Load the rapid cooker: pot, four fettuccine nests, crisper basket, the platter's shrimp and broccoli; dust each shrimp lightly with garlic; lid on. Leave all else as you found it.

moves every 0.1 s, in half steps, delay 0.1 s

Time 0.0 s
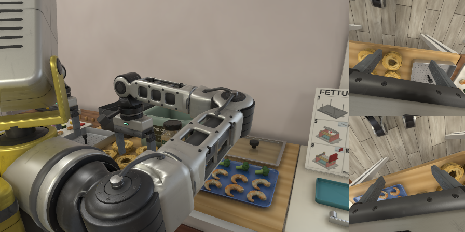C519 R469586412501600500419500559110e528541372 L401581456500600500419500559110e337531423

hold
E490503
E467512
E433524
E401536
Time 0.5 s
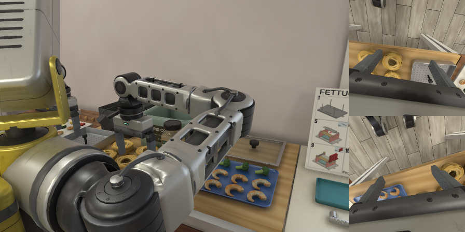C519 R469586412501600500419500559110e528541372 L401581456500600500419500559110e337531423

E379543
E372546
E381542
E405534
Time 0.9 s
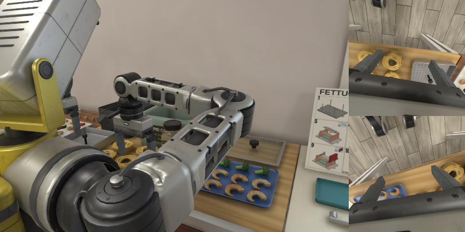C519 R469586412501600500419500559110e528541372 L401581456500600500419500559110e337531423

E440521
hold
hold
hold
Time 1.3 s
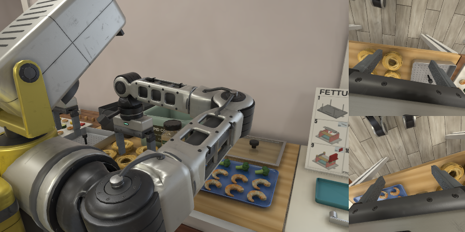C519 R469586412501600500419500559110e528541372 L401581456500600500419500559110e337531423

hold
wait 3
R500492500e500492500 L500492500e500492500
R500478500e500478500 L500478500e500478500
R500464500e500464500 L500464500e500464500
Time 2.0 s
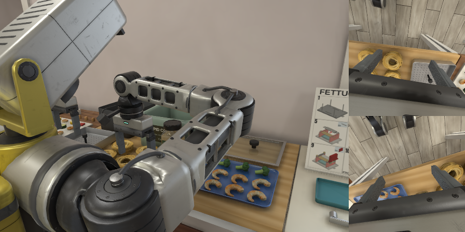C519 R469585412501600500419500559110e528540372 L401580456500600500419500559110e337531423

R500452500e500456500 L500452500e502454499
R500450500e500454500 L500450500e502452499
R500452500e500454500 L500450500e502454499
R500458500e500458500 L500458500e500458500
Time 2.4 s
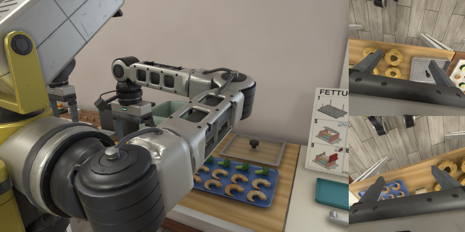C519 R469574412501600500419500559110e528531371 L401569456500600500419500559110e338522423

R500460500e500460500 L500462500e500460500
R500462500e500462500 L500462500e500462500
R500464500e500462500 L500462500e500464500
R500468500e500466500 L500468500e498466501
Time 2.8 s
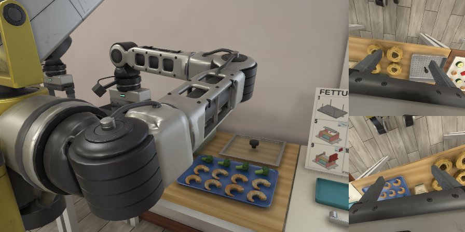C519 R469565412501600500419500559110e528522371 L401560456500600500419500559110e338513423

R500480500e501474502 L500482500e500476503
hold
hold
hold
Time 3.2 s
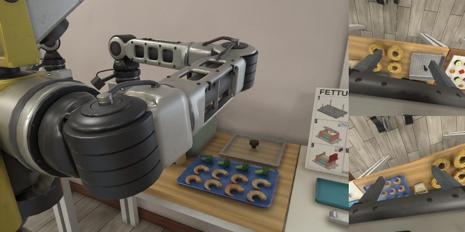C519 R469562412501600500419500559110e528517372 L401557456500600500419500559110e337507423

R500498500
hold
B500500502
B500500510
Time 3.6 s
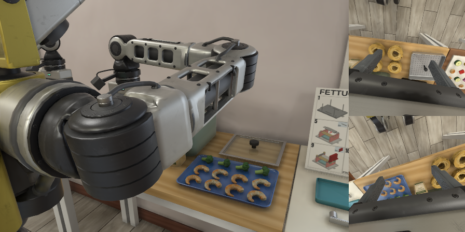C519 R469562412501600500419500559110e528517372 L401557456500600500419500559110e337508423

B500500521
B500500532
R498500501 L497500499 B500500542
B500500551
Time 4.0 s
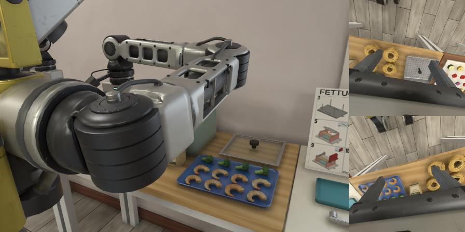C519 R463562415500600500415500553110e526517377 L392557454500600500415500552110e333508417

B500500558
B500500565
B500500571
R497500499 B500500575
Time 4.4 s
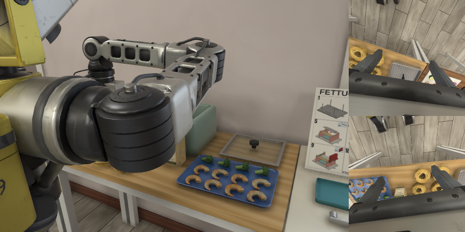C519 R448562419500600500407500536110e517517393 L371557445500600500407500536110e320508399

L497500499 B500500578
B500500579
B500500578
B500500576
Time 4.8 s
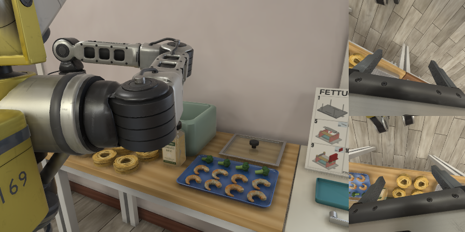C519 R427562421500600500401500513110e501517411 L346557427500600500401500513110e308509371

B500500572
B500500567
B500500561
L502500500 B500500553
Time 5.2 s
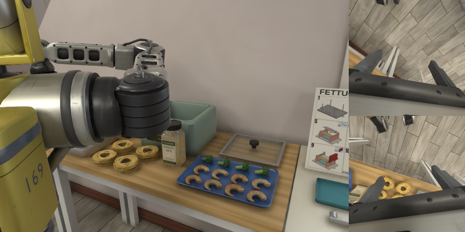C519 R409562418500600501400500491110e482517425 L329557407500600500400500491110e303509343

B500500544
R502500502 B500500534
L500498502 B500500524
R502500500 B500500513
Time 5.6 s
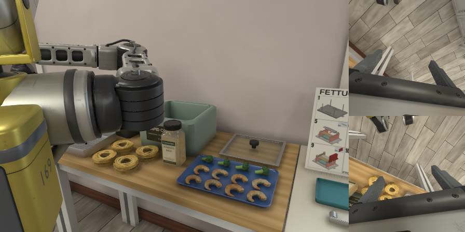C519 R399562415500600501402500479110e469517431 L321557393500600500402500479110e303509325

R502500500 L502500502 B503500504
B512500500
B525500499
B538500500
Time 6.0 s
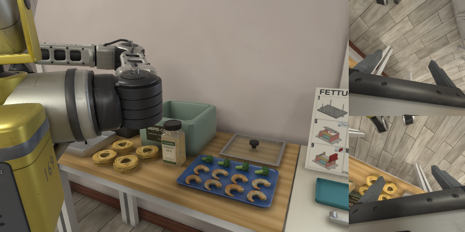C519 R398562417500600501403500478110e467517434 L320557395500600500403500478110e303508324

B549500501
B556500501
B560500500
B561500500
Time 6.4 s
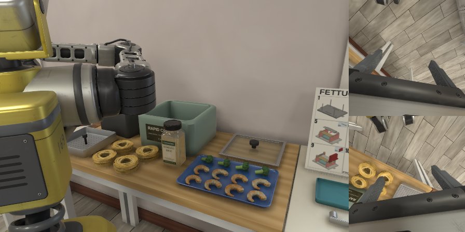C519 R392562442500600501403500478110e461517460 L314557420500600500403500477110e297508350

B559500500
B552500501
B543500501
B531500500
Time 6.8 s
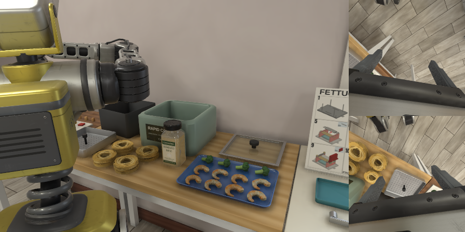C519 R387562463500600500403500477110e457517478 L309557441500600500403500477110e293508368

B518500500
B506500498
B501500491
B502500479
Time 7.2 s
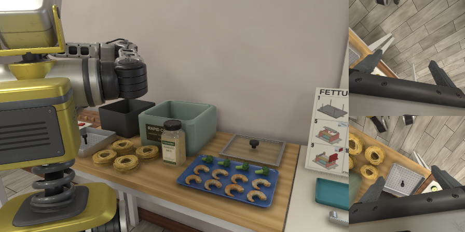C519 R386562470500600500402500478110e455517488 L307557448500600500403500478110e291508378

R502500502 L501500504 B506500467
B510500456
B512499446
R502500500 B513499437
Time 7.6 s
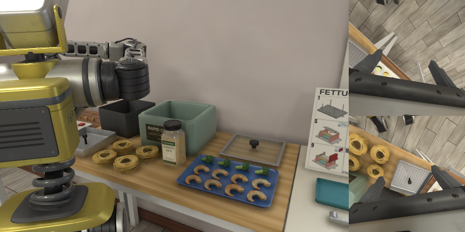C519 R394562476500600501401500489110e463517486 L314557463500600500401500489110e290507392

L502500500 B514499431
B515499427
B516499424
B516499423
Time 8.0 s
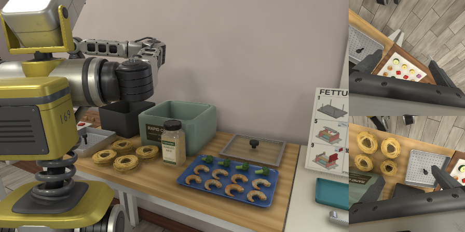C519 R412562485500600501401500510110e481517481 L331557490500600500401500510110e292507424

B515499425
B514499429
B513499434
B512500441
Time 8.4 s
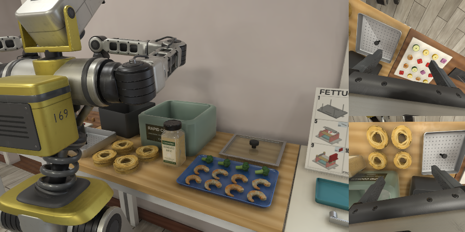C519 R433562491500600500405500532110e499517471 L355557513500600500405500532110e303507459

B510500450
B508500460
B505499472
B503500484
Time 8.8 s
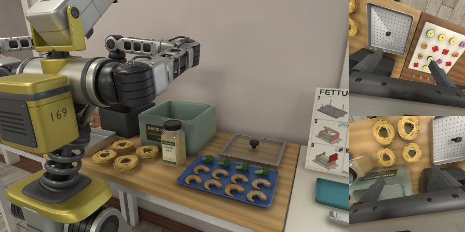C519 R447562492500600500411500545110e510517462 L373557525500600500411500545110e314507481

R497500499 L497500499
hold
R498500501 L497500499
hold
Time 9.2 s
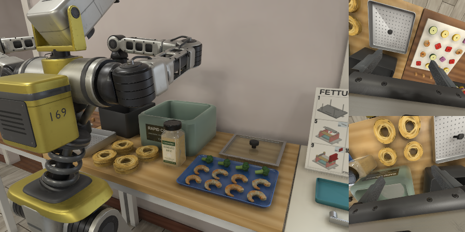C519 R448562492501600500412500547110e512517460 L374557526500600500412500547110e316507484

hold
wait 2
L498502501
L496504502499504498500
L494510506499508494500
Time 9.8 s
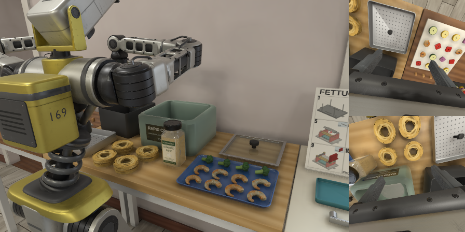C519 R448562492501600500412500547110e512517460 L374557526500600500412500547110e316508484

L493514508498512492500e489530497
L494520510498516492500e493528499
L497524511497520490500
L502530512496524488500e495554507
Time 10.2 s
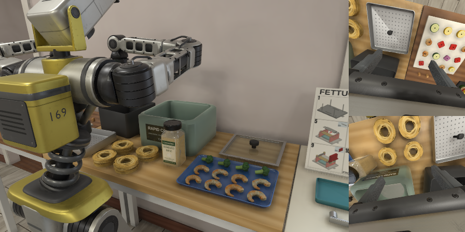C519 R448562492500600500412500547110e512517460 L373560528505600498416505554110e314514484

L508536514498530488500e498560513
L518540513500536487500e508560519
L530540514500542487500e514562526
L541540512501546488500e525560534
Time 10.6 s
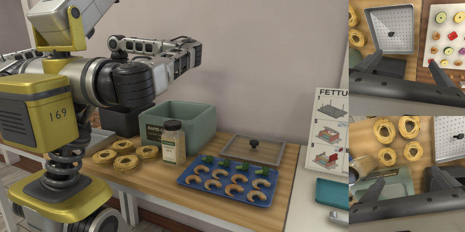C519 R448562492501600500412500547110e512517460 L375568531514599494431514572110e314527487

L553536515503552489500e536554542
L564532514504556491500e542548545
L570526513506558494500e552538551
L575520512510560497500e557530551
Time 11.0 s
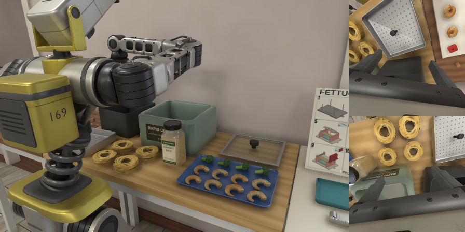C519 R448562492501600500412500547110e512517460 L388577534519598488470517594110e324541498

L575514512511562499500e559516550
L571506510512562501500e559504548
L566500510514558504500e560494545
L562496510514552506500e557490540
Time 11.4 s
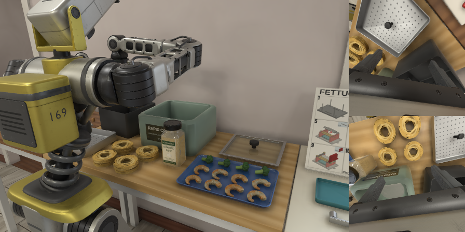C519 R448562492501600500412500547110e512517460 L404579536513598488516509598110e338542509

L554492508514548509500e555484534
L545490508514542509500e546482527
L536490508513536507500e538484520
L528492506510528506500e531486515
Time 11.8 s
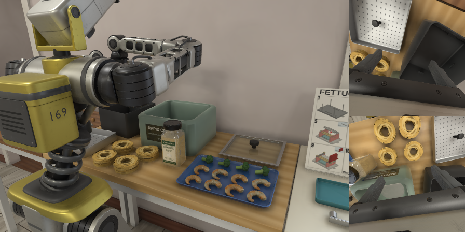C519 R448562492501600500412500547110e512517460 L414578538505600495546502589110e347540514

L519492506507518505500e524486512
L511496503505510504500e513490507
L504498500
L500498500500502500500
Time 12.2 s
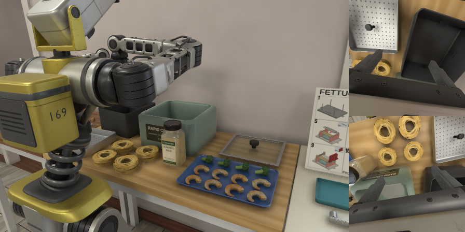C519 R448562492501600500412500547110e512517460 L419576539500600500559500580110e352537517

hold
L500500500
L500502500500498500460
L500522500500498500460
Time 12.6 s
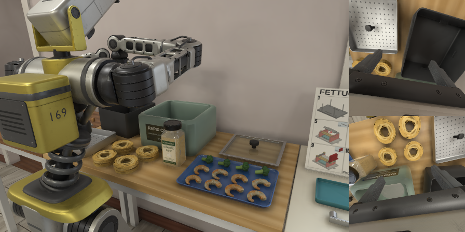C519 R448562492501600500412500547110e512517460 L419576539500600500560500580110e352537517

L500546500500500500460
L500562500
L500570500
L500562500500500500460
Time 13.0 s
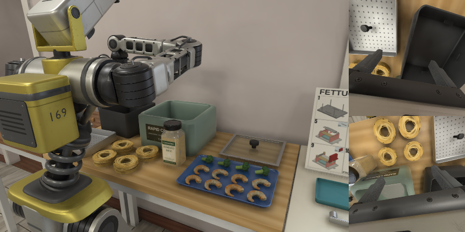C519 R448562492501600500412500547110e512517460 L419584539500600500560500580099e351540516

L500548500500500500460
L500528500
hold
hold
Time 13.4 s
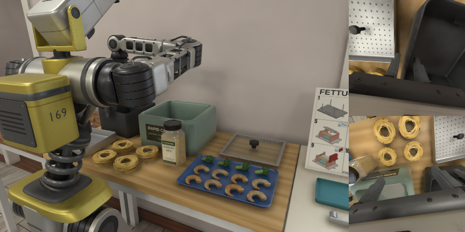C519 R448562492501600500412500547110e512517460 L419595539500600500560500580030e351544515

L500498500500498500470
hold
L500500500500500500500
hold
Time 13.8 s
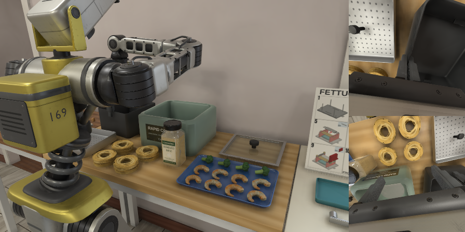C519 R448562492501600500412500547110e512517460 L419595539500600500560500580003e351544515

L500498500
L500480500
L500454500
L504438503
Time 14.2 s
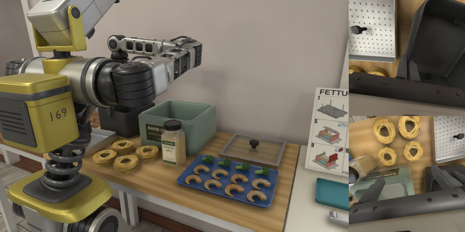C519 R448562492501600500412500547110e512517460 L418593539498600498559503580003e351544515

L503436501
L501456502
L501480502
hold
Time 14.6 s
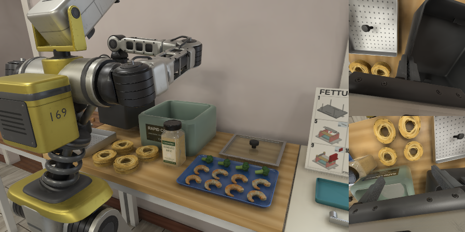C519 R448562492501600500412500547110e512517460 L418583539499600498559502580003e352540516

L501496502505500497500
hold
R502500499500500500460 L500494500506500494500
R518500491500494500460 L502474499504498495500
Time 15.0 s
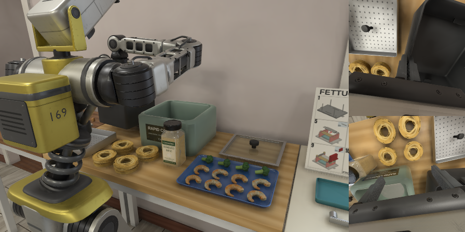C519 R448562492501600500412500547110e512517460 L418583539499600499559501580003e352540516

R540500477500486500460 L503446501
R563500464500480500476 L508416498505498497500e509458509
R579502456500476500500 L514400492505496497500e510432510
R586502452500474500500 L529398482
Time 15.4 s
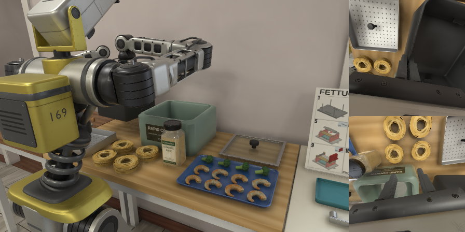C519 R460562485500600501406500534048e524519452 L420567538500600500558500582003e354531518

R587500451500472500500 L544406472503498496500e536416508
R587500454500472500500 L562422463503498496500e543404504
R586500452500472500500 L571438455505496497500e554422503
R586502452499472498500 L582458450505496497500e568452505
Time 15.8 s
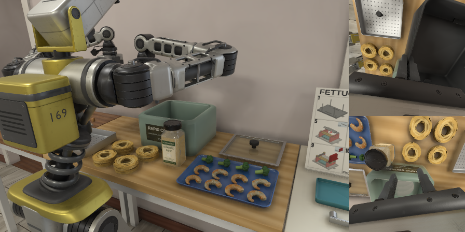C519 R477562476500600501401500516048e535521440 L430552532499600499556501583003e360518519

R586502452497472499500 L587472447e574472503
R586500452498472501500 L589482446503498496500e581478500
R587500454500472500500 L590488443504498495500e584480496
R587500454499472498500 L590496443504496495500e584486492
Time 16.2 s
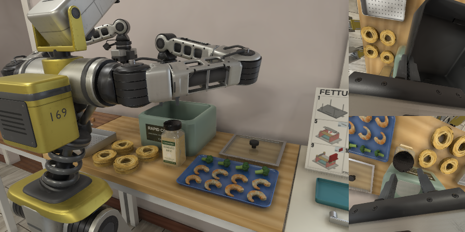C519 R496563466499600500400499495048e546524420 L449547520499600499553501585003e377510520

R584500453499472498500 L590502443e590490486
R570502461500476500500 L589506446504498498500e589492480
R555500471500482500500 L589506446504496498500e588492474
R532500483 L589506446e585494468
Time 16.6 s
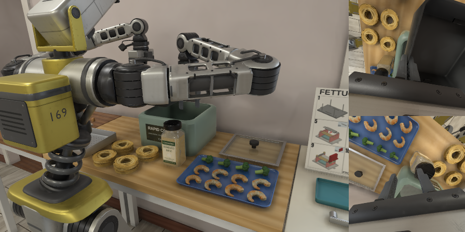C519 R512563456499600500403499476048e550526399 L469549508499600500551501586003e396508517

R511500494499496498500 L586508445504498495500e582494463
L575506453504498495500e571496462
R498500501500500500500 L556502465e556500468
L533498480e528494480
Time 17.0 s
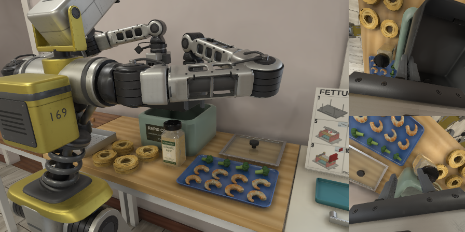C519 R515563455500600500404500473048e550526395 L486551496499600499549501587003e415508509

hold
hold
L499494503505498497500
hold
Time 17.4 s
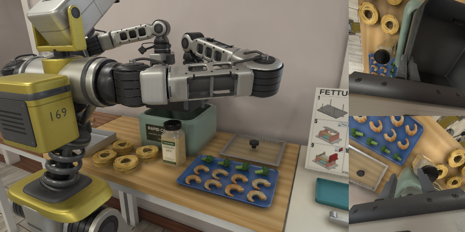C519 R515563455500600500404500473048e550526395 L489551495500600499549500587003e418508507

L500504500
L499524498507502496500
L496542497507502496500
L498556496505502497500
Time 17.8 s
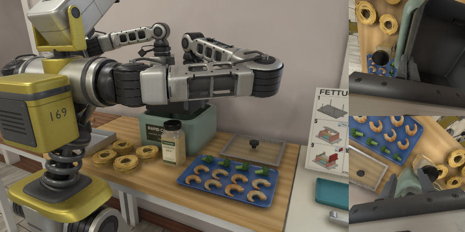C519 R515563455500600500404500473048e550526395 L489555494501600502549498587003e418509507

L500564500
L500566500e499528507
L500562500e503528505
L500556500e500526504
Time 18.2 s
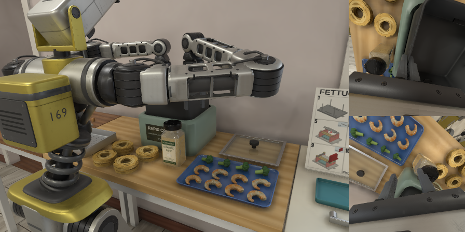C519 R515563455500600500404500473048e550526395 L488571494501600502550498587003e418518510

R499500498 L501546502504500498500e499520503
L501532502502500499500e503516501
L501522502502500499500e504512500
L501518502502500499500e500506500
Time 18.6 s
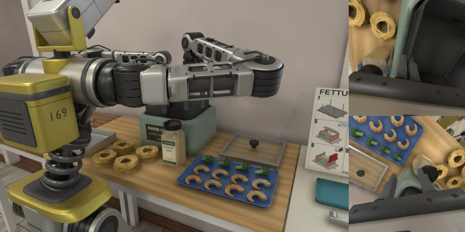C519 R515563455500600500404500473048e550526395 L488580494500600501550499587003e418522510

L500514500502500499500e500504500
L500504500e500500500
Le498496501
hold
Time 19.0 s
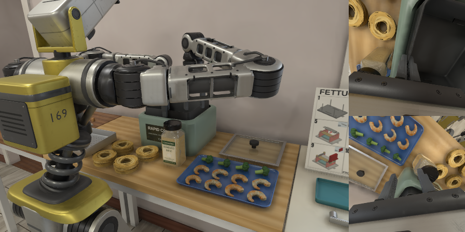C519 R515563455500600500404500473048e550527395 L488583494500600499550501587003e418524510

hold
L501500502500500500527
hold
hold
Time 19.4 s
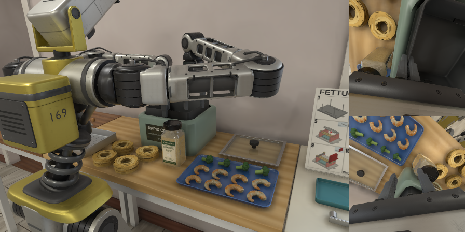C519 R515563455500600500404500473048e550526395 L488583494499600498550502587017e418524510

hold
L498490501
L496462500
L481444503500500500520
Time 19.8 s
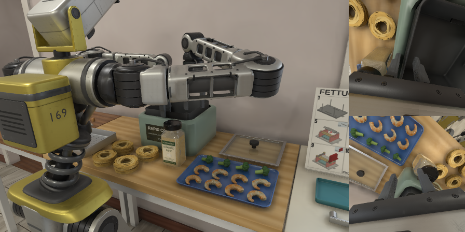C519 R515563455500600500404500473048e550526395 L488581494500600499550501587030e418523510

L444448509500498500500
R495500503500504500500 L412468517e419476539
R477500508500512500500 L396490521e404488540
R462504514500522500500 L391506522500498500500e396498535
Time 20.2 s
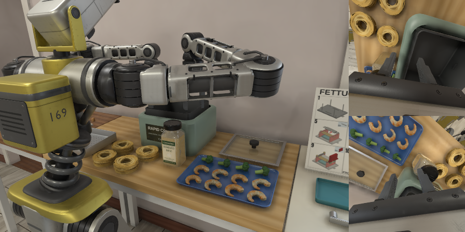C519 R514563456500600500403500476048e550526395 L475571497500600500549500587050e408518515

R450506517500530500500 L390516520
R442508519500536500500 L390522520
R438510519500538500500 L391526522499498503500
R441514520500538500500 L393528521
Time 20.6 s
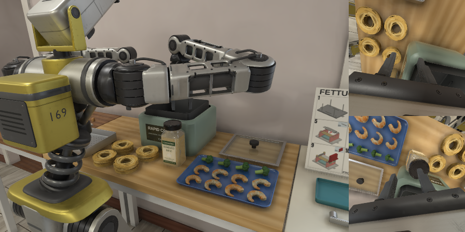C519 R503564459500600500400500499048e550526405 L451575501501600500548499587050e384519521

R441516520500536500500 L395532520498498501500
R441518520500536500500 L395534520e390514481
R442520519500538500500e478498561 L395536520
R444522518500538500500e478496557 L398536521501498502500
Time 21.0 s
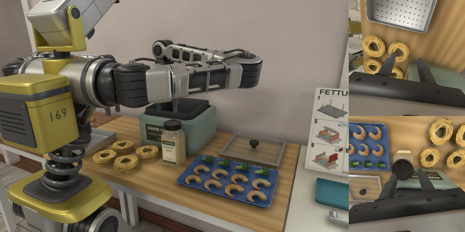C519 R490568464500600500404500527048e547526419 L428582506500600500547500588050e360523520

R444524518501538502500 L399542520
R446528517500538500500 L401546519500498500500
R449532518500536500500 L403550518500498500500
R454540515500536500500 L412548517
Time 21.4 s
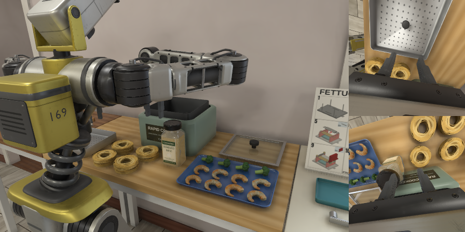C519 R476575468501600500417500555048e539527434 L403593511501600500546500589050e331528506

R465548512501538502500 L431542514
R477554508501538502500 L453532509501498502500
R488560504500536500500 L477516503
R496564500500536500500
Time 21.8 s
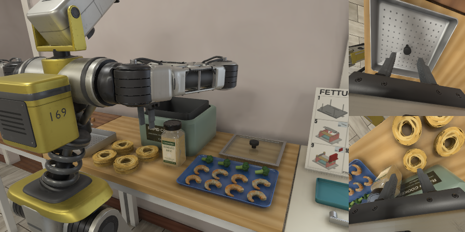C519 R471585470500600500433500574048e536532439 L392599513500600500545500589050e323530499

R500564500500538500500 L501500502
R500562500500538500500
R500562500500536500500
R500560500500532500500
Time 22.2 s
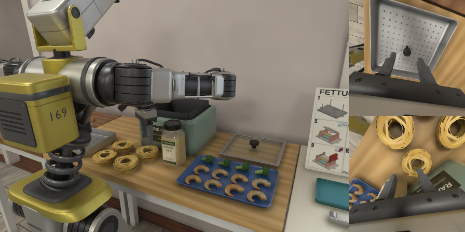C519 R470601470500600500459500591048e535543438 L392600513500600500545500589050e323530498

R500548500501528502500
R500532500500520500500e498516496
R500514500e500502500
R500504500
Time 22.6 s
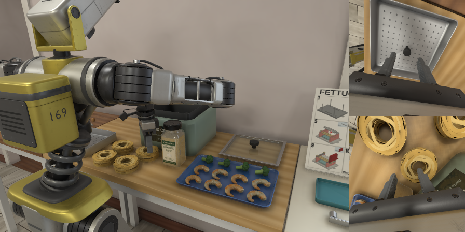C519 R470608470500600500474500596048e535547437 L392600513500600500545500589050e323530498

hold
hold
R497518499
R496534500
R496540500500502500500
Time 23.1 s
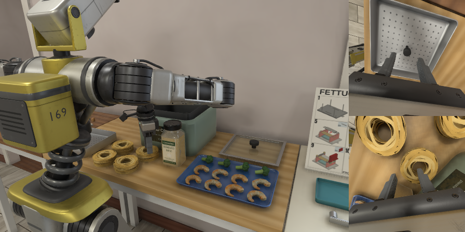C519 R470611470500600500473500596048e534549437 L392600513500600500545500589050e323530498

R497536499
R499522498
hold
hold
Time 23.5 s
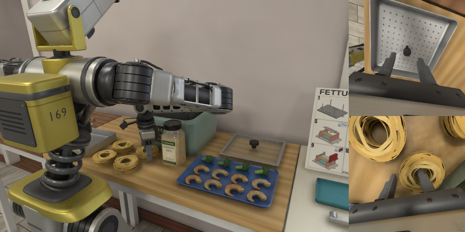C519 R470617470500600500474500597048e533551437 L392600513500600500545500589050e323530498

R500500500500500500477
hold
hold
hold
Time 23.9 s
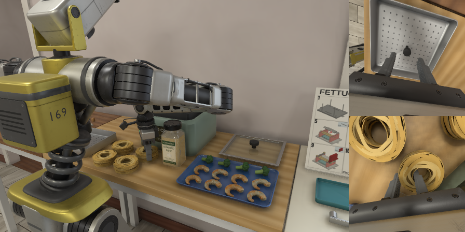C519 R470617470500600500474500597030e533551437 L392600513500600500545500589050e323530498

R500496500
R500482500500498500500
R501466502500494500500
R501456502500488500500
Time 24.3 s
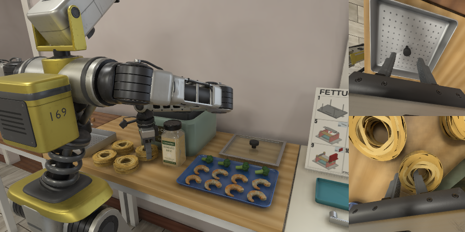C519 R470613470500600500472500596029e533550437 L392600513500600500545500589050e323530498

R500454500500480500500e506468508
R499462498500480500500
R500472500500486500500
R500486500
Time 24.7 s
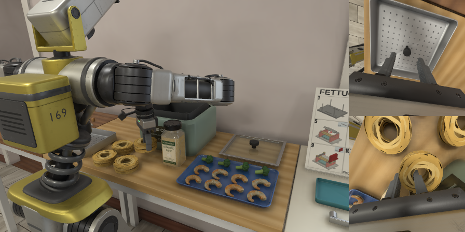C519 R470606470500600500461500592029e534545438 L392600513500600500545500589050e323530498

R500496500500498500500
hold
hold
R500480500500490500500
R500458500500478500500
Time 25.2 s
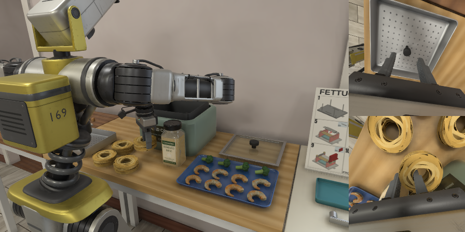C519 R470605470500600500459500591029e534544439 L392600513500600500545500589050e323530498

R501440502501470502500
R501432502500466500500
R502428504500464500500
R501428506500462500500
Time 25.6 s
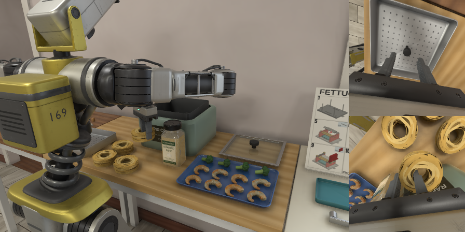C519 R470593470500600500441500581029e535537439 L392600513500600500545500589050e323530498

R507430512500462500500
R510436524500462500500e500458504
R517442536500462500500
R522450545500462500500
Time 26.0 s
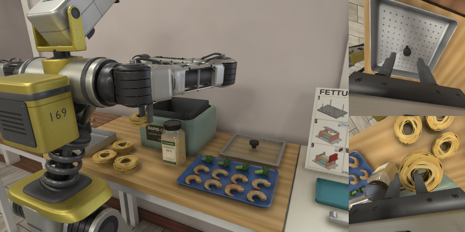C519 R471578473500600500420500561029e535528440 L392600513500600500545500589050e323530498

R525462552500462500500
R529470559500462500500
R531478563502462499500
R532486564502462499500
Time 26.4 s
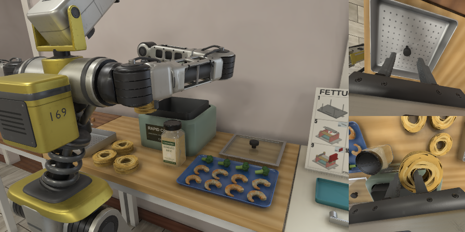C519 R477568484500600499407500536029e534524442 L392600513500600500545500589050e323530498

R532494564502462499500
R530500565501462502500
R530506565501462502500
R532510564502462499500
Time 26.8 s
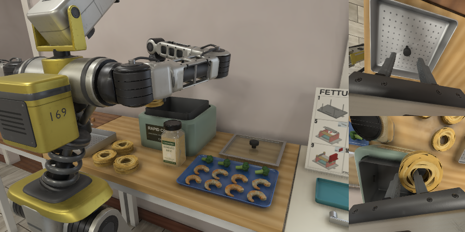C519 R484567498500600499400500508029e531524445 L392600513500600500545500589050e323530498

R530520561502462499500
R526534554502464499500
R517562536502474499500e489520513
R507590517502486499500
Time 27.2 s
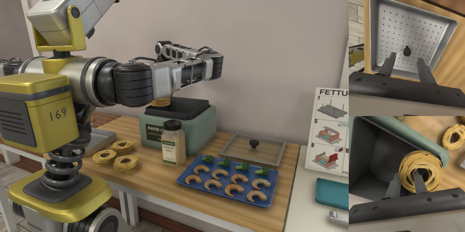C519 R490571512500600500402500480029e526526450 L392600513500600500545500589050e323530498

R503604505
R501604502
R500590500
R497570499
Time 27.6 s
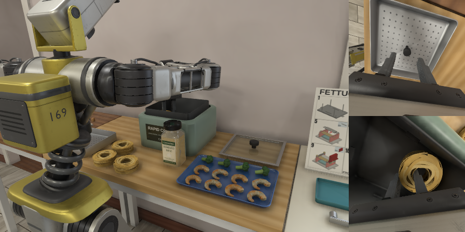C519 R491595514500600500403500474029e525538450 L392600513500600500545500589050e323530498

R497548499
R500532500
R502516499
hold
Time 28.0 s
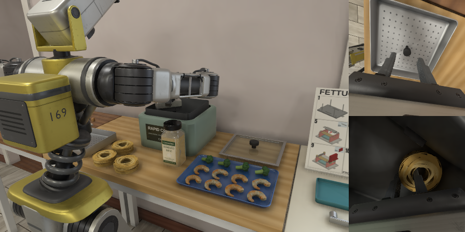C519 R491604514500600500404500474029e524542450 L392600513500600500545500589050e323530498

hold
R500500500
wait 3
R500500500500500500517
hold
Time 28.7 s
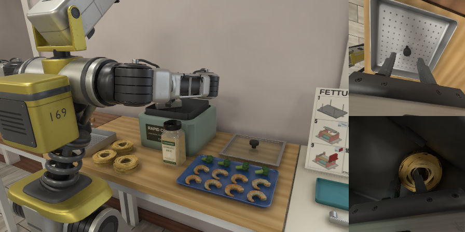C519 R491604514500600500403500474029e524542450 L392600513500600500545500589050e323530498

hold
hold
hold
R500478500
R500450500
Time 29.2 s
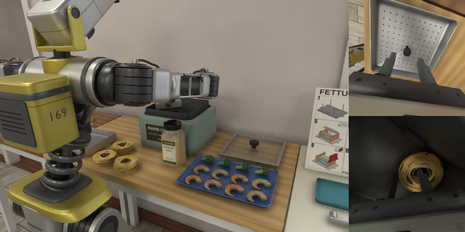C519 R491604514500600500403500474046e524542450 L392600513500600500545500589050e323530498

R494422497498500501503
R483404493498500501500
R469400489
R454404481e492452511
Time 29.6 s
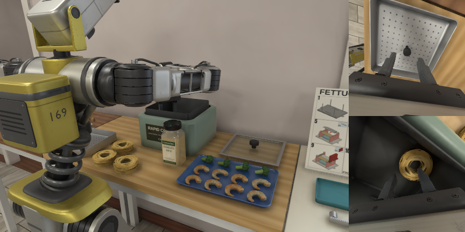C519 R489588513500600500403500474049e525535451 L392600513500600500545500589050e323530498

R438416477e487454514
R424430472
R412456467
R406482464
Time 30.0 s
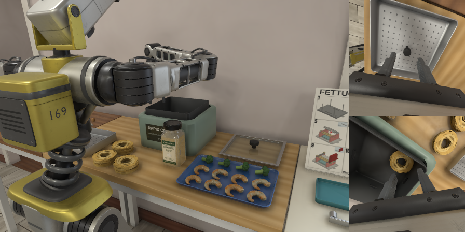C519 R476570509500600500403500474049e522526454 L392600513500600500545500589050e323529498

R404512465
R408538467
R416560470
R424572472e461532521
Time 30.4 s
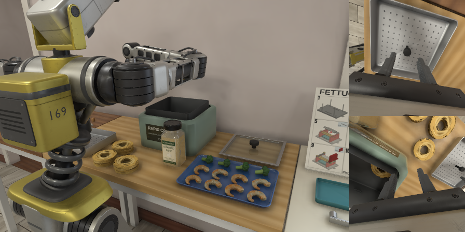C519 R456571501500600500403500474049e514527459 L392600513500600500545500589050e323529498

R432580475e466534516
R439586476
R446592479
R452594482
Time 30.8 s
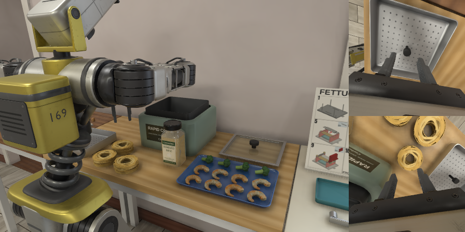C519 R441589495500600500403500474049e506535463 L392600513500600500545500589050e323530498

R463584486
R472566490
R486538494
hold
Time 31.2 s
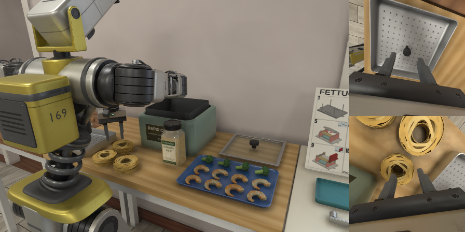C519 R432607492500600500403500474049e499545464 L392600513500600500545500589050e323530498

R500500500
hold
R500500500
R500514500
R502532499
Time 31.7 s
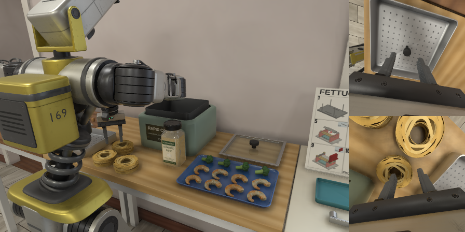C519 R432608492500600500403500474049e498546464 L392600513500600500545500589050e323530498

R502540499
R501538502
R498524501
R500510500
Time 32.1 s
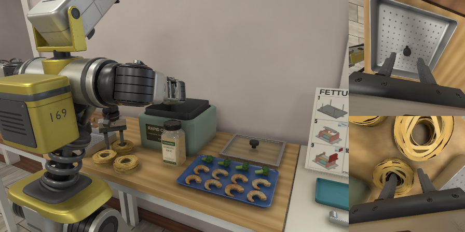C519 R432616492500600500404500474049e497550463 L392600513500600500545500589050e323530498

hold
R502500499500500500477
hold
hold
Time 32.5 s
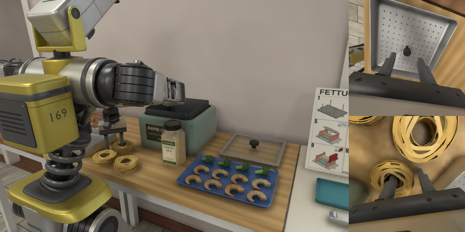C519 R432617492500600500404500474035e497551463 L392600513500600500545500589050e323530498

hold
R500498500
R500478500500500500495
R500454500e504470507
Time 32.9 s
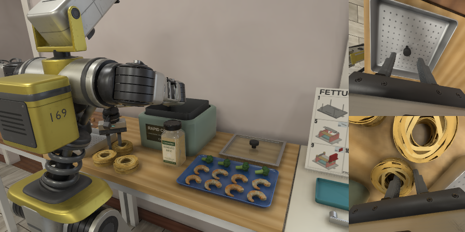C519 R432617492500600500404500474030e497551463 L392600513500600500545500589050e323530498

R500444500
R498448501
R500466500
hold
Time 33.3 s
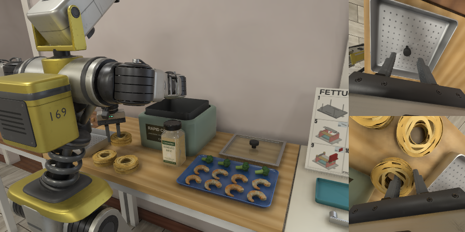C519 R432606492500600500404500474030e498545464 L392600513500600500545500589050e323530498

hold
R500500500
R500498500
R500478500
R500450500
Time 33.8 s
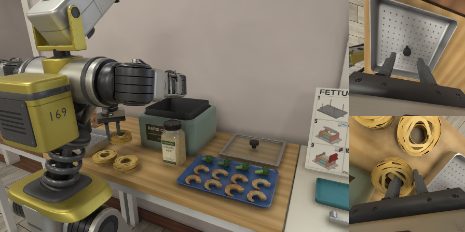C519 R432604492500600500404500474030e499544464 L392600513500600500545500589050e323530498

R501422502
R503404501
R516400505
R532404510
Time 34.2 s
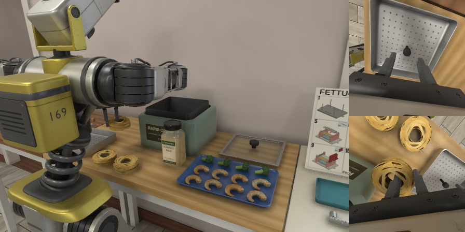C519 R432586492500600500404500474030e500537465 L392600513500600500545500589050e323530498

R553418519e536450490
R570432526
R584450530
R592466533
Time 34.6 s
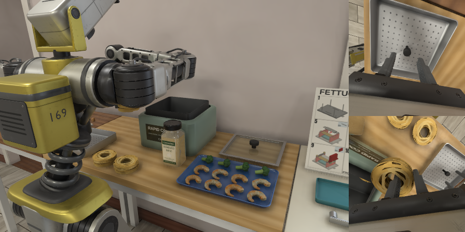C519 R445569496499600500404500474030e507527463 L392600513500600500545500589050e323530498

R598482534
R600492535
R598504536
R596514535
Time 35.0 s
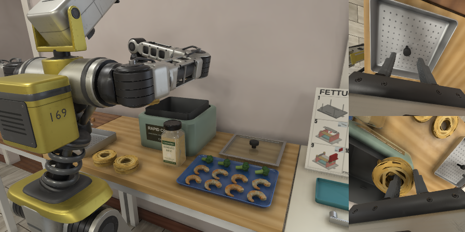C519 R469566505499600500404499474029e520526455 L392600513500600500545500589050e323530498

R595526533
R594534532
R588544530
R586552529e519516481
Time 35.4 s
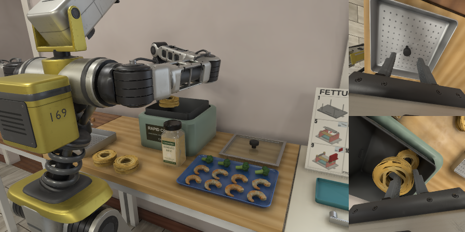C519 R487572511499600500404499474029e525528451 L392600513500600500545500589050e323530498

R579562528
R573568527
R564576523
R556582520
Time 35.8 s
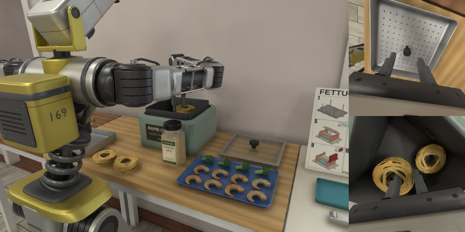C519 R504586517499600499404499474029e527533449 L392600513500600500545500589050e323530498

R539576513
R520562508
R506546503
R500534500
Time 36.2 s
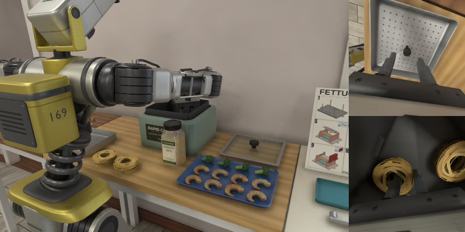C519 R512601519500600500404499474029e526541449 L392600513500600500545500589050e323530498

R500518500
hold
hold
R501502502
hold
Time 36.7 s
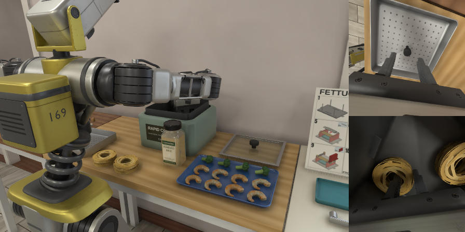C519 R512603520500600500404500474030e525542449 L392600513500600500545500589050e323530498

hold
hold
hold
R500500500
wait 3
R500500500500500500517
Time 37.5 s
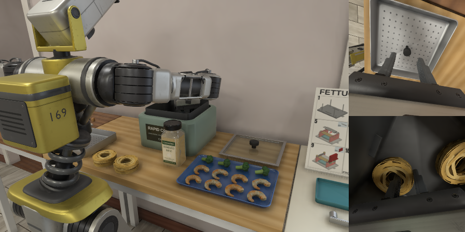C519 R512603520500600500404500474029e525542449 L392600513500600500545500589050e323530498

hold
hold
hold
R499492498
R496472497
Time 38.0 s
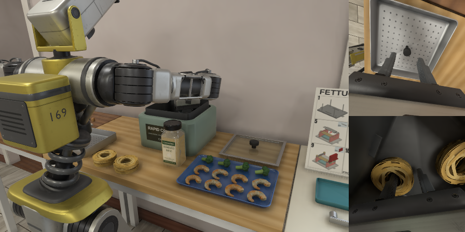C519 R512603520500600500404500474046e525542449 L392600513500600500545500589050e323530498

R491446491500496500500
R478424480500484500500
R465414469500476500500
R456416460500472500500
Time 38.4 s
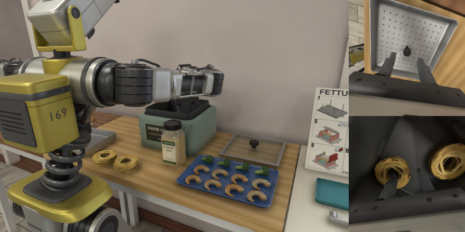C519 R508590517500600500406500466046e529536447 L392600513500600500545500589050e323530498

R450424452500470500500
R441434445498470501500e514468488
R434448440498472501500e510476490
R429464436500472500500e509484491
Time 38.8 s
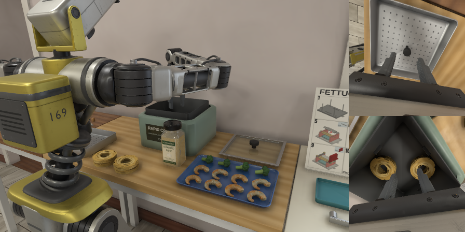C519 R498576507500600500414500449046e532531444 L392600513500600500545500589050e323530498

R426482433500472500500
R424500429498472501500
R423518432498470501500
R427532435498470501500
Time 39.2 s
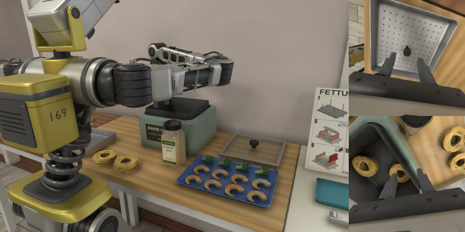C519 R482571493501600501427501432046e533530443 L392600513500600500545500589050e323530498

R430546437498472501500
R435558442498472501500
R440566446499470503500
R444574450499470503500
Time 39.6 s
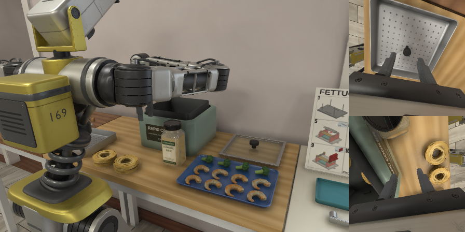C519 R467581479501600500444500417046e530536446 L392600513500600500545500589050e323530498

R451578454500472500500
R455582458500472500500e474542511
R461580464500474500500e476536510
R470566473500478500500e480534506
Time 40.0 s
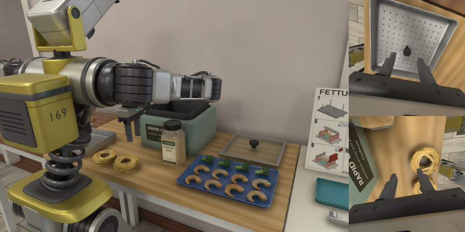C519 R456598469500600500463500407046e525545448 L392599513500600500545500589050e323530498

R482546483500486500500e488526502
R492522493501494502500
hold
R500500500
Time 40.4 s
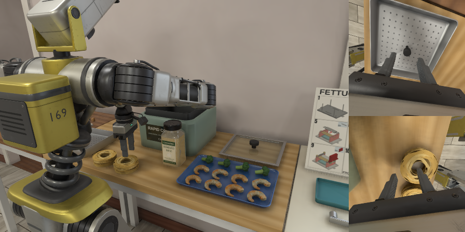C519 R452608465500600500474500403046e522551449 L392600513500600500545500589050e323530498

hold
R502506499
R502524499
R502538499
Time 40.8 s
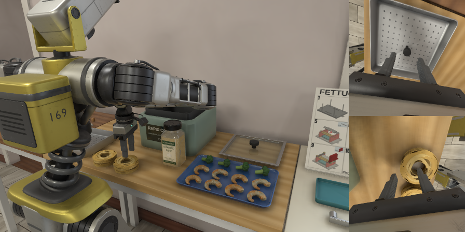C519 R452609465500600501474500403046e522551449 L392600513500600500545500589050e323530498

R500540500
R500532500
R500516500
hold
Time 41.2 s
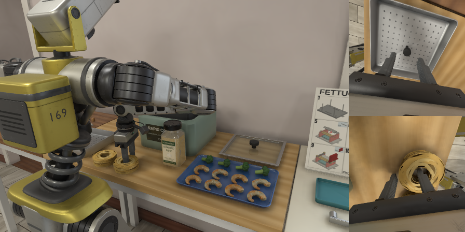C519 R452617465500600500474500403046e522555447 L392600513500600500545500589050e323530498

hold
R500498500499500498479
hold
R500500500500500500500
hold
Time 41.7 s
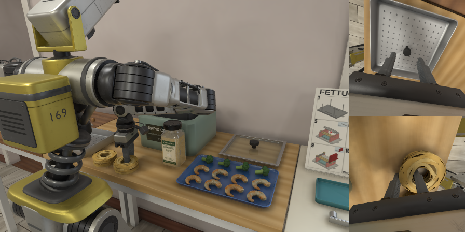C519 R452617465500600500474500403031e522555448 L392600513500600500545500589050e323530498

R500490500
R501468502500498500495
R502448504500494500500
R505444504500492500500
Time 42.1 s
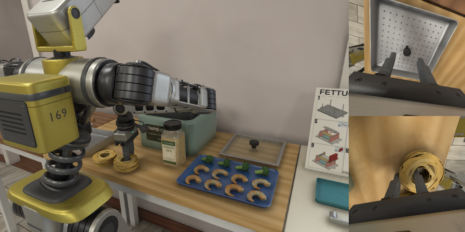C519 R452614465500600500475500403030e522554448 L392600513500600500545500589050e323530498

R505456502500494500500
R503478501
hold
hold
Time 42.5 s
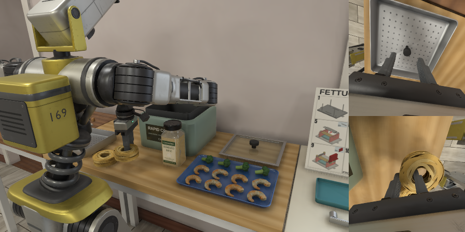C519 R453605465500600500479500402029e523549449 L392600513500600500545500589050e323530498

R500500500
hold
R504488503500498500500
R509462509500492500500
R520436516498488501500
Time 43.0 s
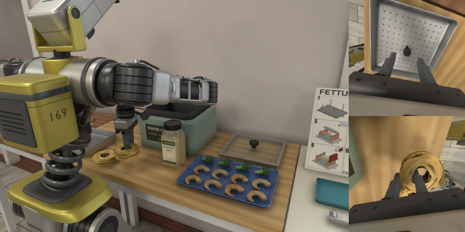C519 R453603466500600500480500402029e523548449 L392600513500600500545500589050e323530498

R536420529500486500500
R548414540500484500500
R558420546500482500500
R566428551500482500500
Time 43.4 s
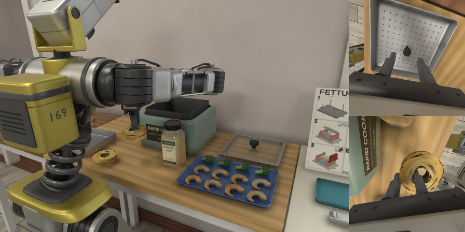C519 R462585473500600500492500400029e528538447 L392600513500600500545500589050e323530498

R571438557500482500500
R576448562500482500500
R579456564502482499500
R582464565502480499500e510478490
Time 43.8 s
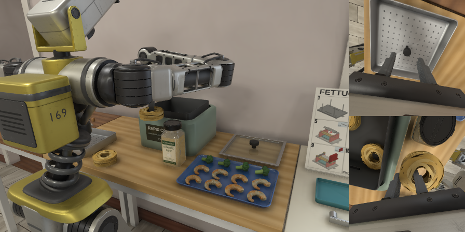C519 R480571487499600500507500400029e535529441 L392600513500600500545500589050e323530498

R583476567502480499500e505482493
R584488569499482498500e500490500
R583506567499482498500e496500505
R569534558502484499500e495510507 L500500500
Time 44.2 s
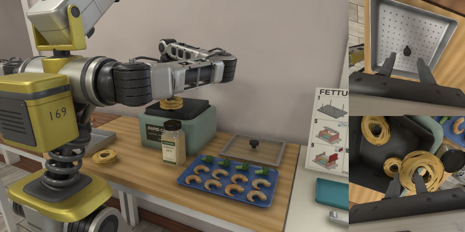C519 R496568500499600499519499402029e535527441 L392599513500600500545500589050e323530498

R544574536502488499500e498532501
R517602516e499546498
R504614503e501550493
R498604501
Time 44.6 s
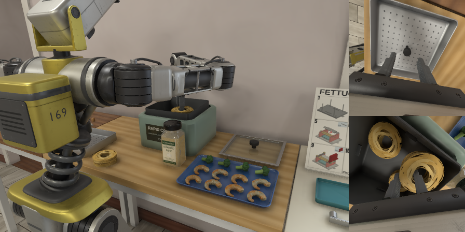C519 R504585507500600500526500403029e534532441 L392600513500600500545500589050e323530498

R497586499
R497566499
R500546500
R500528500
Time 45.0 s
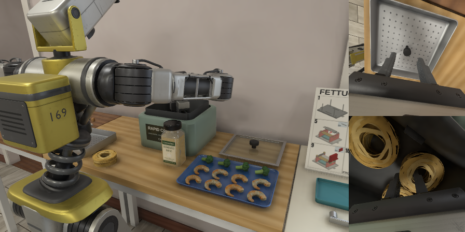C519 R504602507500600500526500403029e533541441 L392599513500600500545500589050e323530498

hold
R499502498
hold
R500500500
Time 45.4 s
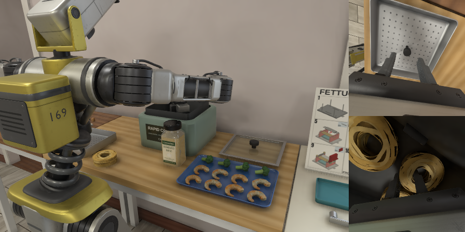C519 R504605506500600500526500403029e533543441 L392600513500600500545500589050e323530498

R500500500500500500517
hold
hold
hold
R500488500
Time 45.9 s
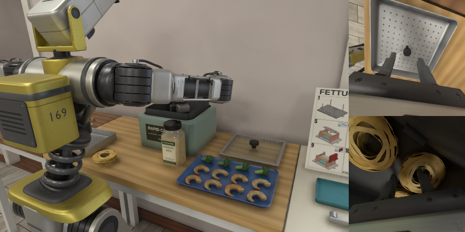C519 R504605506500600500526500403046e533543441 L392600513500600500545500589050e323530498

R500460500
R500430500
R497408499
R487398493e505448504
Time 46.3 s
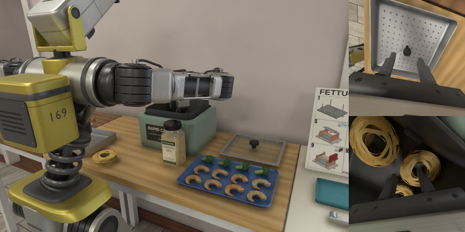C519 R504596506500600500526500403046e534540441 L392600513500600500545500589050e323530498

R466402482
R445418468
R425440456
R413462451
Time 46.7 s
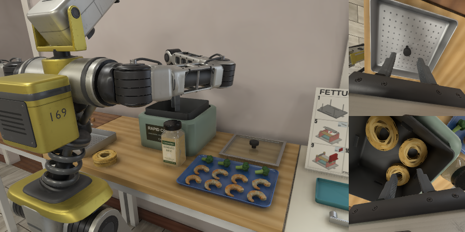C519 R497576503500600500526500403046e535530441 L392600513500600500545500589050e323530498

R407486448
R406508446
R408526447e476506527
R409538449e472516528
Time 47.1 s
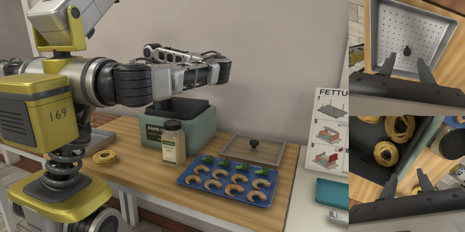C519 R475573490500600500526500403046e530529447 L392600513500600500545500589050e323530498

R410544450e467526531
R414552453e460528535
R418558453
R419560455
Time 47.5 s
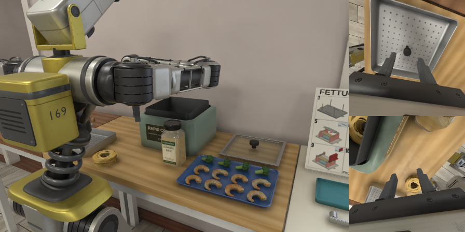C519 R458582480500600500526500403046e524534452 L392600513500600500545500589050e323530498

R422562455
R423568457
R426570458
R432566461
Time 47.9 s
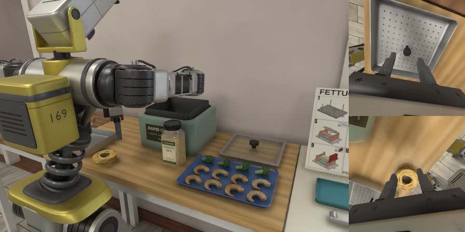C519 R441596470500600500526500403046e512542459 L392599513500600500545500589050e323531498

R446554470
R462538479
R484520491
hold
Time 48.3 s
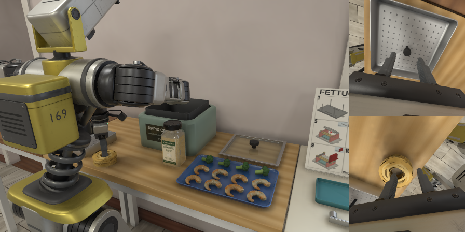C519 R428608464500600500526500403046e501550462 L392600513500600500545500589050e323531498

hold
R500498500
hold
R500500500
R500514500
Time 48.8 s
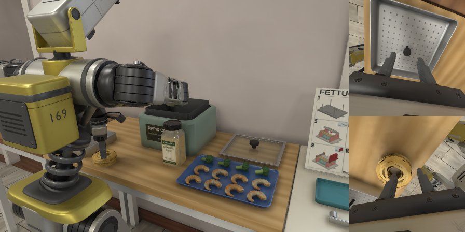C519 R428608463500600500526500403046e500551462 L392600513500600500545500589050e323531498

R501532502
R501540502
R500538500
R500524500
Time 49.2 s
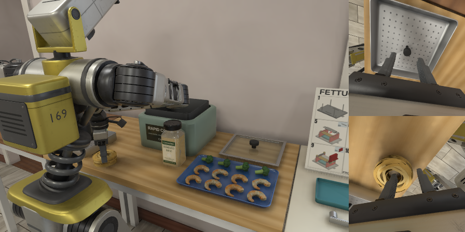C519 R428614464500600500526500403046e500553461 L392600513500600500545500589050e323531498

R500510500
hold
R500500500500500500479
hold
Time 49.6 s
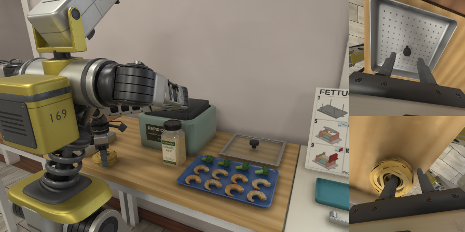C519 R428617464500600500526500403046e500555461 L392600513500600500545500589050e323531498

hold
hold
R500498500
R503478501
R503454501
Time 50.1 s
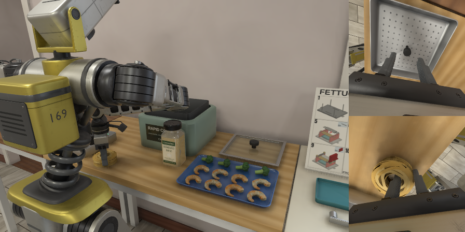C519 R428617464500600500526500403029e500555461 L392600513500600500545500589050e323531498

R505446504
R508448507
R507466505
hold
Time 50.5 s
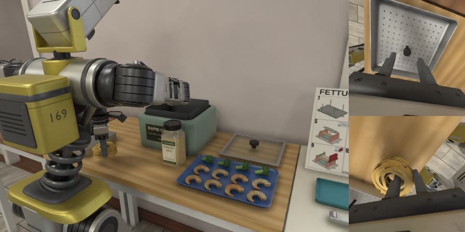C519 R429606464500600500526500403029e502550462 L392600513500600500545500589050e323531498

hold
hold
hold
R507474510
R519448519
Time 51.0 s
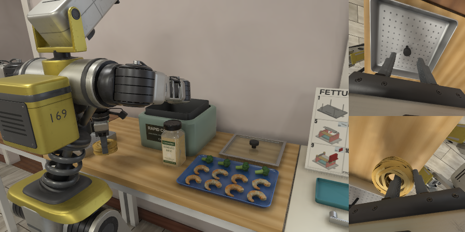C519 R430605465500600500526500403029e502549462 L392600513500600500545500589050e323531498

R535430531
R546422539
R552422547
R557428551
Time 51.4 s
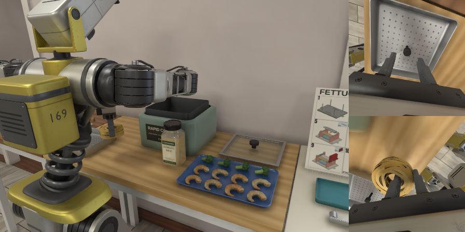C519 R438589472500600500526500403029e508541461 L392600513500600500545500589050e323531498

R561434556
R564438557
R566444560
R567450562e527462483
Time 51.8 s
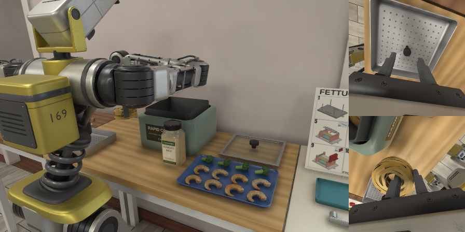C519 R451574484500600500526500403029e517533458 L392600513500600500545500589050e323531498

R571456564e525450482
R573462565e520454482 Le500498500
R574470567e512474489
R575474569e507484492
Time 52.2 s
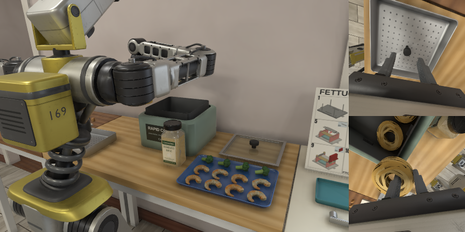C519 R467565498500600500526500403029e522523454 L392600513500600500545500589050e323529498

R576482571
R578496570
R578510570
R575524569
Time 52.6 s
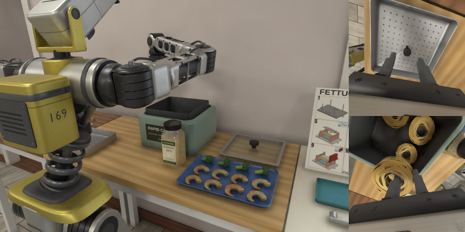C519 R484562514499600499526500403029e522521454 L392599513500600500545500589050e323530498

R568546564
R556566554
R536586533
R514600513
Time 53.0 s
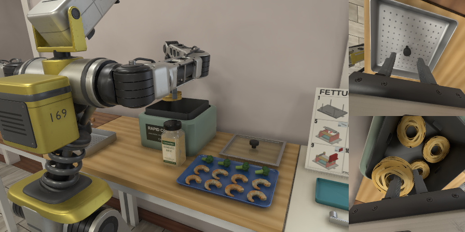C519 R498573526499600499526500403029e518525457 L392600513500600500545500589050e323530498

R502608504
R498604501
R497586499
R497564499
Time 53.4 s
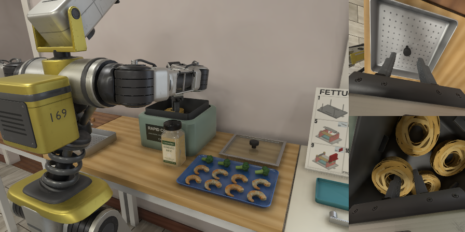C519 R499595527500600500526500403029e517537457 L392600513500600500545500589050e323530498

R498544501
R498532501
R500516500
hold
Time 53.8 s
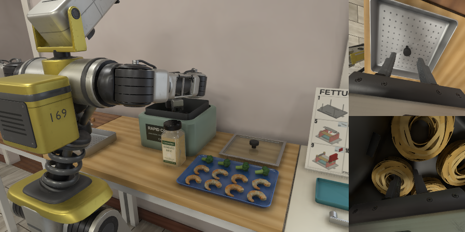C519 R498605527500600500526500403029e515542457 L392600513500600500545500589050e323530498

hold
R500500500500500500517
hold
hold
hold
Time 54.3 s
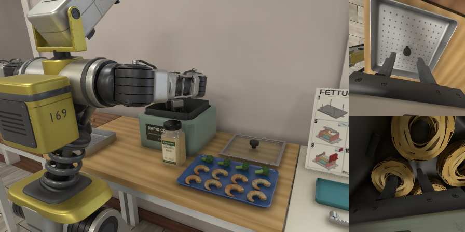C519 R498605527500600500526500403046e515543457 L392600513500600500545500589050e323530498

R501484497
R502456495
R506430481501500502488e532460488
R511418456498498505500e553460467
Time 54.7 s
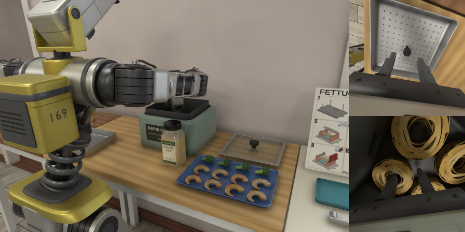C519 R499600527500600500526500403046e516541457 L392600513500600500545500589050e323530498

R517418434497496506500e562466455
R519424424497496506500
R521430416498496508500
R522438409498496508500
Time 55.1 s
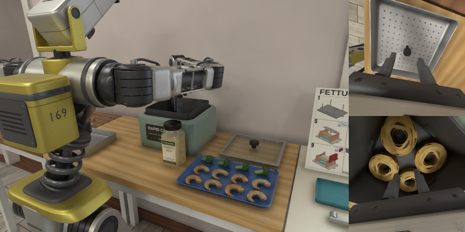C519 R502583514496600499528500404034e529533447 L392600513500600500545500589050e323530498

R523450404495496507500
R525462398495496507500
R526474396495494507500
R527490393495494507500
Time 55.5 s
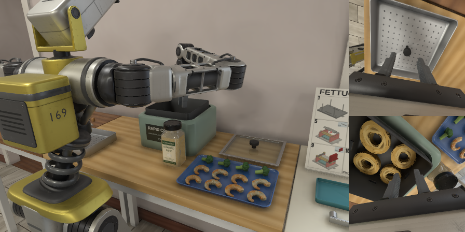C519 R507572494491600497531500405034e542530431 L392600513500600500545500589050e323530498

R527508393496496509500e534504398
R526524396498496508500e528506390
R523540399497496506500e518510393
R521556407495496507500
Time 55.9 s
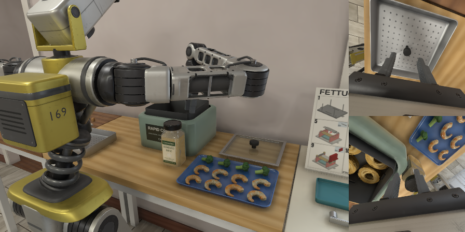C519 R513574468485599495535500406034e550532403 L392600513500600500545500589050e323530498

R520570419495496507500
R518580427497496506500
R514590441498496508500
R509598457498496508500
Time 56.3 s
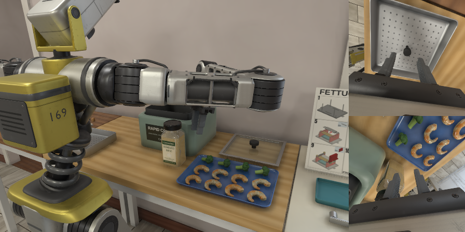C519 R517587452481598492537500407034e550534388 L392600513500600500545500589050e323530498

R506592474498496505500
R503576489497498504500
R499550498499498503500
R498522501
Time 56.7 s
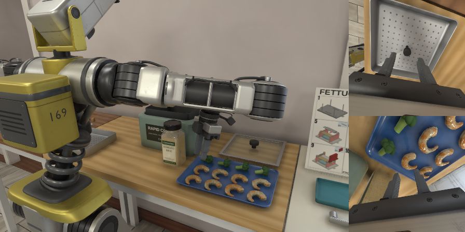C519 R518606446476597490540500408034e549538383 L392599513500600500545500589050e323530498

hold
hold
L500524500
L498548501
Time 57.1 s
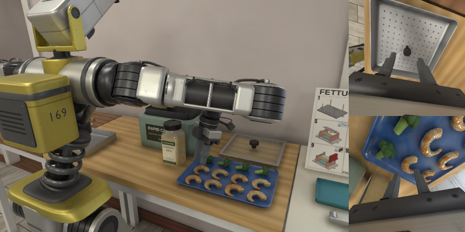C519 R518609446476597490540500408034e549539383 L392600513500600500545500589050e323530498

L498554501
L500544500
L500526500500502500500
hold
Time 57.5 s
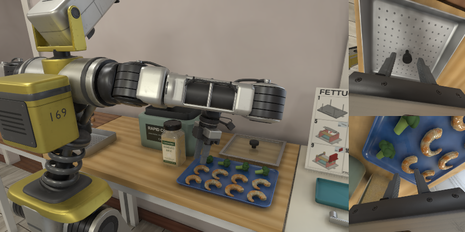C519 R518609446476597490540500408034e549539383 L392610513500600500545500589050e325532500

hold
L500498500500500500467
hold
hold
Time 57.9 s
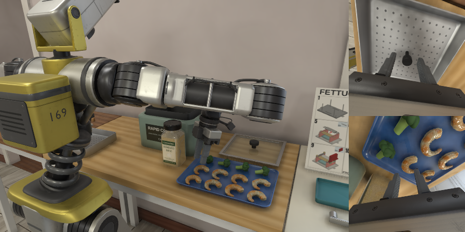C519 R518609446476597490540500408034e549539383 L392611513500600500546500589046e325533500

hold
L500496500
L500474500500500500495
L500450500
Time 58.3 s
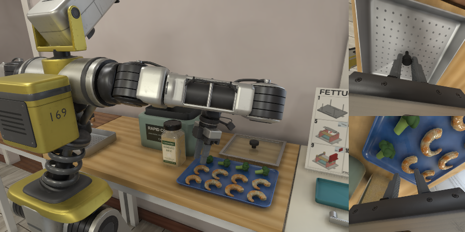C519 R518609446476597490540500408034e549539383 L392610513500600500546500589022e325533500

L502442499
L504448500
L503468501
hold
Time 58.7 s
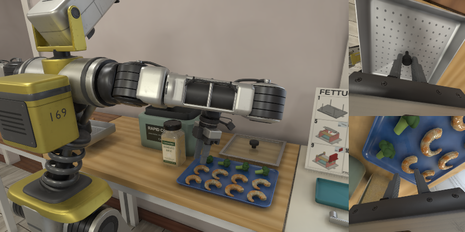C519 R518609446476597490540500408034e549539383 L392599513500600500546500589022e323530498

hold
hold
L509472500
L518444500
L535424502
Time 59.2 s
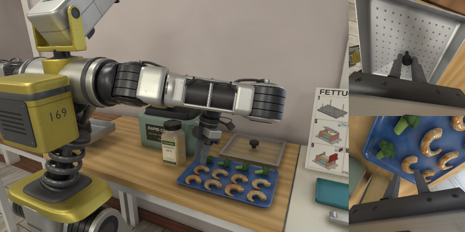C519 R518609446476597490540500408034e549539383 L393597513500600500546500589022e323530499

L549418503
L563420503500502500500e554472546
L573428502e570466551
L582438504e579470551
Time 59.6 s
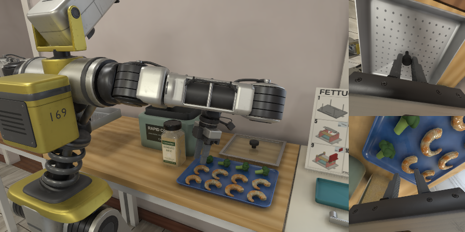C519 R518609446476597490540500408034e549539383 L403580513500600500546501589022e331525506

L589446505e583470546
L592452503e590472541
L595458504502502499500e592470533
L597466503
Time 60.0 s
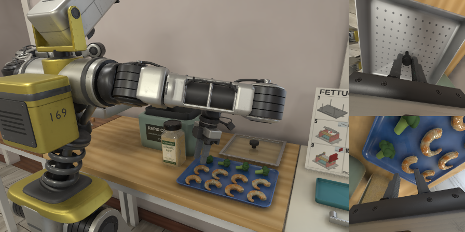C519 R518609446476597490540500408034e549539383 L422568514499600500546501589022e350519516

L598470505
L599474504
L601478503499502498500
L602484505
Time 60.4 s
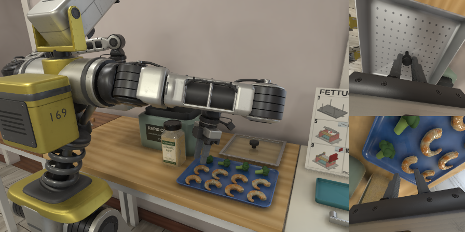C519 R518609446476597490540500408034e549539383 L443561515499600500547500588022e372514521

L600488505
L600492505e599488481
L602496505502502499500e597490473
L603500506e602500466
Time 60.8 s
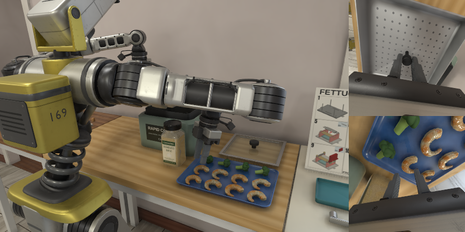C519 R518609446476597490540500408034e549539383 L466558516499600499548501588022e394512518

L603506506e597506457
L599512506e597508448
L594516507
L578518506502502499500
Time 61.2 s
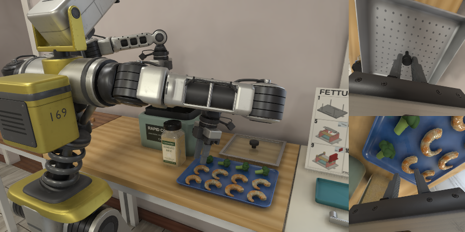C519 R518609446476597490540500408034e549539383 L488560516499600499549501587022e417513509

L559518505
R500500500 L531510504
L509502504
hold
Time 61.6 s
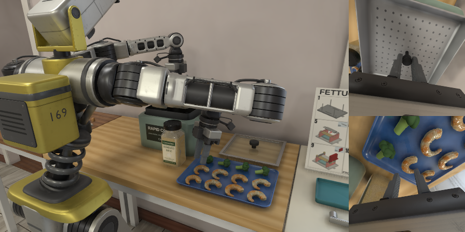C519 R518609446476597490540500408034e549539383 L501563517500600500549500587022e433516496

hold
hold
hold
L499506498502500499500
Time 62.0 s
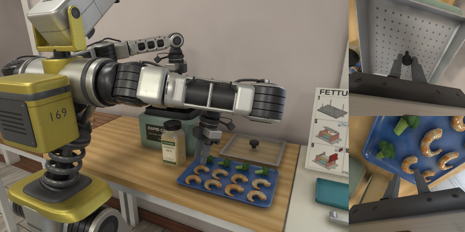C519 R518609446476597490540500408034e549539383 L501563517500600500549500587022e433516496

L500516496504500498500
L501520497
L500518500
L500516500
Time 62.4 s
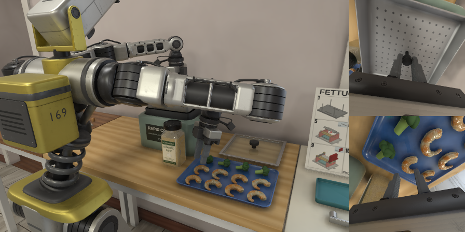C519 R518609446476597490540500408034e549539383 L501567517501600502549498587022e431518498

L500516500
L500510500
hold
hold
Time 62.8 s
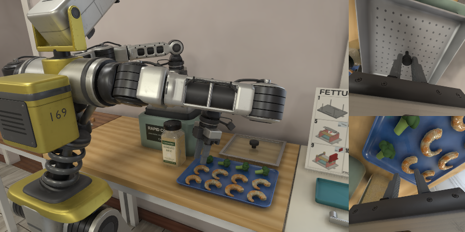C519 R518609446476597490540500408034e549539383 L501570517501600502549498587022e431519499

L499512498498500501500
L499530498496500502500
L500544500
L500550500
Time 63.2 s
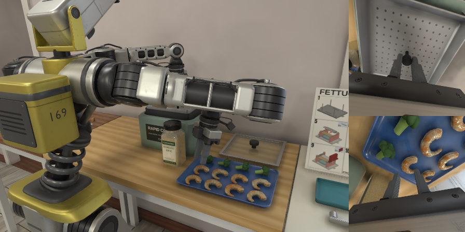C519 R518609446476597490540500408034e549539383 L501574517500600500549500587022e432521499

L500542500
L498530501
L500522500
L500516500
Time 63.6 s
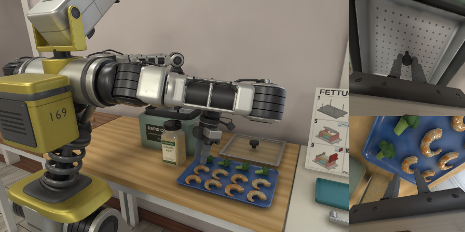C519 R518609446476597490540500408034e549539383 L501583517500600500549500587022e431526499

L500508500
hold
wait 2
L500500500500500500519
hold
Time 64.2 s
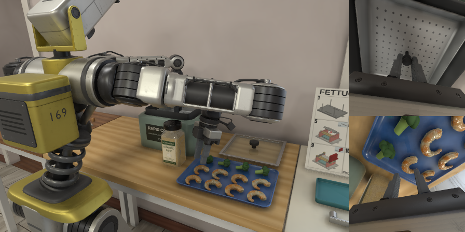C519 R518609446476597490540500408034e549539383 L501585517500600500549500587022e431528499

hold
hold
hold
hold
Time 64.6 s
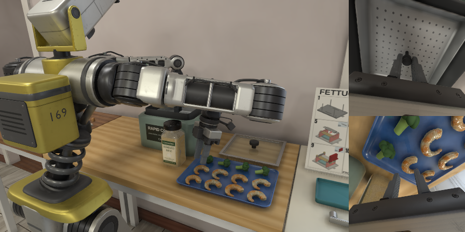C519 R518609446476597490540500408034e549539383 L501585517500600500549500587029e432528499

hold
hold
Re500502500 L499486498e497484504
L496460497
L485450497497500495540
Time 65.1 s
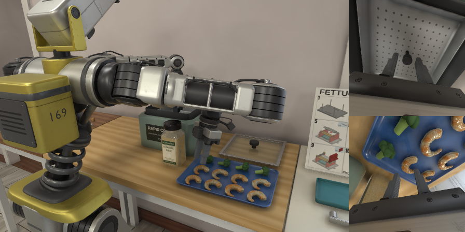C519 R518609446476597490540500408034e549539383 L501584517500600500549500587041e431527499

L468458490492500486540
L453468489488498482540
L441474484486500478500
L429480477484500474500
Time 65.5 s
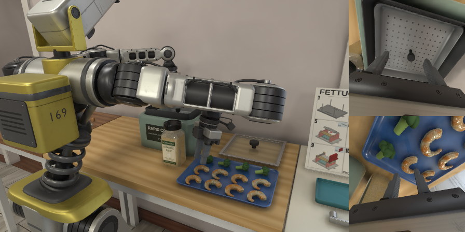C519 R518609446476597490540500408034e548539383 L495575515508600496549500587084e419522509

L417488472482500471500e365516554
Re502494504 L411492473481500469500e357522542
L411492473481500469500
L411494473481502469500
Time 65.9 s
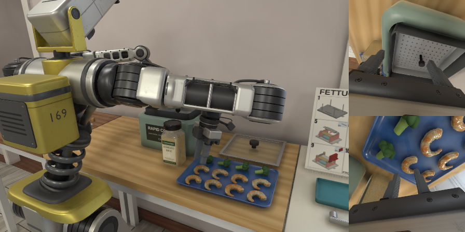C519 R518609446476597490540500408034e549539384 L478572510529594484549499587100e390525521

L411498473481502469500
L411500473481500469500
L411504473482500471500
L412506475482502471500
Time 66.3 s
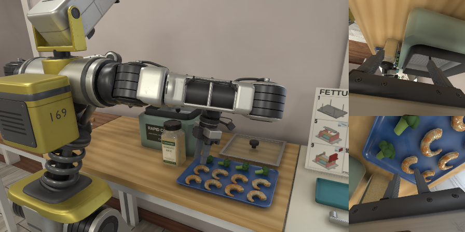C519 R518609446476597490540500408034e549538384 L458571504551582472549499587100e359534519

L422508478483502473500
L439510483486500478500
L460508489491500487500
L484504495
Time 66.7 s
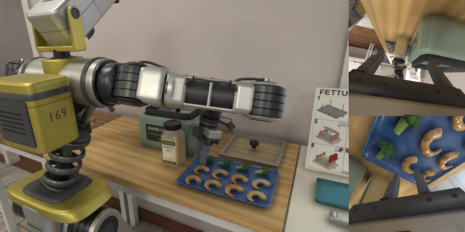C519 R518609446476597490540500408034e549539384 L442572499565566464549500587100e334538507

L497502499
hold
hold
R500514500500508500500
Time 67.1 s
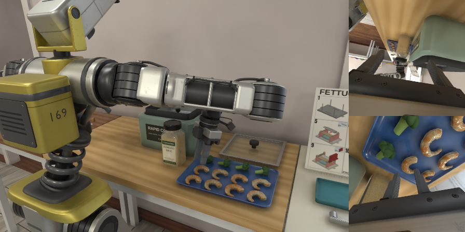C519 R518609446476597490540500408034e549539384 L440573498567564462549500587100e332538505

R500530500500516500500
R500540500500512500500
R500540500
R500526500
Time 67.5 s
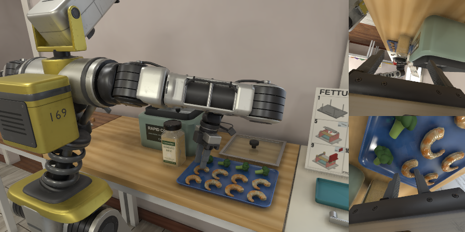C519 R518615446475597492533500406034e548540384 L440573498567564462549500587100e332538506

hold
hold
R500500500500500500481
hold
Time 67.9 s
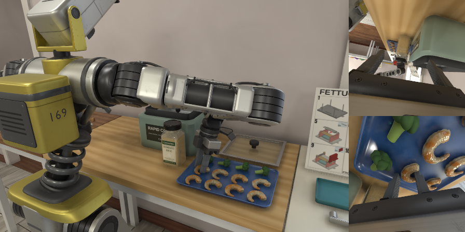C519 R518618446475597492533500406032e548541384 L440573498567564462549500587100e332538506

hold
hold
R500496500
R500474500500502500500
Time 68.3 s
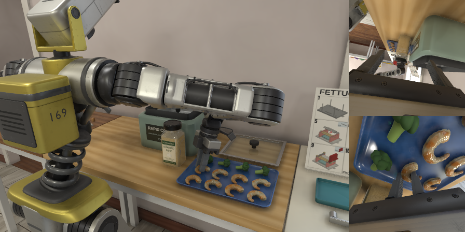C519 R518618446475597492533500406019e548541384 L440573498567564462549500587100e332538506

R500450500500506500500
R500444500500510500500
R498450501500510500500
R498470501
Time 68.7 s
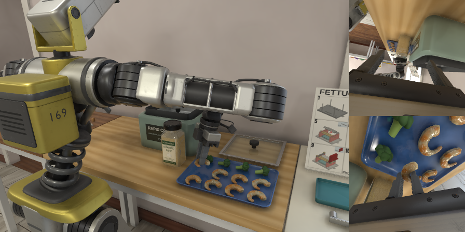C519 R518610446475597493529500404018e548538382 L440573498567564462549500587100e332538506

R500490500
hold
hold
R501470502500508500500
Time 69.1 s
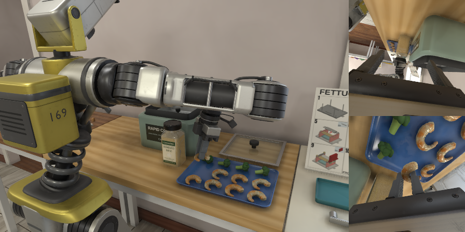C519 R518606446475597493527500404018e548537381 L440573498567564462549500587100e332538506

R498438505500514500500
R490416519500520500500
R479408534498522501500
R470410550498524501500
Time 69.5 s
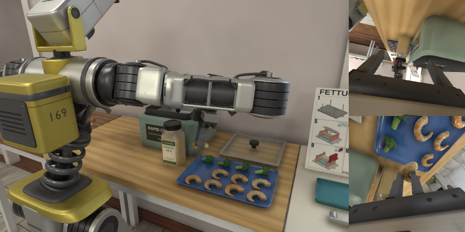C519 R517592449475597497515501401018e548535380 L440573498567564462549500587100e332538506

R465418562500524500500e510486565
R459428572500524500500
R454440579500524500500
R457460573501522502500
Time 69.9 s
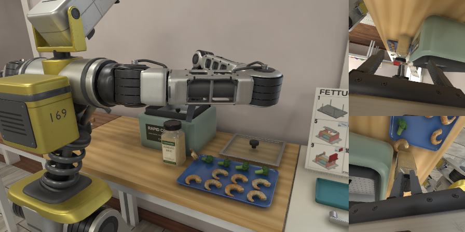C519 R509574463474597501497500400015e550532394 L440573498567564462549500587100e332538506

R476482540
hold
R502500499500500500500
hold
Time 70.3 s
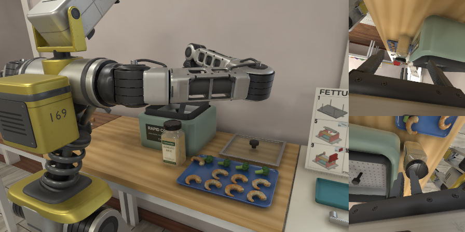C519 R504570470474597503490500401015e550532405 L440573498567564462549500587100e332538506

hold
R507504492502490499500
R516508483503480496515
R522512477502472495500
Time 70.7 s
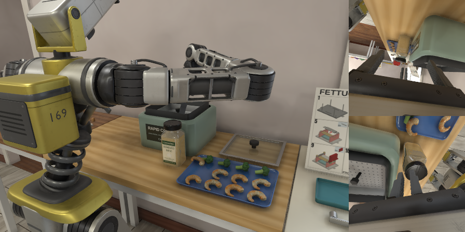C519 R505571469475597502495501400015e550532404 L440573498567564462549500587100e332538506

R524518476503468494500
R525524475503466494500
R524528476504464495500
R521532480504464495500
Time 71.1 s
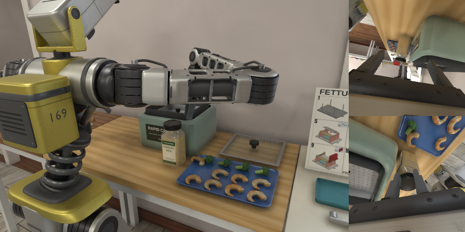C519 R510575464479598499519503402030e550533400 L440573498567564462549500587100e332538506

R517534482505466493500
R517534482505466493500
R517536484503464494500
R515538485503464494500
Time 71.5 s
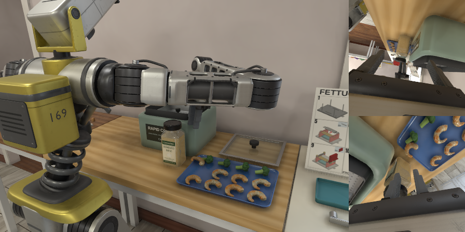C519 R514583460484599497544505411030e550534395 L440573498567564462549500587100e332538506

R514538488503464494500
R514538488503466494500
R512538489505466493500
R510538490505464493500
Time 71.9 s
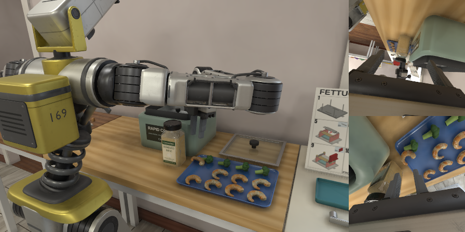C519 R518591457490599496567504426030e550536392 L440573498567564462549500587100e332538506

R511538492503464494500
R510540493504466495500
R510540493504466495500
R508540494505466493500
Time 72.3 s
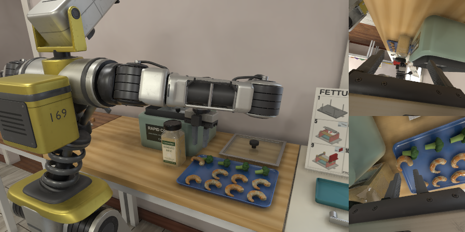C519 R520600455495600497584503447030e549538390 L440573498567564462549500587100e332538506

R508538494505466493500
R506532494504472495500e498502496
R505524497503480496500e500498500
R504512498501490497500
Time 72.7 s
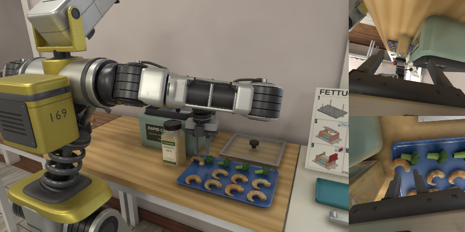C519 R521608454499600500595500468030e549540389 L440573498567564462549500587100e332538506

R500504500500496500500
hold
hold
R499504498500510500500
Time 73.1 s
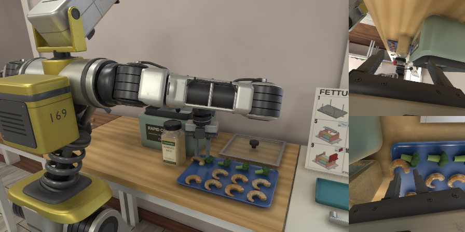C519 R521609454500600500596500471030e549540389 L440573498567564462549500587100e332538506

R498510496500518500500
R497522495500522500500
R499532494500522500500
R500538496500514500500
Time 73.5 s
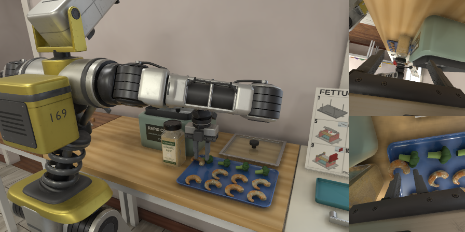C519 R521613453500600500590500457030e549541388 L440573498567564462549500587100e332538506

R499536498
R500522500
R500508500
hold
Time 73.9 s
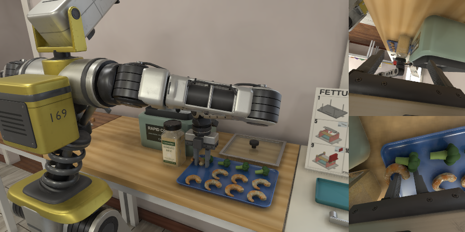C519 R521618453500600500589500455030e549543389 L440573498567564462549500587100e332538506

R500500500500500500484
hold
hold
hold
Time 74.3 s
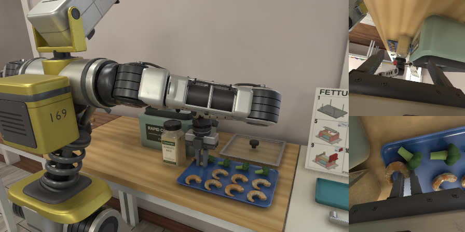C519 R521618453500600500589500455015e549543389 L440573498567564462549500587100e332538506

R498496501
R498474501
R500452500
R500444500
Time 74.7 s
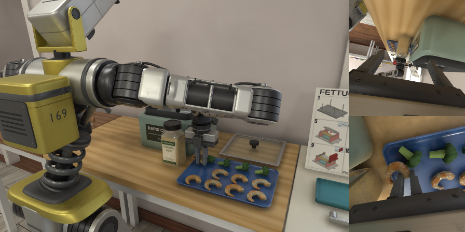C519 R521615453500600500589500455015e549542389 L440573498567564462549500587100e332538506

R500448500
R500470500
R500490500
hold
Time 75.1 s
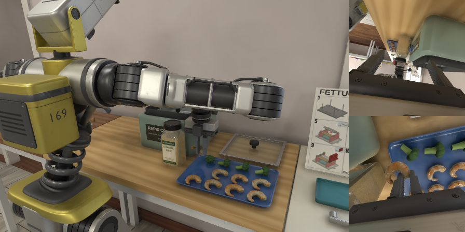C519 R521606453500600500589500455015e549539387 L440573498567564462549500587100e332538506

hold
R500502500500500500496
hold
R500496500
R500470500
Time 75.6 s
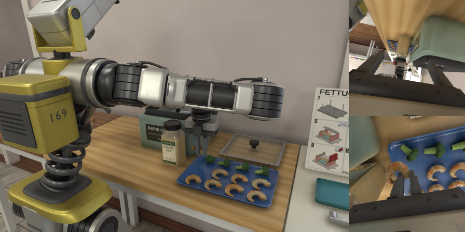C519 R521606453500600500589500455014e549539387 L440573498567564462549500587100e332538506

R500442500500502500500
R501418502500504500500
R497404506
R484404520500504500500
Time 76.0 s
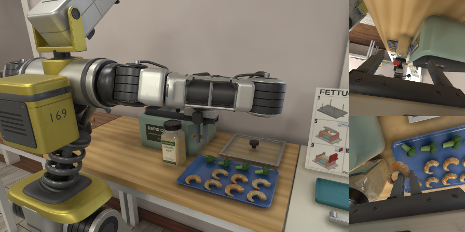C519 R521592453500600500588500453014e549536386 L440573498567564462549500587100e332538506

R470412537e506478558
R458430557497504499500
R447448571498504501500
R439464578500504500500
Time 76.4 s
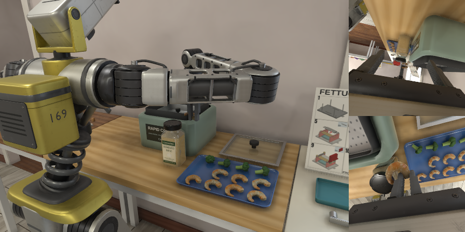C519 R514574462500600500587500451014e550532398 L440573498567564462549500587100e332538506

R436472579500504500500
R435482582500504500500
R436490584501504502500
R436498584503504501500
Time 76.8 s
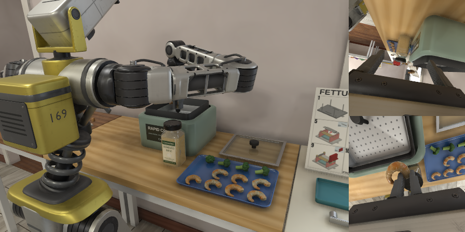C519 R500569480500600499586499448014e545530423 L440573498567564462549500587100e332538506

R435506582502504499500e449490586
R437520581502504499500
R441536577
R456562557501502502500
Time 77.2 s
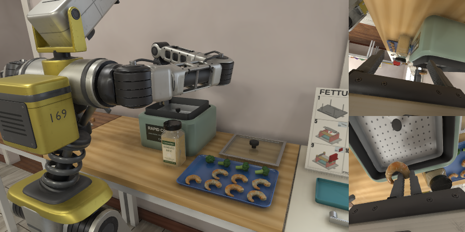C519 R486571498500600499584499446014e533529443 L439573498567564462549500587100e332538506

R471582536501504502500
R487580518
R498564505502500499500
R502546499
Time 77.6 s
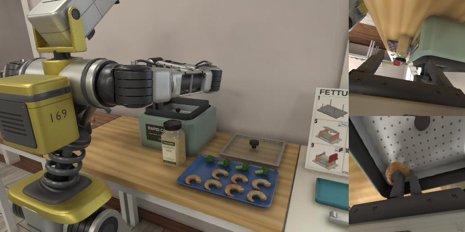C519 R480588505500600500583500444014e526538450 L440573498567564462549500587100e332538506

R501532497
R500518500
hold
hold
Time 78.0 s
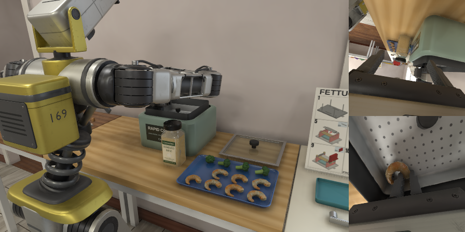C519 R480593505500600500583500444014e526540449 L440573498567564462549500587100e332538506

hold
R500498500500500500511
hold
hold
hold
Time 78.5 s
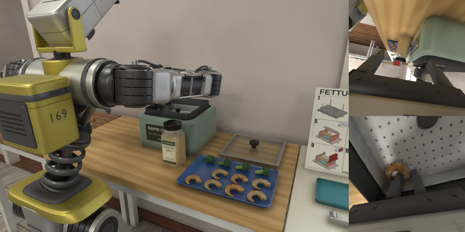C519 R480593505500600500583500444025e526540449 L440573498567564462549500587100e332538506

R500484500
R500456500
R503428494500502500509
R507408483499508503500e514452492
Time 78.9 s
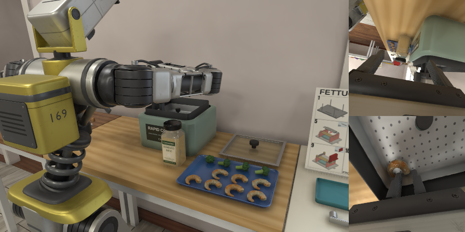C519 R480584504500600500583500444034e527536449 L440573498567564462549500587100e332538506

R516412462497514504500
R528436433496518505500
R537462412495520507500
R541478403495522507500
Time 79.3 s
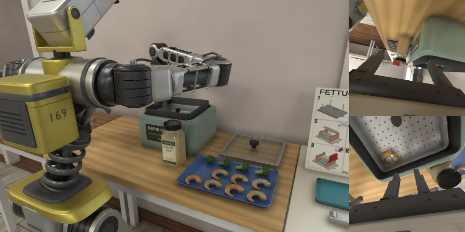C519 R485570494497600499576501435034e532530444 L439573498567564462549500587100e332538506

R541492399495522507500
R542504396494522506500
R543512398492522506500
R542518401493522508500e537504383
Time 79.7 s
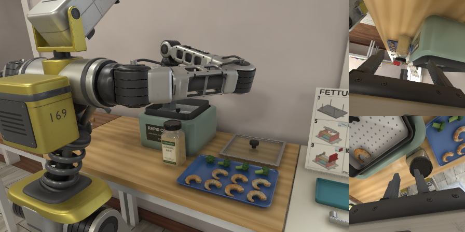C519 R494569472492600496564503424034e544532425 L440573498567564462549500587100e332538506

R542526401495522507500
R540532401494522506500
R538540405494522506500
R536548410495522507500
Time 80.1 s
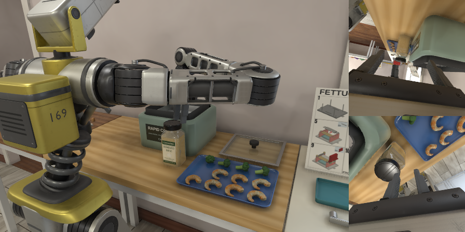C519 R504576448485599495549503413034e550533391 L440573498567564462549500587100e332538506

R534560419495522507500
R529572428494522506500
R522586448494522506500
R512598471496522505500
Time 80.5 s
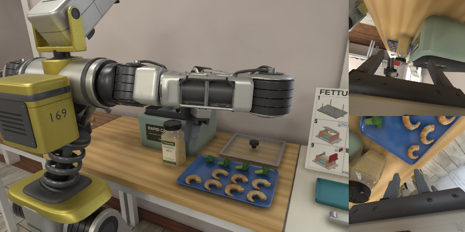C519 R510589434480598494535501406034e546531371 L440573498567564462549500587100e332538506

R504596486496520505500
R502578495497516504500
R500550500499510503500
R500522500
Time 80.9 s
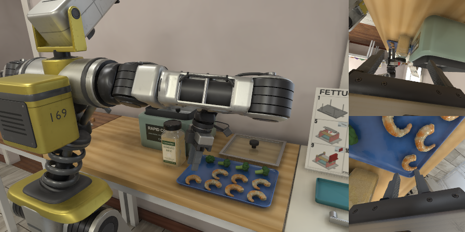C519 R511608431475597494522500402034e545532368 L440573498567564462549500587100e332538506

R500504500
hold
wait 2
R498516501500506500500
R497534499500512500500
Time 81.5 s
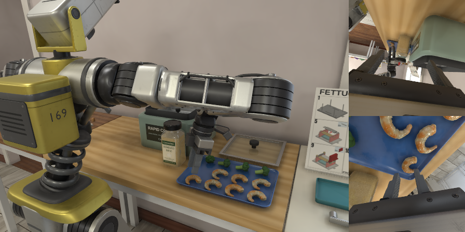C519 R511609431475597495521500402034e545533369 L440573498567564462549500587100e332538506

R497542499
R499538498
R500522500
hold
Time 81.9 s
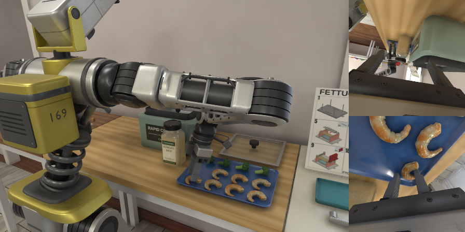C519 R510617431474597496516500401034e546535370 L440573498567564462549500587100e332538506

R500502500500502500500
R500500500500502500481
R500500500500500500500
hold
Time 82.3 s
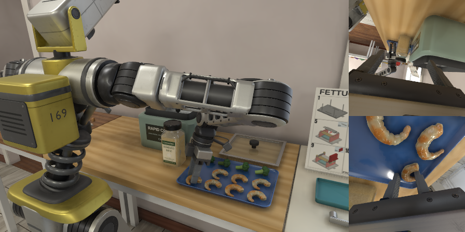C519 R510618431474597496515500401023e546536370 L440573498567564462549500587100e332538506

hold
hold
hold
R500496500
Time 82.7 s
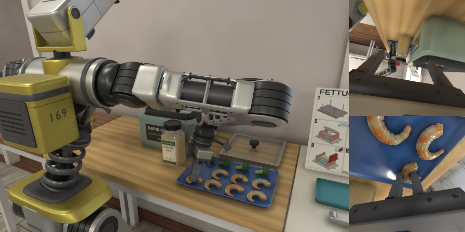C519 R510618431475597496516500401019e546536370 L440573498567564462549500587100e332538506

R500474500500502500500
R500452500500504500500
R500444500500504500500
R500450500500506500500
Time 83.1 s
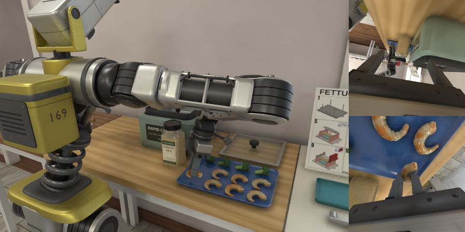C519 R510611431475597497514500401019e545534369 L440573498567564462549500587100e332538506

R500470500
hold
hold
hold
hold
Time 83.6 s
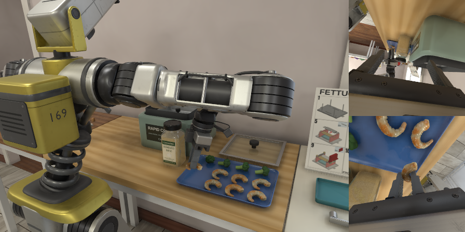C519 R510605431475597497511500401019e544531366 L440573498567564462549500587100e332538506

R499470503500506500500
R498438505500510500500
R493416522500512500500
R487410543498516501500
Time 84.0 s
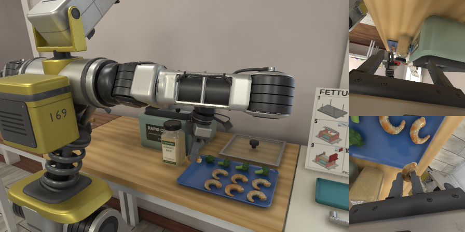C519 R510597432475597499506500400019e544530365 L440573498567564462549500587100e332538506

R482416564498516501500
R480424577500516500500e527514585
R475434586500516500500e526508600
R472444592500518500500e517502613
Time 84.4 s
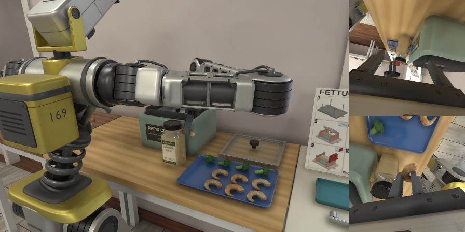C519 R506579446475597502494500400019e548532377 L440572498567564462549500587100e332538506

R470456597501518502500
R472464601501516502500
R471474604500516500500
R471482606502516499500
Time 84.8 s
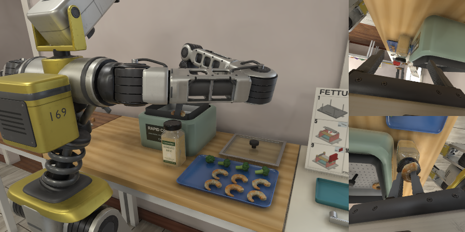C519 R500569468474597504482499402019e550533402 L440573498567564462549500587100e332538506

R471492606502516499500
R471500606500518500500e468492594
R471512606500518500500
R471518606502516499500
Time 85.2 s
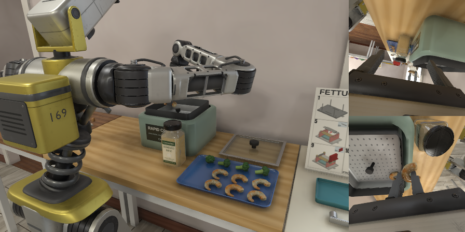C519 R493568491475597507469499405019e544532425 L440573498567564462549500587100e332538506

R471528604503516501500
R474540600503518501500
R477558589502518499500
R481572576502516499500
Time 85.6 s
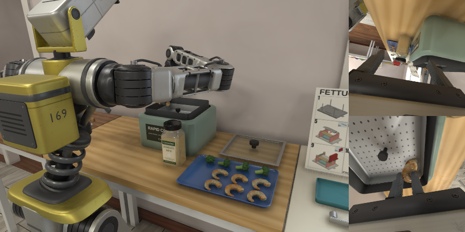C519 R487575513476597510457499410019e534533442 L440573498567564462549500587100e332538506

R490574549502512499500
R496566522502508499500
R502552508
R503536501
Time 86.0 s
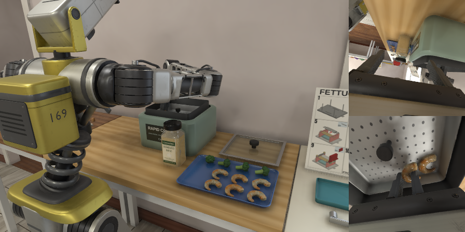C519 R484589522478597512450499413019e526540449 L440573498567564462549500587100e332538506

R502518499
R500506500
Re502494499
hold
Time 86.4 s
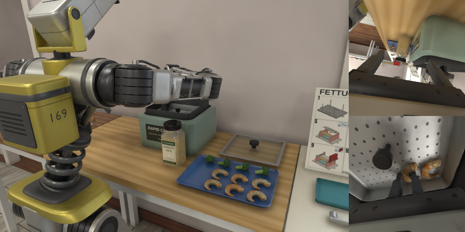C519 R484593522478597513450500413019e526542449 L440573498567564462549500587100e332538506

hold
R502500499500500500511
hold
R500500500
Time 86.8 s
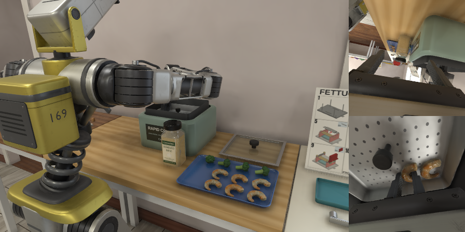C519 R485592522478597513450500413030e526541449 L440573498567564462549500587100e332538506

hold
R500496500
R501470497
R506442490500496500504
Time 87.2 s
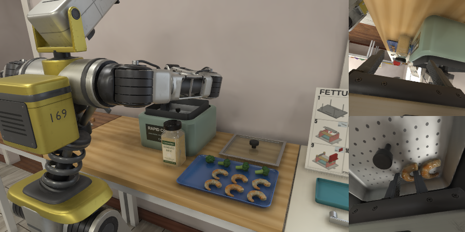C519 R484592522478597512450500413030e526541449 L440573498567564462549500587100e332538506

R519426467500486500500
R533424442500476500500
R544434425500470500500
R548448416500470500500e553476433
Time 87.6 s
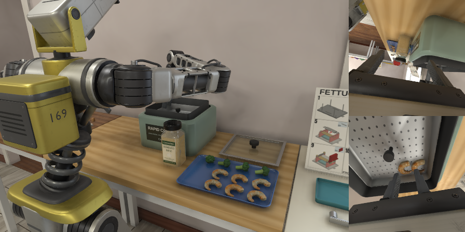C519 R490576513477597510461500408034e531535445 L440573498567564462549500587100e332538506

R550462410500470500500
R554476406498468501500
R555490403498468501500
R557504402498470501500
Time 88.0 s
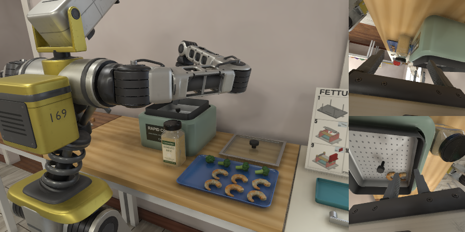C519 R501568494475597505483501401034e542532429 L440573498567564462549500587100e332538506

R555518403498470501500
R554528406498470501500
R553540408500470500500
R551548412500470500500e508504409
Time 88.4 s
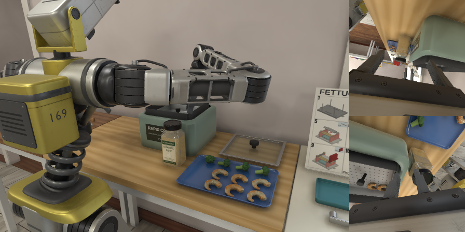C519 R513573473474597499506500400034e549534409 L440573498567564462549500587100e332538506

R548556416497470499500e503498417
R546564421497470499500
R543572427500470500500
R540576431500470500500
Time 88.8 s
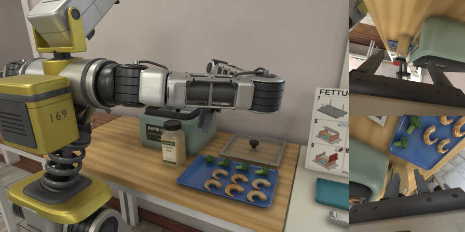C519 R523586455475597493528500404034e550535390 L440573498567564462549500587100e332538506

R538580435500470500500
R534582441500472500500
R529572453500476500500
R521556466500480500500
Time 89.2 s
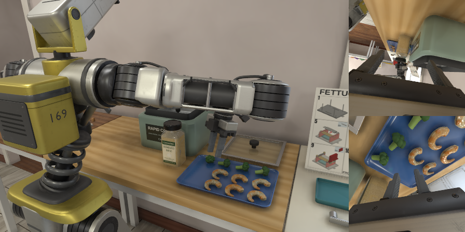C519 R531604441477596487548500412034e548536378 L440573498567564462549500587100e332538506

R509530484
R503510496
R500500500
hold
hold
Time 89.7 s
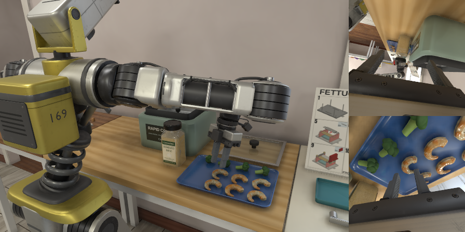C519 R533609438478596486554500416034e547536376 L440573498567564462549500587100e332538506

hold
R498518501500502500500
R497536499500504500500
R497542499500504500500
R500536500
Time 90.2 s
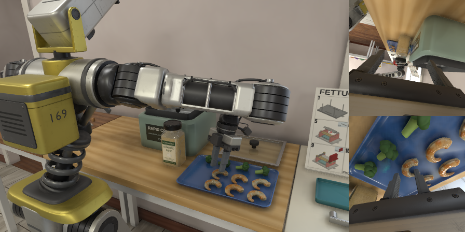C519 R533614438477596486552500415034e547538377 L440573498567564462549500587100e332538506

R500520500
R500506500
hold
R500500500500500500481
hold
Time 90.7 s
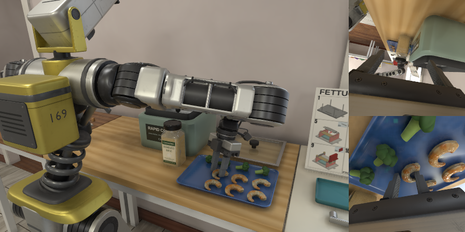C519 R533618438477596486552500414034e547539378 L440573498567564462549500587100e332538506

hold
hold
hold
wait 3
R500496500
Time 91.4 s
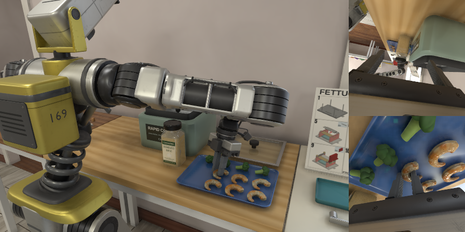C519 R533618438478596486552500414019e547539378 L440573498567564462549500587100e332538506

R498476501500502500500
R497454504500506500500
R496446509500508500500
R497452511500510500500
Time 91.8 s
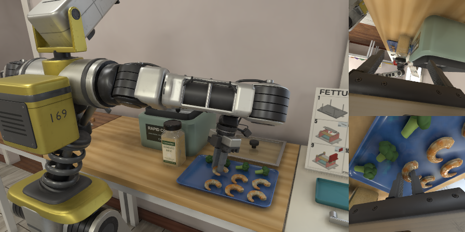C519 R532611438477597487549500413018e547537376 L440573498567564462549500587100e332538506

R497470506
hold
hold
hold
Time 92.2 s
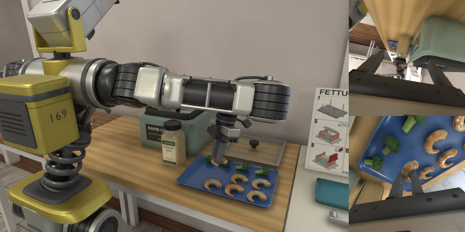C519 R532606439477597488546500411018e547536376 L440573498567564462549500587100e332538506

R494474514500508500500
R486446530500516500500
R478428548500520500500
R471424561500524500500e510492549
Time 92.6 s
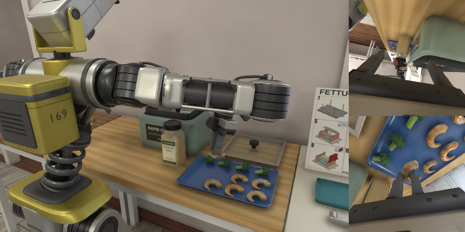C519 R530598444476597490539500408018e548536377 L440573498567564462549500587100e332538506

R468426572500526500500e511494562
R464430578500526500500
R460438582498526501500
R459444585500526500500
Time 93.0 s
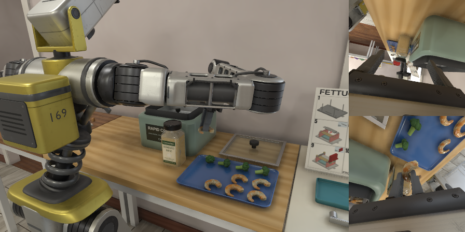C519 R522582460475597495520500402018e550535390 L440573498567564462549500587100e332538506

R459452590500526500500
R459458592500526500500
R458464595500526500500
R456470596502528499500e475486590
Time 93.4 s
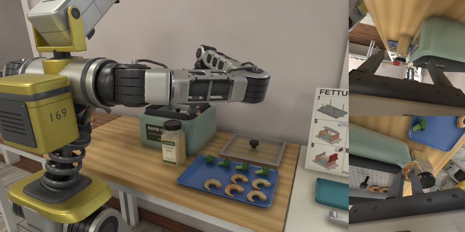C519 R513572479474597499501499400018e549535410 L440573498567564462549500587100e332538506

R455480599502528499500e468484589
R453490600503526501500e464486585
R453504600501526502500
R455514599500526500500
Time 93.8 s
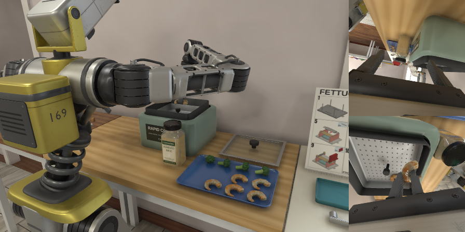C519 R502569504474597505478499402018e539531435 L440573498567564462549500587100e332539506

R458528595502526499500
R460544591502526499500
R465562582502526499500
R468572572502526499500
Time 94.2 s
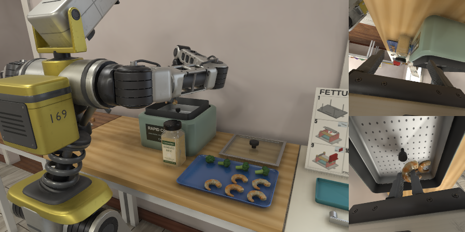C519 R494575522476597509462499408018e530533447 L440573498567564462549500587100e332539506

R479570550502520499500
R490562528502512499500
R498550513
R500534504
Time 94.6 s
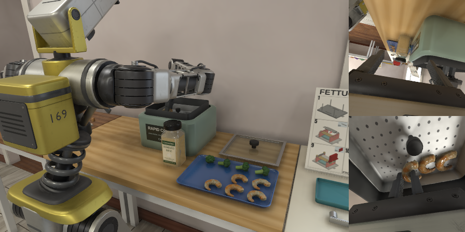C519 R490589531478597513450500413018e521539454 L440573498567564462549500587100e332539506

R500518500
R499506498500500500500
R501504497
hold
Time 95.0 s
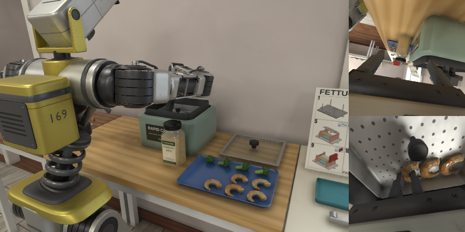C519 R489592531478597513450500413018e520541454 L440573498567564462549500587100e332539506

R500502500500500500511
hold
hold
hold
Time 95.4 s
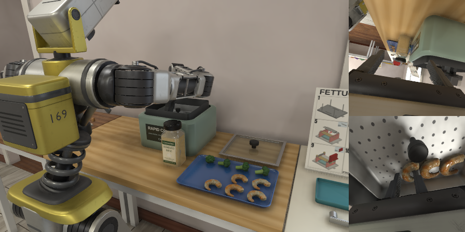C519 R490593531478597513450500413029e520541454 L440573498567564462549500587100e332539506

R500494500
R501472497e506478499
R504448491500498500505
R512432467500492500500
R520432440500484500500
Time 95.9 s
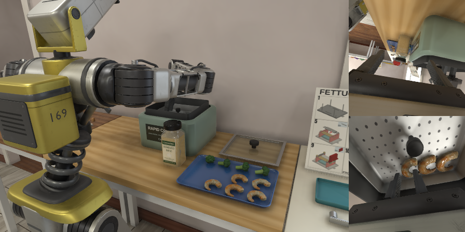C519 R490587530478597513451500413034e521537454 L440572498567564462549500587100e332538506

R527438422500480500500
R527448415498480501500
R529458410498480501500
R531468404498478501500
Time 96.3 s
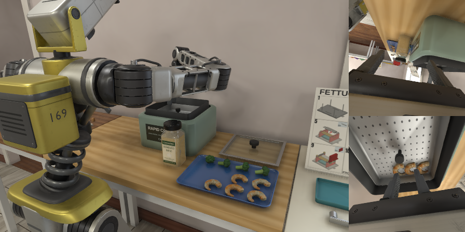C519 R495573515477597510462500407034e533533443 L440573498567564462549500587100e332538506

R533480401498478501500
R532490399498480501500e545496415
R532500399500480500500
R532506399500480500500
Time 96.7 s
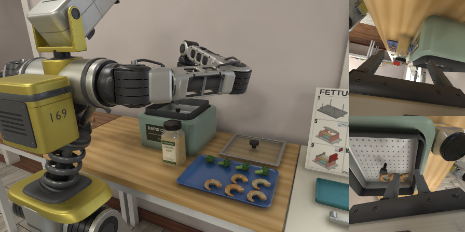C519 R502569494475597506477500403034e544532426 L440573498567564462549500587100e332538506

R533514401498478501500
R531522402498478501500
R531530404498480501500
R532536406498480501500
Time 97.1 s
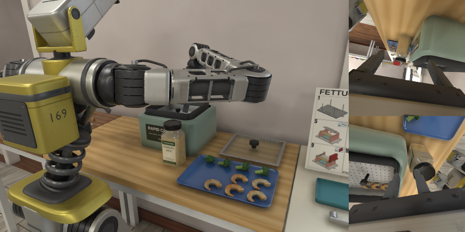C519 R509571472475597503492501400034e549534406 L440573498567564462549500587100e332538506

R531542409498480501500
R530548412500480500500
R527554415500480500500
R527558418499480498500
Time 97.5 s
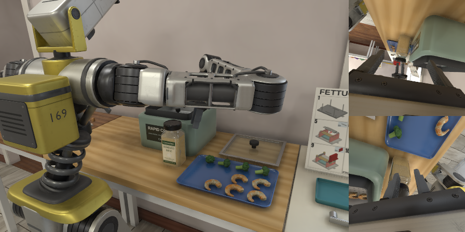C519 R516580452474597499507501400034e549534384 L440573498567564462549500587100e332538506

R527564422499480498500
R526568425498480501500
R524572430500480500500
R523574436500480500500
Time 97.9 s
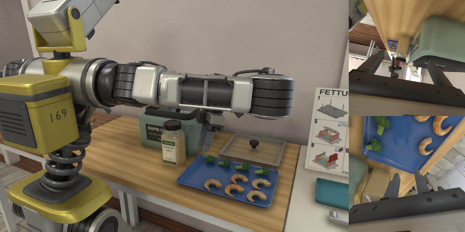C519 R521594435475597494522500403034e545531367 L440573498567564462549500587100e332538506

R516564449500484500500
R512548464499488498500
R506524481
R502506495
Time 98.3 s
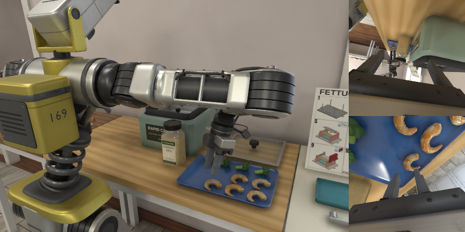C519 R525608424476597491534500406034e542528362 L440573498567564462549500587100e332538506

R500500500
hold
R500504500
R498518501500502500500
R498534501500504500500
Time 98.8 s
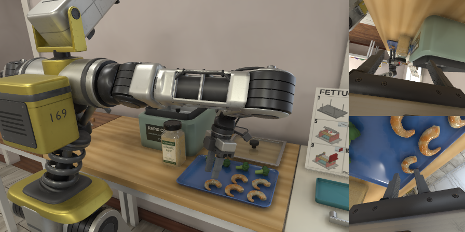C519 R525610423476597491535500406034e542529362 L440573498567564462549500587100e332538506

R498540501500504500500
R498536501
R500520500
hold
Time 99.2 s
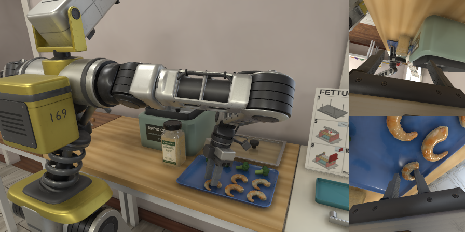C519 R525617423476597491533500405034e543531364 L440573498567564462549500587100e332538506

R500502500
R500500500500500500481
R500500500
hold
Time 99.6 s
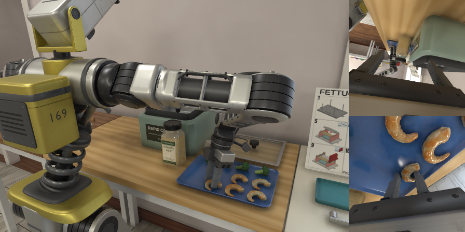C519 R525618423476597491533500405020e543531364 L440573498567564462549500587100e332538506

hold
R500496500
R499476503500502500500
R498454505500504500500
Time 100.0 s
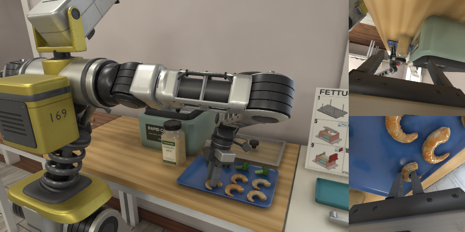C519 R525618423476597491533499405019e543531364 L440573498567564462549500587100e332538506

R498446508500506500500
R497452511500506500500
R498472508500506500500
hold
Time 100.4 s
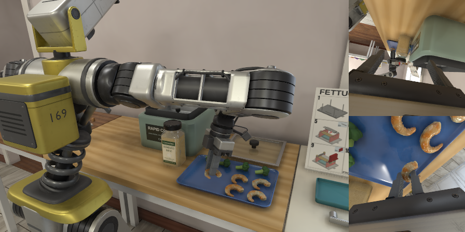C519 R524607425476597492529500404018e542528362 L440573498567564462549500587100e332538506

hold
R500500500
R499496503
R496476514500504500500
R493454529500508500500
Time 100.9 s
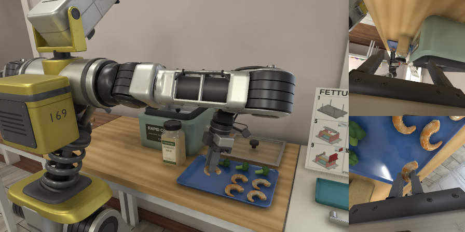C519 R524606425476597493527500404018e542528362 L440573498567564462549500587100e332538506

R488438550500514500500
R483430566501516502500
R480432577501518502500
R480438581498518501500e527516576
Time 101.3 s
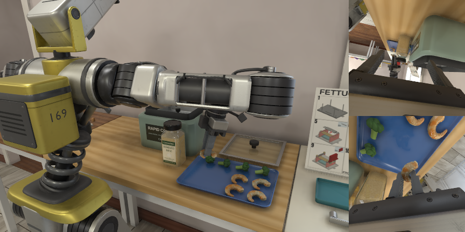C519 R521593435475597496518500402018e545530367 L440573498567564462549500587100e332538506

R478444586498518501500
R477448589500518500500
R475454590500518500500
R476458592502518499500
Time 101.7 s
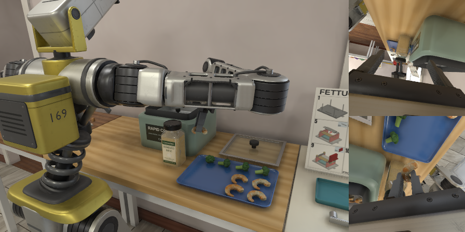C519 R517581454474597498505499400018e550534385 L440573498567564462549500587100e332538506

R476464595502518499500
R477468596500518500500
R476472599501516502500
R474478600503516501500
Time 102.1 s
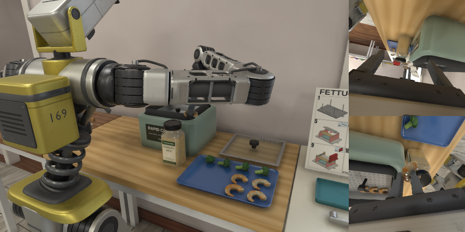C519 R511572474474597501491499400018e549534407 L440573498567564462549500587100e332538506

R474484600502518499500
R474490600502518499500
R475498602502518499500
R475506602502518499500e455488578
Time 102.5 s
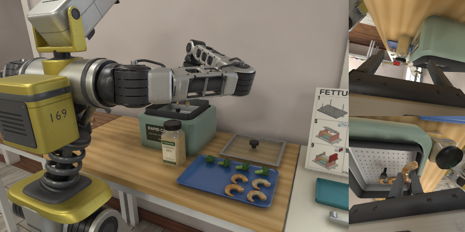C519 R506568496475597505478499402018e543533428 L440573498567564462549500587100e332538506

R477516601500518500500
R477524598502518499500
R478536595502518499500
R479546593502518499500
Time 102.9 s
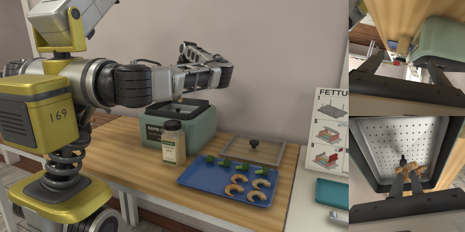C519 R500571518476597508465499406018e531532445 L440573498567564462549500587100e332538506

R480560586502518499500
R485568574502516499500
R491564550502512499500
R496556527502508499500
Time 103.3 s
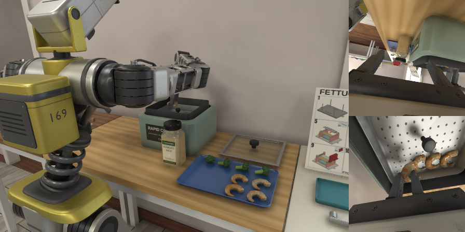C519 R495582537477597511453499411018e515535459 L440573498567564462549500587100e332538506

R501544511
R502534504
R501518502
hold
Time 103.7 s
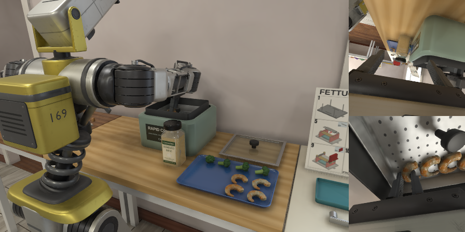C519 R495592540478597513450500413018e509538461 L440573498567564462549500587100e332538506

hold
hold
R502504499500500500511
hold
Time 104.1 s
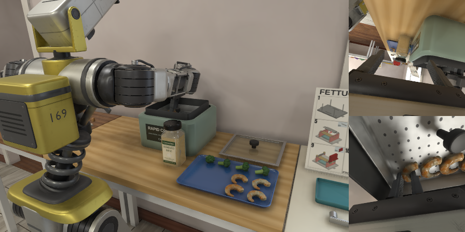C519 R495592541478597513450500413018e509539461 L440573498567564462549500587100e332538506

R502502499
hold
R501484497
R503456496
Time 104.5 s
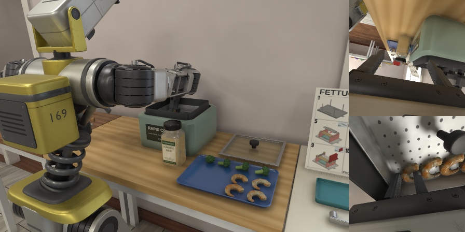C519 R495593540478597513450500413029e509539461 L440573498567564462549500587100e332538506

R508432482500496500505e533466485
R519422458500490500500
R531426436500484500500
R539436420500482500500
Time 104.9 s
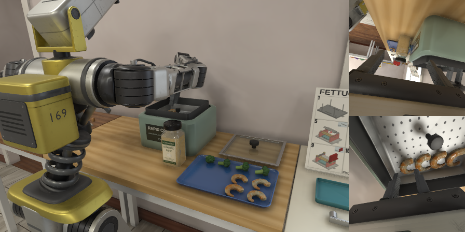C519 R497580536478597512453500412034e517533457 L439573498567564462549500587100e332538506

R542450412498482501500
R543466407498482501500
R546482403498482501500e564502421
R548498399498482501500e559506414
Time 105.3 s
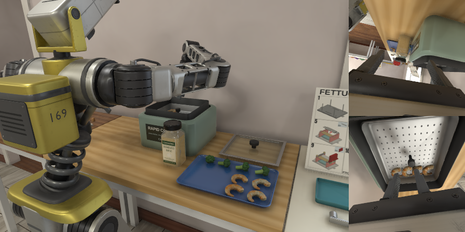C519 R506569517476597509465501406034e533531443 L440573498567564462549500587100e332538506

R549510401499482503500e552506411
R548520402499482503500e544512409
R546528403498482501500
R545532406500482500500
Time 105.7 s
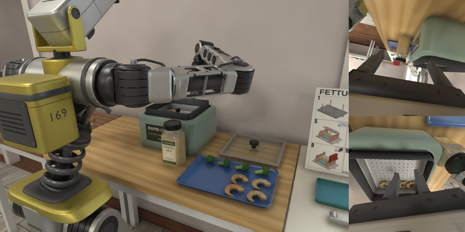C519 R516570496475597506478500402034e545533424 L440573498567564462549500587100e332538506

R543540407500484500500
R544544409498484501500
R543546411498482501500
R543550414500482500500
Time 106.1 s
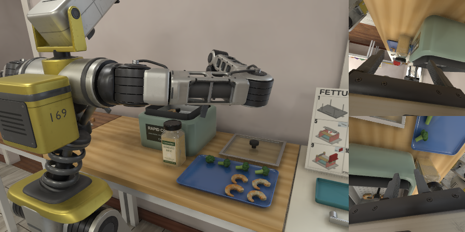C519 R526578475474597503490500400034e550536403 L440573498567564462549500587100e332538506

R543552414499484498500
R541554415499484498500
R541556415500482500500
R542558417500482500500
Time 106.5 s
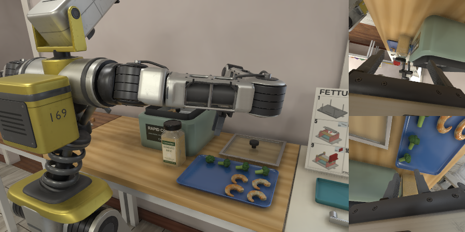C519 R536591454474597499505500400034e549536381 L440573498567564462549500587100e332538506

R540558418500484500500
R540560418500484500500
R536554427499484498500
R530542441499488498500
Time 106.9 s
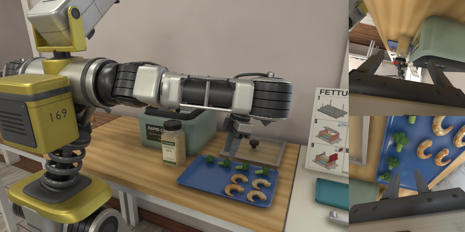C519 R544603438474597496516501401034e546533371 L440573498567564462549500587100e332538506

R521526462500492500500
R508512485
R501502497
hold
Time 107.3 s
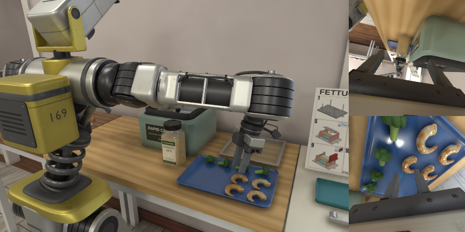C519 R548609429475597495523501403034e545531367 L440573498567564462549500587100e332538506

hold
R498518501500502500500
R497536499500504500500
R497542499
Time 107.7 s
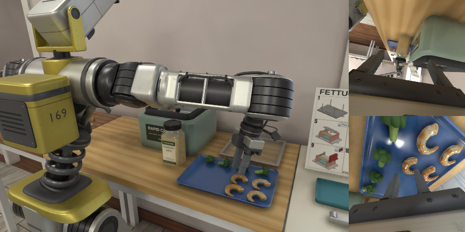C519 R548612429475597495522500402034e545532367 L440573498567564462549500587100e332538506

R500536500
R500520500
hold
R500502500
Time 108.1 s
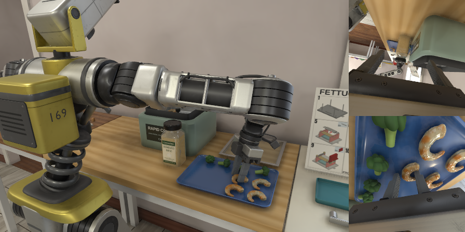C519 R548618429475597495521500402034e545534369 L440573498567564462549500587100e332538506

R500502500500500500481
R500500500
hold
hold
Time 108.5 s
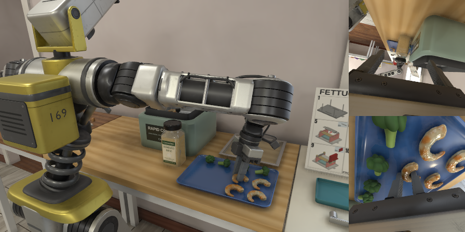C519 R548618429475597495521500402020e545534369 L440573498567564462549500587100e332538506

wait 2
R500500500500500500506
hold
R500496500
R497478506500502500500
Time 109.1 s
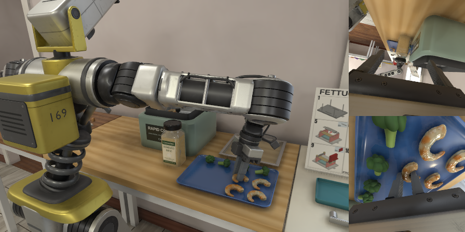C519 R548618429475597495521500402019e545534369 L440573498567564462549500587100e332538506

R493456513500504500500
R488450520500508500500
R484458522500510500500
R491476516
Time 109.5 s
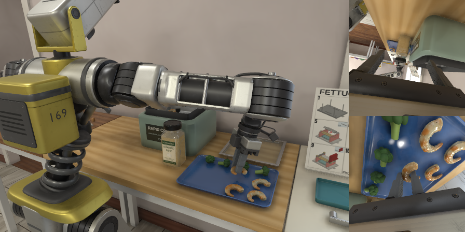C519 R546610432475597496518500402019e545532368 L440573498567564462549500587100e332538506

R497492506498502501500
hold
hold
R492482515500506500500
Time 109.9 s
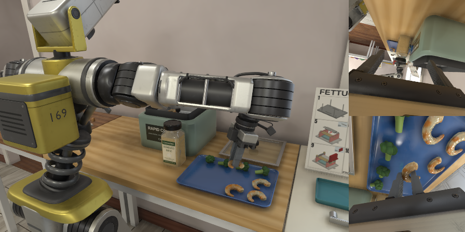C519 R545607434474597496515500401019e545532369 L440573498567564462549500587100e332538506

R481460533500512500500
R469442548500516500500
R463434558500518500500
R461432566500520500500e514504543
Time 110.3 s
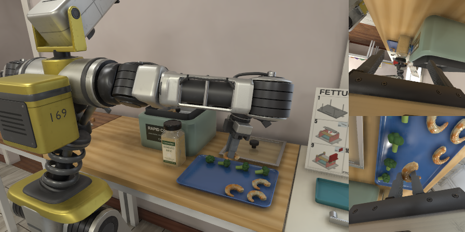C519 R541599440474597498507500400019e546533371 L440573498567564462549500587100e332538506

R460434569500522500500e514502552
R458438570500522500500e513502554
R456442571501522502500
R455446574501522502500
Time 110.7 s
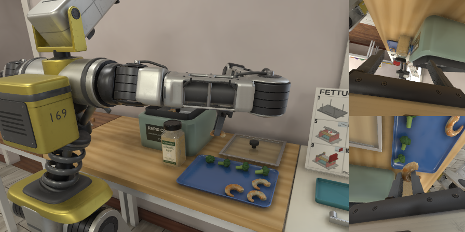C519 R533585455475597502491500400019e549534382 L440573498567564462549500587100e332538506

R455450576500520500500
R454454579500520500500
R452460580500522500500
R449468584500522500500
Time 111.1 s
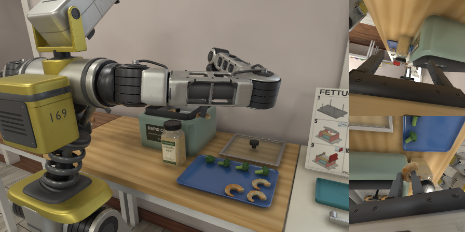C519 R523574472475597506476500403019e550534399 L440573498567564462549500587100e332538506

R449482584500522500500
R452508580500522500500e481498576
R457536573503522501500
R471566552503518501500
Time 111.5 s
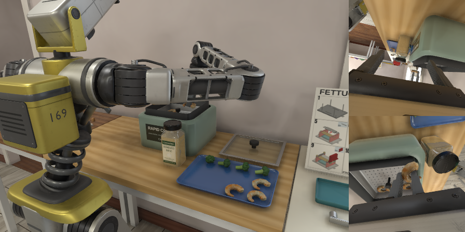C519 R512570489477597509460499408019e547534418 L440573498567564462549500587100e332538506

R486586525500514500500
R495578507500508500500
R500560500
R502542499
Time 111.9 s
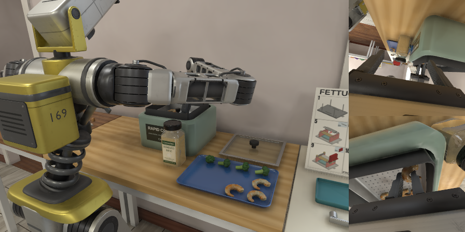C519 R507586497477597512450499413019e544540423 L440573498567564462549500587100e332538506

R502530499
R500516500
hold
hold
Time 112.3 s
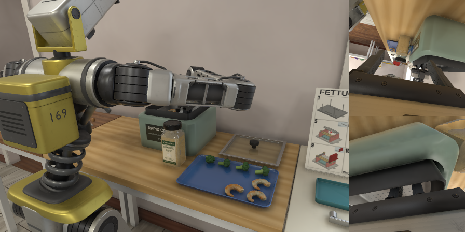C519 R507593497478597513450500413019e544543422 L440573498567564462549500587100e332538506

R500500500500500500510
hold
hold
hold
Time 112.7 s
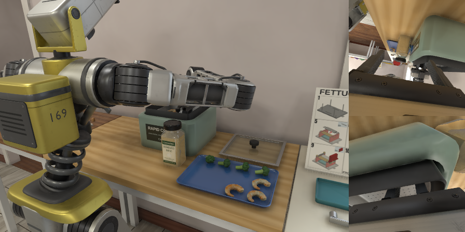C519 R507593497478597513450500413029e544543422 L440573498567564462549500587100e332538506

R500494500
R500472500
R501446497500498500505
R503424489500488500500
R508412477500478500500e510456493
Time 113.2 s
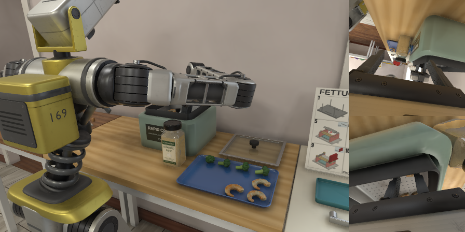C519 R507587497477597512451500413034e544541422 L440573498567564462549500587100e332538506

R519426454500472500500
R528452429500470500500
R534486414500470500500
R535512409500470500500
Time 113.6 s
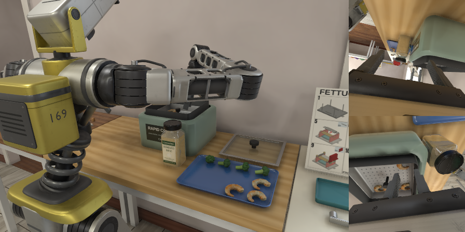C519 R511571487476597508468500405034e547534415 L439573498567564462549500587100e332538506

R535532409498470501500
R534542411498470501500
R534548414500472500500
R533550417500472500500
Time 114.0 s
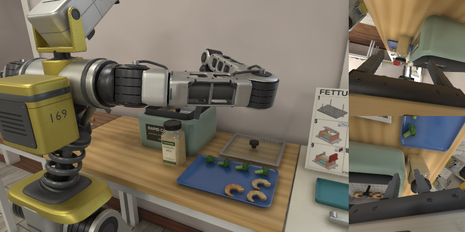C519 R519577467474597502491500400034e550535396 L440573498567564462549500587100e332538506

R533552417500470500500
R533554417500470500500
R533554417500470500500
R534554419499470498500
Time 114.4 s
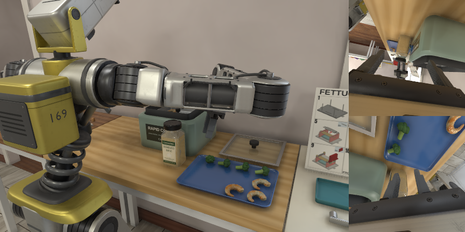C519 R526588449474597497512500401034e548534378 L440573498567564462549500587100e332538506

R532554420499472498500
R532554420500472500500
R533552417498470501500
R534548419500472500500
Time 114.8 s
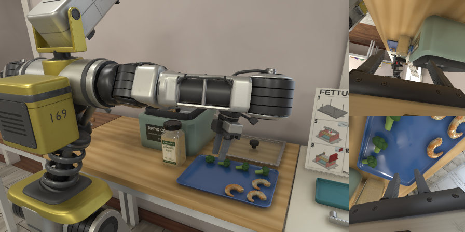C519 R533600431476597492534500406034e544530365 L440573498567564462549500587100e332538506

R530536432500476500500
R520524448500482500500
R510512472499490498500
hold
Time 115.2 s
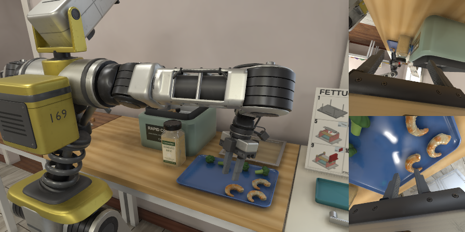C519 R539609416477597487550500413034e540526358 L440573498567564462549500587100e332538506

hold
R501500502
R501502502
R498518501500498500500
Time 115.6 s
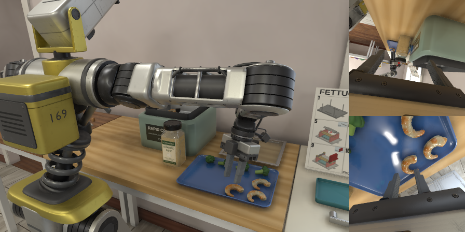C519 R540609415478597487551500414034e540525358 L440573498567564462549500587100e332538506

R495534498
R497540499
R500536500
R498522501
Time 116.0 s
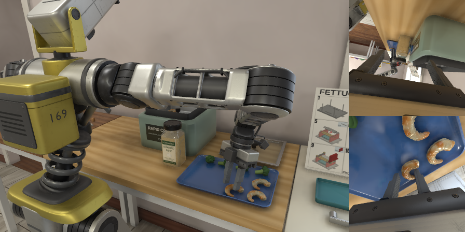C519 R539616415478597486552500415034e541527360 L440573498567564462549500587100e332538506

hold
hold
R502500499500500500481
hold
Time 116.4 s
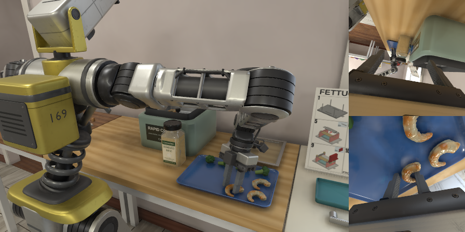C519 R539618415478597486552500415033e542528361 L440573498567564462549500587100e332538506

R500500500
hold
R498496501
R499476503501502502496
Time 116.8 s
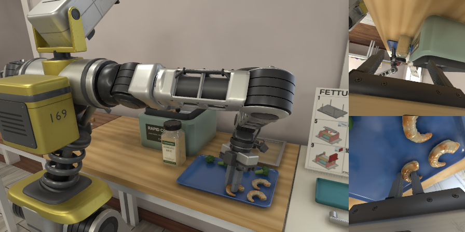C519 R539618415478597486552499415018e542528361 L440573498567564462549500587100e332538506

R499454507500506500500
R496448514500510500500
R492456520500512500500
R496474514
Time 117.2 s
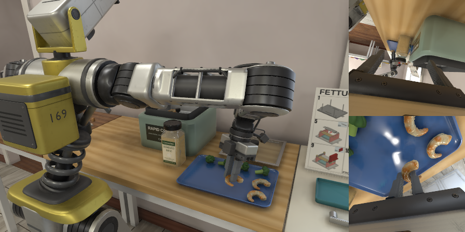C519 R539609417478597488547500412018e541526359 L440573498567564462549500587100e332538506

hold
R500498500
hold
R500496504500502500500
R494482519500508500500
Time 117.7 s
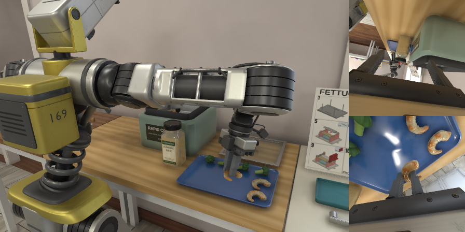C519 R538606418477597488546500411018e541526359 L440573498567564462549500587100e332538506

R488462538500514500500
R484446559500520500500
R478440573500526500500
R475442581500528500500
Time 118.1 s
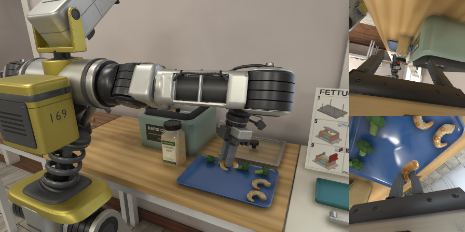C519 R536599426476597491536500407018e542528361 L440573498567564462549500587100e332538506

R474444584501528502500e525522559
R474448587501528502500e523516569
R475452588500528500500
R474456591500528500500
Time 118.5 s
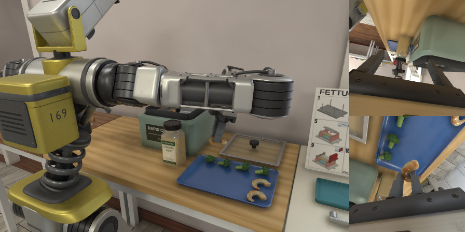C519 R530586444475597496516500401018e547532374 L440572498567564462549500587100e332538506

R474458591500528500500
R473460594500528500500
R473464594500528500500
R473468594500528500500e497496588
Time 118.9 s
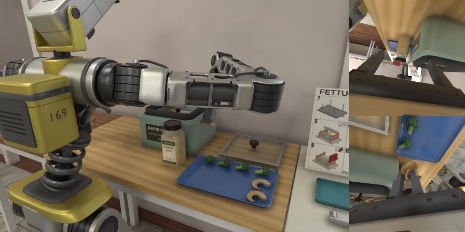C519 R525577464474597501495500400018e550535393 L440573498567564462549500587100e332538506

R472472596500528500500
R471480599502528499500
R471490599502528499500
R473506598503530501500
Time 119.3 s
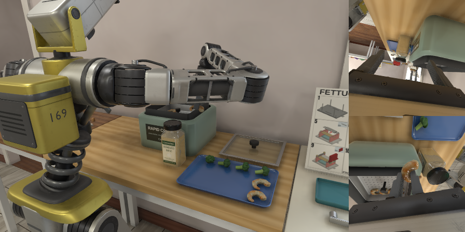C519 R518571485475597506474499403018e548535413 L440573498567564462549500587100e332538506

R475526590500528500500
R482558564500524500500
R490582537502520499500
R499580514502512499500e496528500
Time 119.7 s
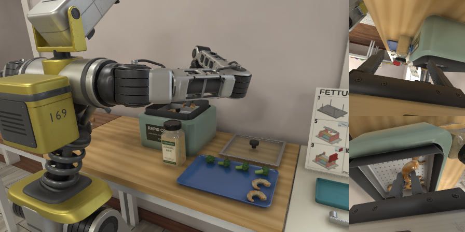C519 R513579505477597511453499412018e541539429 L439573498567564462549500587100e332538506

R502562504
R500544500
R499530498
R499516498
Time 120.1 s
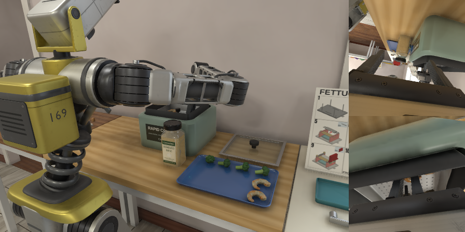C519 R513591506478597513450500413018e541542429 L440573498567564462549500587100e332538506

hold
hold
hold
R502502499500500500511
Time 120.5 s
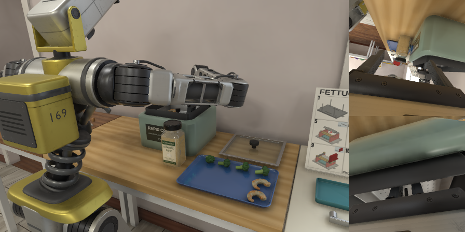C519 R513592506478597513450500413018e541543429 L440573498567564462549500587100e332538506

hold
hold
hold
R498482501
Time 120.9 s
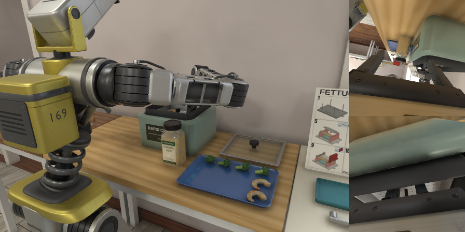C519 R513593506478597513450500413029e541543428 L440573498567564462549500587100e332538506

R500454500
R505428493500494500505
R513412477500484500500
R526420455500478500500
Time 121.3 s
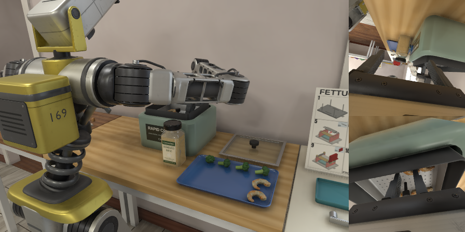C519 R513584505478597512452500412032e542540429 L440573498567564462549500587100e332538506

R542446430500476500500
R551478414501474502500e529488423
R555502407498474501500e526492413
R555520407498476501500
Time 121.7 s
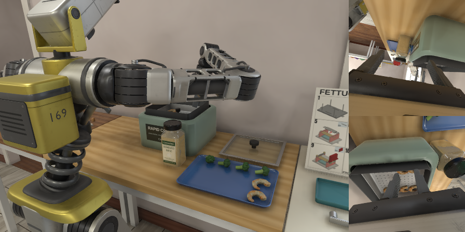C519 R521572491476597509468501405034e547535417 L440573498567564462549500587100e332538506

R554530410500476500500
R554536410500476500500
R553540413500476500500
R551544414500476500500
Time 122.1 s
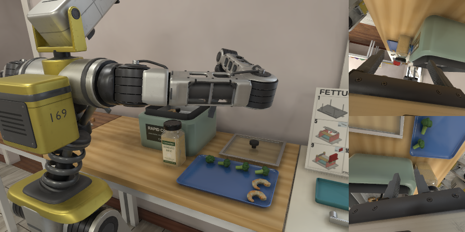C519 R533577471474597504486500401034e550535398 L440573498567564462549500587100e332538506

R550548415497476499500
R551550416497476499500
R552552418500476500500
R551552416500476500500
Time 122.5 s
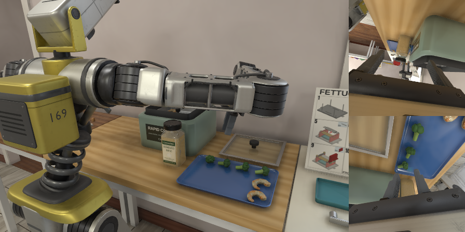C519 R544588453474597499504500400034e549535382 L440573498567564462549500587100e332538506

R551554416500476500500
R550556419500476500500
R548556420500474500500
R543552427499478498500
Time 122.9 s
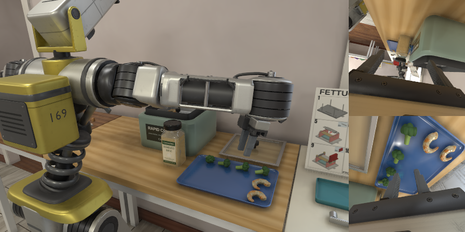C519 R556600434474596494522500402034e546533371 L440573498567564462549500587100e332538506

R535542443501482497500
R523528463500488500500
hold
R502502499
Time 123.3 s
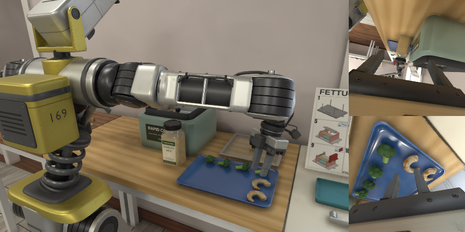C519 R563609422476597491535500406034e545531367 L440573498567564462549500587100e332538506

hold
hold
R496518500500496500500
R492536498500494500500
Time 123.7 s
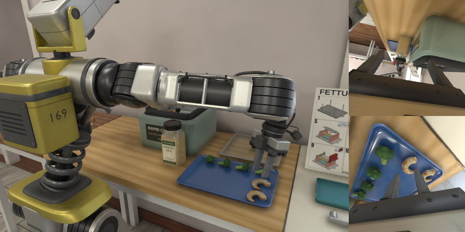C519 R563610421476597491536500407034e545532367 L440573498567564462549500587100e332538506

R494542497500496500500
R499536498
R500520500
R500506500
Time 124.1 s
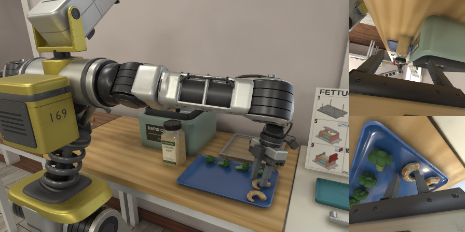C519 R562618421476596490538500408034e545534369 L440573498567564462549500587100e332538506

hold
R500500500500500500481
hold
R500500500
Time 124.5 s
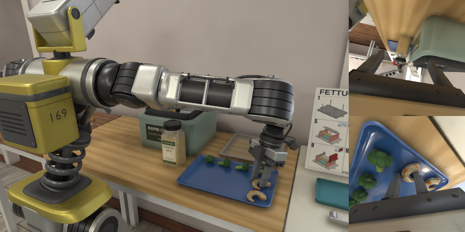C519 R562618421476596490538500408020e545534369 L440573498567564462549500587100e332538506

hold
R500498500
R497478506500502500500
R492458515500504500500
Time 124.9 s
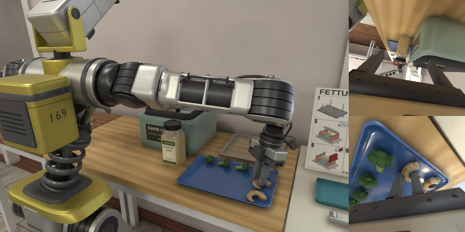C519 R562617421476596490538500408018e545534369 L440573498567564462549500587100e332538506

R488454524500508500500
R488462529500510500500
R492478518
hold
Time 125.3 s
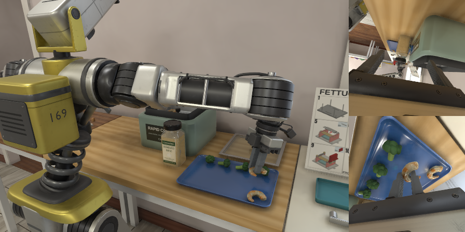C519 R560608426476597491533500406018e545533368 L440573498567564462549500587100e332538506

hold
hold
R491482521500506500500
R479460545500514500500
R469444564500518500500
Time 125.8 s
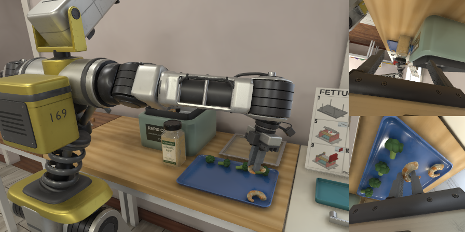C519 R559607428475597492531500405018e545533369 L440573498567564462549500587100e332538506

R464438573500522500500
R462438581500524500500e514506547
R459440585500524500500e514504556
R458442588500524500500e513504563
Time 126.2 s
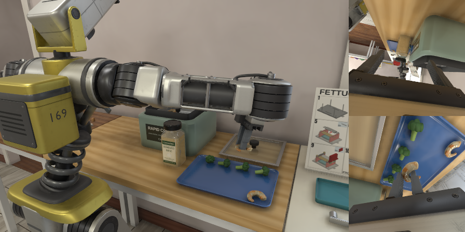C519 R552594444475597496515500401018e548534376 L440572498567564462549500587100e332538506

R457446586500524500500
R458450588501524502500
R458454591501524502500
R458456591500524500500
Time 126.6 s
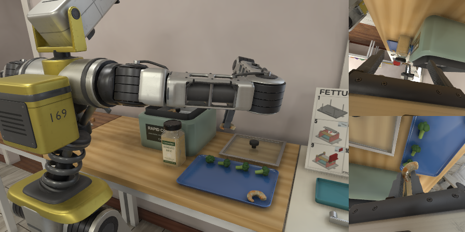C519 R542582463474597500498500400018e550535391 L440573498567564462549500587100e332538506

R457458593500524500500
R455464594500524500500
R455470594500522500500e483488591
R454476597502524499500e477488585
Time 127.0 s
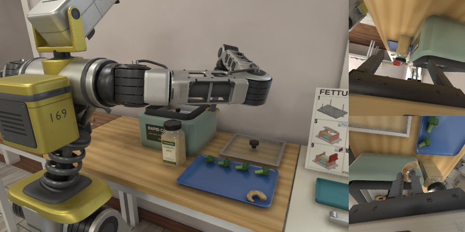C519 R533572483475597505480499402018e549535410 L440573498567564462549500587100e332538506

R455486599502524499500e470488588
R454504597500524500500
R458526591500524500500
R469558569502522499500
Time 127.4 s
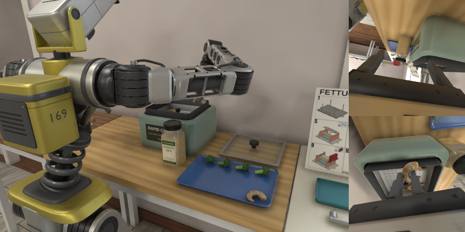C519 R523570504476597509462499407018e542533429 L440573498567564462549500587100e332538506

R481584542502518499500
R492586518503512501500
R498570505
R502550499500500500500
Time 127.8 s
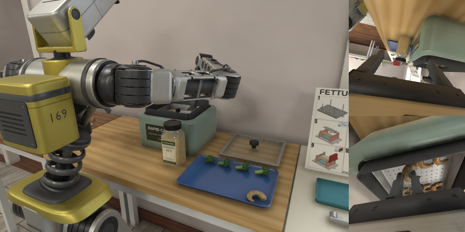C519 R518585515478597513450500413018e537540437 L440573498567564462549500587100e332538506

R502534499
R500518500
hold
hold
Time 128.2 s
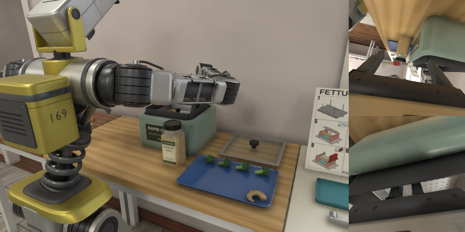C519 R518592515477597513450500413018e536543436 L440573498567564462549500587100e332538506

R501502497500500500511
hold
R500502500
hold
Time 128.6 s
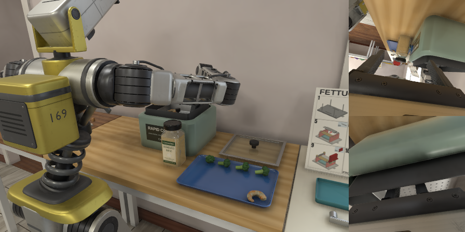C519 R518593515478597513450500413029e537543436 L440573498567564462549500587100e332538506

R500484500
R500454500e504474500
R503426489500496500505e511462494
R509410470500488500500e518456483
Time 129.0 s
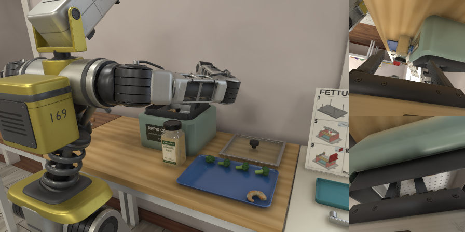C519 R518588515477597513450500413029e537541436 L440572498567564462549500587100e332538506

R518420445500484500500e529466460
R529446419500482500500
R534476402500482500500
R537500394498482501500
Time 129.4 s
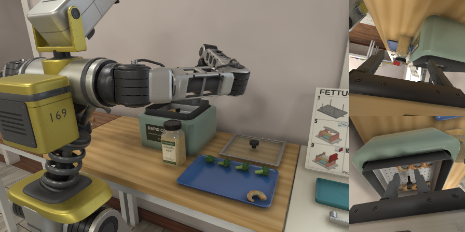C519 R522572504477597511460500408034e543534427 L439573498567564462549500587100e332538506

R537514394498482501500
R535524395498482501500
R534530398500482500500
R536534397500482500500
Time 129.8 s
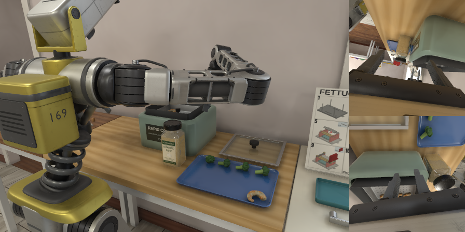C519 R530574481475597507472500404034e549535406 L440573498567564462549500587100e332538506

R535536400498482501500
R534540402498482501500
R534542402500482500500
R533544401500482500500
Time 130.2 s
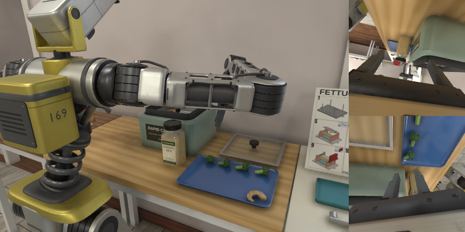C519 R537582459475597504486500401034e549535385 L440573498567564462549500587100e332538506

R534546402500482500500
R535546404500482500500
R533548405500482500500
R532550403499482498500
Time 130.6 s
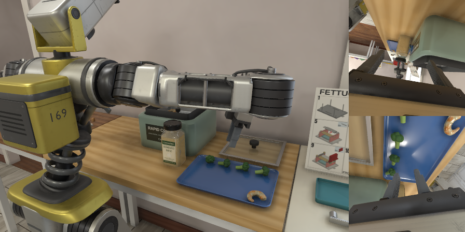C519 R545592437474597501499500400034e545530367 L440573498567564462549500587100e332538506

R533550405497482499500
R534550407498482501500
R530546416500484500500e481486469
R522538431500488500500
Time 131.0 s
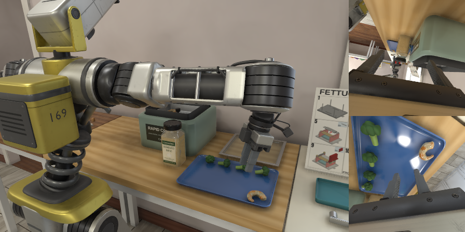C519 R553605414474596496514500401034e538523355 L440573498567564462549500587100e332538506

R515526456500492500500
R506512481
hold
hold
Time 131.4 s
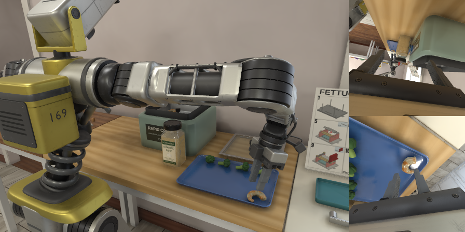C519 R556609406474596495519500402034e537523354 L440573498567564462549500587100e332538506

hold
R498518501500504500500
R496536500500506500500
R497542499
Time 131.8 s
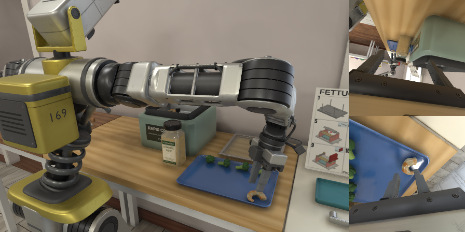C519 R555612406474596495517500401034e538523354 L439573498567564462549500587100e332538506

R499536498
R500520500
hold
hold
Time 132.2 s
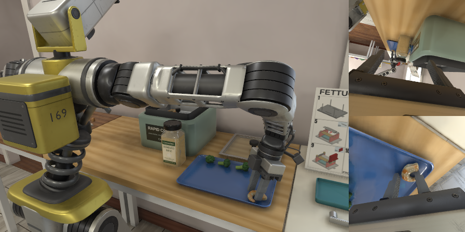C519 R555618406474596496516500401034e539525356 L440573498567564462549500587100e332538506

R500500500500500500481
hold
hold
hold
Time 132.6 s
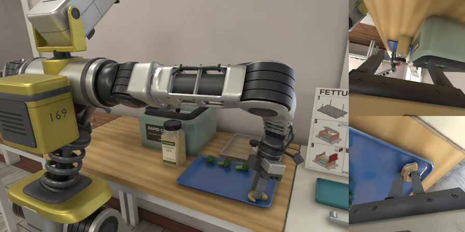C519 R555618406474596496516500401020e539525357 L440573498567564462549500587100e332538506

hold
hold
R499502498500500500506
hold
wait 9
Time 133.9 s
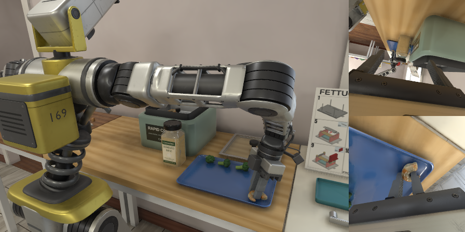C519 R555618406474597496516500401019e539525356 L439573498567564462549500587100e332538506

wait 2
R500502500500500500505
R501498502
R499478507500502500500
R498456513500504500500
R493452522500506500500
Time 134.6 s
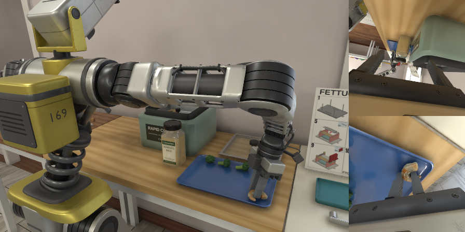C519 R555616407474597496516500401019e539524356 L440573498567564462549500587100e332538506

R493462529500506500500
R495478521
hold
hold
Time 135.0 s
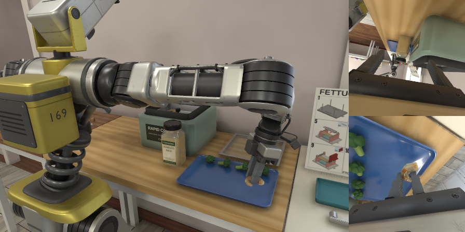C519 R554608411474597496512499401020e538523355 L440573498567564462549500587100e332538506

hold
R493484524500506500500
R485466553500510500500
R480454574500512500500
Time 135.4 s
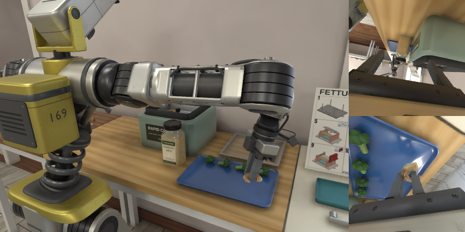C519 R552605415474597497509500400020e539524356 L440573498567564462549500587100e332538506

R476450587500514500500
R474448596500516500500
R473452598500516500500
R473454598500516500500
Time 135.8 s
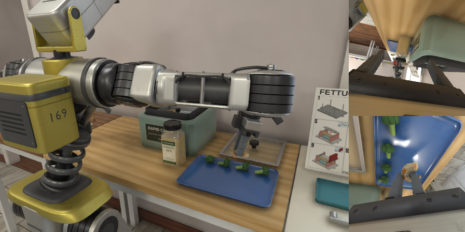C519 R547594434475597500499500400020e543528364 L440573498567564462549500587100e332538506

R474456600501516502500
R474458600501516502500
R474460600500516500500e517514586
R472462601500516500500e511508589
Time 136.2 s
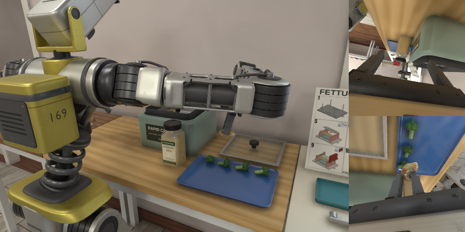C519 R541585456474597503487500401020e549535380 L440573498567564462549500587100e332538506

R473464603502516499500e505506595
R473468603502516499500e499502596
R471468604500516500500
R471472604500516500500
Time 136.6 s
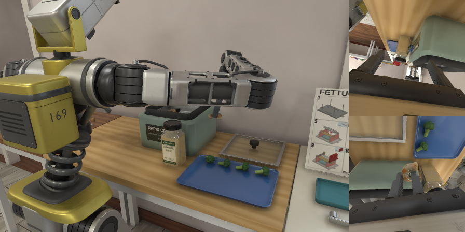C519 R535577479475597506475500403020e550536401 L440573498567564462549500587100e332538506

R472476605502516499500
R472480605502516499500
R472486605500516500500
R472500605500516500500
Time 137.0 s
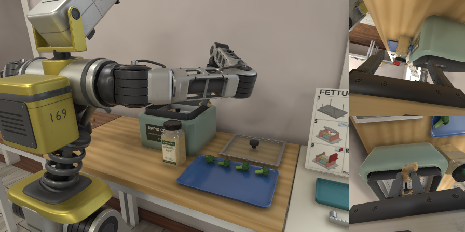C519 R529572502476597509463499407020e545534423 L440573498567564462549500587100e332538506

R473516603502516499500
R479546584502516499500
R486574559502514499500
R494582531502508499500
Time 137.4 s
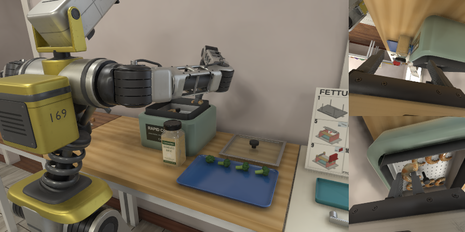C519 R523580523477597512451499413020e531536445 L439573498567564462549500587100e332538506

R500572509e494524501
R502552499e500518496
R502534499
R500520500
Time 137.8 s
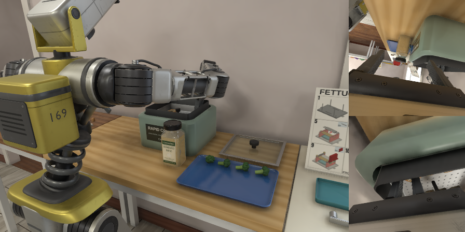C519 R523591524478597513450500413020e530540445 L440573498567564462549500587100e332538506

hold
hold
R502502499500500500510
hold
hold
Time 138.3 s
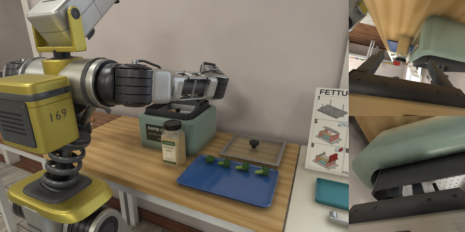C519 R523592524478597513451500413021e530541445 L440573498567564462549500587100e332538506

R500500500
R499484498
R500454496500502500500
R502428483500508500496
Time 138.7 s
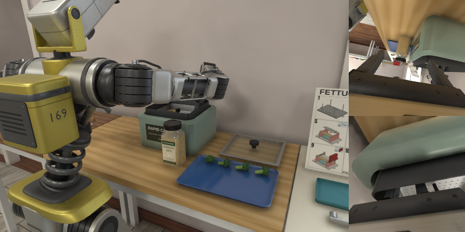C519 R523592524478597513451500413030e530541445 L440573498567564462549500587100e332538506

R503416460497518499500
R505418436497526499500
R507430419497530499500e553472424
R508452405497530499500
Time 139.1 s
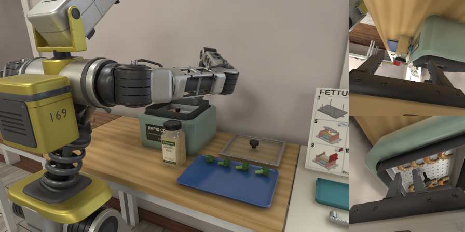C519 R524575516480597515440500420026e538535437 L440573498567564462549500587100e332538506

R508478396496528497500
R506504392495528498500
R507528394496530500500
R508548400496530500500
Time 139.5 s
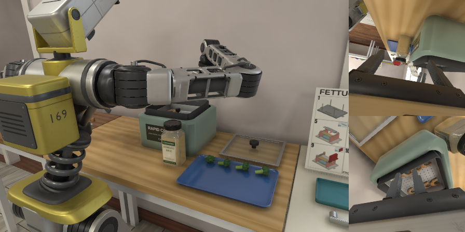C519 R526570491486598517422500437026e549534410 L440573498567564462549500587100e332539506

R507564408496528500500
R506576418497528499500
R506584426496528497500
R505590441496528497500
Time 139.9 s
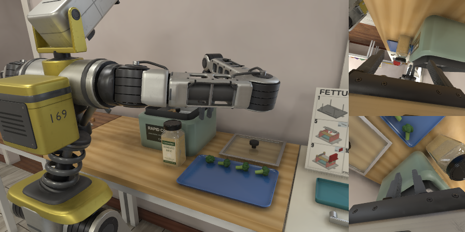C519 R527582474490598518411500453026e550536395 L440573498567564462549500587100e332539506

R504598457497530499500
R504594473497526499500e495512482
R502578487497520499500
R501552497499514498500
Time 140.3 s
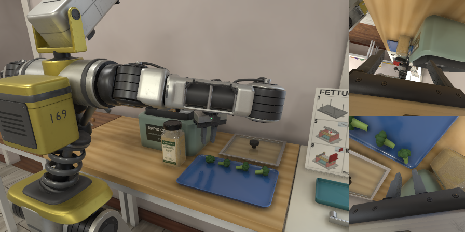C519 R528602464495598517404500473026e549539385 L440572498567564462549500587100e332538506

hold
R500502500
hold
R500500500
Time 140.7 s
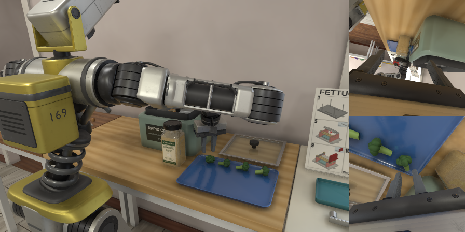C519 R528609464497598517402500479026e549541386 L440573498567564462549500587100e332538506

R497510499
R496526497503502501500
R496536497
R497538499
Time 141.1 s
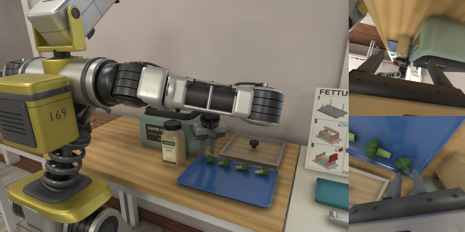C519 R528613463497598518402500480026e548542386 L440573498567564462549500587100e332538506

R497528499
R500512500
R500506500500500500484
hold
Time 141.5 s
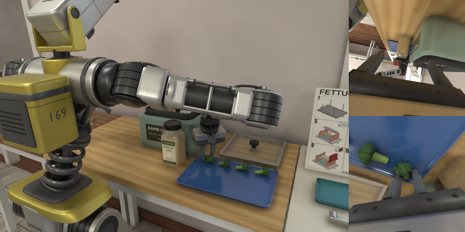C519 R527617463497598519402501480022e548543386 L439572498567564462549500587100e332538506

hold
hold
R500498500
R500478500501498502500
R498452501501496502500
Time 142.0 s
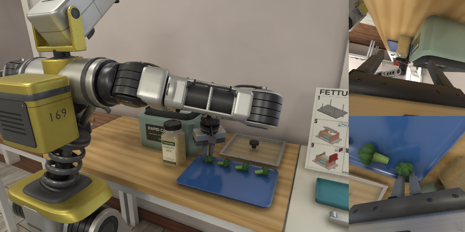C519 R527617463497598518402500480012e548543386 L440573498567564462549500587100e332538506

R498442501500492500500
R500448500500490500500
R500470500500494500500
hold
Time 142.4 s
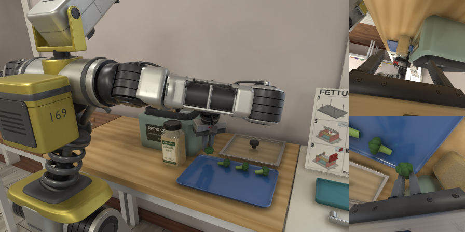C519 R527605463495598519403500475012e549540384 L440573498567564462549500587100e332538506

R500500500
hold
R500496500500498500500
R501474502500494500500
R498446505500488500500
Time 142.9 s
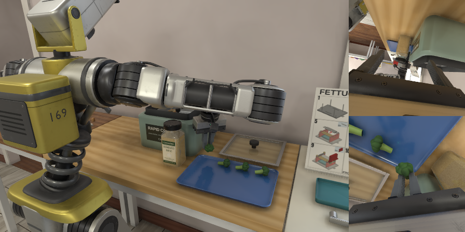C519 R527605463495598518403500474012e549540384 L440573498567564462549500587100e332538506

R495424516500482500500
R491412530500478500500
R485414549498476501500e508486557
R482424564498476501500
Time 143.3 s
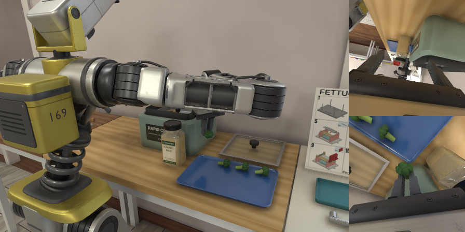C519 R526590467493598518407500462012e549537387 L440573498567564462549500587100e332538506

R480436577500476500500
R476448583500478500500
R475458590500478500500
R475468593500476500500
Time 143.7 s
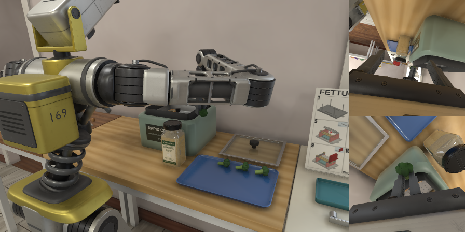C519 R522575482490598516416500446012e549535406 L440573498567564462549500587100e332538506

R474480596502476499500
R475492597502478499500
R475502597502478499500
R475514597502478499500e448488589
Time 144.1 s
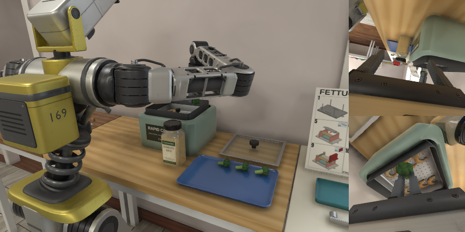C519 R516570503487598513427500432012e542534429 L440573498567564462549500587100e332538506

R476528595502476499500
R477540589503476501500
R480556581501478502500
R483566570502480499500
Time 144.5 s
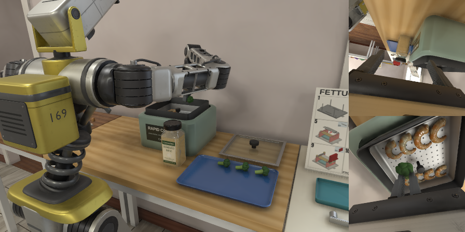C519 R510575524484598511440499420012e529533447 L440573498567564462549500587100e332538506

R489566547502486499500
R495556525502492499500
R501544511
R502532504
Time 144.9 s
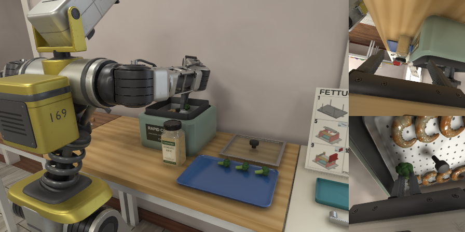C519 R507588535483598509450499413012e516537457 L440573498567564462549500587100e332538506

R503516501
R502506499
hold
hold
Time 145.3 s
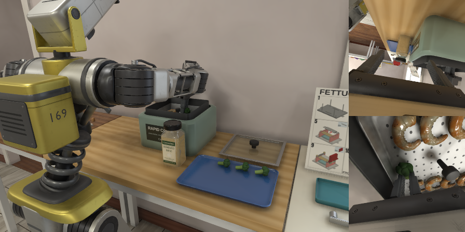C519 R508592535483598510450500413012e516539458 L439573498567564462549500587100e332538506

R500502500500500500508
hold
hold
hold
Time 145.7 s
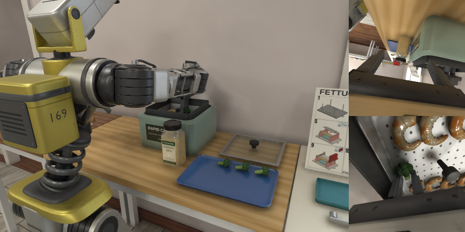C519 R508592535483598509450500413020e516539458 L440573498567564462549500587100e332538506

R502486499
R501458497
R505434484499500498514
R512422464498500496500
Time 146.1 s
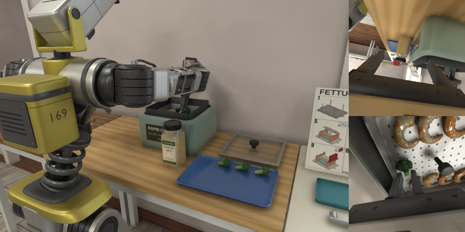C519 R508586534484598509450500413024e517537457 L440573498567564462549500587100e332538506

R525424444498500496500e560470455
R529436428498500496500e567470444
R534456414495502496500e566486433
R536476406495502496500e564496425
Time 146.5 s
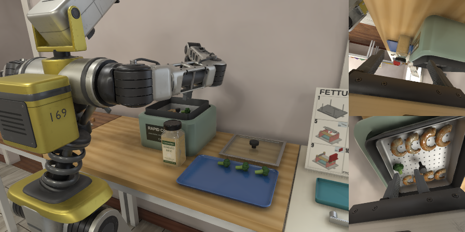C519 R513571521487599508450501414034e529531448 L440573498567564462549500587100e332538506

R537494403495500496500e560504416
R538510401495500496500
R537524403496500497500
R536534406496500497500
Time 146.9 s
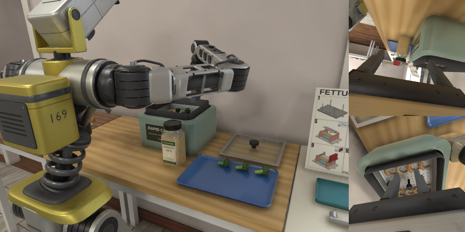C519 R521571500491599506449501414034e542531430 L440573498567564462549500587100e332539506

R533542410495502496500
R533548412495502496500
R532554415495500496500
R532558420495500496500
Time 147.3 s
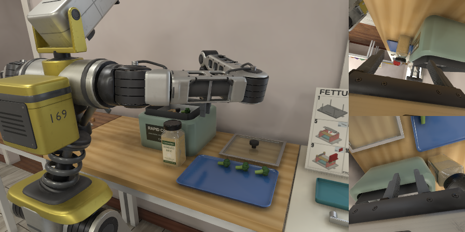C519 R529580480494600504448500414034e548535411 L440573498567564462549500587100e332539506

R530562420
R529566423498502496500
R528572429497502495500
R526576434497500495500
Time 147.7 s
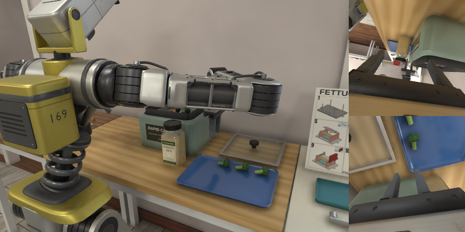C519 R535594463497600502448500415034e550538393 L440573498567564462549500587100e332539506

R522570448497500495500
R514560463
R508542480
R502518492497500499500
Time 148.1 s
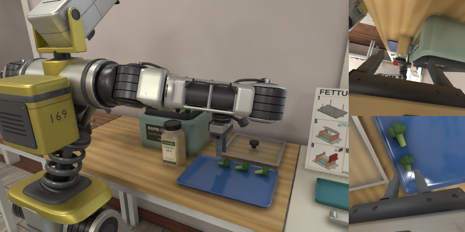C519 R539609453500600500447500415034e549539383 L440573498567564462549500587100e332539506

R502502499
Re501494502
R500500500
hold
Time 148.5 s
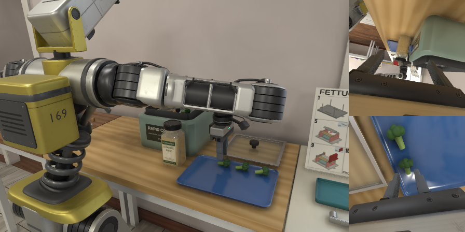C519 R539610453500600499447500415034e549539383 L440572498567564462549500587100e332538506

hold
R496518500500502500500
R491536500
R493542499
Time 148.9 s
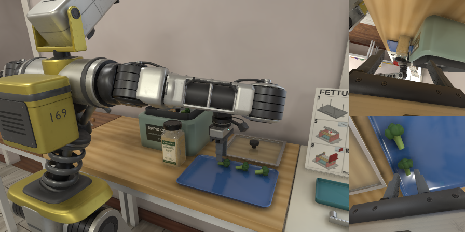C519 R539613453500600499447499415034e549539383 L440573498567564462549500587100e332538506

R497536499
R502520499
R500506500
R500500500
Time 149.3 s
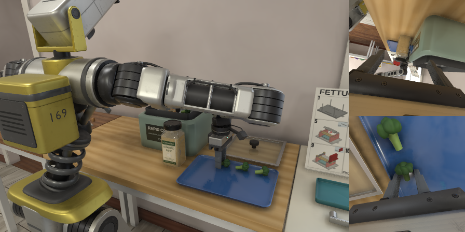C519 R538619453500600499447500415034e548542385 L440573498567564462549500587100e332538506

R500500500500500500476
hold
hold
hold
R500496500
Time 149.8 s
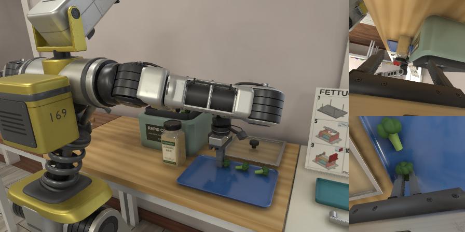C519 R538619453500600499447500415012e548542385 L440573498567564462549500587100e332538506

R500474500500500500497
R500452500
R498444501
R499450503
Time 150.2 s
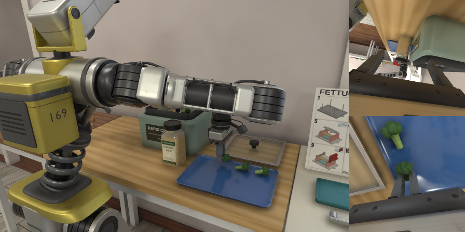C519 R538612453500600500447500415012e549540384 L440573498567564462549500587100e332538506

R501470502
R500490500
hold
R500500500
R498496501
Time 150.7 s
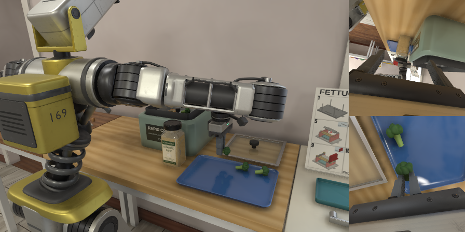C519 R538606453500600500447500415012e549538383 L440573498567564462549500587100e332538506

R497470506
R494442514
R486422530
R477414546500498500500e507486548
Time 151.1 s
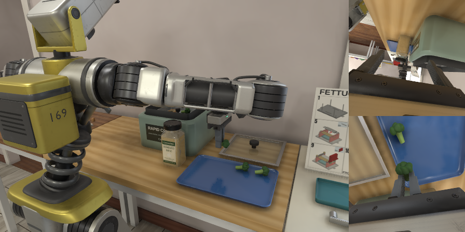C519 R537595456500600500447500415012e549537385 L440573498567564462549500587100e332538506

R470418563
R466428572500498500500
R460442582
R457452589
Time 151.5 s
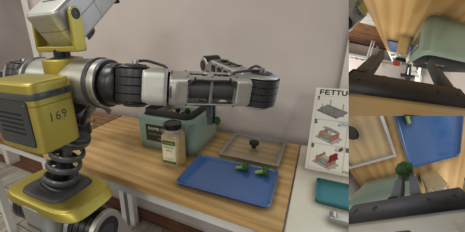C519 R530581469500600500448500415012e550535398 L440573498567564462549500587100e332538506

R456462591500498500500
R455470594
R454478597e463486601
R452486598e455482599
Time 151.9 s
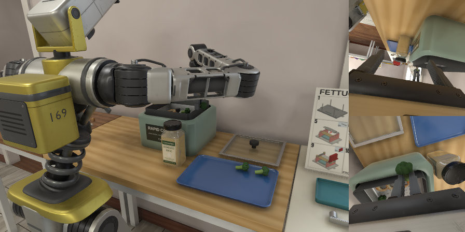C519 R519572492500600499449499414012e544533426 L440572498567564462549500587100e332538506

R452494598502498499500
R452502598
R452514598
R455528594
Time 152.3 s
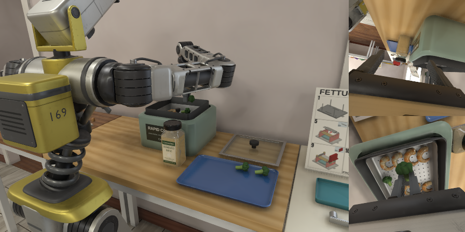C519 R510572511500600499449500414012e534531442 L440573498567564462549500587100e332538506

R462552581501498502500
R472572562
R485576535502498499500
R496568514
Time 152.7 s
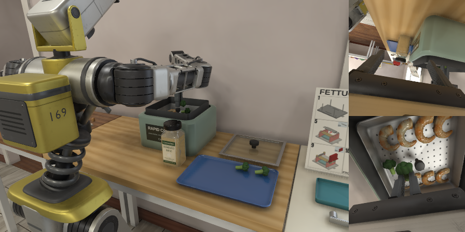C519 R502583527500600499450499413012e519533456 L440573498567564462549500587100e332538506

R503552501
R502536499
R502518499
R500506500
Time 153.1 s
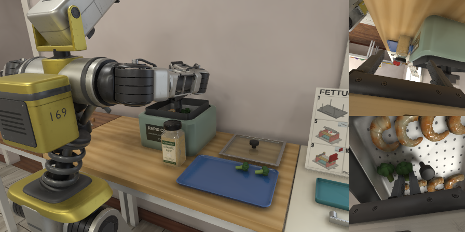C519 R502593527500600499451500413012e516539457 L440573498567564462549500587100e332538506

hold
hold
R500500500500500500507
hold
hold
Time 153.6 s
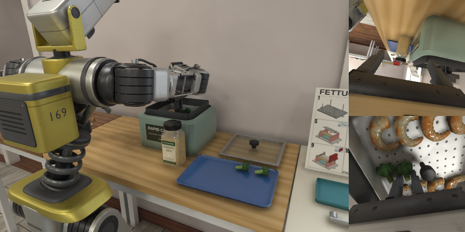C519 R502593527500600500451500413019e516539457 L440573498567564462549500587100e332538506

hold
R500484500
R500458500
R502430499e507460501
R505410493e511452499
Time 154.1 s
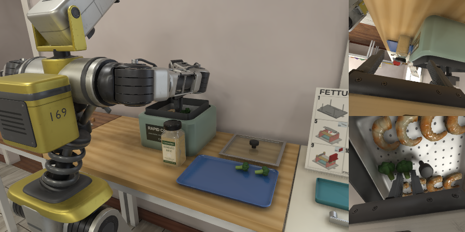C519 R502589528500600500451500413019e517537457 L440573498567564462549500587100e332538506

R515414474500500500516e529462482
R533438444500498500500e560476455
R549466422500496500500
R555486412498496501500
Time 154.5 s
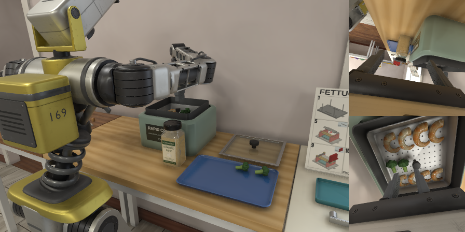C519 R506572521501600500451501413034e524529452 L439573498567564462549500587100e332538506

R554498410498496501500
R554510410498496501500
R556516409498496501500
R554520410500496500500
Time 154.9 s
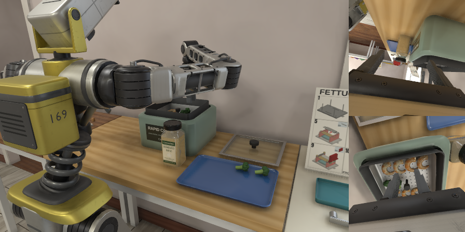C519 R517571502500600500454500411035e539531435 L440572498567564462549500587100e332539506

R552526411500496500500
R551530412498496501500e531504404
R552534415498496501500
R551540416500496500500
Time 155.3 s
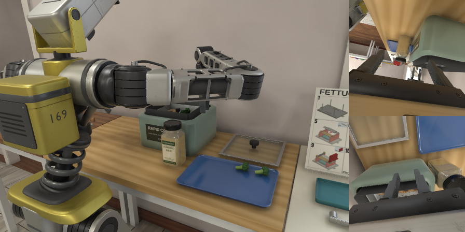C519 R529576482500600500456500410035e548534414 L440572498567564462549500587100e332539506

R550546419500496500500
R547550423500496500500
R545556424497496499500
R543562427497496499500
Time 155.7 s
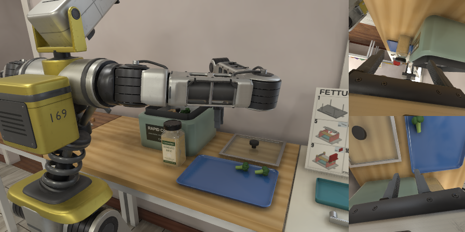C519 R540586465500600501459500409035e550535393 L440573498567564462549500587100e332538506

R541568433500496500500
R539574436500496500500
R533570446
R523558463500498500500
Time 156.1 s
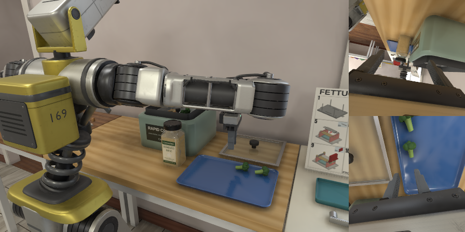C519 R549601450500600500462500407035e548535378 L440573498567564462549500587100e332538506

R516538478
R506516490
R501504497
hold
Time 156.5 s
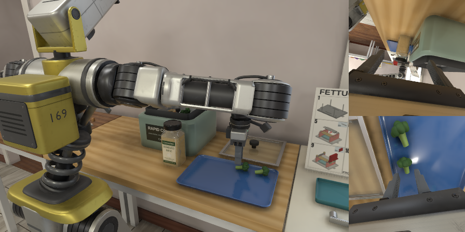C519 R553610444500600500463500407035e547535375 L440573498567564462549500587100e332538506

hold
R498516501
R498534501
R500542500500498500500
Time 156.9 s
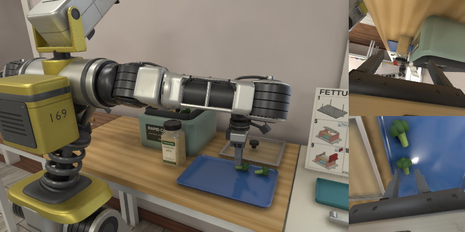C519 R552614444500600500463500407035e547536375 L440573498567564462549500587100e332538506

R502536499
R500520500
hold
R500500500
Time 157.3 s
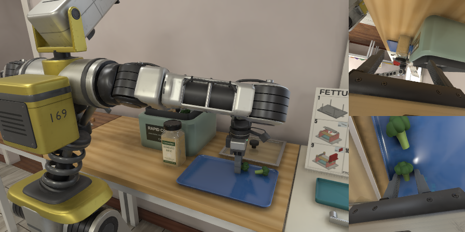C519 R552619444500600500464500407035e547538377 L440573498567564462549500587100e332538506

R500500500500500500475
hold
hold
hold
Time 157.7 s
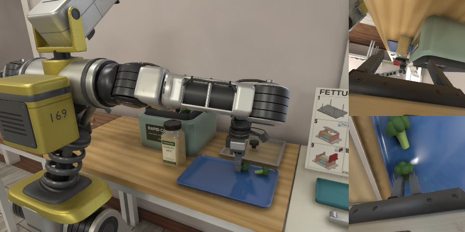C519 R552619444500600500464500407012e547538377 L440573498567564462549500587100e332538506

R500496500
R499474503500502500497
R497452504
R494446506
R490452507
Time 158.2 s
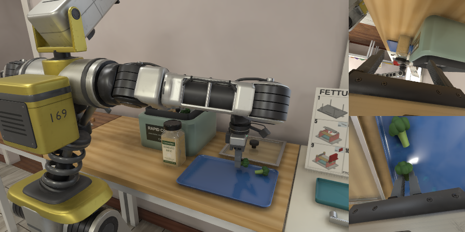C519 R552613444500600500463500407012e547536376 L440573498567564462549500587100e332538506

R494472506
R497490504
hold
hold
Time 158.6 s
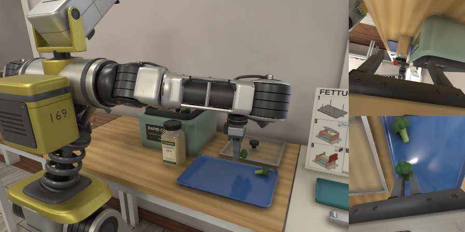C519 R551607445500600500463500407011e547535375 L440573498567564462549500587100e332538506

R490474510500502500500
R476448522500504500500
R461432537e508492528
R450426547500504500500
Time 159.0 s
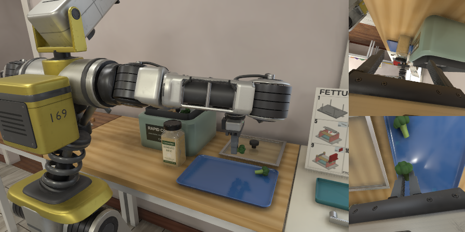C519 R548601448500600500462500408011e548535376 L440573498567564462549500587100e332538506

R441426554500504500500
R436432559500504500500
R433438561500504500500
R432444563
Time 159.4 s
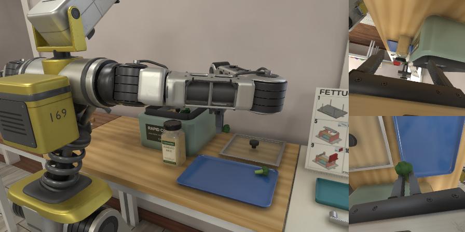C519 R536585459500600500459500409011e550534388 L440573498567564462549500587100e332538506

R429450567500504500500e495490598
R427456568e488486601
R426464569498504501500e481490601
R422470571501504502500e475492597
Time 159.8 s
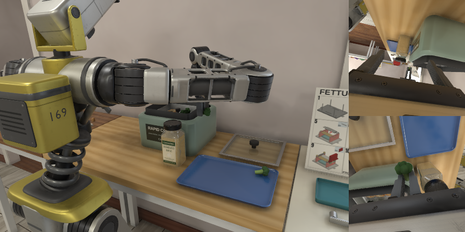C519 R521574473501600500457500410011e549533409 L440573498567564462549500587100e332538506

R420480572501504502500e466486598
R420492572500504500500e460478591
R423510573500504500500e455484585
R427532568503504501500e454500575
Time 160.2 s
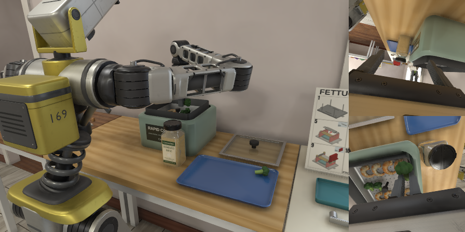C519 R503569489500600499454499411011e542530430 L440572498567564462549500587100e332538506

R441562554503504501500
R460582539500504500500
R479582520
R492568506
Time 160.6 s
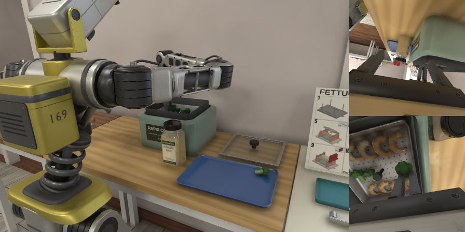C519 R490581501500600499451500413011e533533444 L440573498567564462549500587100e332539506

R498550501503502501500
R500534500
R500518500
R500506500
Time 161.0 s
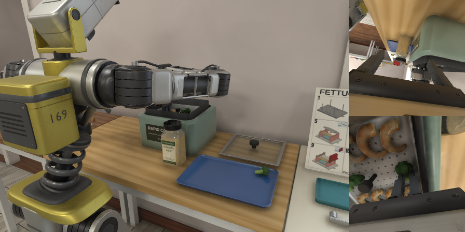C519 R489593502500600500450500413011e532540444 L440573498567564462549500587100e332539506

hold
hold
R502498499500500500507
hold
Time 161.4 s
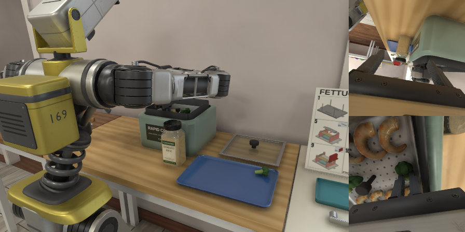C519 R489593502500600500450500413013e532540444 L440573498567564462549500587100e332539506

R500500500
hold
R500484500
R500456500
R502426499500498500516
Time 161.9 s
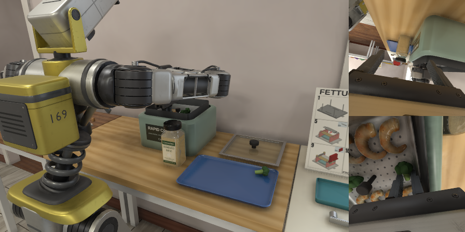C519 R489592502500600500450500413018e532539444 L440573498567564462549500587100e332539506

R506406494
R523408479500496500500e517450484
R548424459500492500500
R568452441500490500500
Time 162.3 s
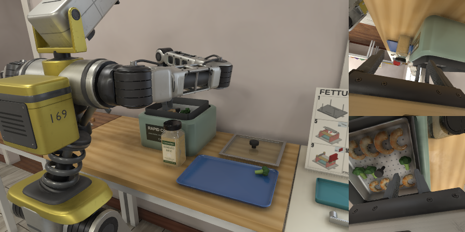C519 R493572499500600500452501412034e536528439 L439572498567564462549500587100e332538506

R579482431498492501500
R581502430498492501500
R581516430499492498500
R581524432499492498500
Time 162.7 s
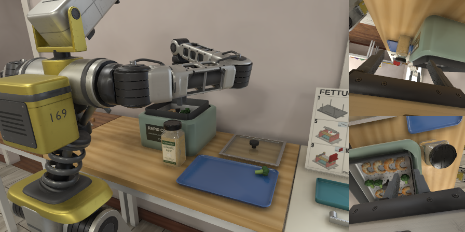C519 R508568486500600500458500409034e544529425 L440573498567564462549500587100e332538506

R581532432498492501500e525506403
R579536431498492501500
R577540432500492500500
R576544435500492500500
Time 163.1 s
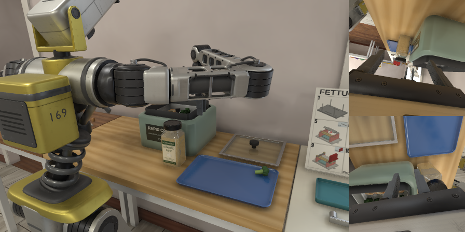C519 R525574471500600500463500407034e550531404 L440572498567564462549500587100e332538506

R574546435499492498500
R573550436499492498500
R571552437500492500500
R572556439500492500500
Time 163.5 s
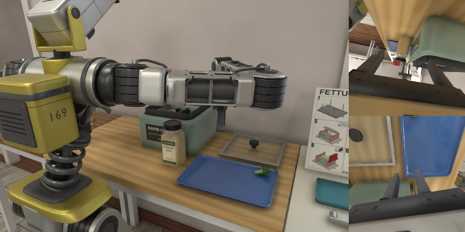C519 R544586455500600500470500405034e549532381 L440573498567564462549500587100e332538506

R571560442499490498500
R567564442499490498500
R565566443502492499500
R556562452502494499500
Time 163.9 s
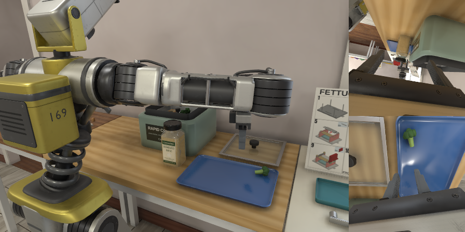C519 R557598444500600499476499403034e547532373 L440573498567564462549500587100e332538506

R544554463500494500500
R526536477
R510514490
hold
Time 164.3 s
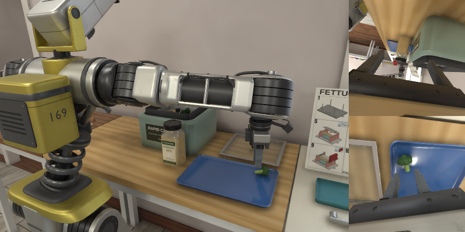C519 R567609435500600500480500402034e546532370 L440573498567564462549500587100e332538506

R500500500
hold
R500510500500498500500
R500526500500496500500
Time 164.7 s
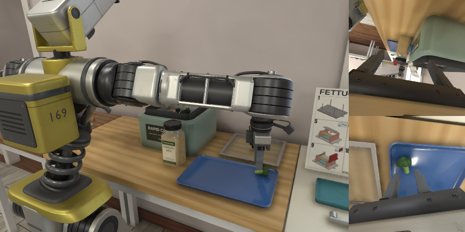C519 R567611435500600500480500402034e546532370 L440573498567564462549500587100e332538506

R500538500
R501540502
R500530500
hold
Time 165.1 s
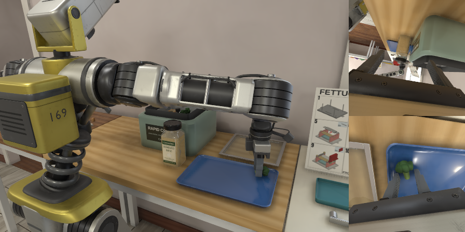C519 R567618435500600500482500402034e546534372 L440573498567564462549500587100e332538506

R500502500
hold
R501500502500500500475
hold
hold
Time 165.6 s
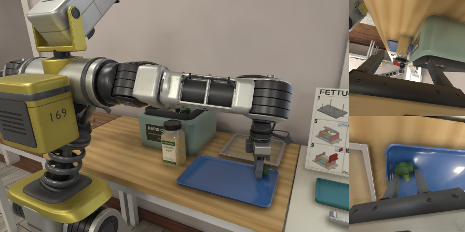C519 R567619435500600500482500402031e546535372 L440573498567564462549500587100e332538506

hold
R498486501
R496462502500500500497
R492448506500502500500
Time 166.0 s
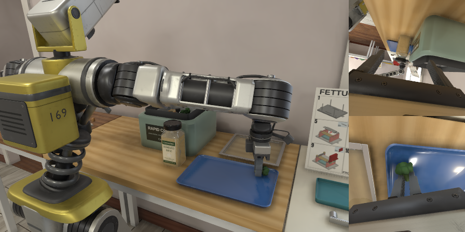C519 R567618435500600500482500402012e546534372 L440573498567564462549500587100e332538506

R489450513500504500500
R489464513
R494484506
hold
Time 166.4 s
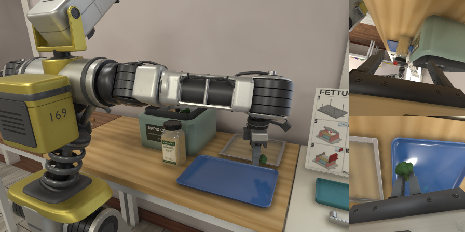C519 R565608437500600500480500402011e546532371 L440573498567564462549500587100e332538506

R500500500
hold
R493488508500502500500
R480466522500504500500
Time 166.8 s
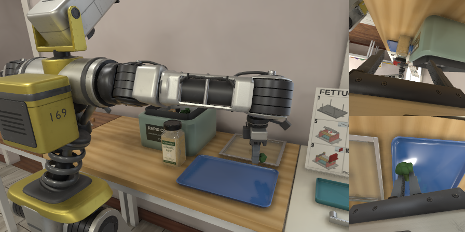C519 R565607437500600500480500402011e546532371 L440573498567564462549500587100e332538506

R463448538500506500500
R450438551500508500500
R441436559500508500500e514498543
R436438563500508500500
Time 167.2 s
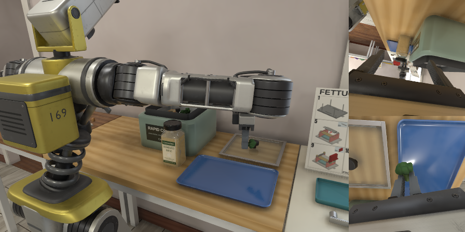C519 R554594448500600500474500403011e548532376 L440573498567564462549500587100e332538506

R435442569500508500500
R433450570500508500500
R431454571500508500500
R429458572500508500500
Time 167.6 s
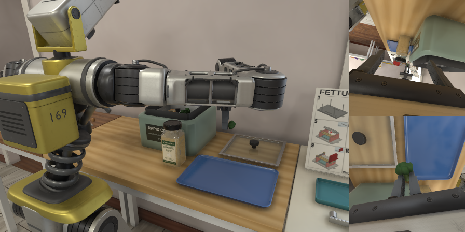C519 R541583461501600500469500405011e550533388 L440573498567564462549500587100e332538506

R428462573498510501500e498494590
R429468574501510502500e491490593
R427474575501508502500e485490592
R425480576500508500500
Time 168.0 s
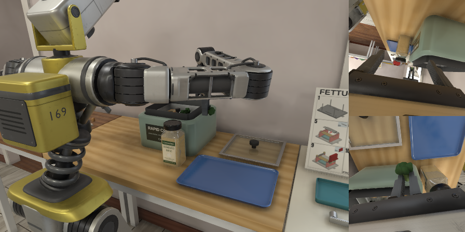C519 R526575477500600500462500407011e549531407 L440573498567564462549500587100e332538506

R424486579500508500500
R423494577500508500500
R425506576500508500500
R427520575501508502500
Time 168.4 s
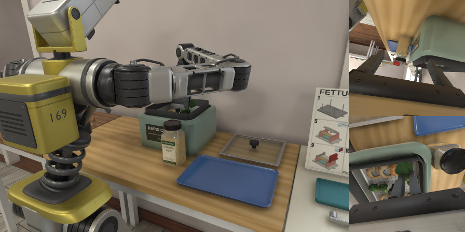C519 R509573494500600499457499410011e542531429 L440573498567564462549500587100e332538506

R429538572503508501500
R437554565502510499500e446518565
R453564548e458518545
R476566524e480524518
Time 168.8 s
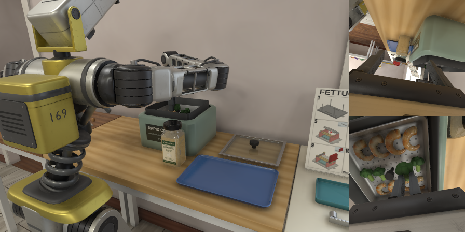C519 R494582509500600499451500413011e531533446 L440573498567564462549500587100e332538506

R495556507e494530501
R503542501e500524496
R500526500
R500510500500502500500
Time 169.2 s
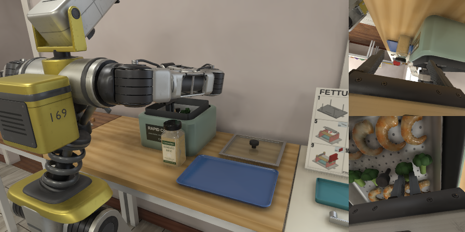C519 R493593511500600500451500413011e528539448 L440573498567564462549500587100e332538506

hold
hold
hold
R502500499500500500507
hold
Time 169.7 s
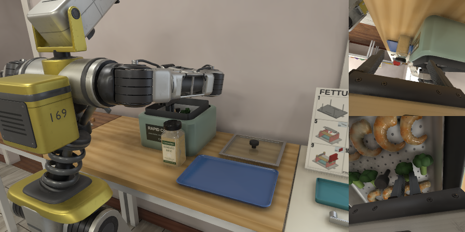C519 R493593511500600500450500413011e527539448 L440573498567564462549500587100e332538506

R500500500
hold
R500496500
R500472500
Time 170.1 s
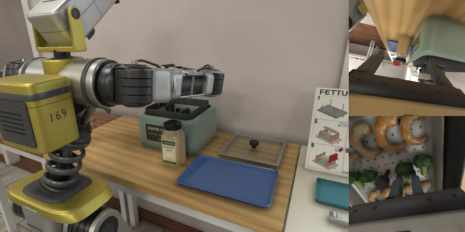C519 R493593511500600500450500413018e528539448 L440573498567564462549500587100e332538506

R500442500
R500418500500502500500
R500410500500508500500
R499422494500520500500
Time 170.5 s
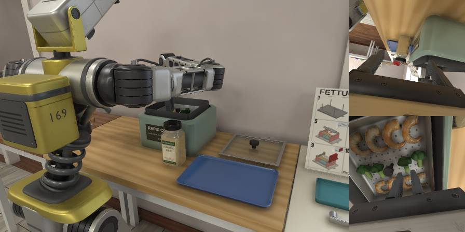C519 R493580511500600500449500414018e528534448 L440573498567564462549500587100e332538506

R500440484500532500500
R503462467500536500500e520480482
R505478450500536500540e529488469
R504492439498536501540e534498462
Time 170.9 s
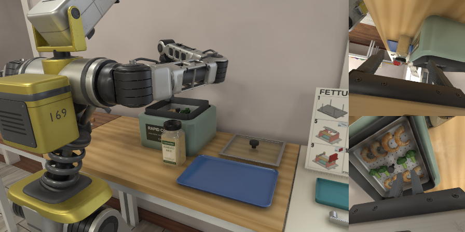C519 R493568506500600500430500428019e530528447 L440572498567564462549500587100e332538506

R503500437498538501540
R502504436500538500536
R504506435500536500500
R505508436498536501500
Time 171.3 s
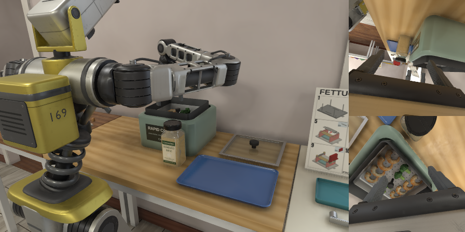C519 R494568492500600501413501450095e537529438 L440573498567564462549500587100e332538506

R503512437498538501500
R503514437497538499500
R503514437497536499500
R504516439500536500500
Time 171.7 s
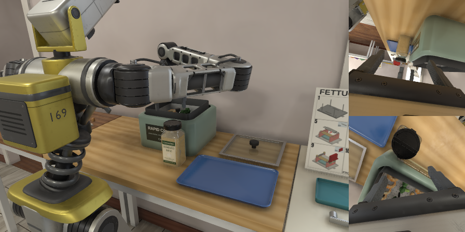C519 R494571478500600500403500477095e543531428 L440573498567564462549500587100e332538506

R505518441500536500500
R503516451500530500500
R502514465498522501500
R501508481498512501500
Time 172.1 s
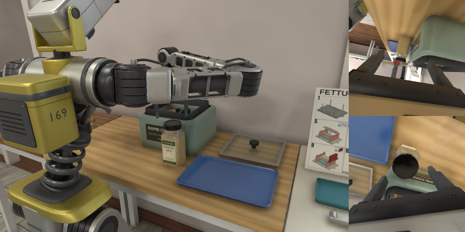C519 R495574466500600500400500501095e547532418 L440573498567564462549500587100e332538506

hold
hold
hold
R500520500500508500500
R500538500500516500500
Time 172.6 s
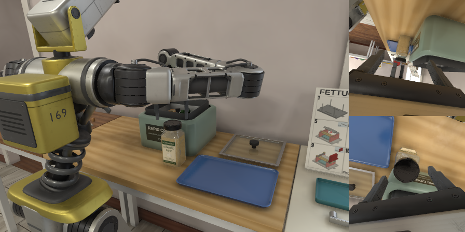C519 R495575465500600500400500504095e547533416 L440573498567564462549500587100e332538506

R500546500500512500500
R501542502e500512496
R500526500
R500508500
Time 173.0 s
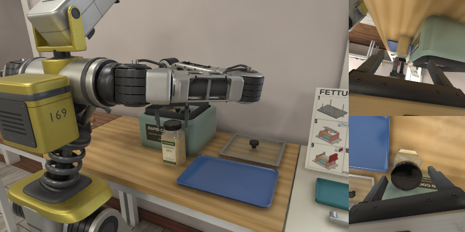C519 R495584465500600500401500512095e547536415 L440573498567564462549500587100e332538506

hold
R500500500500500500460
R500500500500500500460
R500500500500500500460
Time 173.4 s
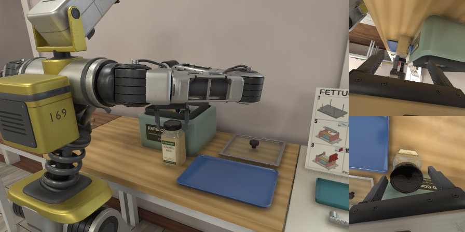C519 R495585465500600500401500512094e547537415 L440573498567564462549500587100e332538506

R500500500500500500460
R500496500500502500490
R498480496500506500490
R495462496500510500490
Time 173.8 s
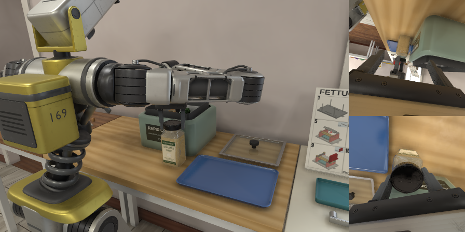C519 R495585464500600500401500513066e547537415 L440573498567564462549500587100e332538506

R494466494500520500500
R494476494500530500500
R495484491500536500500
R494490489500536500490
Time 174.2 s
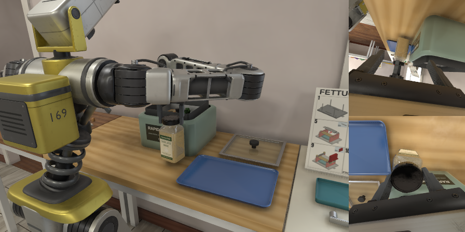C519 R494578463500600500405500530068e547534415 L440573498567564462549500587100e332538506

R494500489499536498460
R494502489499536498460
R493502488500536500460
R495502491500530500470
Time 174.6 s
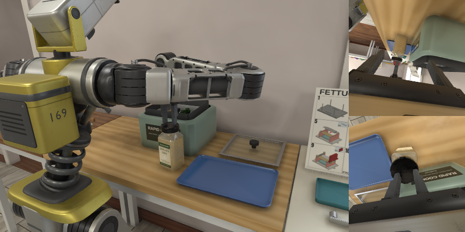C519 R493578461500600500417501555020e547534415 L440573498567564462549500587100e332538506

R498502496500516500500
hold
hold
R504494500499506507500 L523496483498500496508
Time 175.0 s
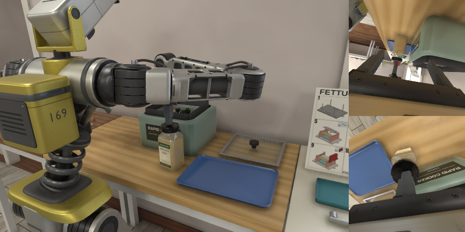C519 R492578460500600500423500564000e548534415 L440573498567564462549500587100e332538506

R507488501499514514540 L546490464496500493500
R512482501497518520540 L568490448494500489500
R513478502494522523540 L579490440493500488500
R513476502495524525540 L584496437493500488500e573522536
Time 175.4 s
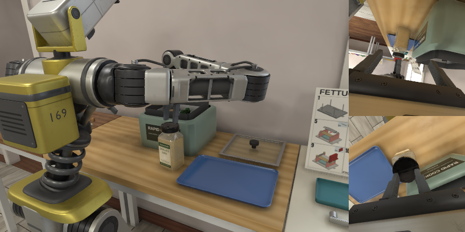C519 R494575460489599499431493572045e549534410 L451571490570559460549500587108e338541509

R513476502496524527540 L586502436493500488500e580524532
R513476502495524525521 L584510437492500486500e583530524
R513476502495524525500 L581520439492500486500e583536515
R513476502495524525500 L575540444492500489500
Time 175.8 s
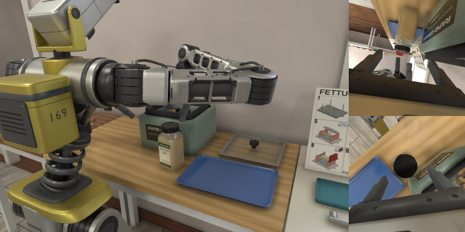C519 R497570461469595499448484584095e550533402 L469572476575550457550500587108e356547516

R514474504496524527500 L567556451492500489500
R514474504496524527500 L549576465492498486500
R514474504495524525500 L532588479495498487500
R514474504495524525500 L514580492496500493500
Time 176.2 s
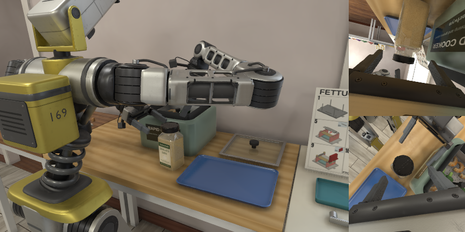C519 R500564461451587504468478592095e550533394 L482586466580540454549500587108e370559515

R514474506495524525500 L504562498
R516474505495524525500 L499536503
R516474505495524525500
R516474505496524527500 L500502500
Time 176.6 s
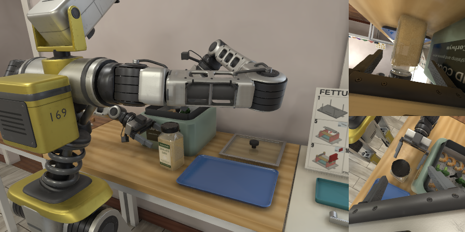C519 R503558462436576511490477597095e550533388 L483596465580537454550500587108e371566511

R514474506496524527500
R514472506495524525500
R516472505494524526500
R517472507495524525500
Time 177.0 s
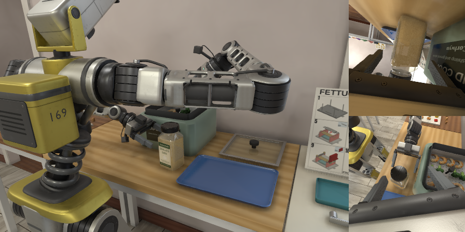C519 R507551464424561523515482597095e549532380 L483596465580538454550500587108e371566511

R517472507495524525500
R517472507496524527500
R519474506496524527500
R519474506495524525500
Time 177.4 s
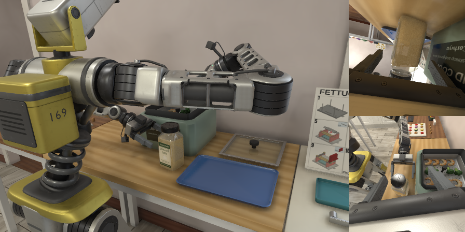C519 R510546465419548534533489594095e548531376 L483596465580538454550500587108e371566511

R517474507496522522500
R514478506497518520500
R512484505497514515500
R508492502498508510500
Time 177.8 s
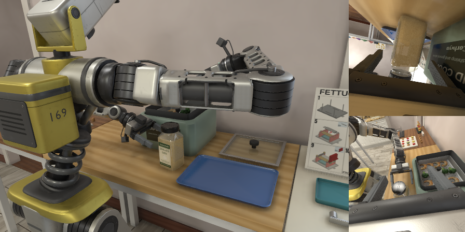C519 R514541466418536545548498588095e546530371 L483596465580538454550500587108e371566511

hold
hold
R497500499
hold
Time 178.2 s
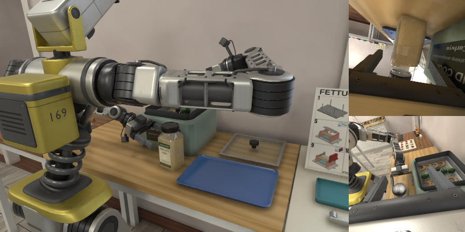C519 R515540466418534547550500587095e546530370 L483596465580538454550500587108e371566511

L502502499500498500500
L511506492500494500500
L521510484500490500500
L531514481
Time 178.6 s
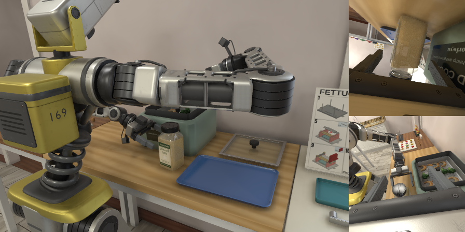C519 R514540466418534547550500587095e546530370 L485597464582538456547500588108e372567511

L535516481500496500500
L535516481
L536516483
L534514484
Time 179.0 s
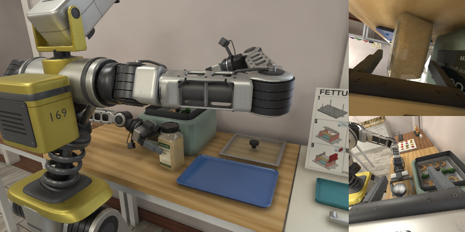C519 R515540466418534547550500587095e546530370 L492601460583538458545501589108e378574506

L528514485
L516508492
hold
hold
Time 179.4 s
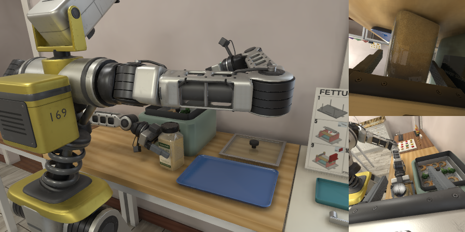C519 R515540466418534547550500587095e546530370 L498603457583538459545500589108e384577503

L498500501500500500460
L500500500500500500460
L500500500500500500460
L501500502500500500460
L500496500500500500490
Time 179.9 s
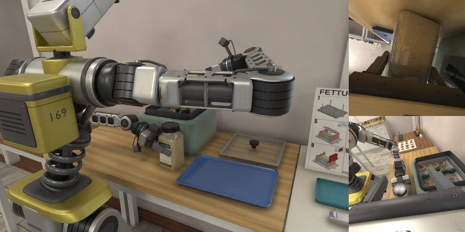C519 R514540466418534547550500587095e546530370 L497603457583538459545500589078e384577503

L500472500500500500490
L500444500499500498490
R500498500 L501414502501498497500
L497400504502496499500
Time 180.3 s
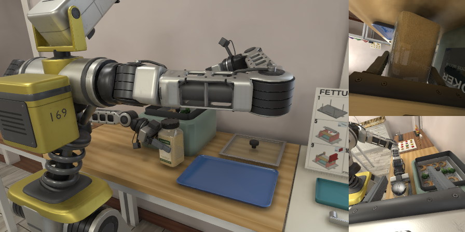C519 R515540466418534547550500587095e546530370 L497597457583538459545501589078e384576504

L495394512500494500500
L491398521499494498500
L482404534499494498500
L475414547499494498500
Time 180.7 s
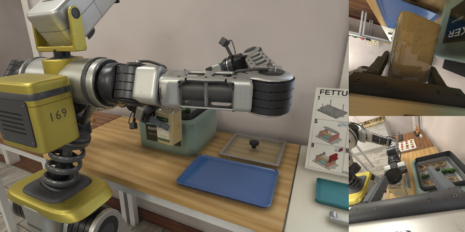C519 R515540466418534547550500587095e546530370 L496573461585538462541500591078e384569509

L466438564500496500500
L458464574500496500500
L462484570499496498500
L472498554499496498500e452480507
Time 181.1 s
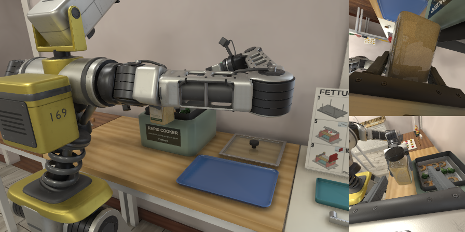C519 R515540466418534547550500587095e546530370 L489562473586538465538500593078e376561514

L486502530
hold
hold
hold
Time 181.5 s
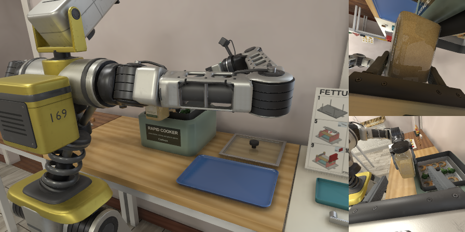C519 R515540466418534547550500587095e546530370 L485562480587537467536500593078e369559515

R475504509500502500500
R449506518500504500500
R426508526500506500500
R414508530500506500500
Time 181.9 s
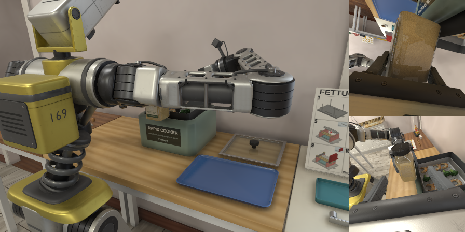C519 R507541469419534548551500586095e546530371 L485562480587537467536500593078e370559515

R410510532500506500500
R416508533500506500500e511506537
R427506532
R437504531
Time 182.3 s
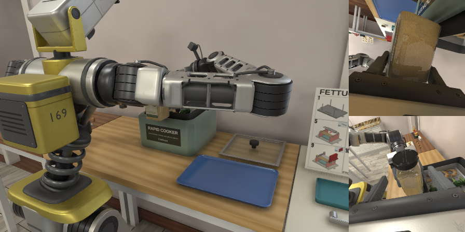C519 R488543476421534551555500584095e548532377 L485562480587537467536500593078e370559515

R448504525
R455502517
R467500502
R480498488
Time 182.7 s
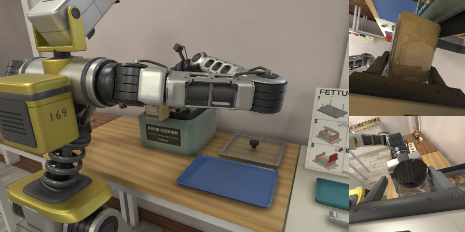C519 R477544481421534551555500584095e550534387 L485562480587537467536500593078e370559515

R493490488
R496482493 L499498503
R498474496
R498472496
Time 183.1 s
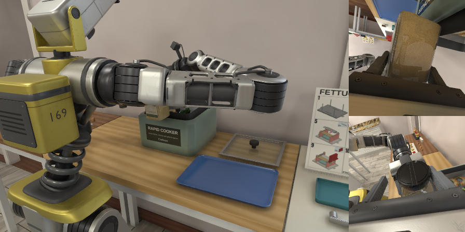C519 R476542480422534552555501583096e550534386 L485561480587537467537498593078e369559515

R498464496
R498456496
R492462486
R486474474502500499500
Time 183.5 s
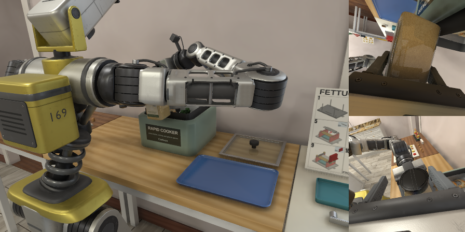C519 R475535479422534552555501583096e550532388 L485562480587537466537499593079e369558515

R483484468
R484492470
R506490474
R535486477
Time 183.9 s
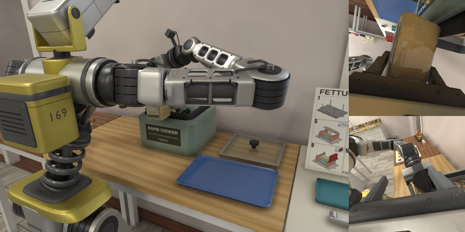C519 R472532473422534552555500583095e549530384 L485562480586537467536500593078e369559515

R560484477500498500500
R575484478
R587484481500496500500
R594486484500496500500
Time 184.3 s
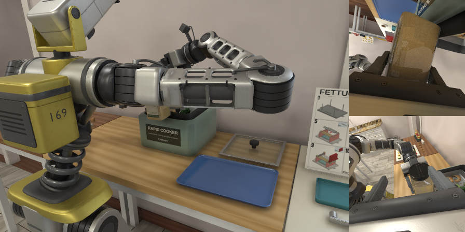C519 R486528468421534551555500584095e547529373 L485562480587537467536500593078e369559515

R594486486500496500500
R594486484500496500500
R594486484500496500500
R592488485500496500500
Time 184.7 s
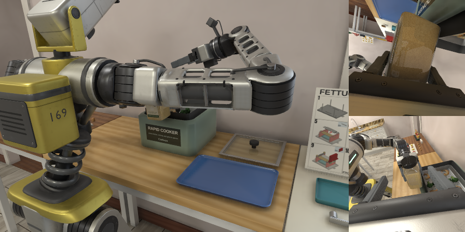C519 R507525464420534549552500585095e545528369 L485562480587537467536500593078e369559515

R575490487500496500500
R553492492
R528496497
hold
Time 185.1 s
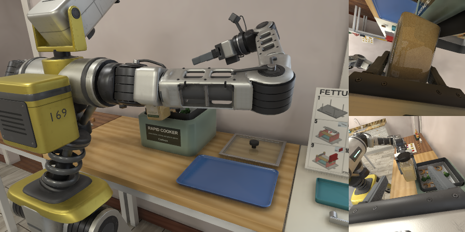C519 R522523462418534547550500587095e546528371 L485562480587537467536500593078e369559515

hold
hold
hold
R491518505 L510498476501498502500
R481540510 L520500453
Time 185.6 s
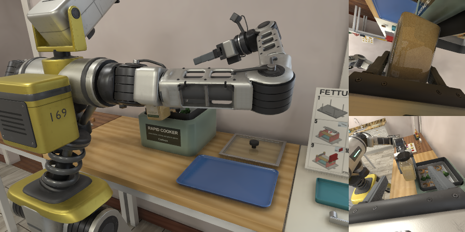C519 R522523462419534547550500587095e546528371 L485562480587538467536500593078e369559515

R475560513 L531512434499498503500
R472568515 L531532427498496505500
R474560514 L527554436498496505500
R481542510 L521574450498496505500
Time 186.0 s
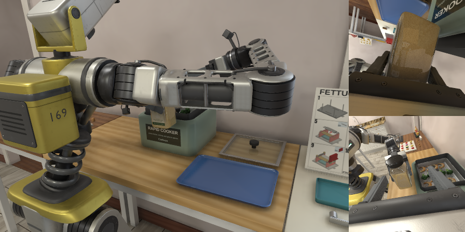C519 R516536465418534547550500587095e546529370 L492567466586540469533502594078e380565512

R489522506 L514586463498496505500
L512590471497496504500
L509590479499496503500
L505586484500496504500
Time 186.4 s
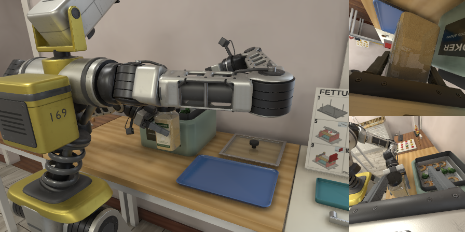C519 R514540466418534547550500587095e546530370 L495587458585543471530504595078e384577504

L502570490
L500550496
L499534498
R500500500 L498524501
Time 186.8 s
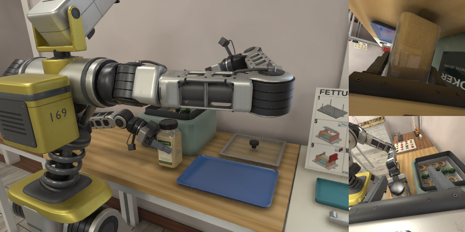C519 R514540466419534547550500587095e546530370 L496601456585544472529505596078e382583497

L498514501
hold
hold
L500500500499500503510
hold
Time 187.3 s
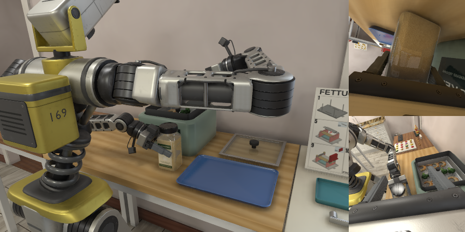C519 R514540466419534547550500587095e546530370 L496603456585544472529504596078e382584496

hold
hold
L500502500501502497500
L500500500500508496500
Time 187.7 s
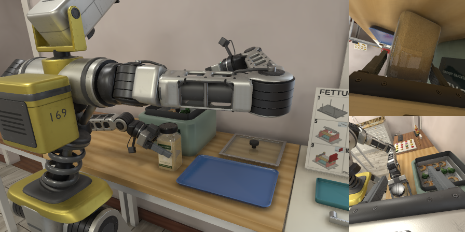C519 R514540466419534547550500587095e546530370 L496603456585545472529505596088e382584497

L500498500501514493500
L500494500502520490500
L500494500502520490500
L501494502501516493500
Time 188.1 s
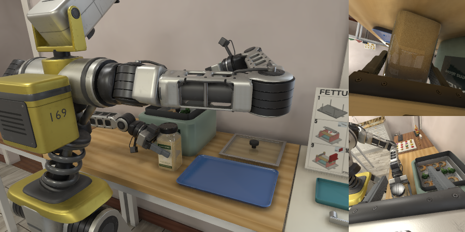C519 R514540466419534547550500587095e546530370 L496603456584540463540502592088e383578502

L501498502502510495500
hold
L500500500500500500500
hold
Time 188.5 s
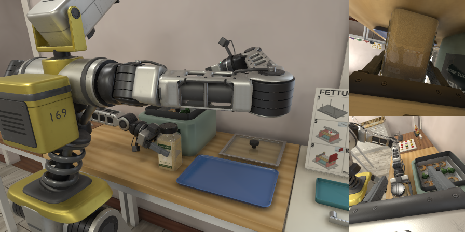C519 R514540466419534547550500587095e546530370 L496602456583538458545500589088e385571508

L499500498500500500460
L499500498500500500460
L500500500500500500460
L501500502500500500490
L501486502500500500490
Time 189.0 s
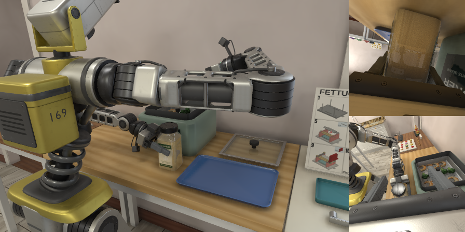C519 R514540466419534547550500587095e546530370 L496602456583537458545500589074e385572507

L500462500500500500490
L499430503
L497408506
R500500500 L493398513499502498500
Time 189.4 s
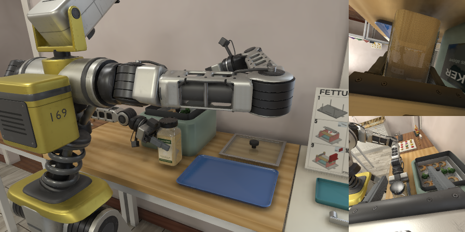C519 R514540466419534547550500587095e546530370 L496595457582538458545500589074e385570509

L490400519499504498500
L485406531500504500500
L479412541
L475424554499502498500
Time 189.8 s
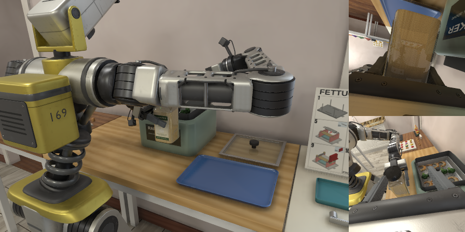C519 R515540466419534547550500587095e546530370 L493572462581538456547500588074e382553518

L469442569499502498500
L467466570499502498500
L472490558500502500500
L481506537500502500500
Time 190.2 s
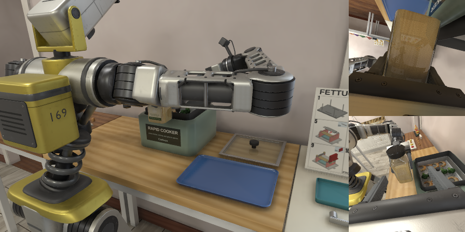C519 R514540466419534547550500587095e546530370 L487561475581537455549500587074e373546520

L492504515
hold
L500500500
L500500500
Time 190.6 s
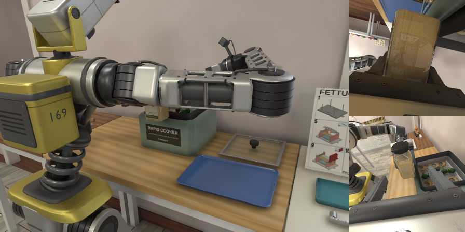C519 R514540466419534547550500587095e546530370 L485562479581537454549500587074e370547519

R487502505
R465504514
R440508523
R421512531e510506527
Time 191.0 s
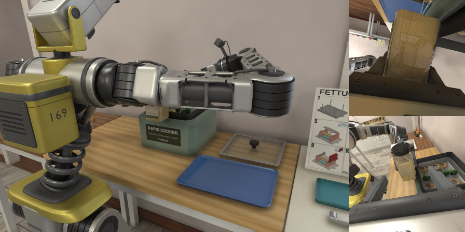C519 R509541468419534547550500586095e546530371 L485562479581538454549500587074e370547519

R411512534e511506537
R411510534e511508542
R420510533
R433506531
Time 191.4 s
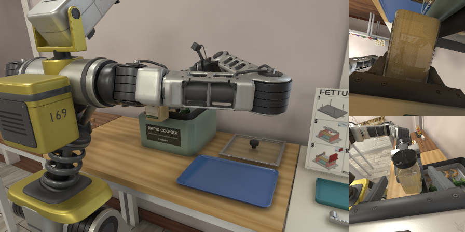C519 R489544477419534547550500587095e549533381 L485562479581537454549500587074e370548519

R443504526500500500500
R450502517
R460502505
R475500491
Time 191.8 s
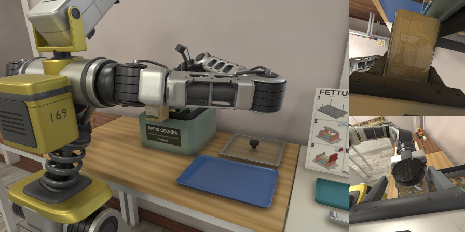C519 R478544481418534547550500587095e550534388 L485562479581537454549500587074e370548519

R488494486
R495484491
R498476496
R498472496
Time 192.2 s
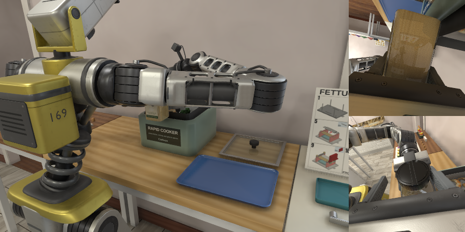C519 R476543479419534547551501586096e550534388 L485562479581537454550498587074e370547519

R499466498
R499458498
R496454493
R490466481
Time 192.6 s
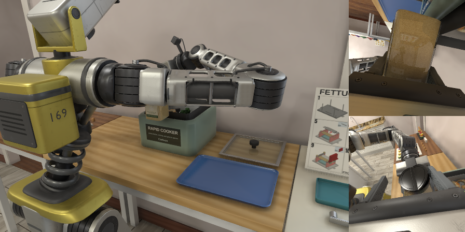C519 R476537479419535547550501586096e550532389 L485562479581537454550498587074e370547519

R484478470
R483488468
R496490471
R521488475
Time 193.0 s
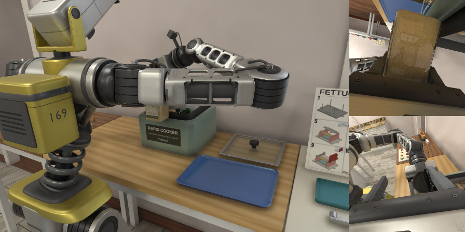C519 R473532473419534547550500587095e550530385 L485562479581538454549500587074e370548519

R548486479
R568484479
R581484482
R589484484
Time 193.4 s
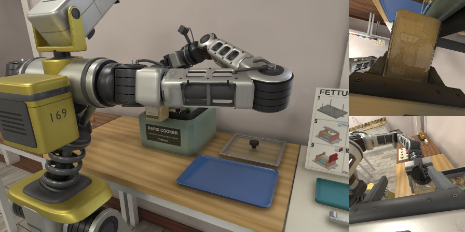C519 R485529468419534547550500586095e548529376 L485562479581537454549500587074e370548519

R594484484
R594484484
R592484485
R592486485
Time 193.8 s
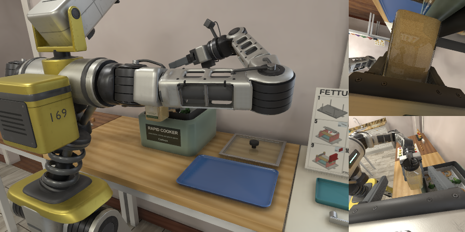C519 R505525465419534547550500587095e546528370 L485562479581537454549500587074e370548519

R581488486
R562490489
R539492493
R517496498
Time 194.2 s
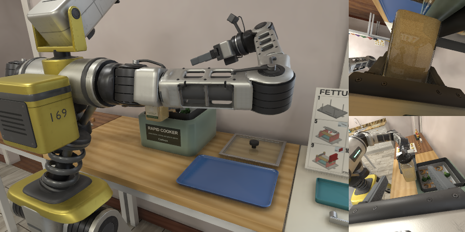C519 R521523462418534547550500587095e546528371 L485562479581538454549500587074e370548519

R503500501
hold
hold
hold
L511492494494500506500
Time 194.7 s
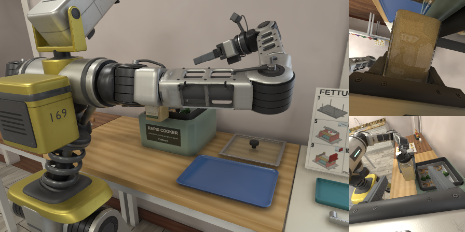C519 R522523462419534547550500587095e546528371 L485562479581537454549500587074e370548519

L523486488486498512500
L534484482480498518500
L541486478476498519500e556484504
L544488477475498520500e562484501
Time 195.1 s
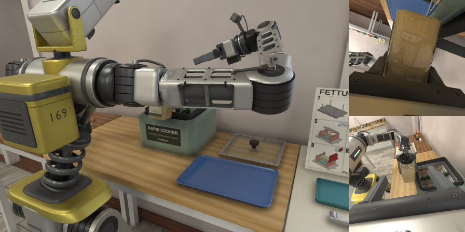C519 R522523462419534547550500587095e546528371 L490560477577540450548515587074e376546520

L546492476473498521500e560490498
L546496476475498520500e560498493
L546498476475498520500e562498489
L544498477475498520500e559500487
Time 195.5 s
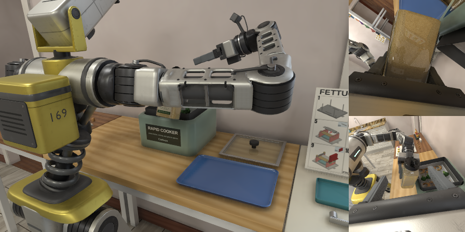C519 R522523462419534547550500587095e546528371 L501559471571542443542539582074e390544519

L542500477475498520500e555502484
L535502481479500516500e546504485
L526502486481496515500
L512500493467484531500
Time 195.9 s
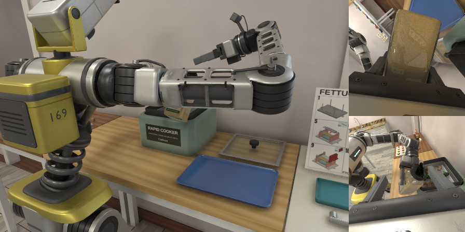C519 R522523462419534547550500587095e546528371 L509560467566541437535558574074e402544516

L504496498449470550500
L500496500439462560500e501468506
L498498501441462559500
L498498501461476537500
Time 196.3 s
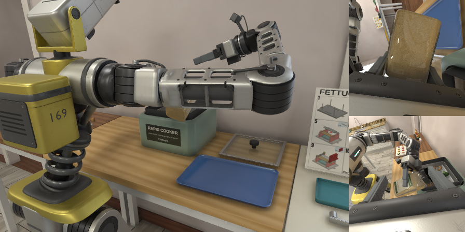C519 R522523462419534547550500587095e546528371 L511560466565541436493587548074e404540516

hold
hold
L500498500500500500500
hold
L498498501496496505500
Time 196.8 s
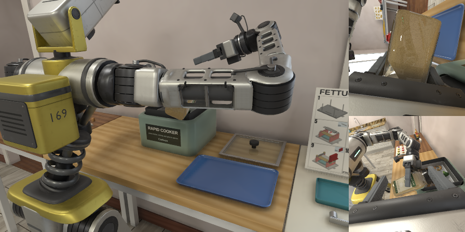C519 R522523462419534547550500587095e546528371 L510560466565540436480591537074e404538516

L498498501472482528500
L500498500446468551500
L500498500435462562500e505464502
L500498500439462560500
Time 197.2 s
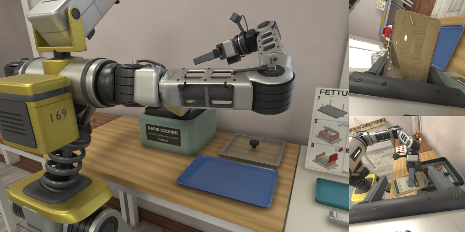C519 R522523462419534547550500587095e546528371 L510560466565540436452588507074e404536517

L501498502462476539500
L503498505487492514500
L510498524
L520496537e511522494
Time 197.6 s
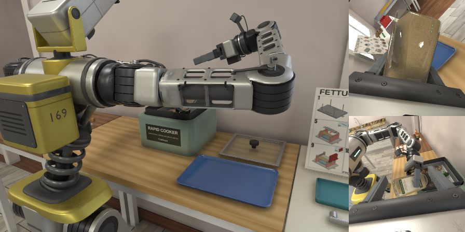C519 R522523462419534547550500587095e546528371 L511560467565541436434573480074e405531517

L524498546e516530492
L525498548
L527498547
L528498548
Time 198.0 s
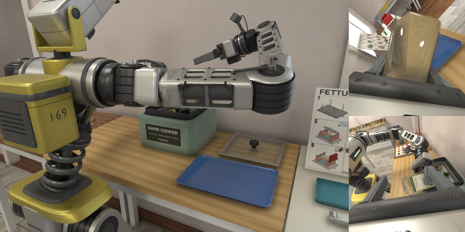C519 R522523462419534547550500587095e546528371 L517560477565541436434573480074e408535515

L528498548
L528498548
L527498547
L519498549
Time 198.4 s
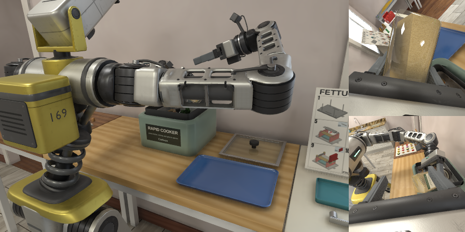C519 R522523462419534547550500587095e546528371 L523560488565541436434573480074e415537511

L485498549
L445498550
L417496553
L408496553
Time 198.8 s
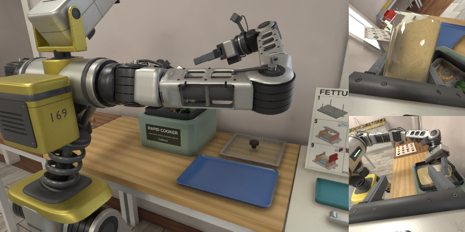C519 R522523462419534547550500587095e546528371 L517560499565541436435573480074e414538512

L412498547
L420498533
L438498499
L456498464
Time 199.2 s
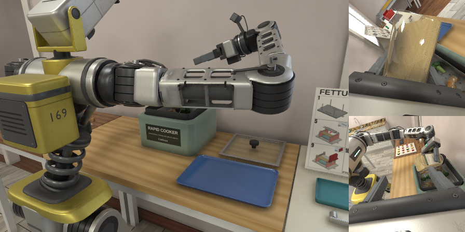C519 R522523462419534547550500587095e546528371 L499560508565541436435573480074e396540519

L468498449
L471498450e463496506
L472498452e462494505
L472498452e468496504
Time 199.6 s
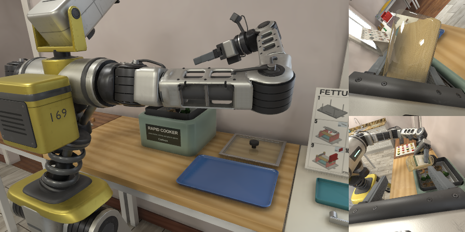C519 R522523462419534547550500587095e546528371 L491560496565541436435573480074e383540521

L471498450e467498502
L471498450e467494502
L471498450
L474498455503502496500
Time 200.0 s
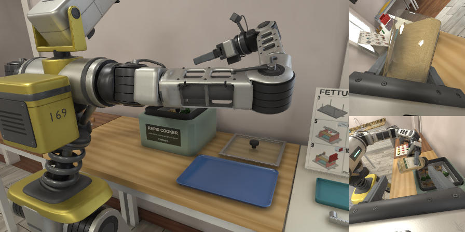C519 R522523462418534547550500587095e546528371 L485560486565541436435573480074e378540521

L483498473519512481500
L493498490538526461500
L500498500555536446500
L501498502564540437500e502528495
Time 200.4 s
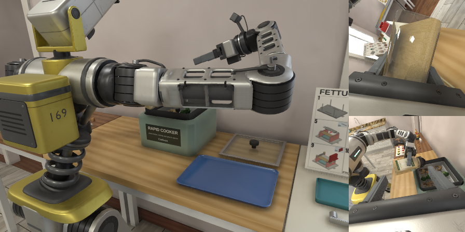C519 R522523462419534547550500587095e546528371 L482560481565541436450586504074e374542521

L500498500568542432500
L500498500568544432500
L500498500567542435500e505526493
L500498500563538439500
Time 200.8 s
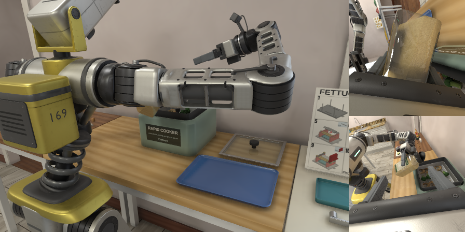C519 R522523462419534547550500587095e546528371 L482559481565541436505582557074e375549519

L500498500538524461500
L500500500513508486500
hold
hold
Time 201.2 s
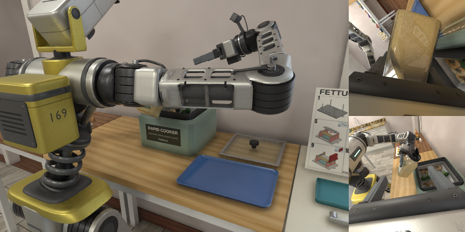C519 R522523462419534547550500587095e546528371 L482560481565541436531562572074e376552518

hold
L501496497506502494500
L503494496514502488500
L503494496520502482500
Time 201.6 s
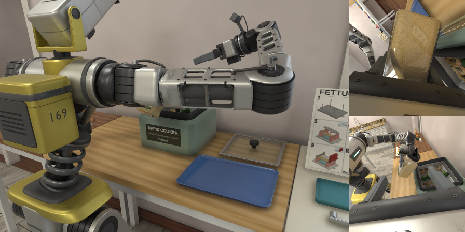C519 R522523462419534547550500587095e546528371 L483559481566541437533559574074e376552518

L504496495524502478500
L504500495526502477500e491498500
L504502495526502477500
L503504496526502477500
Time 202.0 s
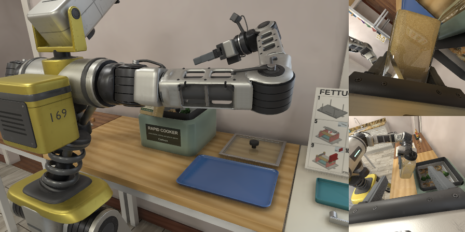C519 R522523462419534547550500587095e546528371 L484559480572541444542538582074e374552518

L504506498526502477500
L503508501527502479500
L503508501525502480500
L502506499520502482500
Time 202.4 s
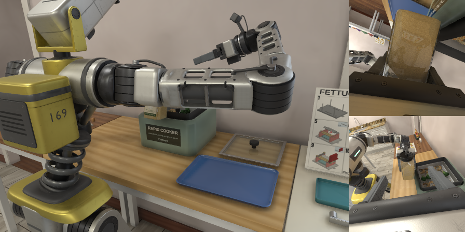C519 R522523462419534547550500587095e546528371 L485561480578540451548513587074e372554517

L500504500516502487500
L500500500510500493500
hold
hold
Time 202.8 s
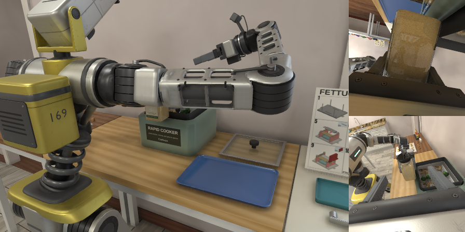C519 R522523462419534547550500587095e546528371 L485562479581538455549500587074e371555517

hold
R474506516
R447514533
R427522546e510502522
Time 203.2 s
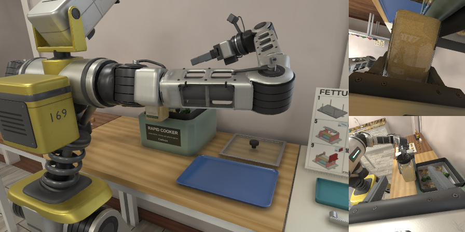C519 R518524464418534547550500587095e547528372 L485562479581538455549500587074e371555517

R416524551e512502530
R408526553e512504544
R409526555
R413520553
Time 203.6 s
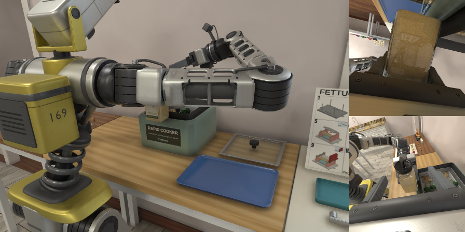C519 R500529476418534547550500587095e548529379 L485562480581538455549500587074e371555517

R420516549
R433510549
R455506551
R489504551
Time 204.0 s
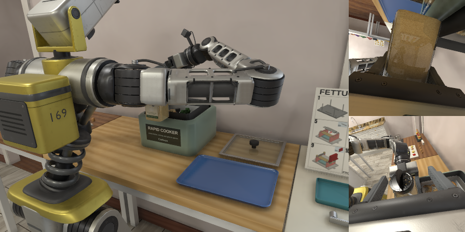C519 R484532487418534547550500587095e550531393 L485562479581538455549500587074e371555517

R516504551
R527506547
R524510541
R516518526
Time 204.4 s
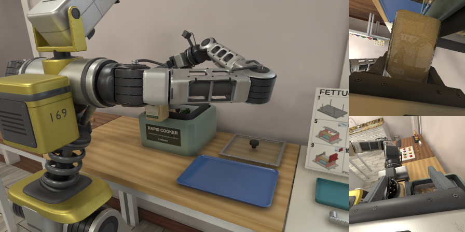C519 R487534497418534547550500587095e550533403 L485562480581538455549500587074e371555517

R505528509e499504503
R501532502
R500532500
R502528499
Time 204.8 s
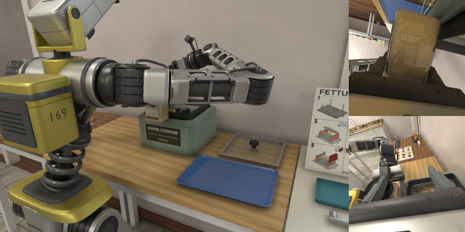C519 R488538500418533547550501587095e549534405 L485564479580539454549502587074e371556516

hold
hold
hold
R499490498
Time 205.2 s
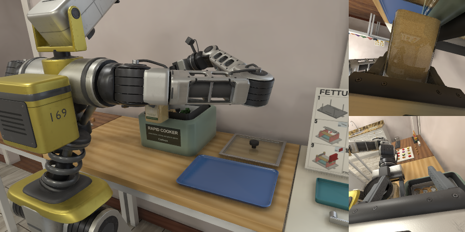C519 R488539500418532547550502586095e549535405 L485564479580539454549502587074e371556516

R505466497500498491500 L502486499
R536474492495500482500 L511494474
R570500487490500473470 L522510448e533498503
R588534483486500469500 L532532433500498500500e544512497
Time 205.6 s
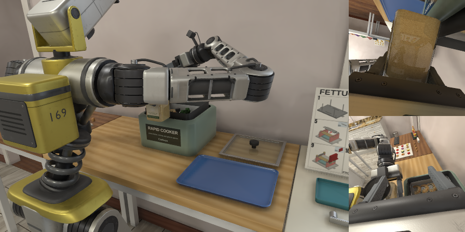C519 R494535499421541545550501587093e550532405 L487562475581537455549500587074e372555517

R591556483484500470500 L535558429500496500500
R587568485482500471500 L528580438498496501500
R586572483484500470500 L522594452498496501500
R585574484483500468500e500494500 L516604466
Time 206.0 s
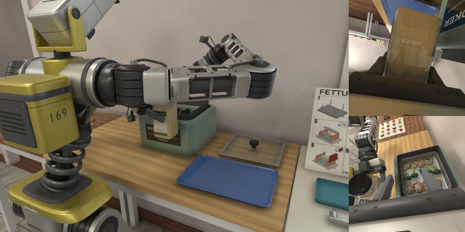C519 R513547495432562539550500587065e550530404 L494575461582537456547500588074e382562514

R585574484481500469500e498492505 L509604475500498500500
R585574484482500471500e498496508 L505590484
R585574484484500470500 L502572492501498502500
R586574483484500470500 L501550497
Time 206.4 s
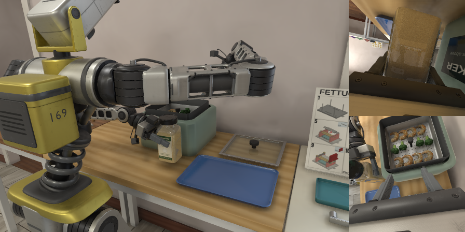C519 R532563492448580530550500587065e550529404 L496596456583537457546500589074e383574506

R584574483482500471500 L498534501
R584574483482500471500 L498516501
R585574484484500470500
R585574484484500470500
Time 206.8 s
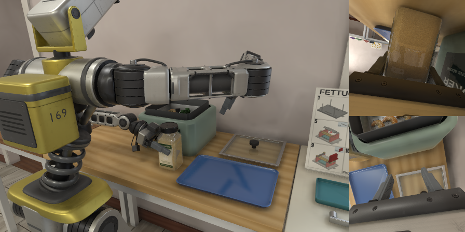C519 R551579488467593518550501587065e549530408 L496602456583537458545500589074e383576505

R584574483484500470500
R584574483484500470500e493508529
R582572484484500470500
R569556488487500475500
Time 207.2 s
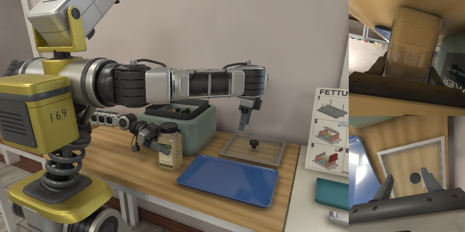C519 R569596484488599506550500587065e548533414 L496602456583537458545500589074e383576505

R550544492490500481500
R527522495
R508506498
hold
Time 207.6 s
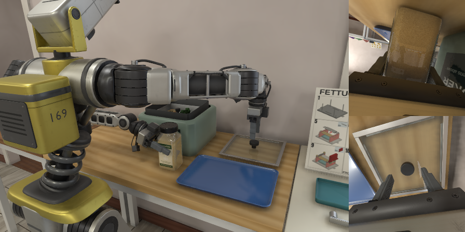C519 R579603483499600500550500587065e546536420 L496602456583537458545500589074e383576505

hold
R498500501
hold
L500498500500500500500
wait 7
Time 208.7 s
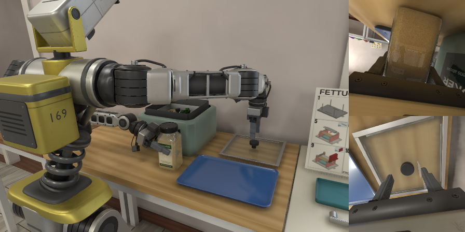C519 R578603483500600500550500587065e546536419 L496602456583537458545500589074e383576504

L500500500500500500523
hold
hold
hold
L495498503
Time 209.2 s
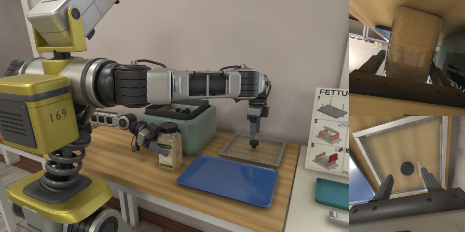C519 R578603483500600500550500587065e546536419 L496601456583537458545500589097e383576505

L477492512501500502500
L456484523
L439476530
L430470535
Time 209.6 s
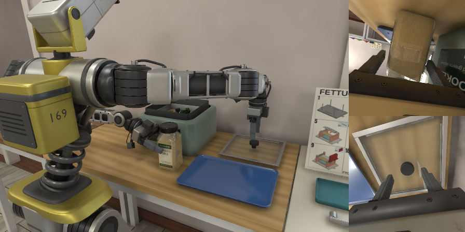C519 R578603483500600500550500587065e546536419 L489599460583538458545500589097e378574507

L429464545503502505500
L428462552505502509500
L429462554506502511500
L432464552507502512500
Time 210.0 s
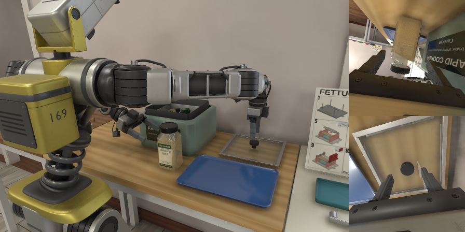C519 R578603483499600500550500587065e546536419 L474591470581542459545500589097e363560513

L447470544507504512500
L462478531505504509500
L482490517
L494496506
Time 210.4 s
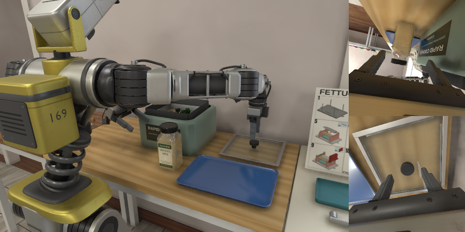C519 R578603483500600500550500587065e546536419 L463585479577550459547500588097e351549514

hold
hold
R500524500
R501550502
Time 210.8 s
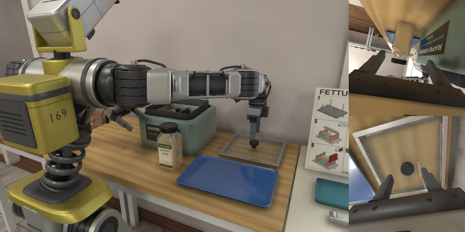C519 R579604483500600500550500587065e546536419 L463585479576550459547500588097e350548514

R499556503
R500544500
R499524498499500498500
R500508500
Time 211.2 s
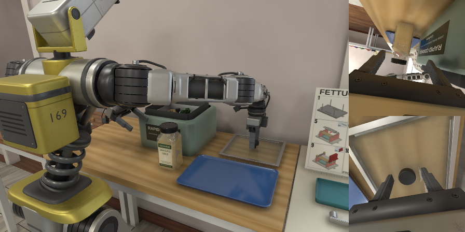C519 R578614483500600500550500587065e544541422 L463585479576550459547500588097e350548514

hold
R500500500500500500465
hold
hold
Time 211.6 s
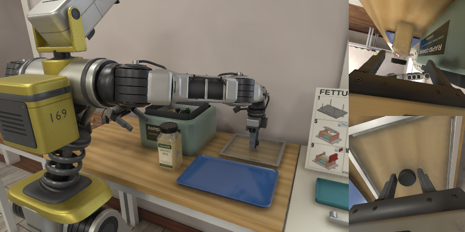C519 R578615483500600500550500587037e544541422 L463585479576550459547500588097e350548514

hold
R500496500
R500474500500500500492
R500450500
R501438502
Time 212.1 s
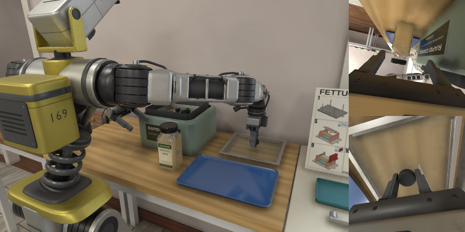C519 R578612483500600499550500587037e545540422 L463585479576550459547500588097e350548514

R500440500
R500462500
R498484501
hold
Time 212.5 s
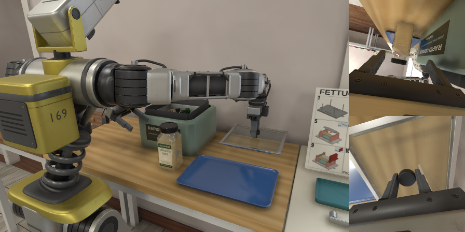C519 R578603483500600500550500587037e546536419 L463585479576550459547500588097e350548514

hold
R498468501
R495436503e505468497
R484410508e505458493
R473404512e502458495
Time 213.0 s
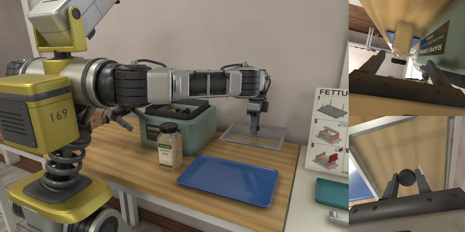C519 R578596483500600500550500587037e547533419 L463585479576550459547500588097e350548514

R456406519e501464502
R442410527e497464506
R428424531e494468514
R421436535e491472516
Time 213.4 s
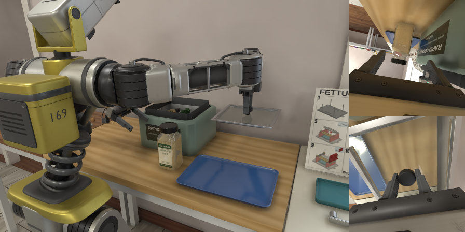C519 R567574488500600500550500587037e546523419 L463585479576550459547500588097e350548514

R413448537e489480526 L500500500
R408456540e485478531
R406466541
R404474542
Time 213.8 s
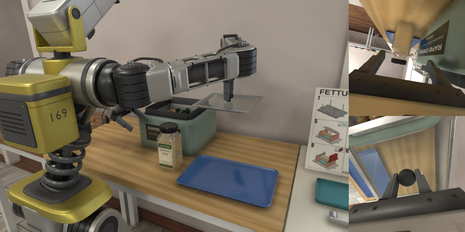C519 R550565495500600500550500587037e544519424 L463585479576550459547500588097e350548514

R403482543
R403488543
R403498543
R403504543e464494551
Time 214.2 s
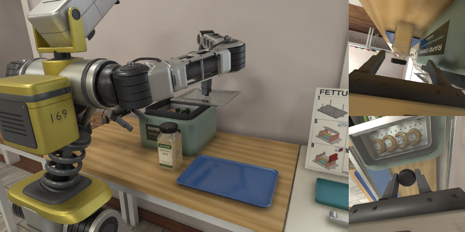C519 R529562504500600500550500587037e539518434 L463585479576550459547500588097e350548514

R403512540e461496550
R408518540e457504552
R424522531e463508542
R444518523e471506531
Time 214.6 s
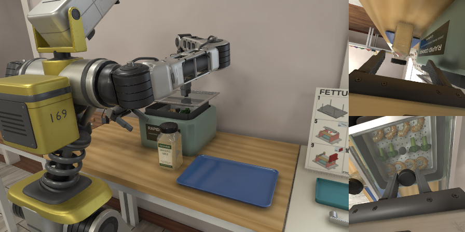C519 R508565514501600500550500587037e530518445 L463585479576550459547500588097e350548514

R472510511e485504515
Re496502505
hold
hold
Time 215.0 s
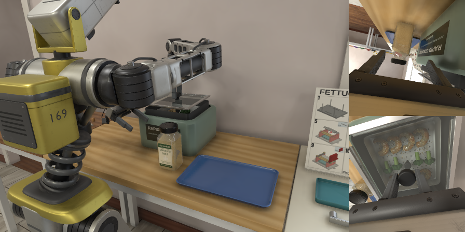C519 R501568517500600500550500587037e526519449 L463585479576550459547500588097e350548514

R500496500
hold
R500500500
R500508500
R500514500
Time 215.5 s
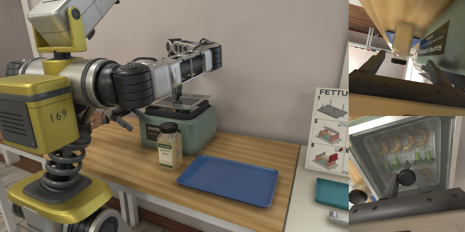C519 R501569517500600500550500587037e526520449 L463585479576550459547500588097e350548514

R500514500
R500512500
R499510498
R499508498
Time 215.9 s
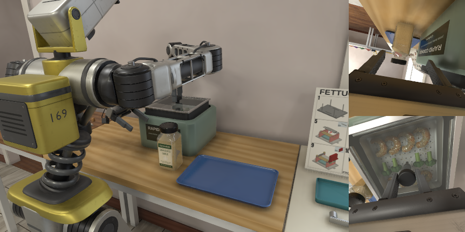C519 R501572517500600500550500587037e527521450 L463585479576550459547500588097e350548514

hold
hold
R500496500
hold
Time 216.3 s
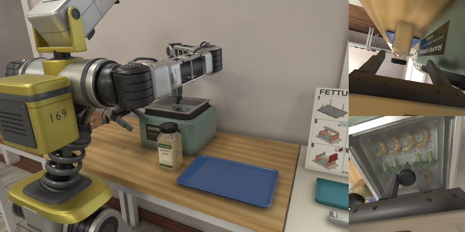C519 R501573517500600500550500587037e527521450 L463585479576550459547500588097e350548514

hold
hold
R500500500500500500533
hold
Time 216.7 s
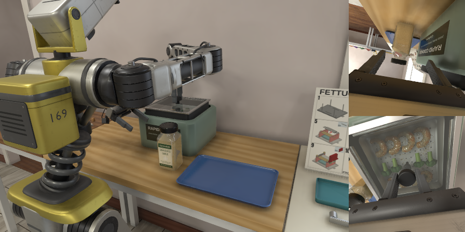C519 R501573517500600500550500587037e527521449 L463585479576550459547500588097e350548514

hold
hold
R500500500
R500480500
R501454497
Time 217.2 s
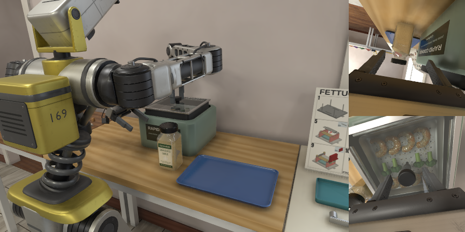C519 R501573517500600500550500587070e527521450 L463585479576550459547500588097e350548514

R513438477
R529436453
R542454430
R548476416e558490422
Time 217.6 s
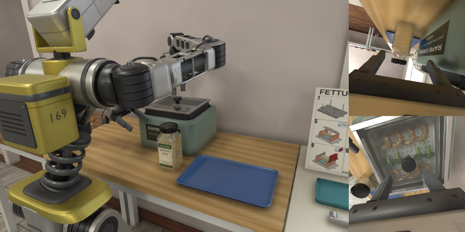C519 R504561512500600500550500587070e530516445 L463585479576550459547500588097e350548514

R551488409e558498413
R553492408498498501500e551502409
R553492408
R554490410
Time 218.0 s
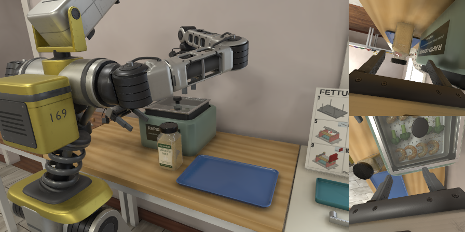C519 R515557493500600501549499587070e542516427 L463585479576550459547500588097e350548514

R545492422
R534494441
R521496466
hold
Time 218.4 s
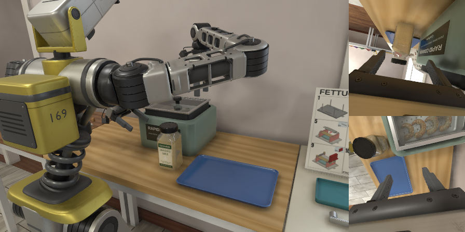C519 R525555476500600500549500587070e548517410 L463585479576550459547500588097e350548514

hold
hold
hold
hold
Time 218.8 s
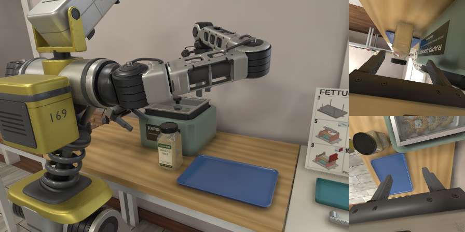C519 R526555475500600500549500587070e548517408 L463585479576550459547500588097e350548514

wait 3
R499500498
hold
R500500500
hold
hold
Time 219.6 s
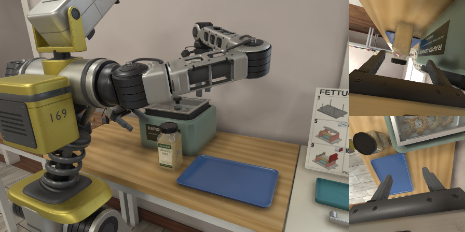C519 R526555474500600500549500587070e548517408 L463585479576550459547500588097e350548514

hold
hold
hold
hold
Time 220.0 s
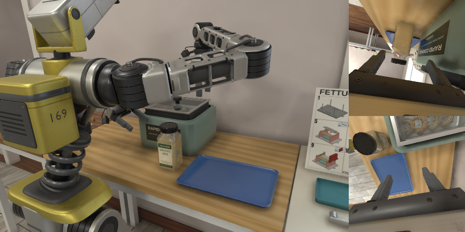C519 R526555474500600500549500587070e548517408 L463585479576550459547500588097e350548514

done
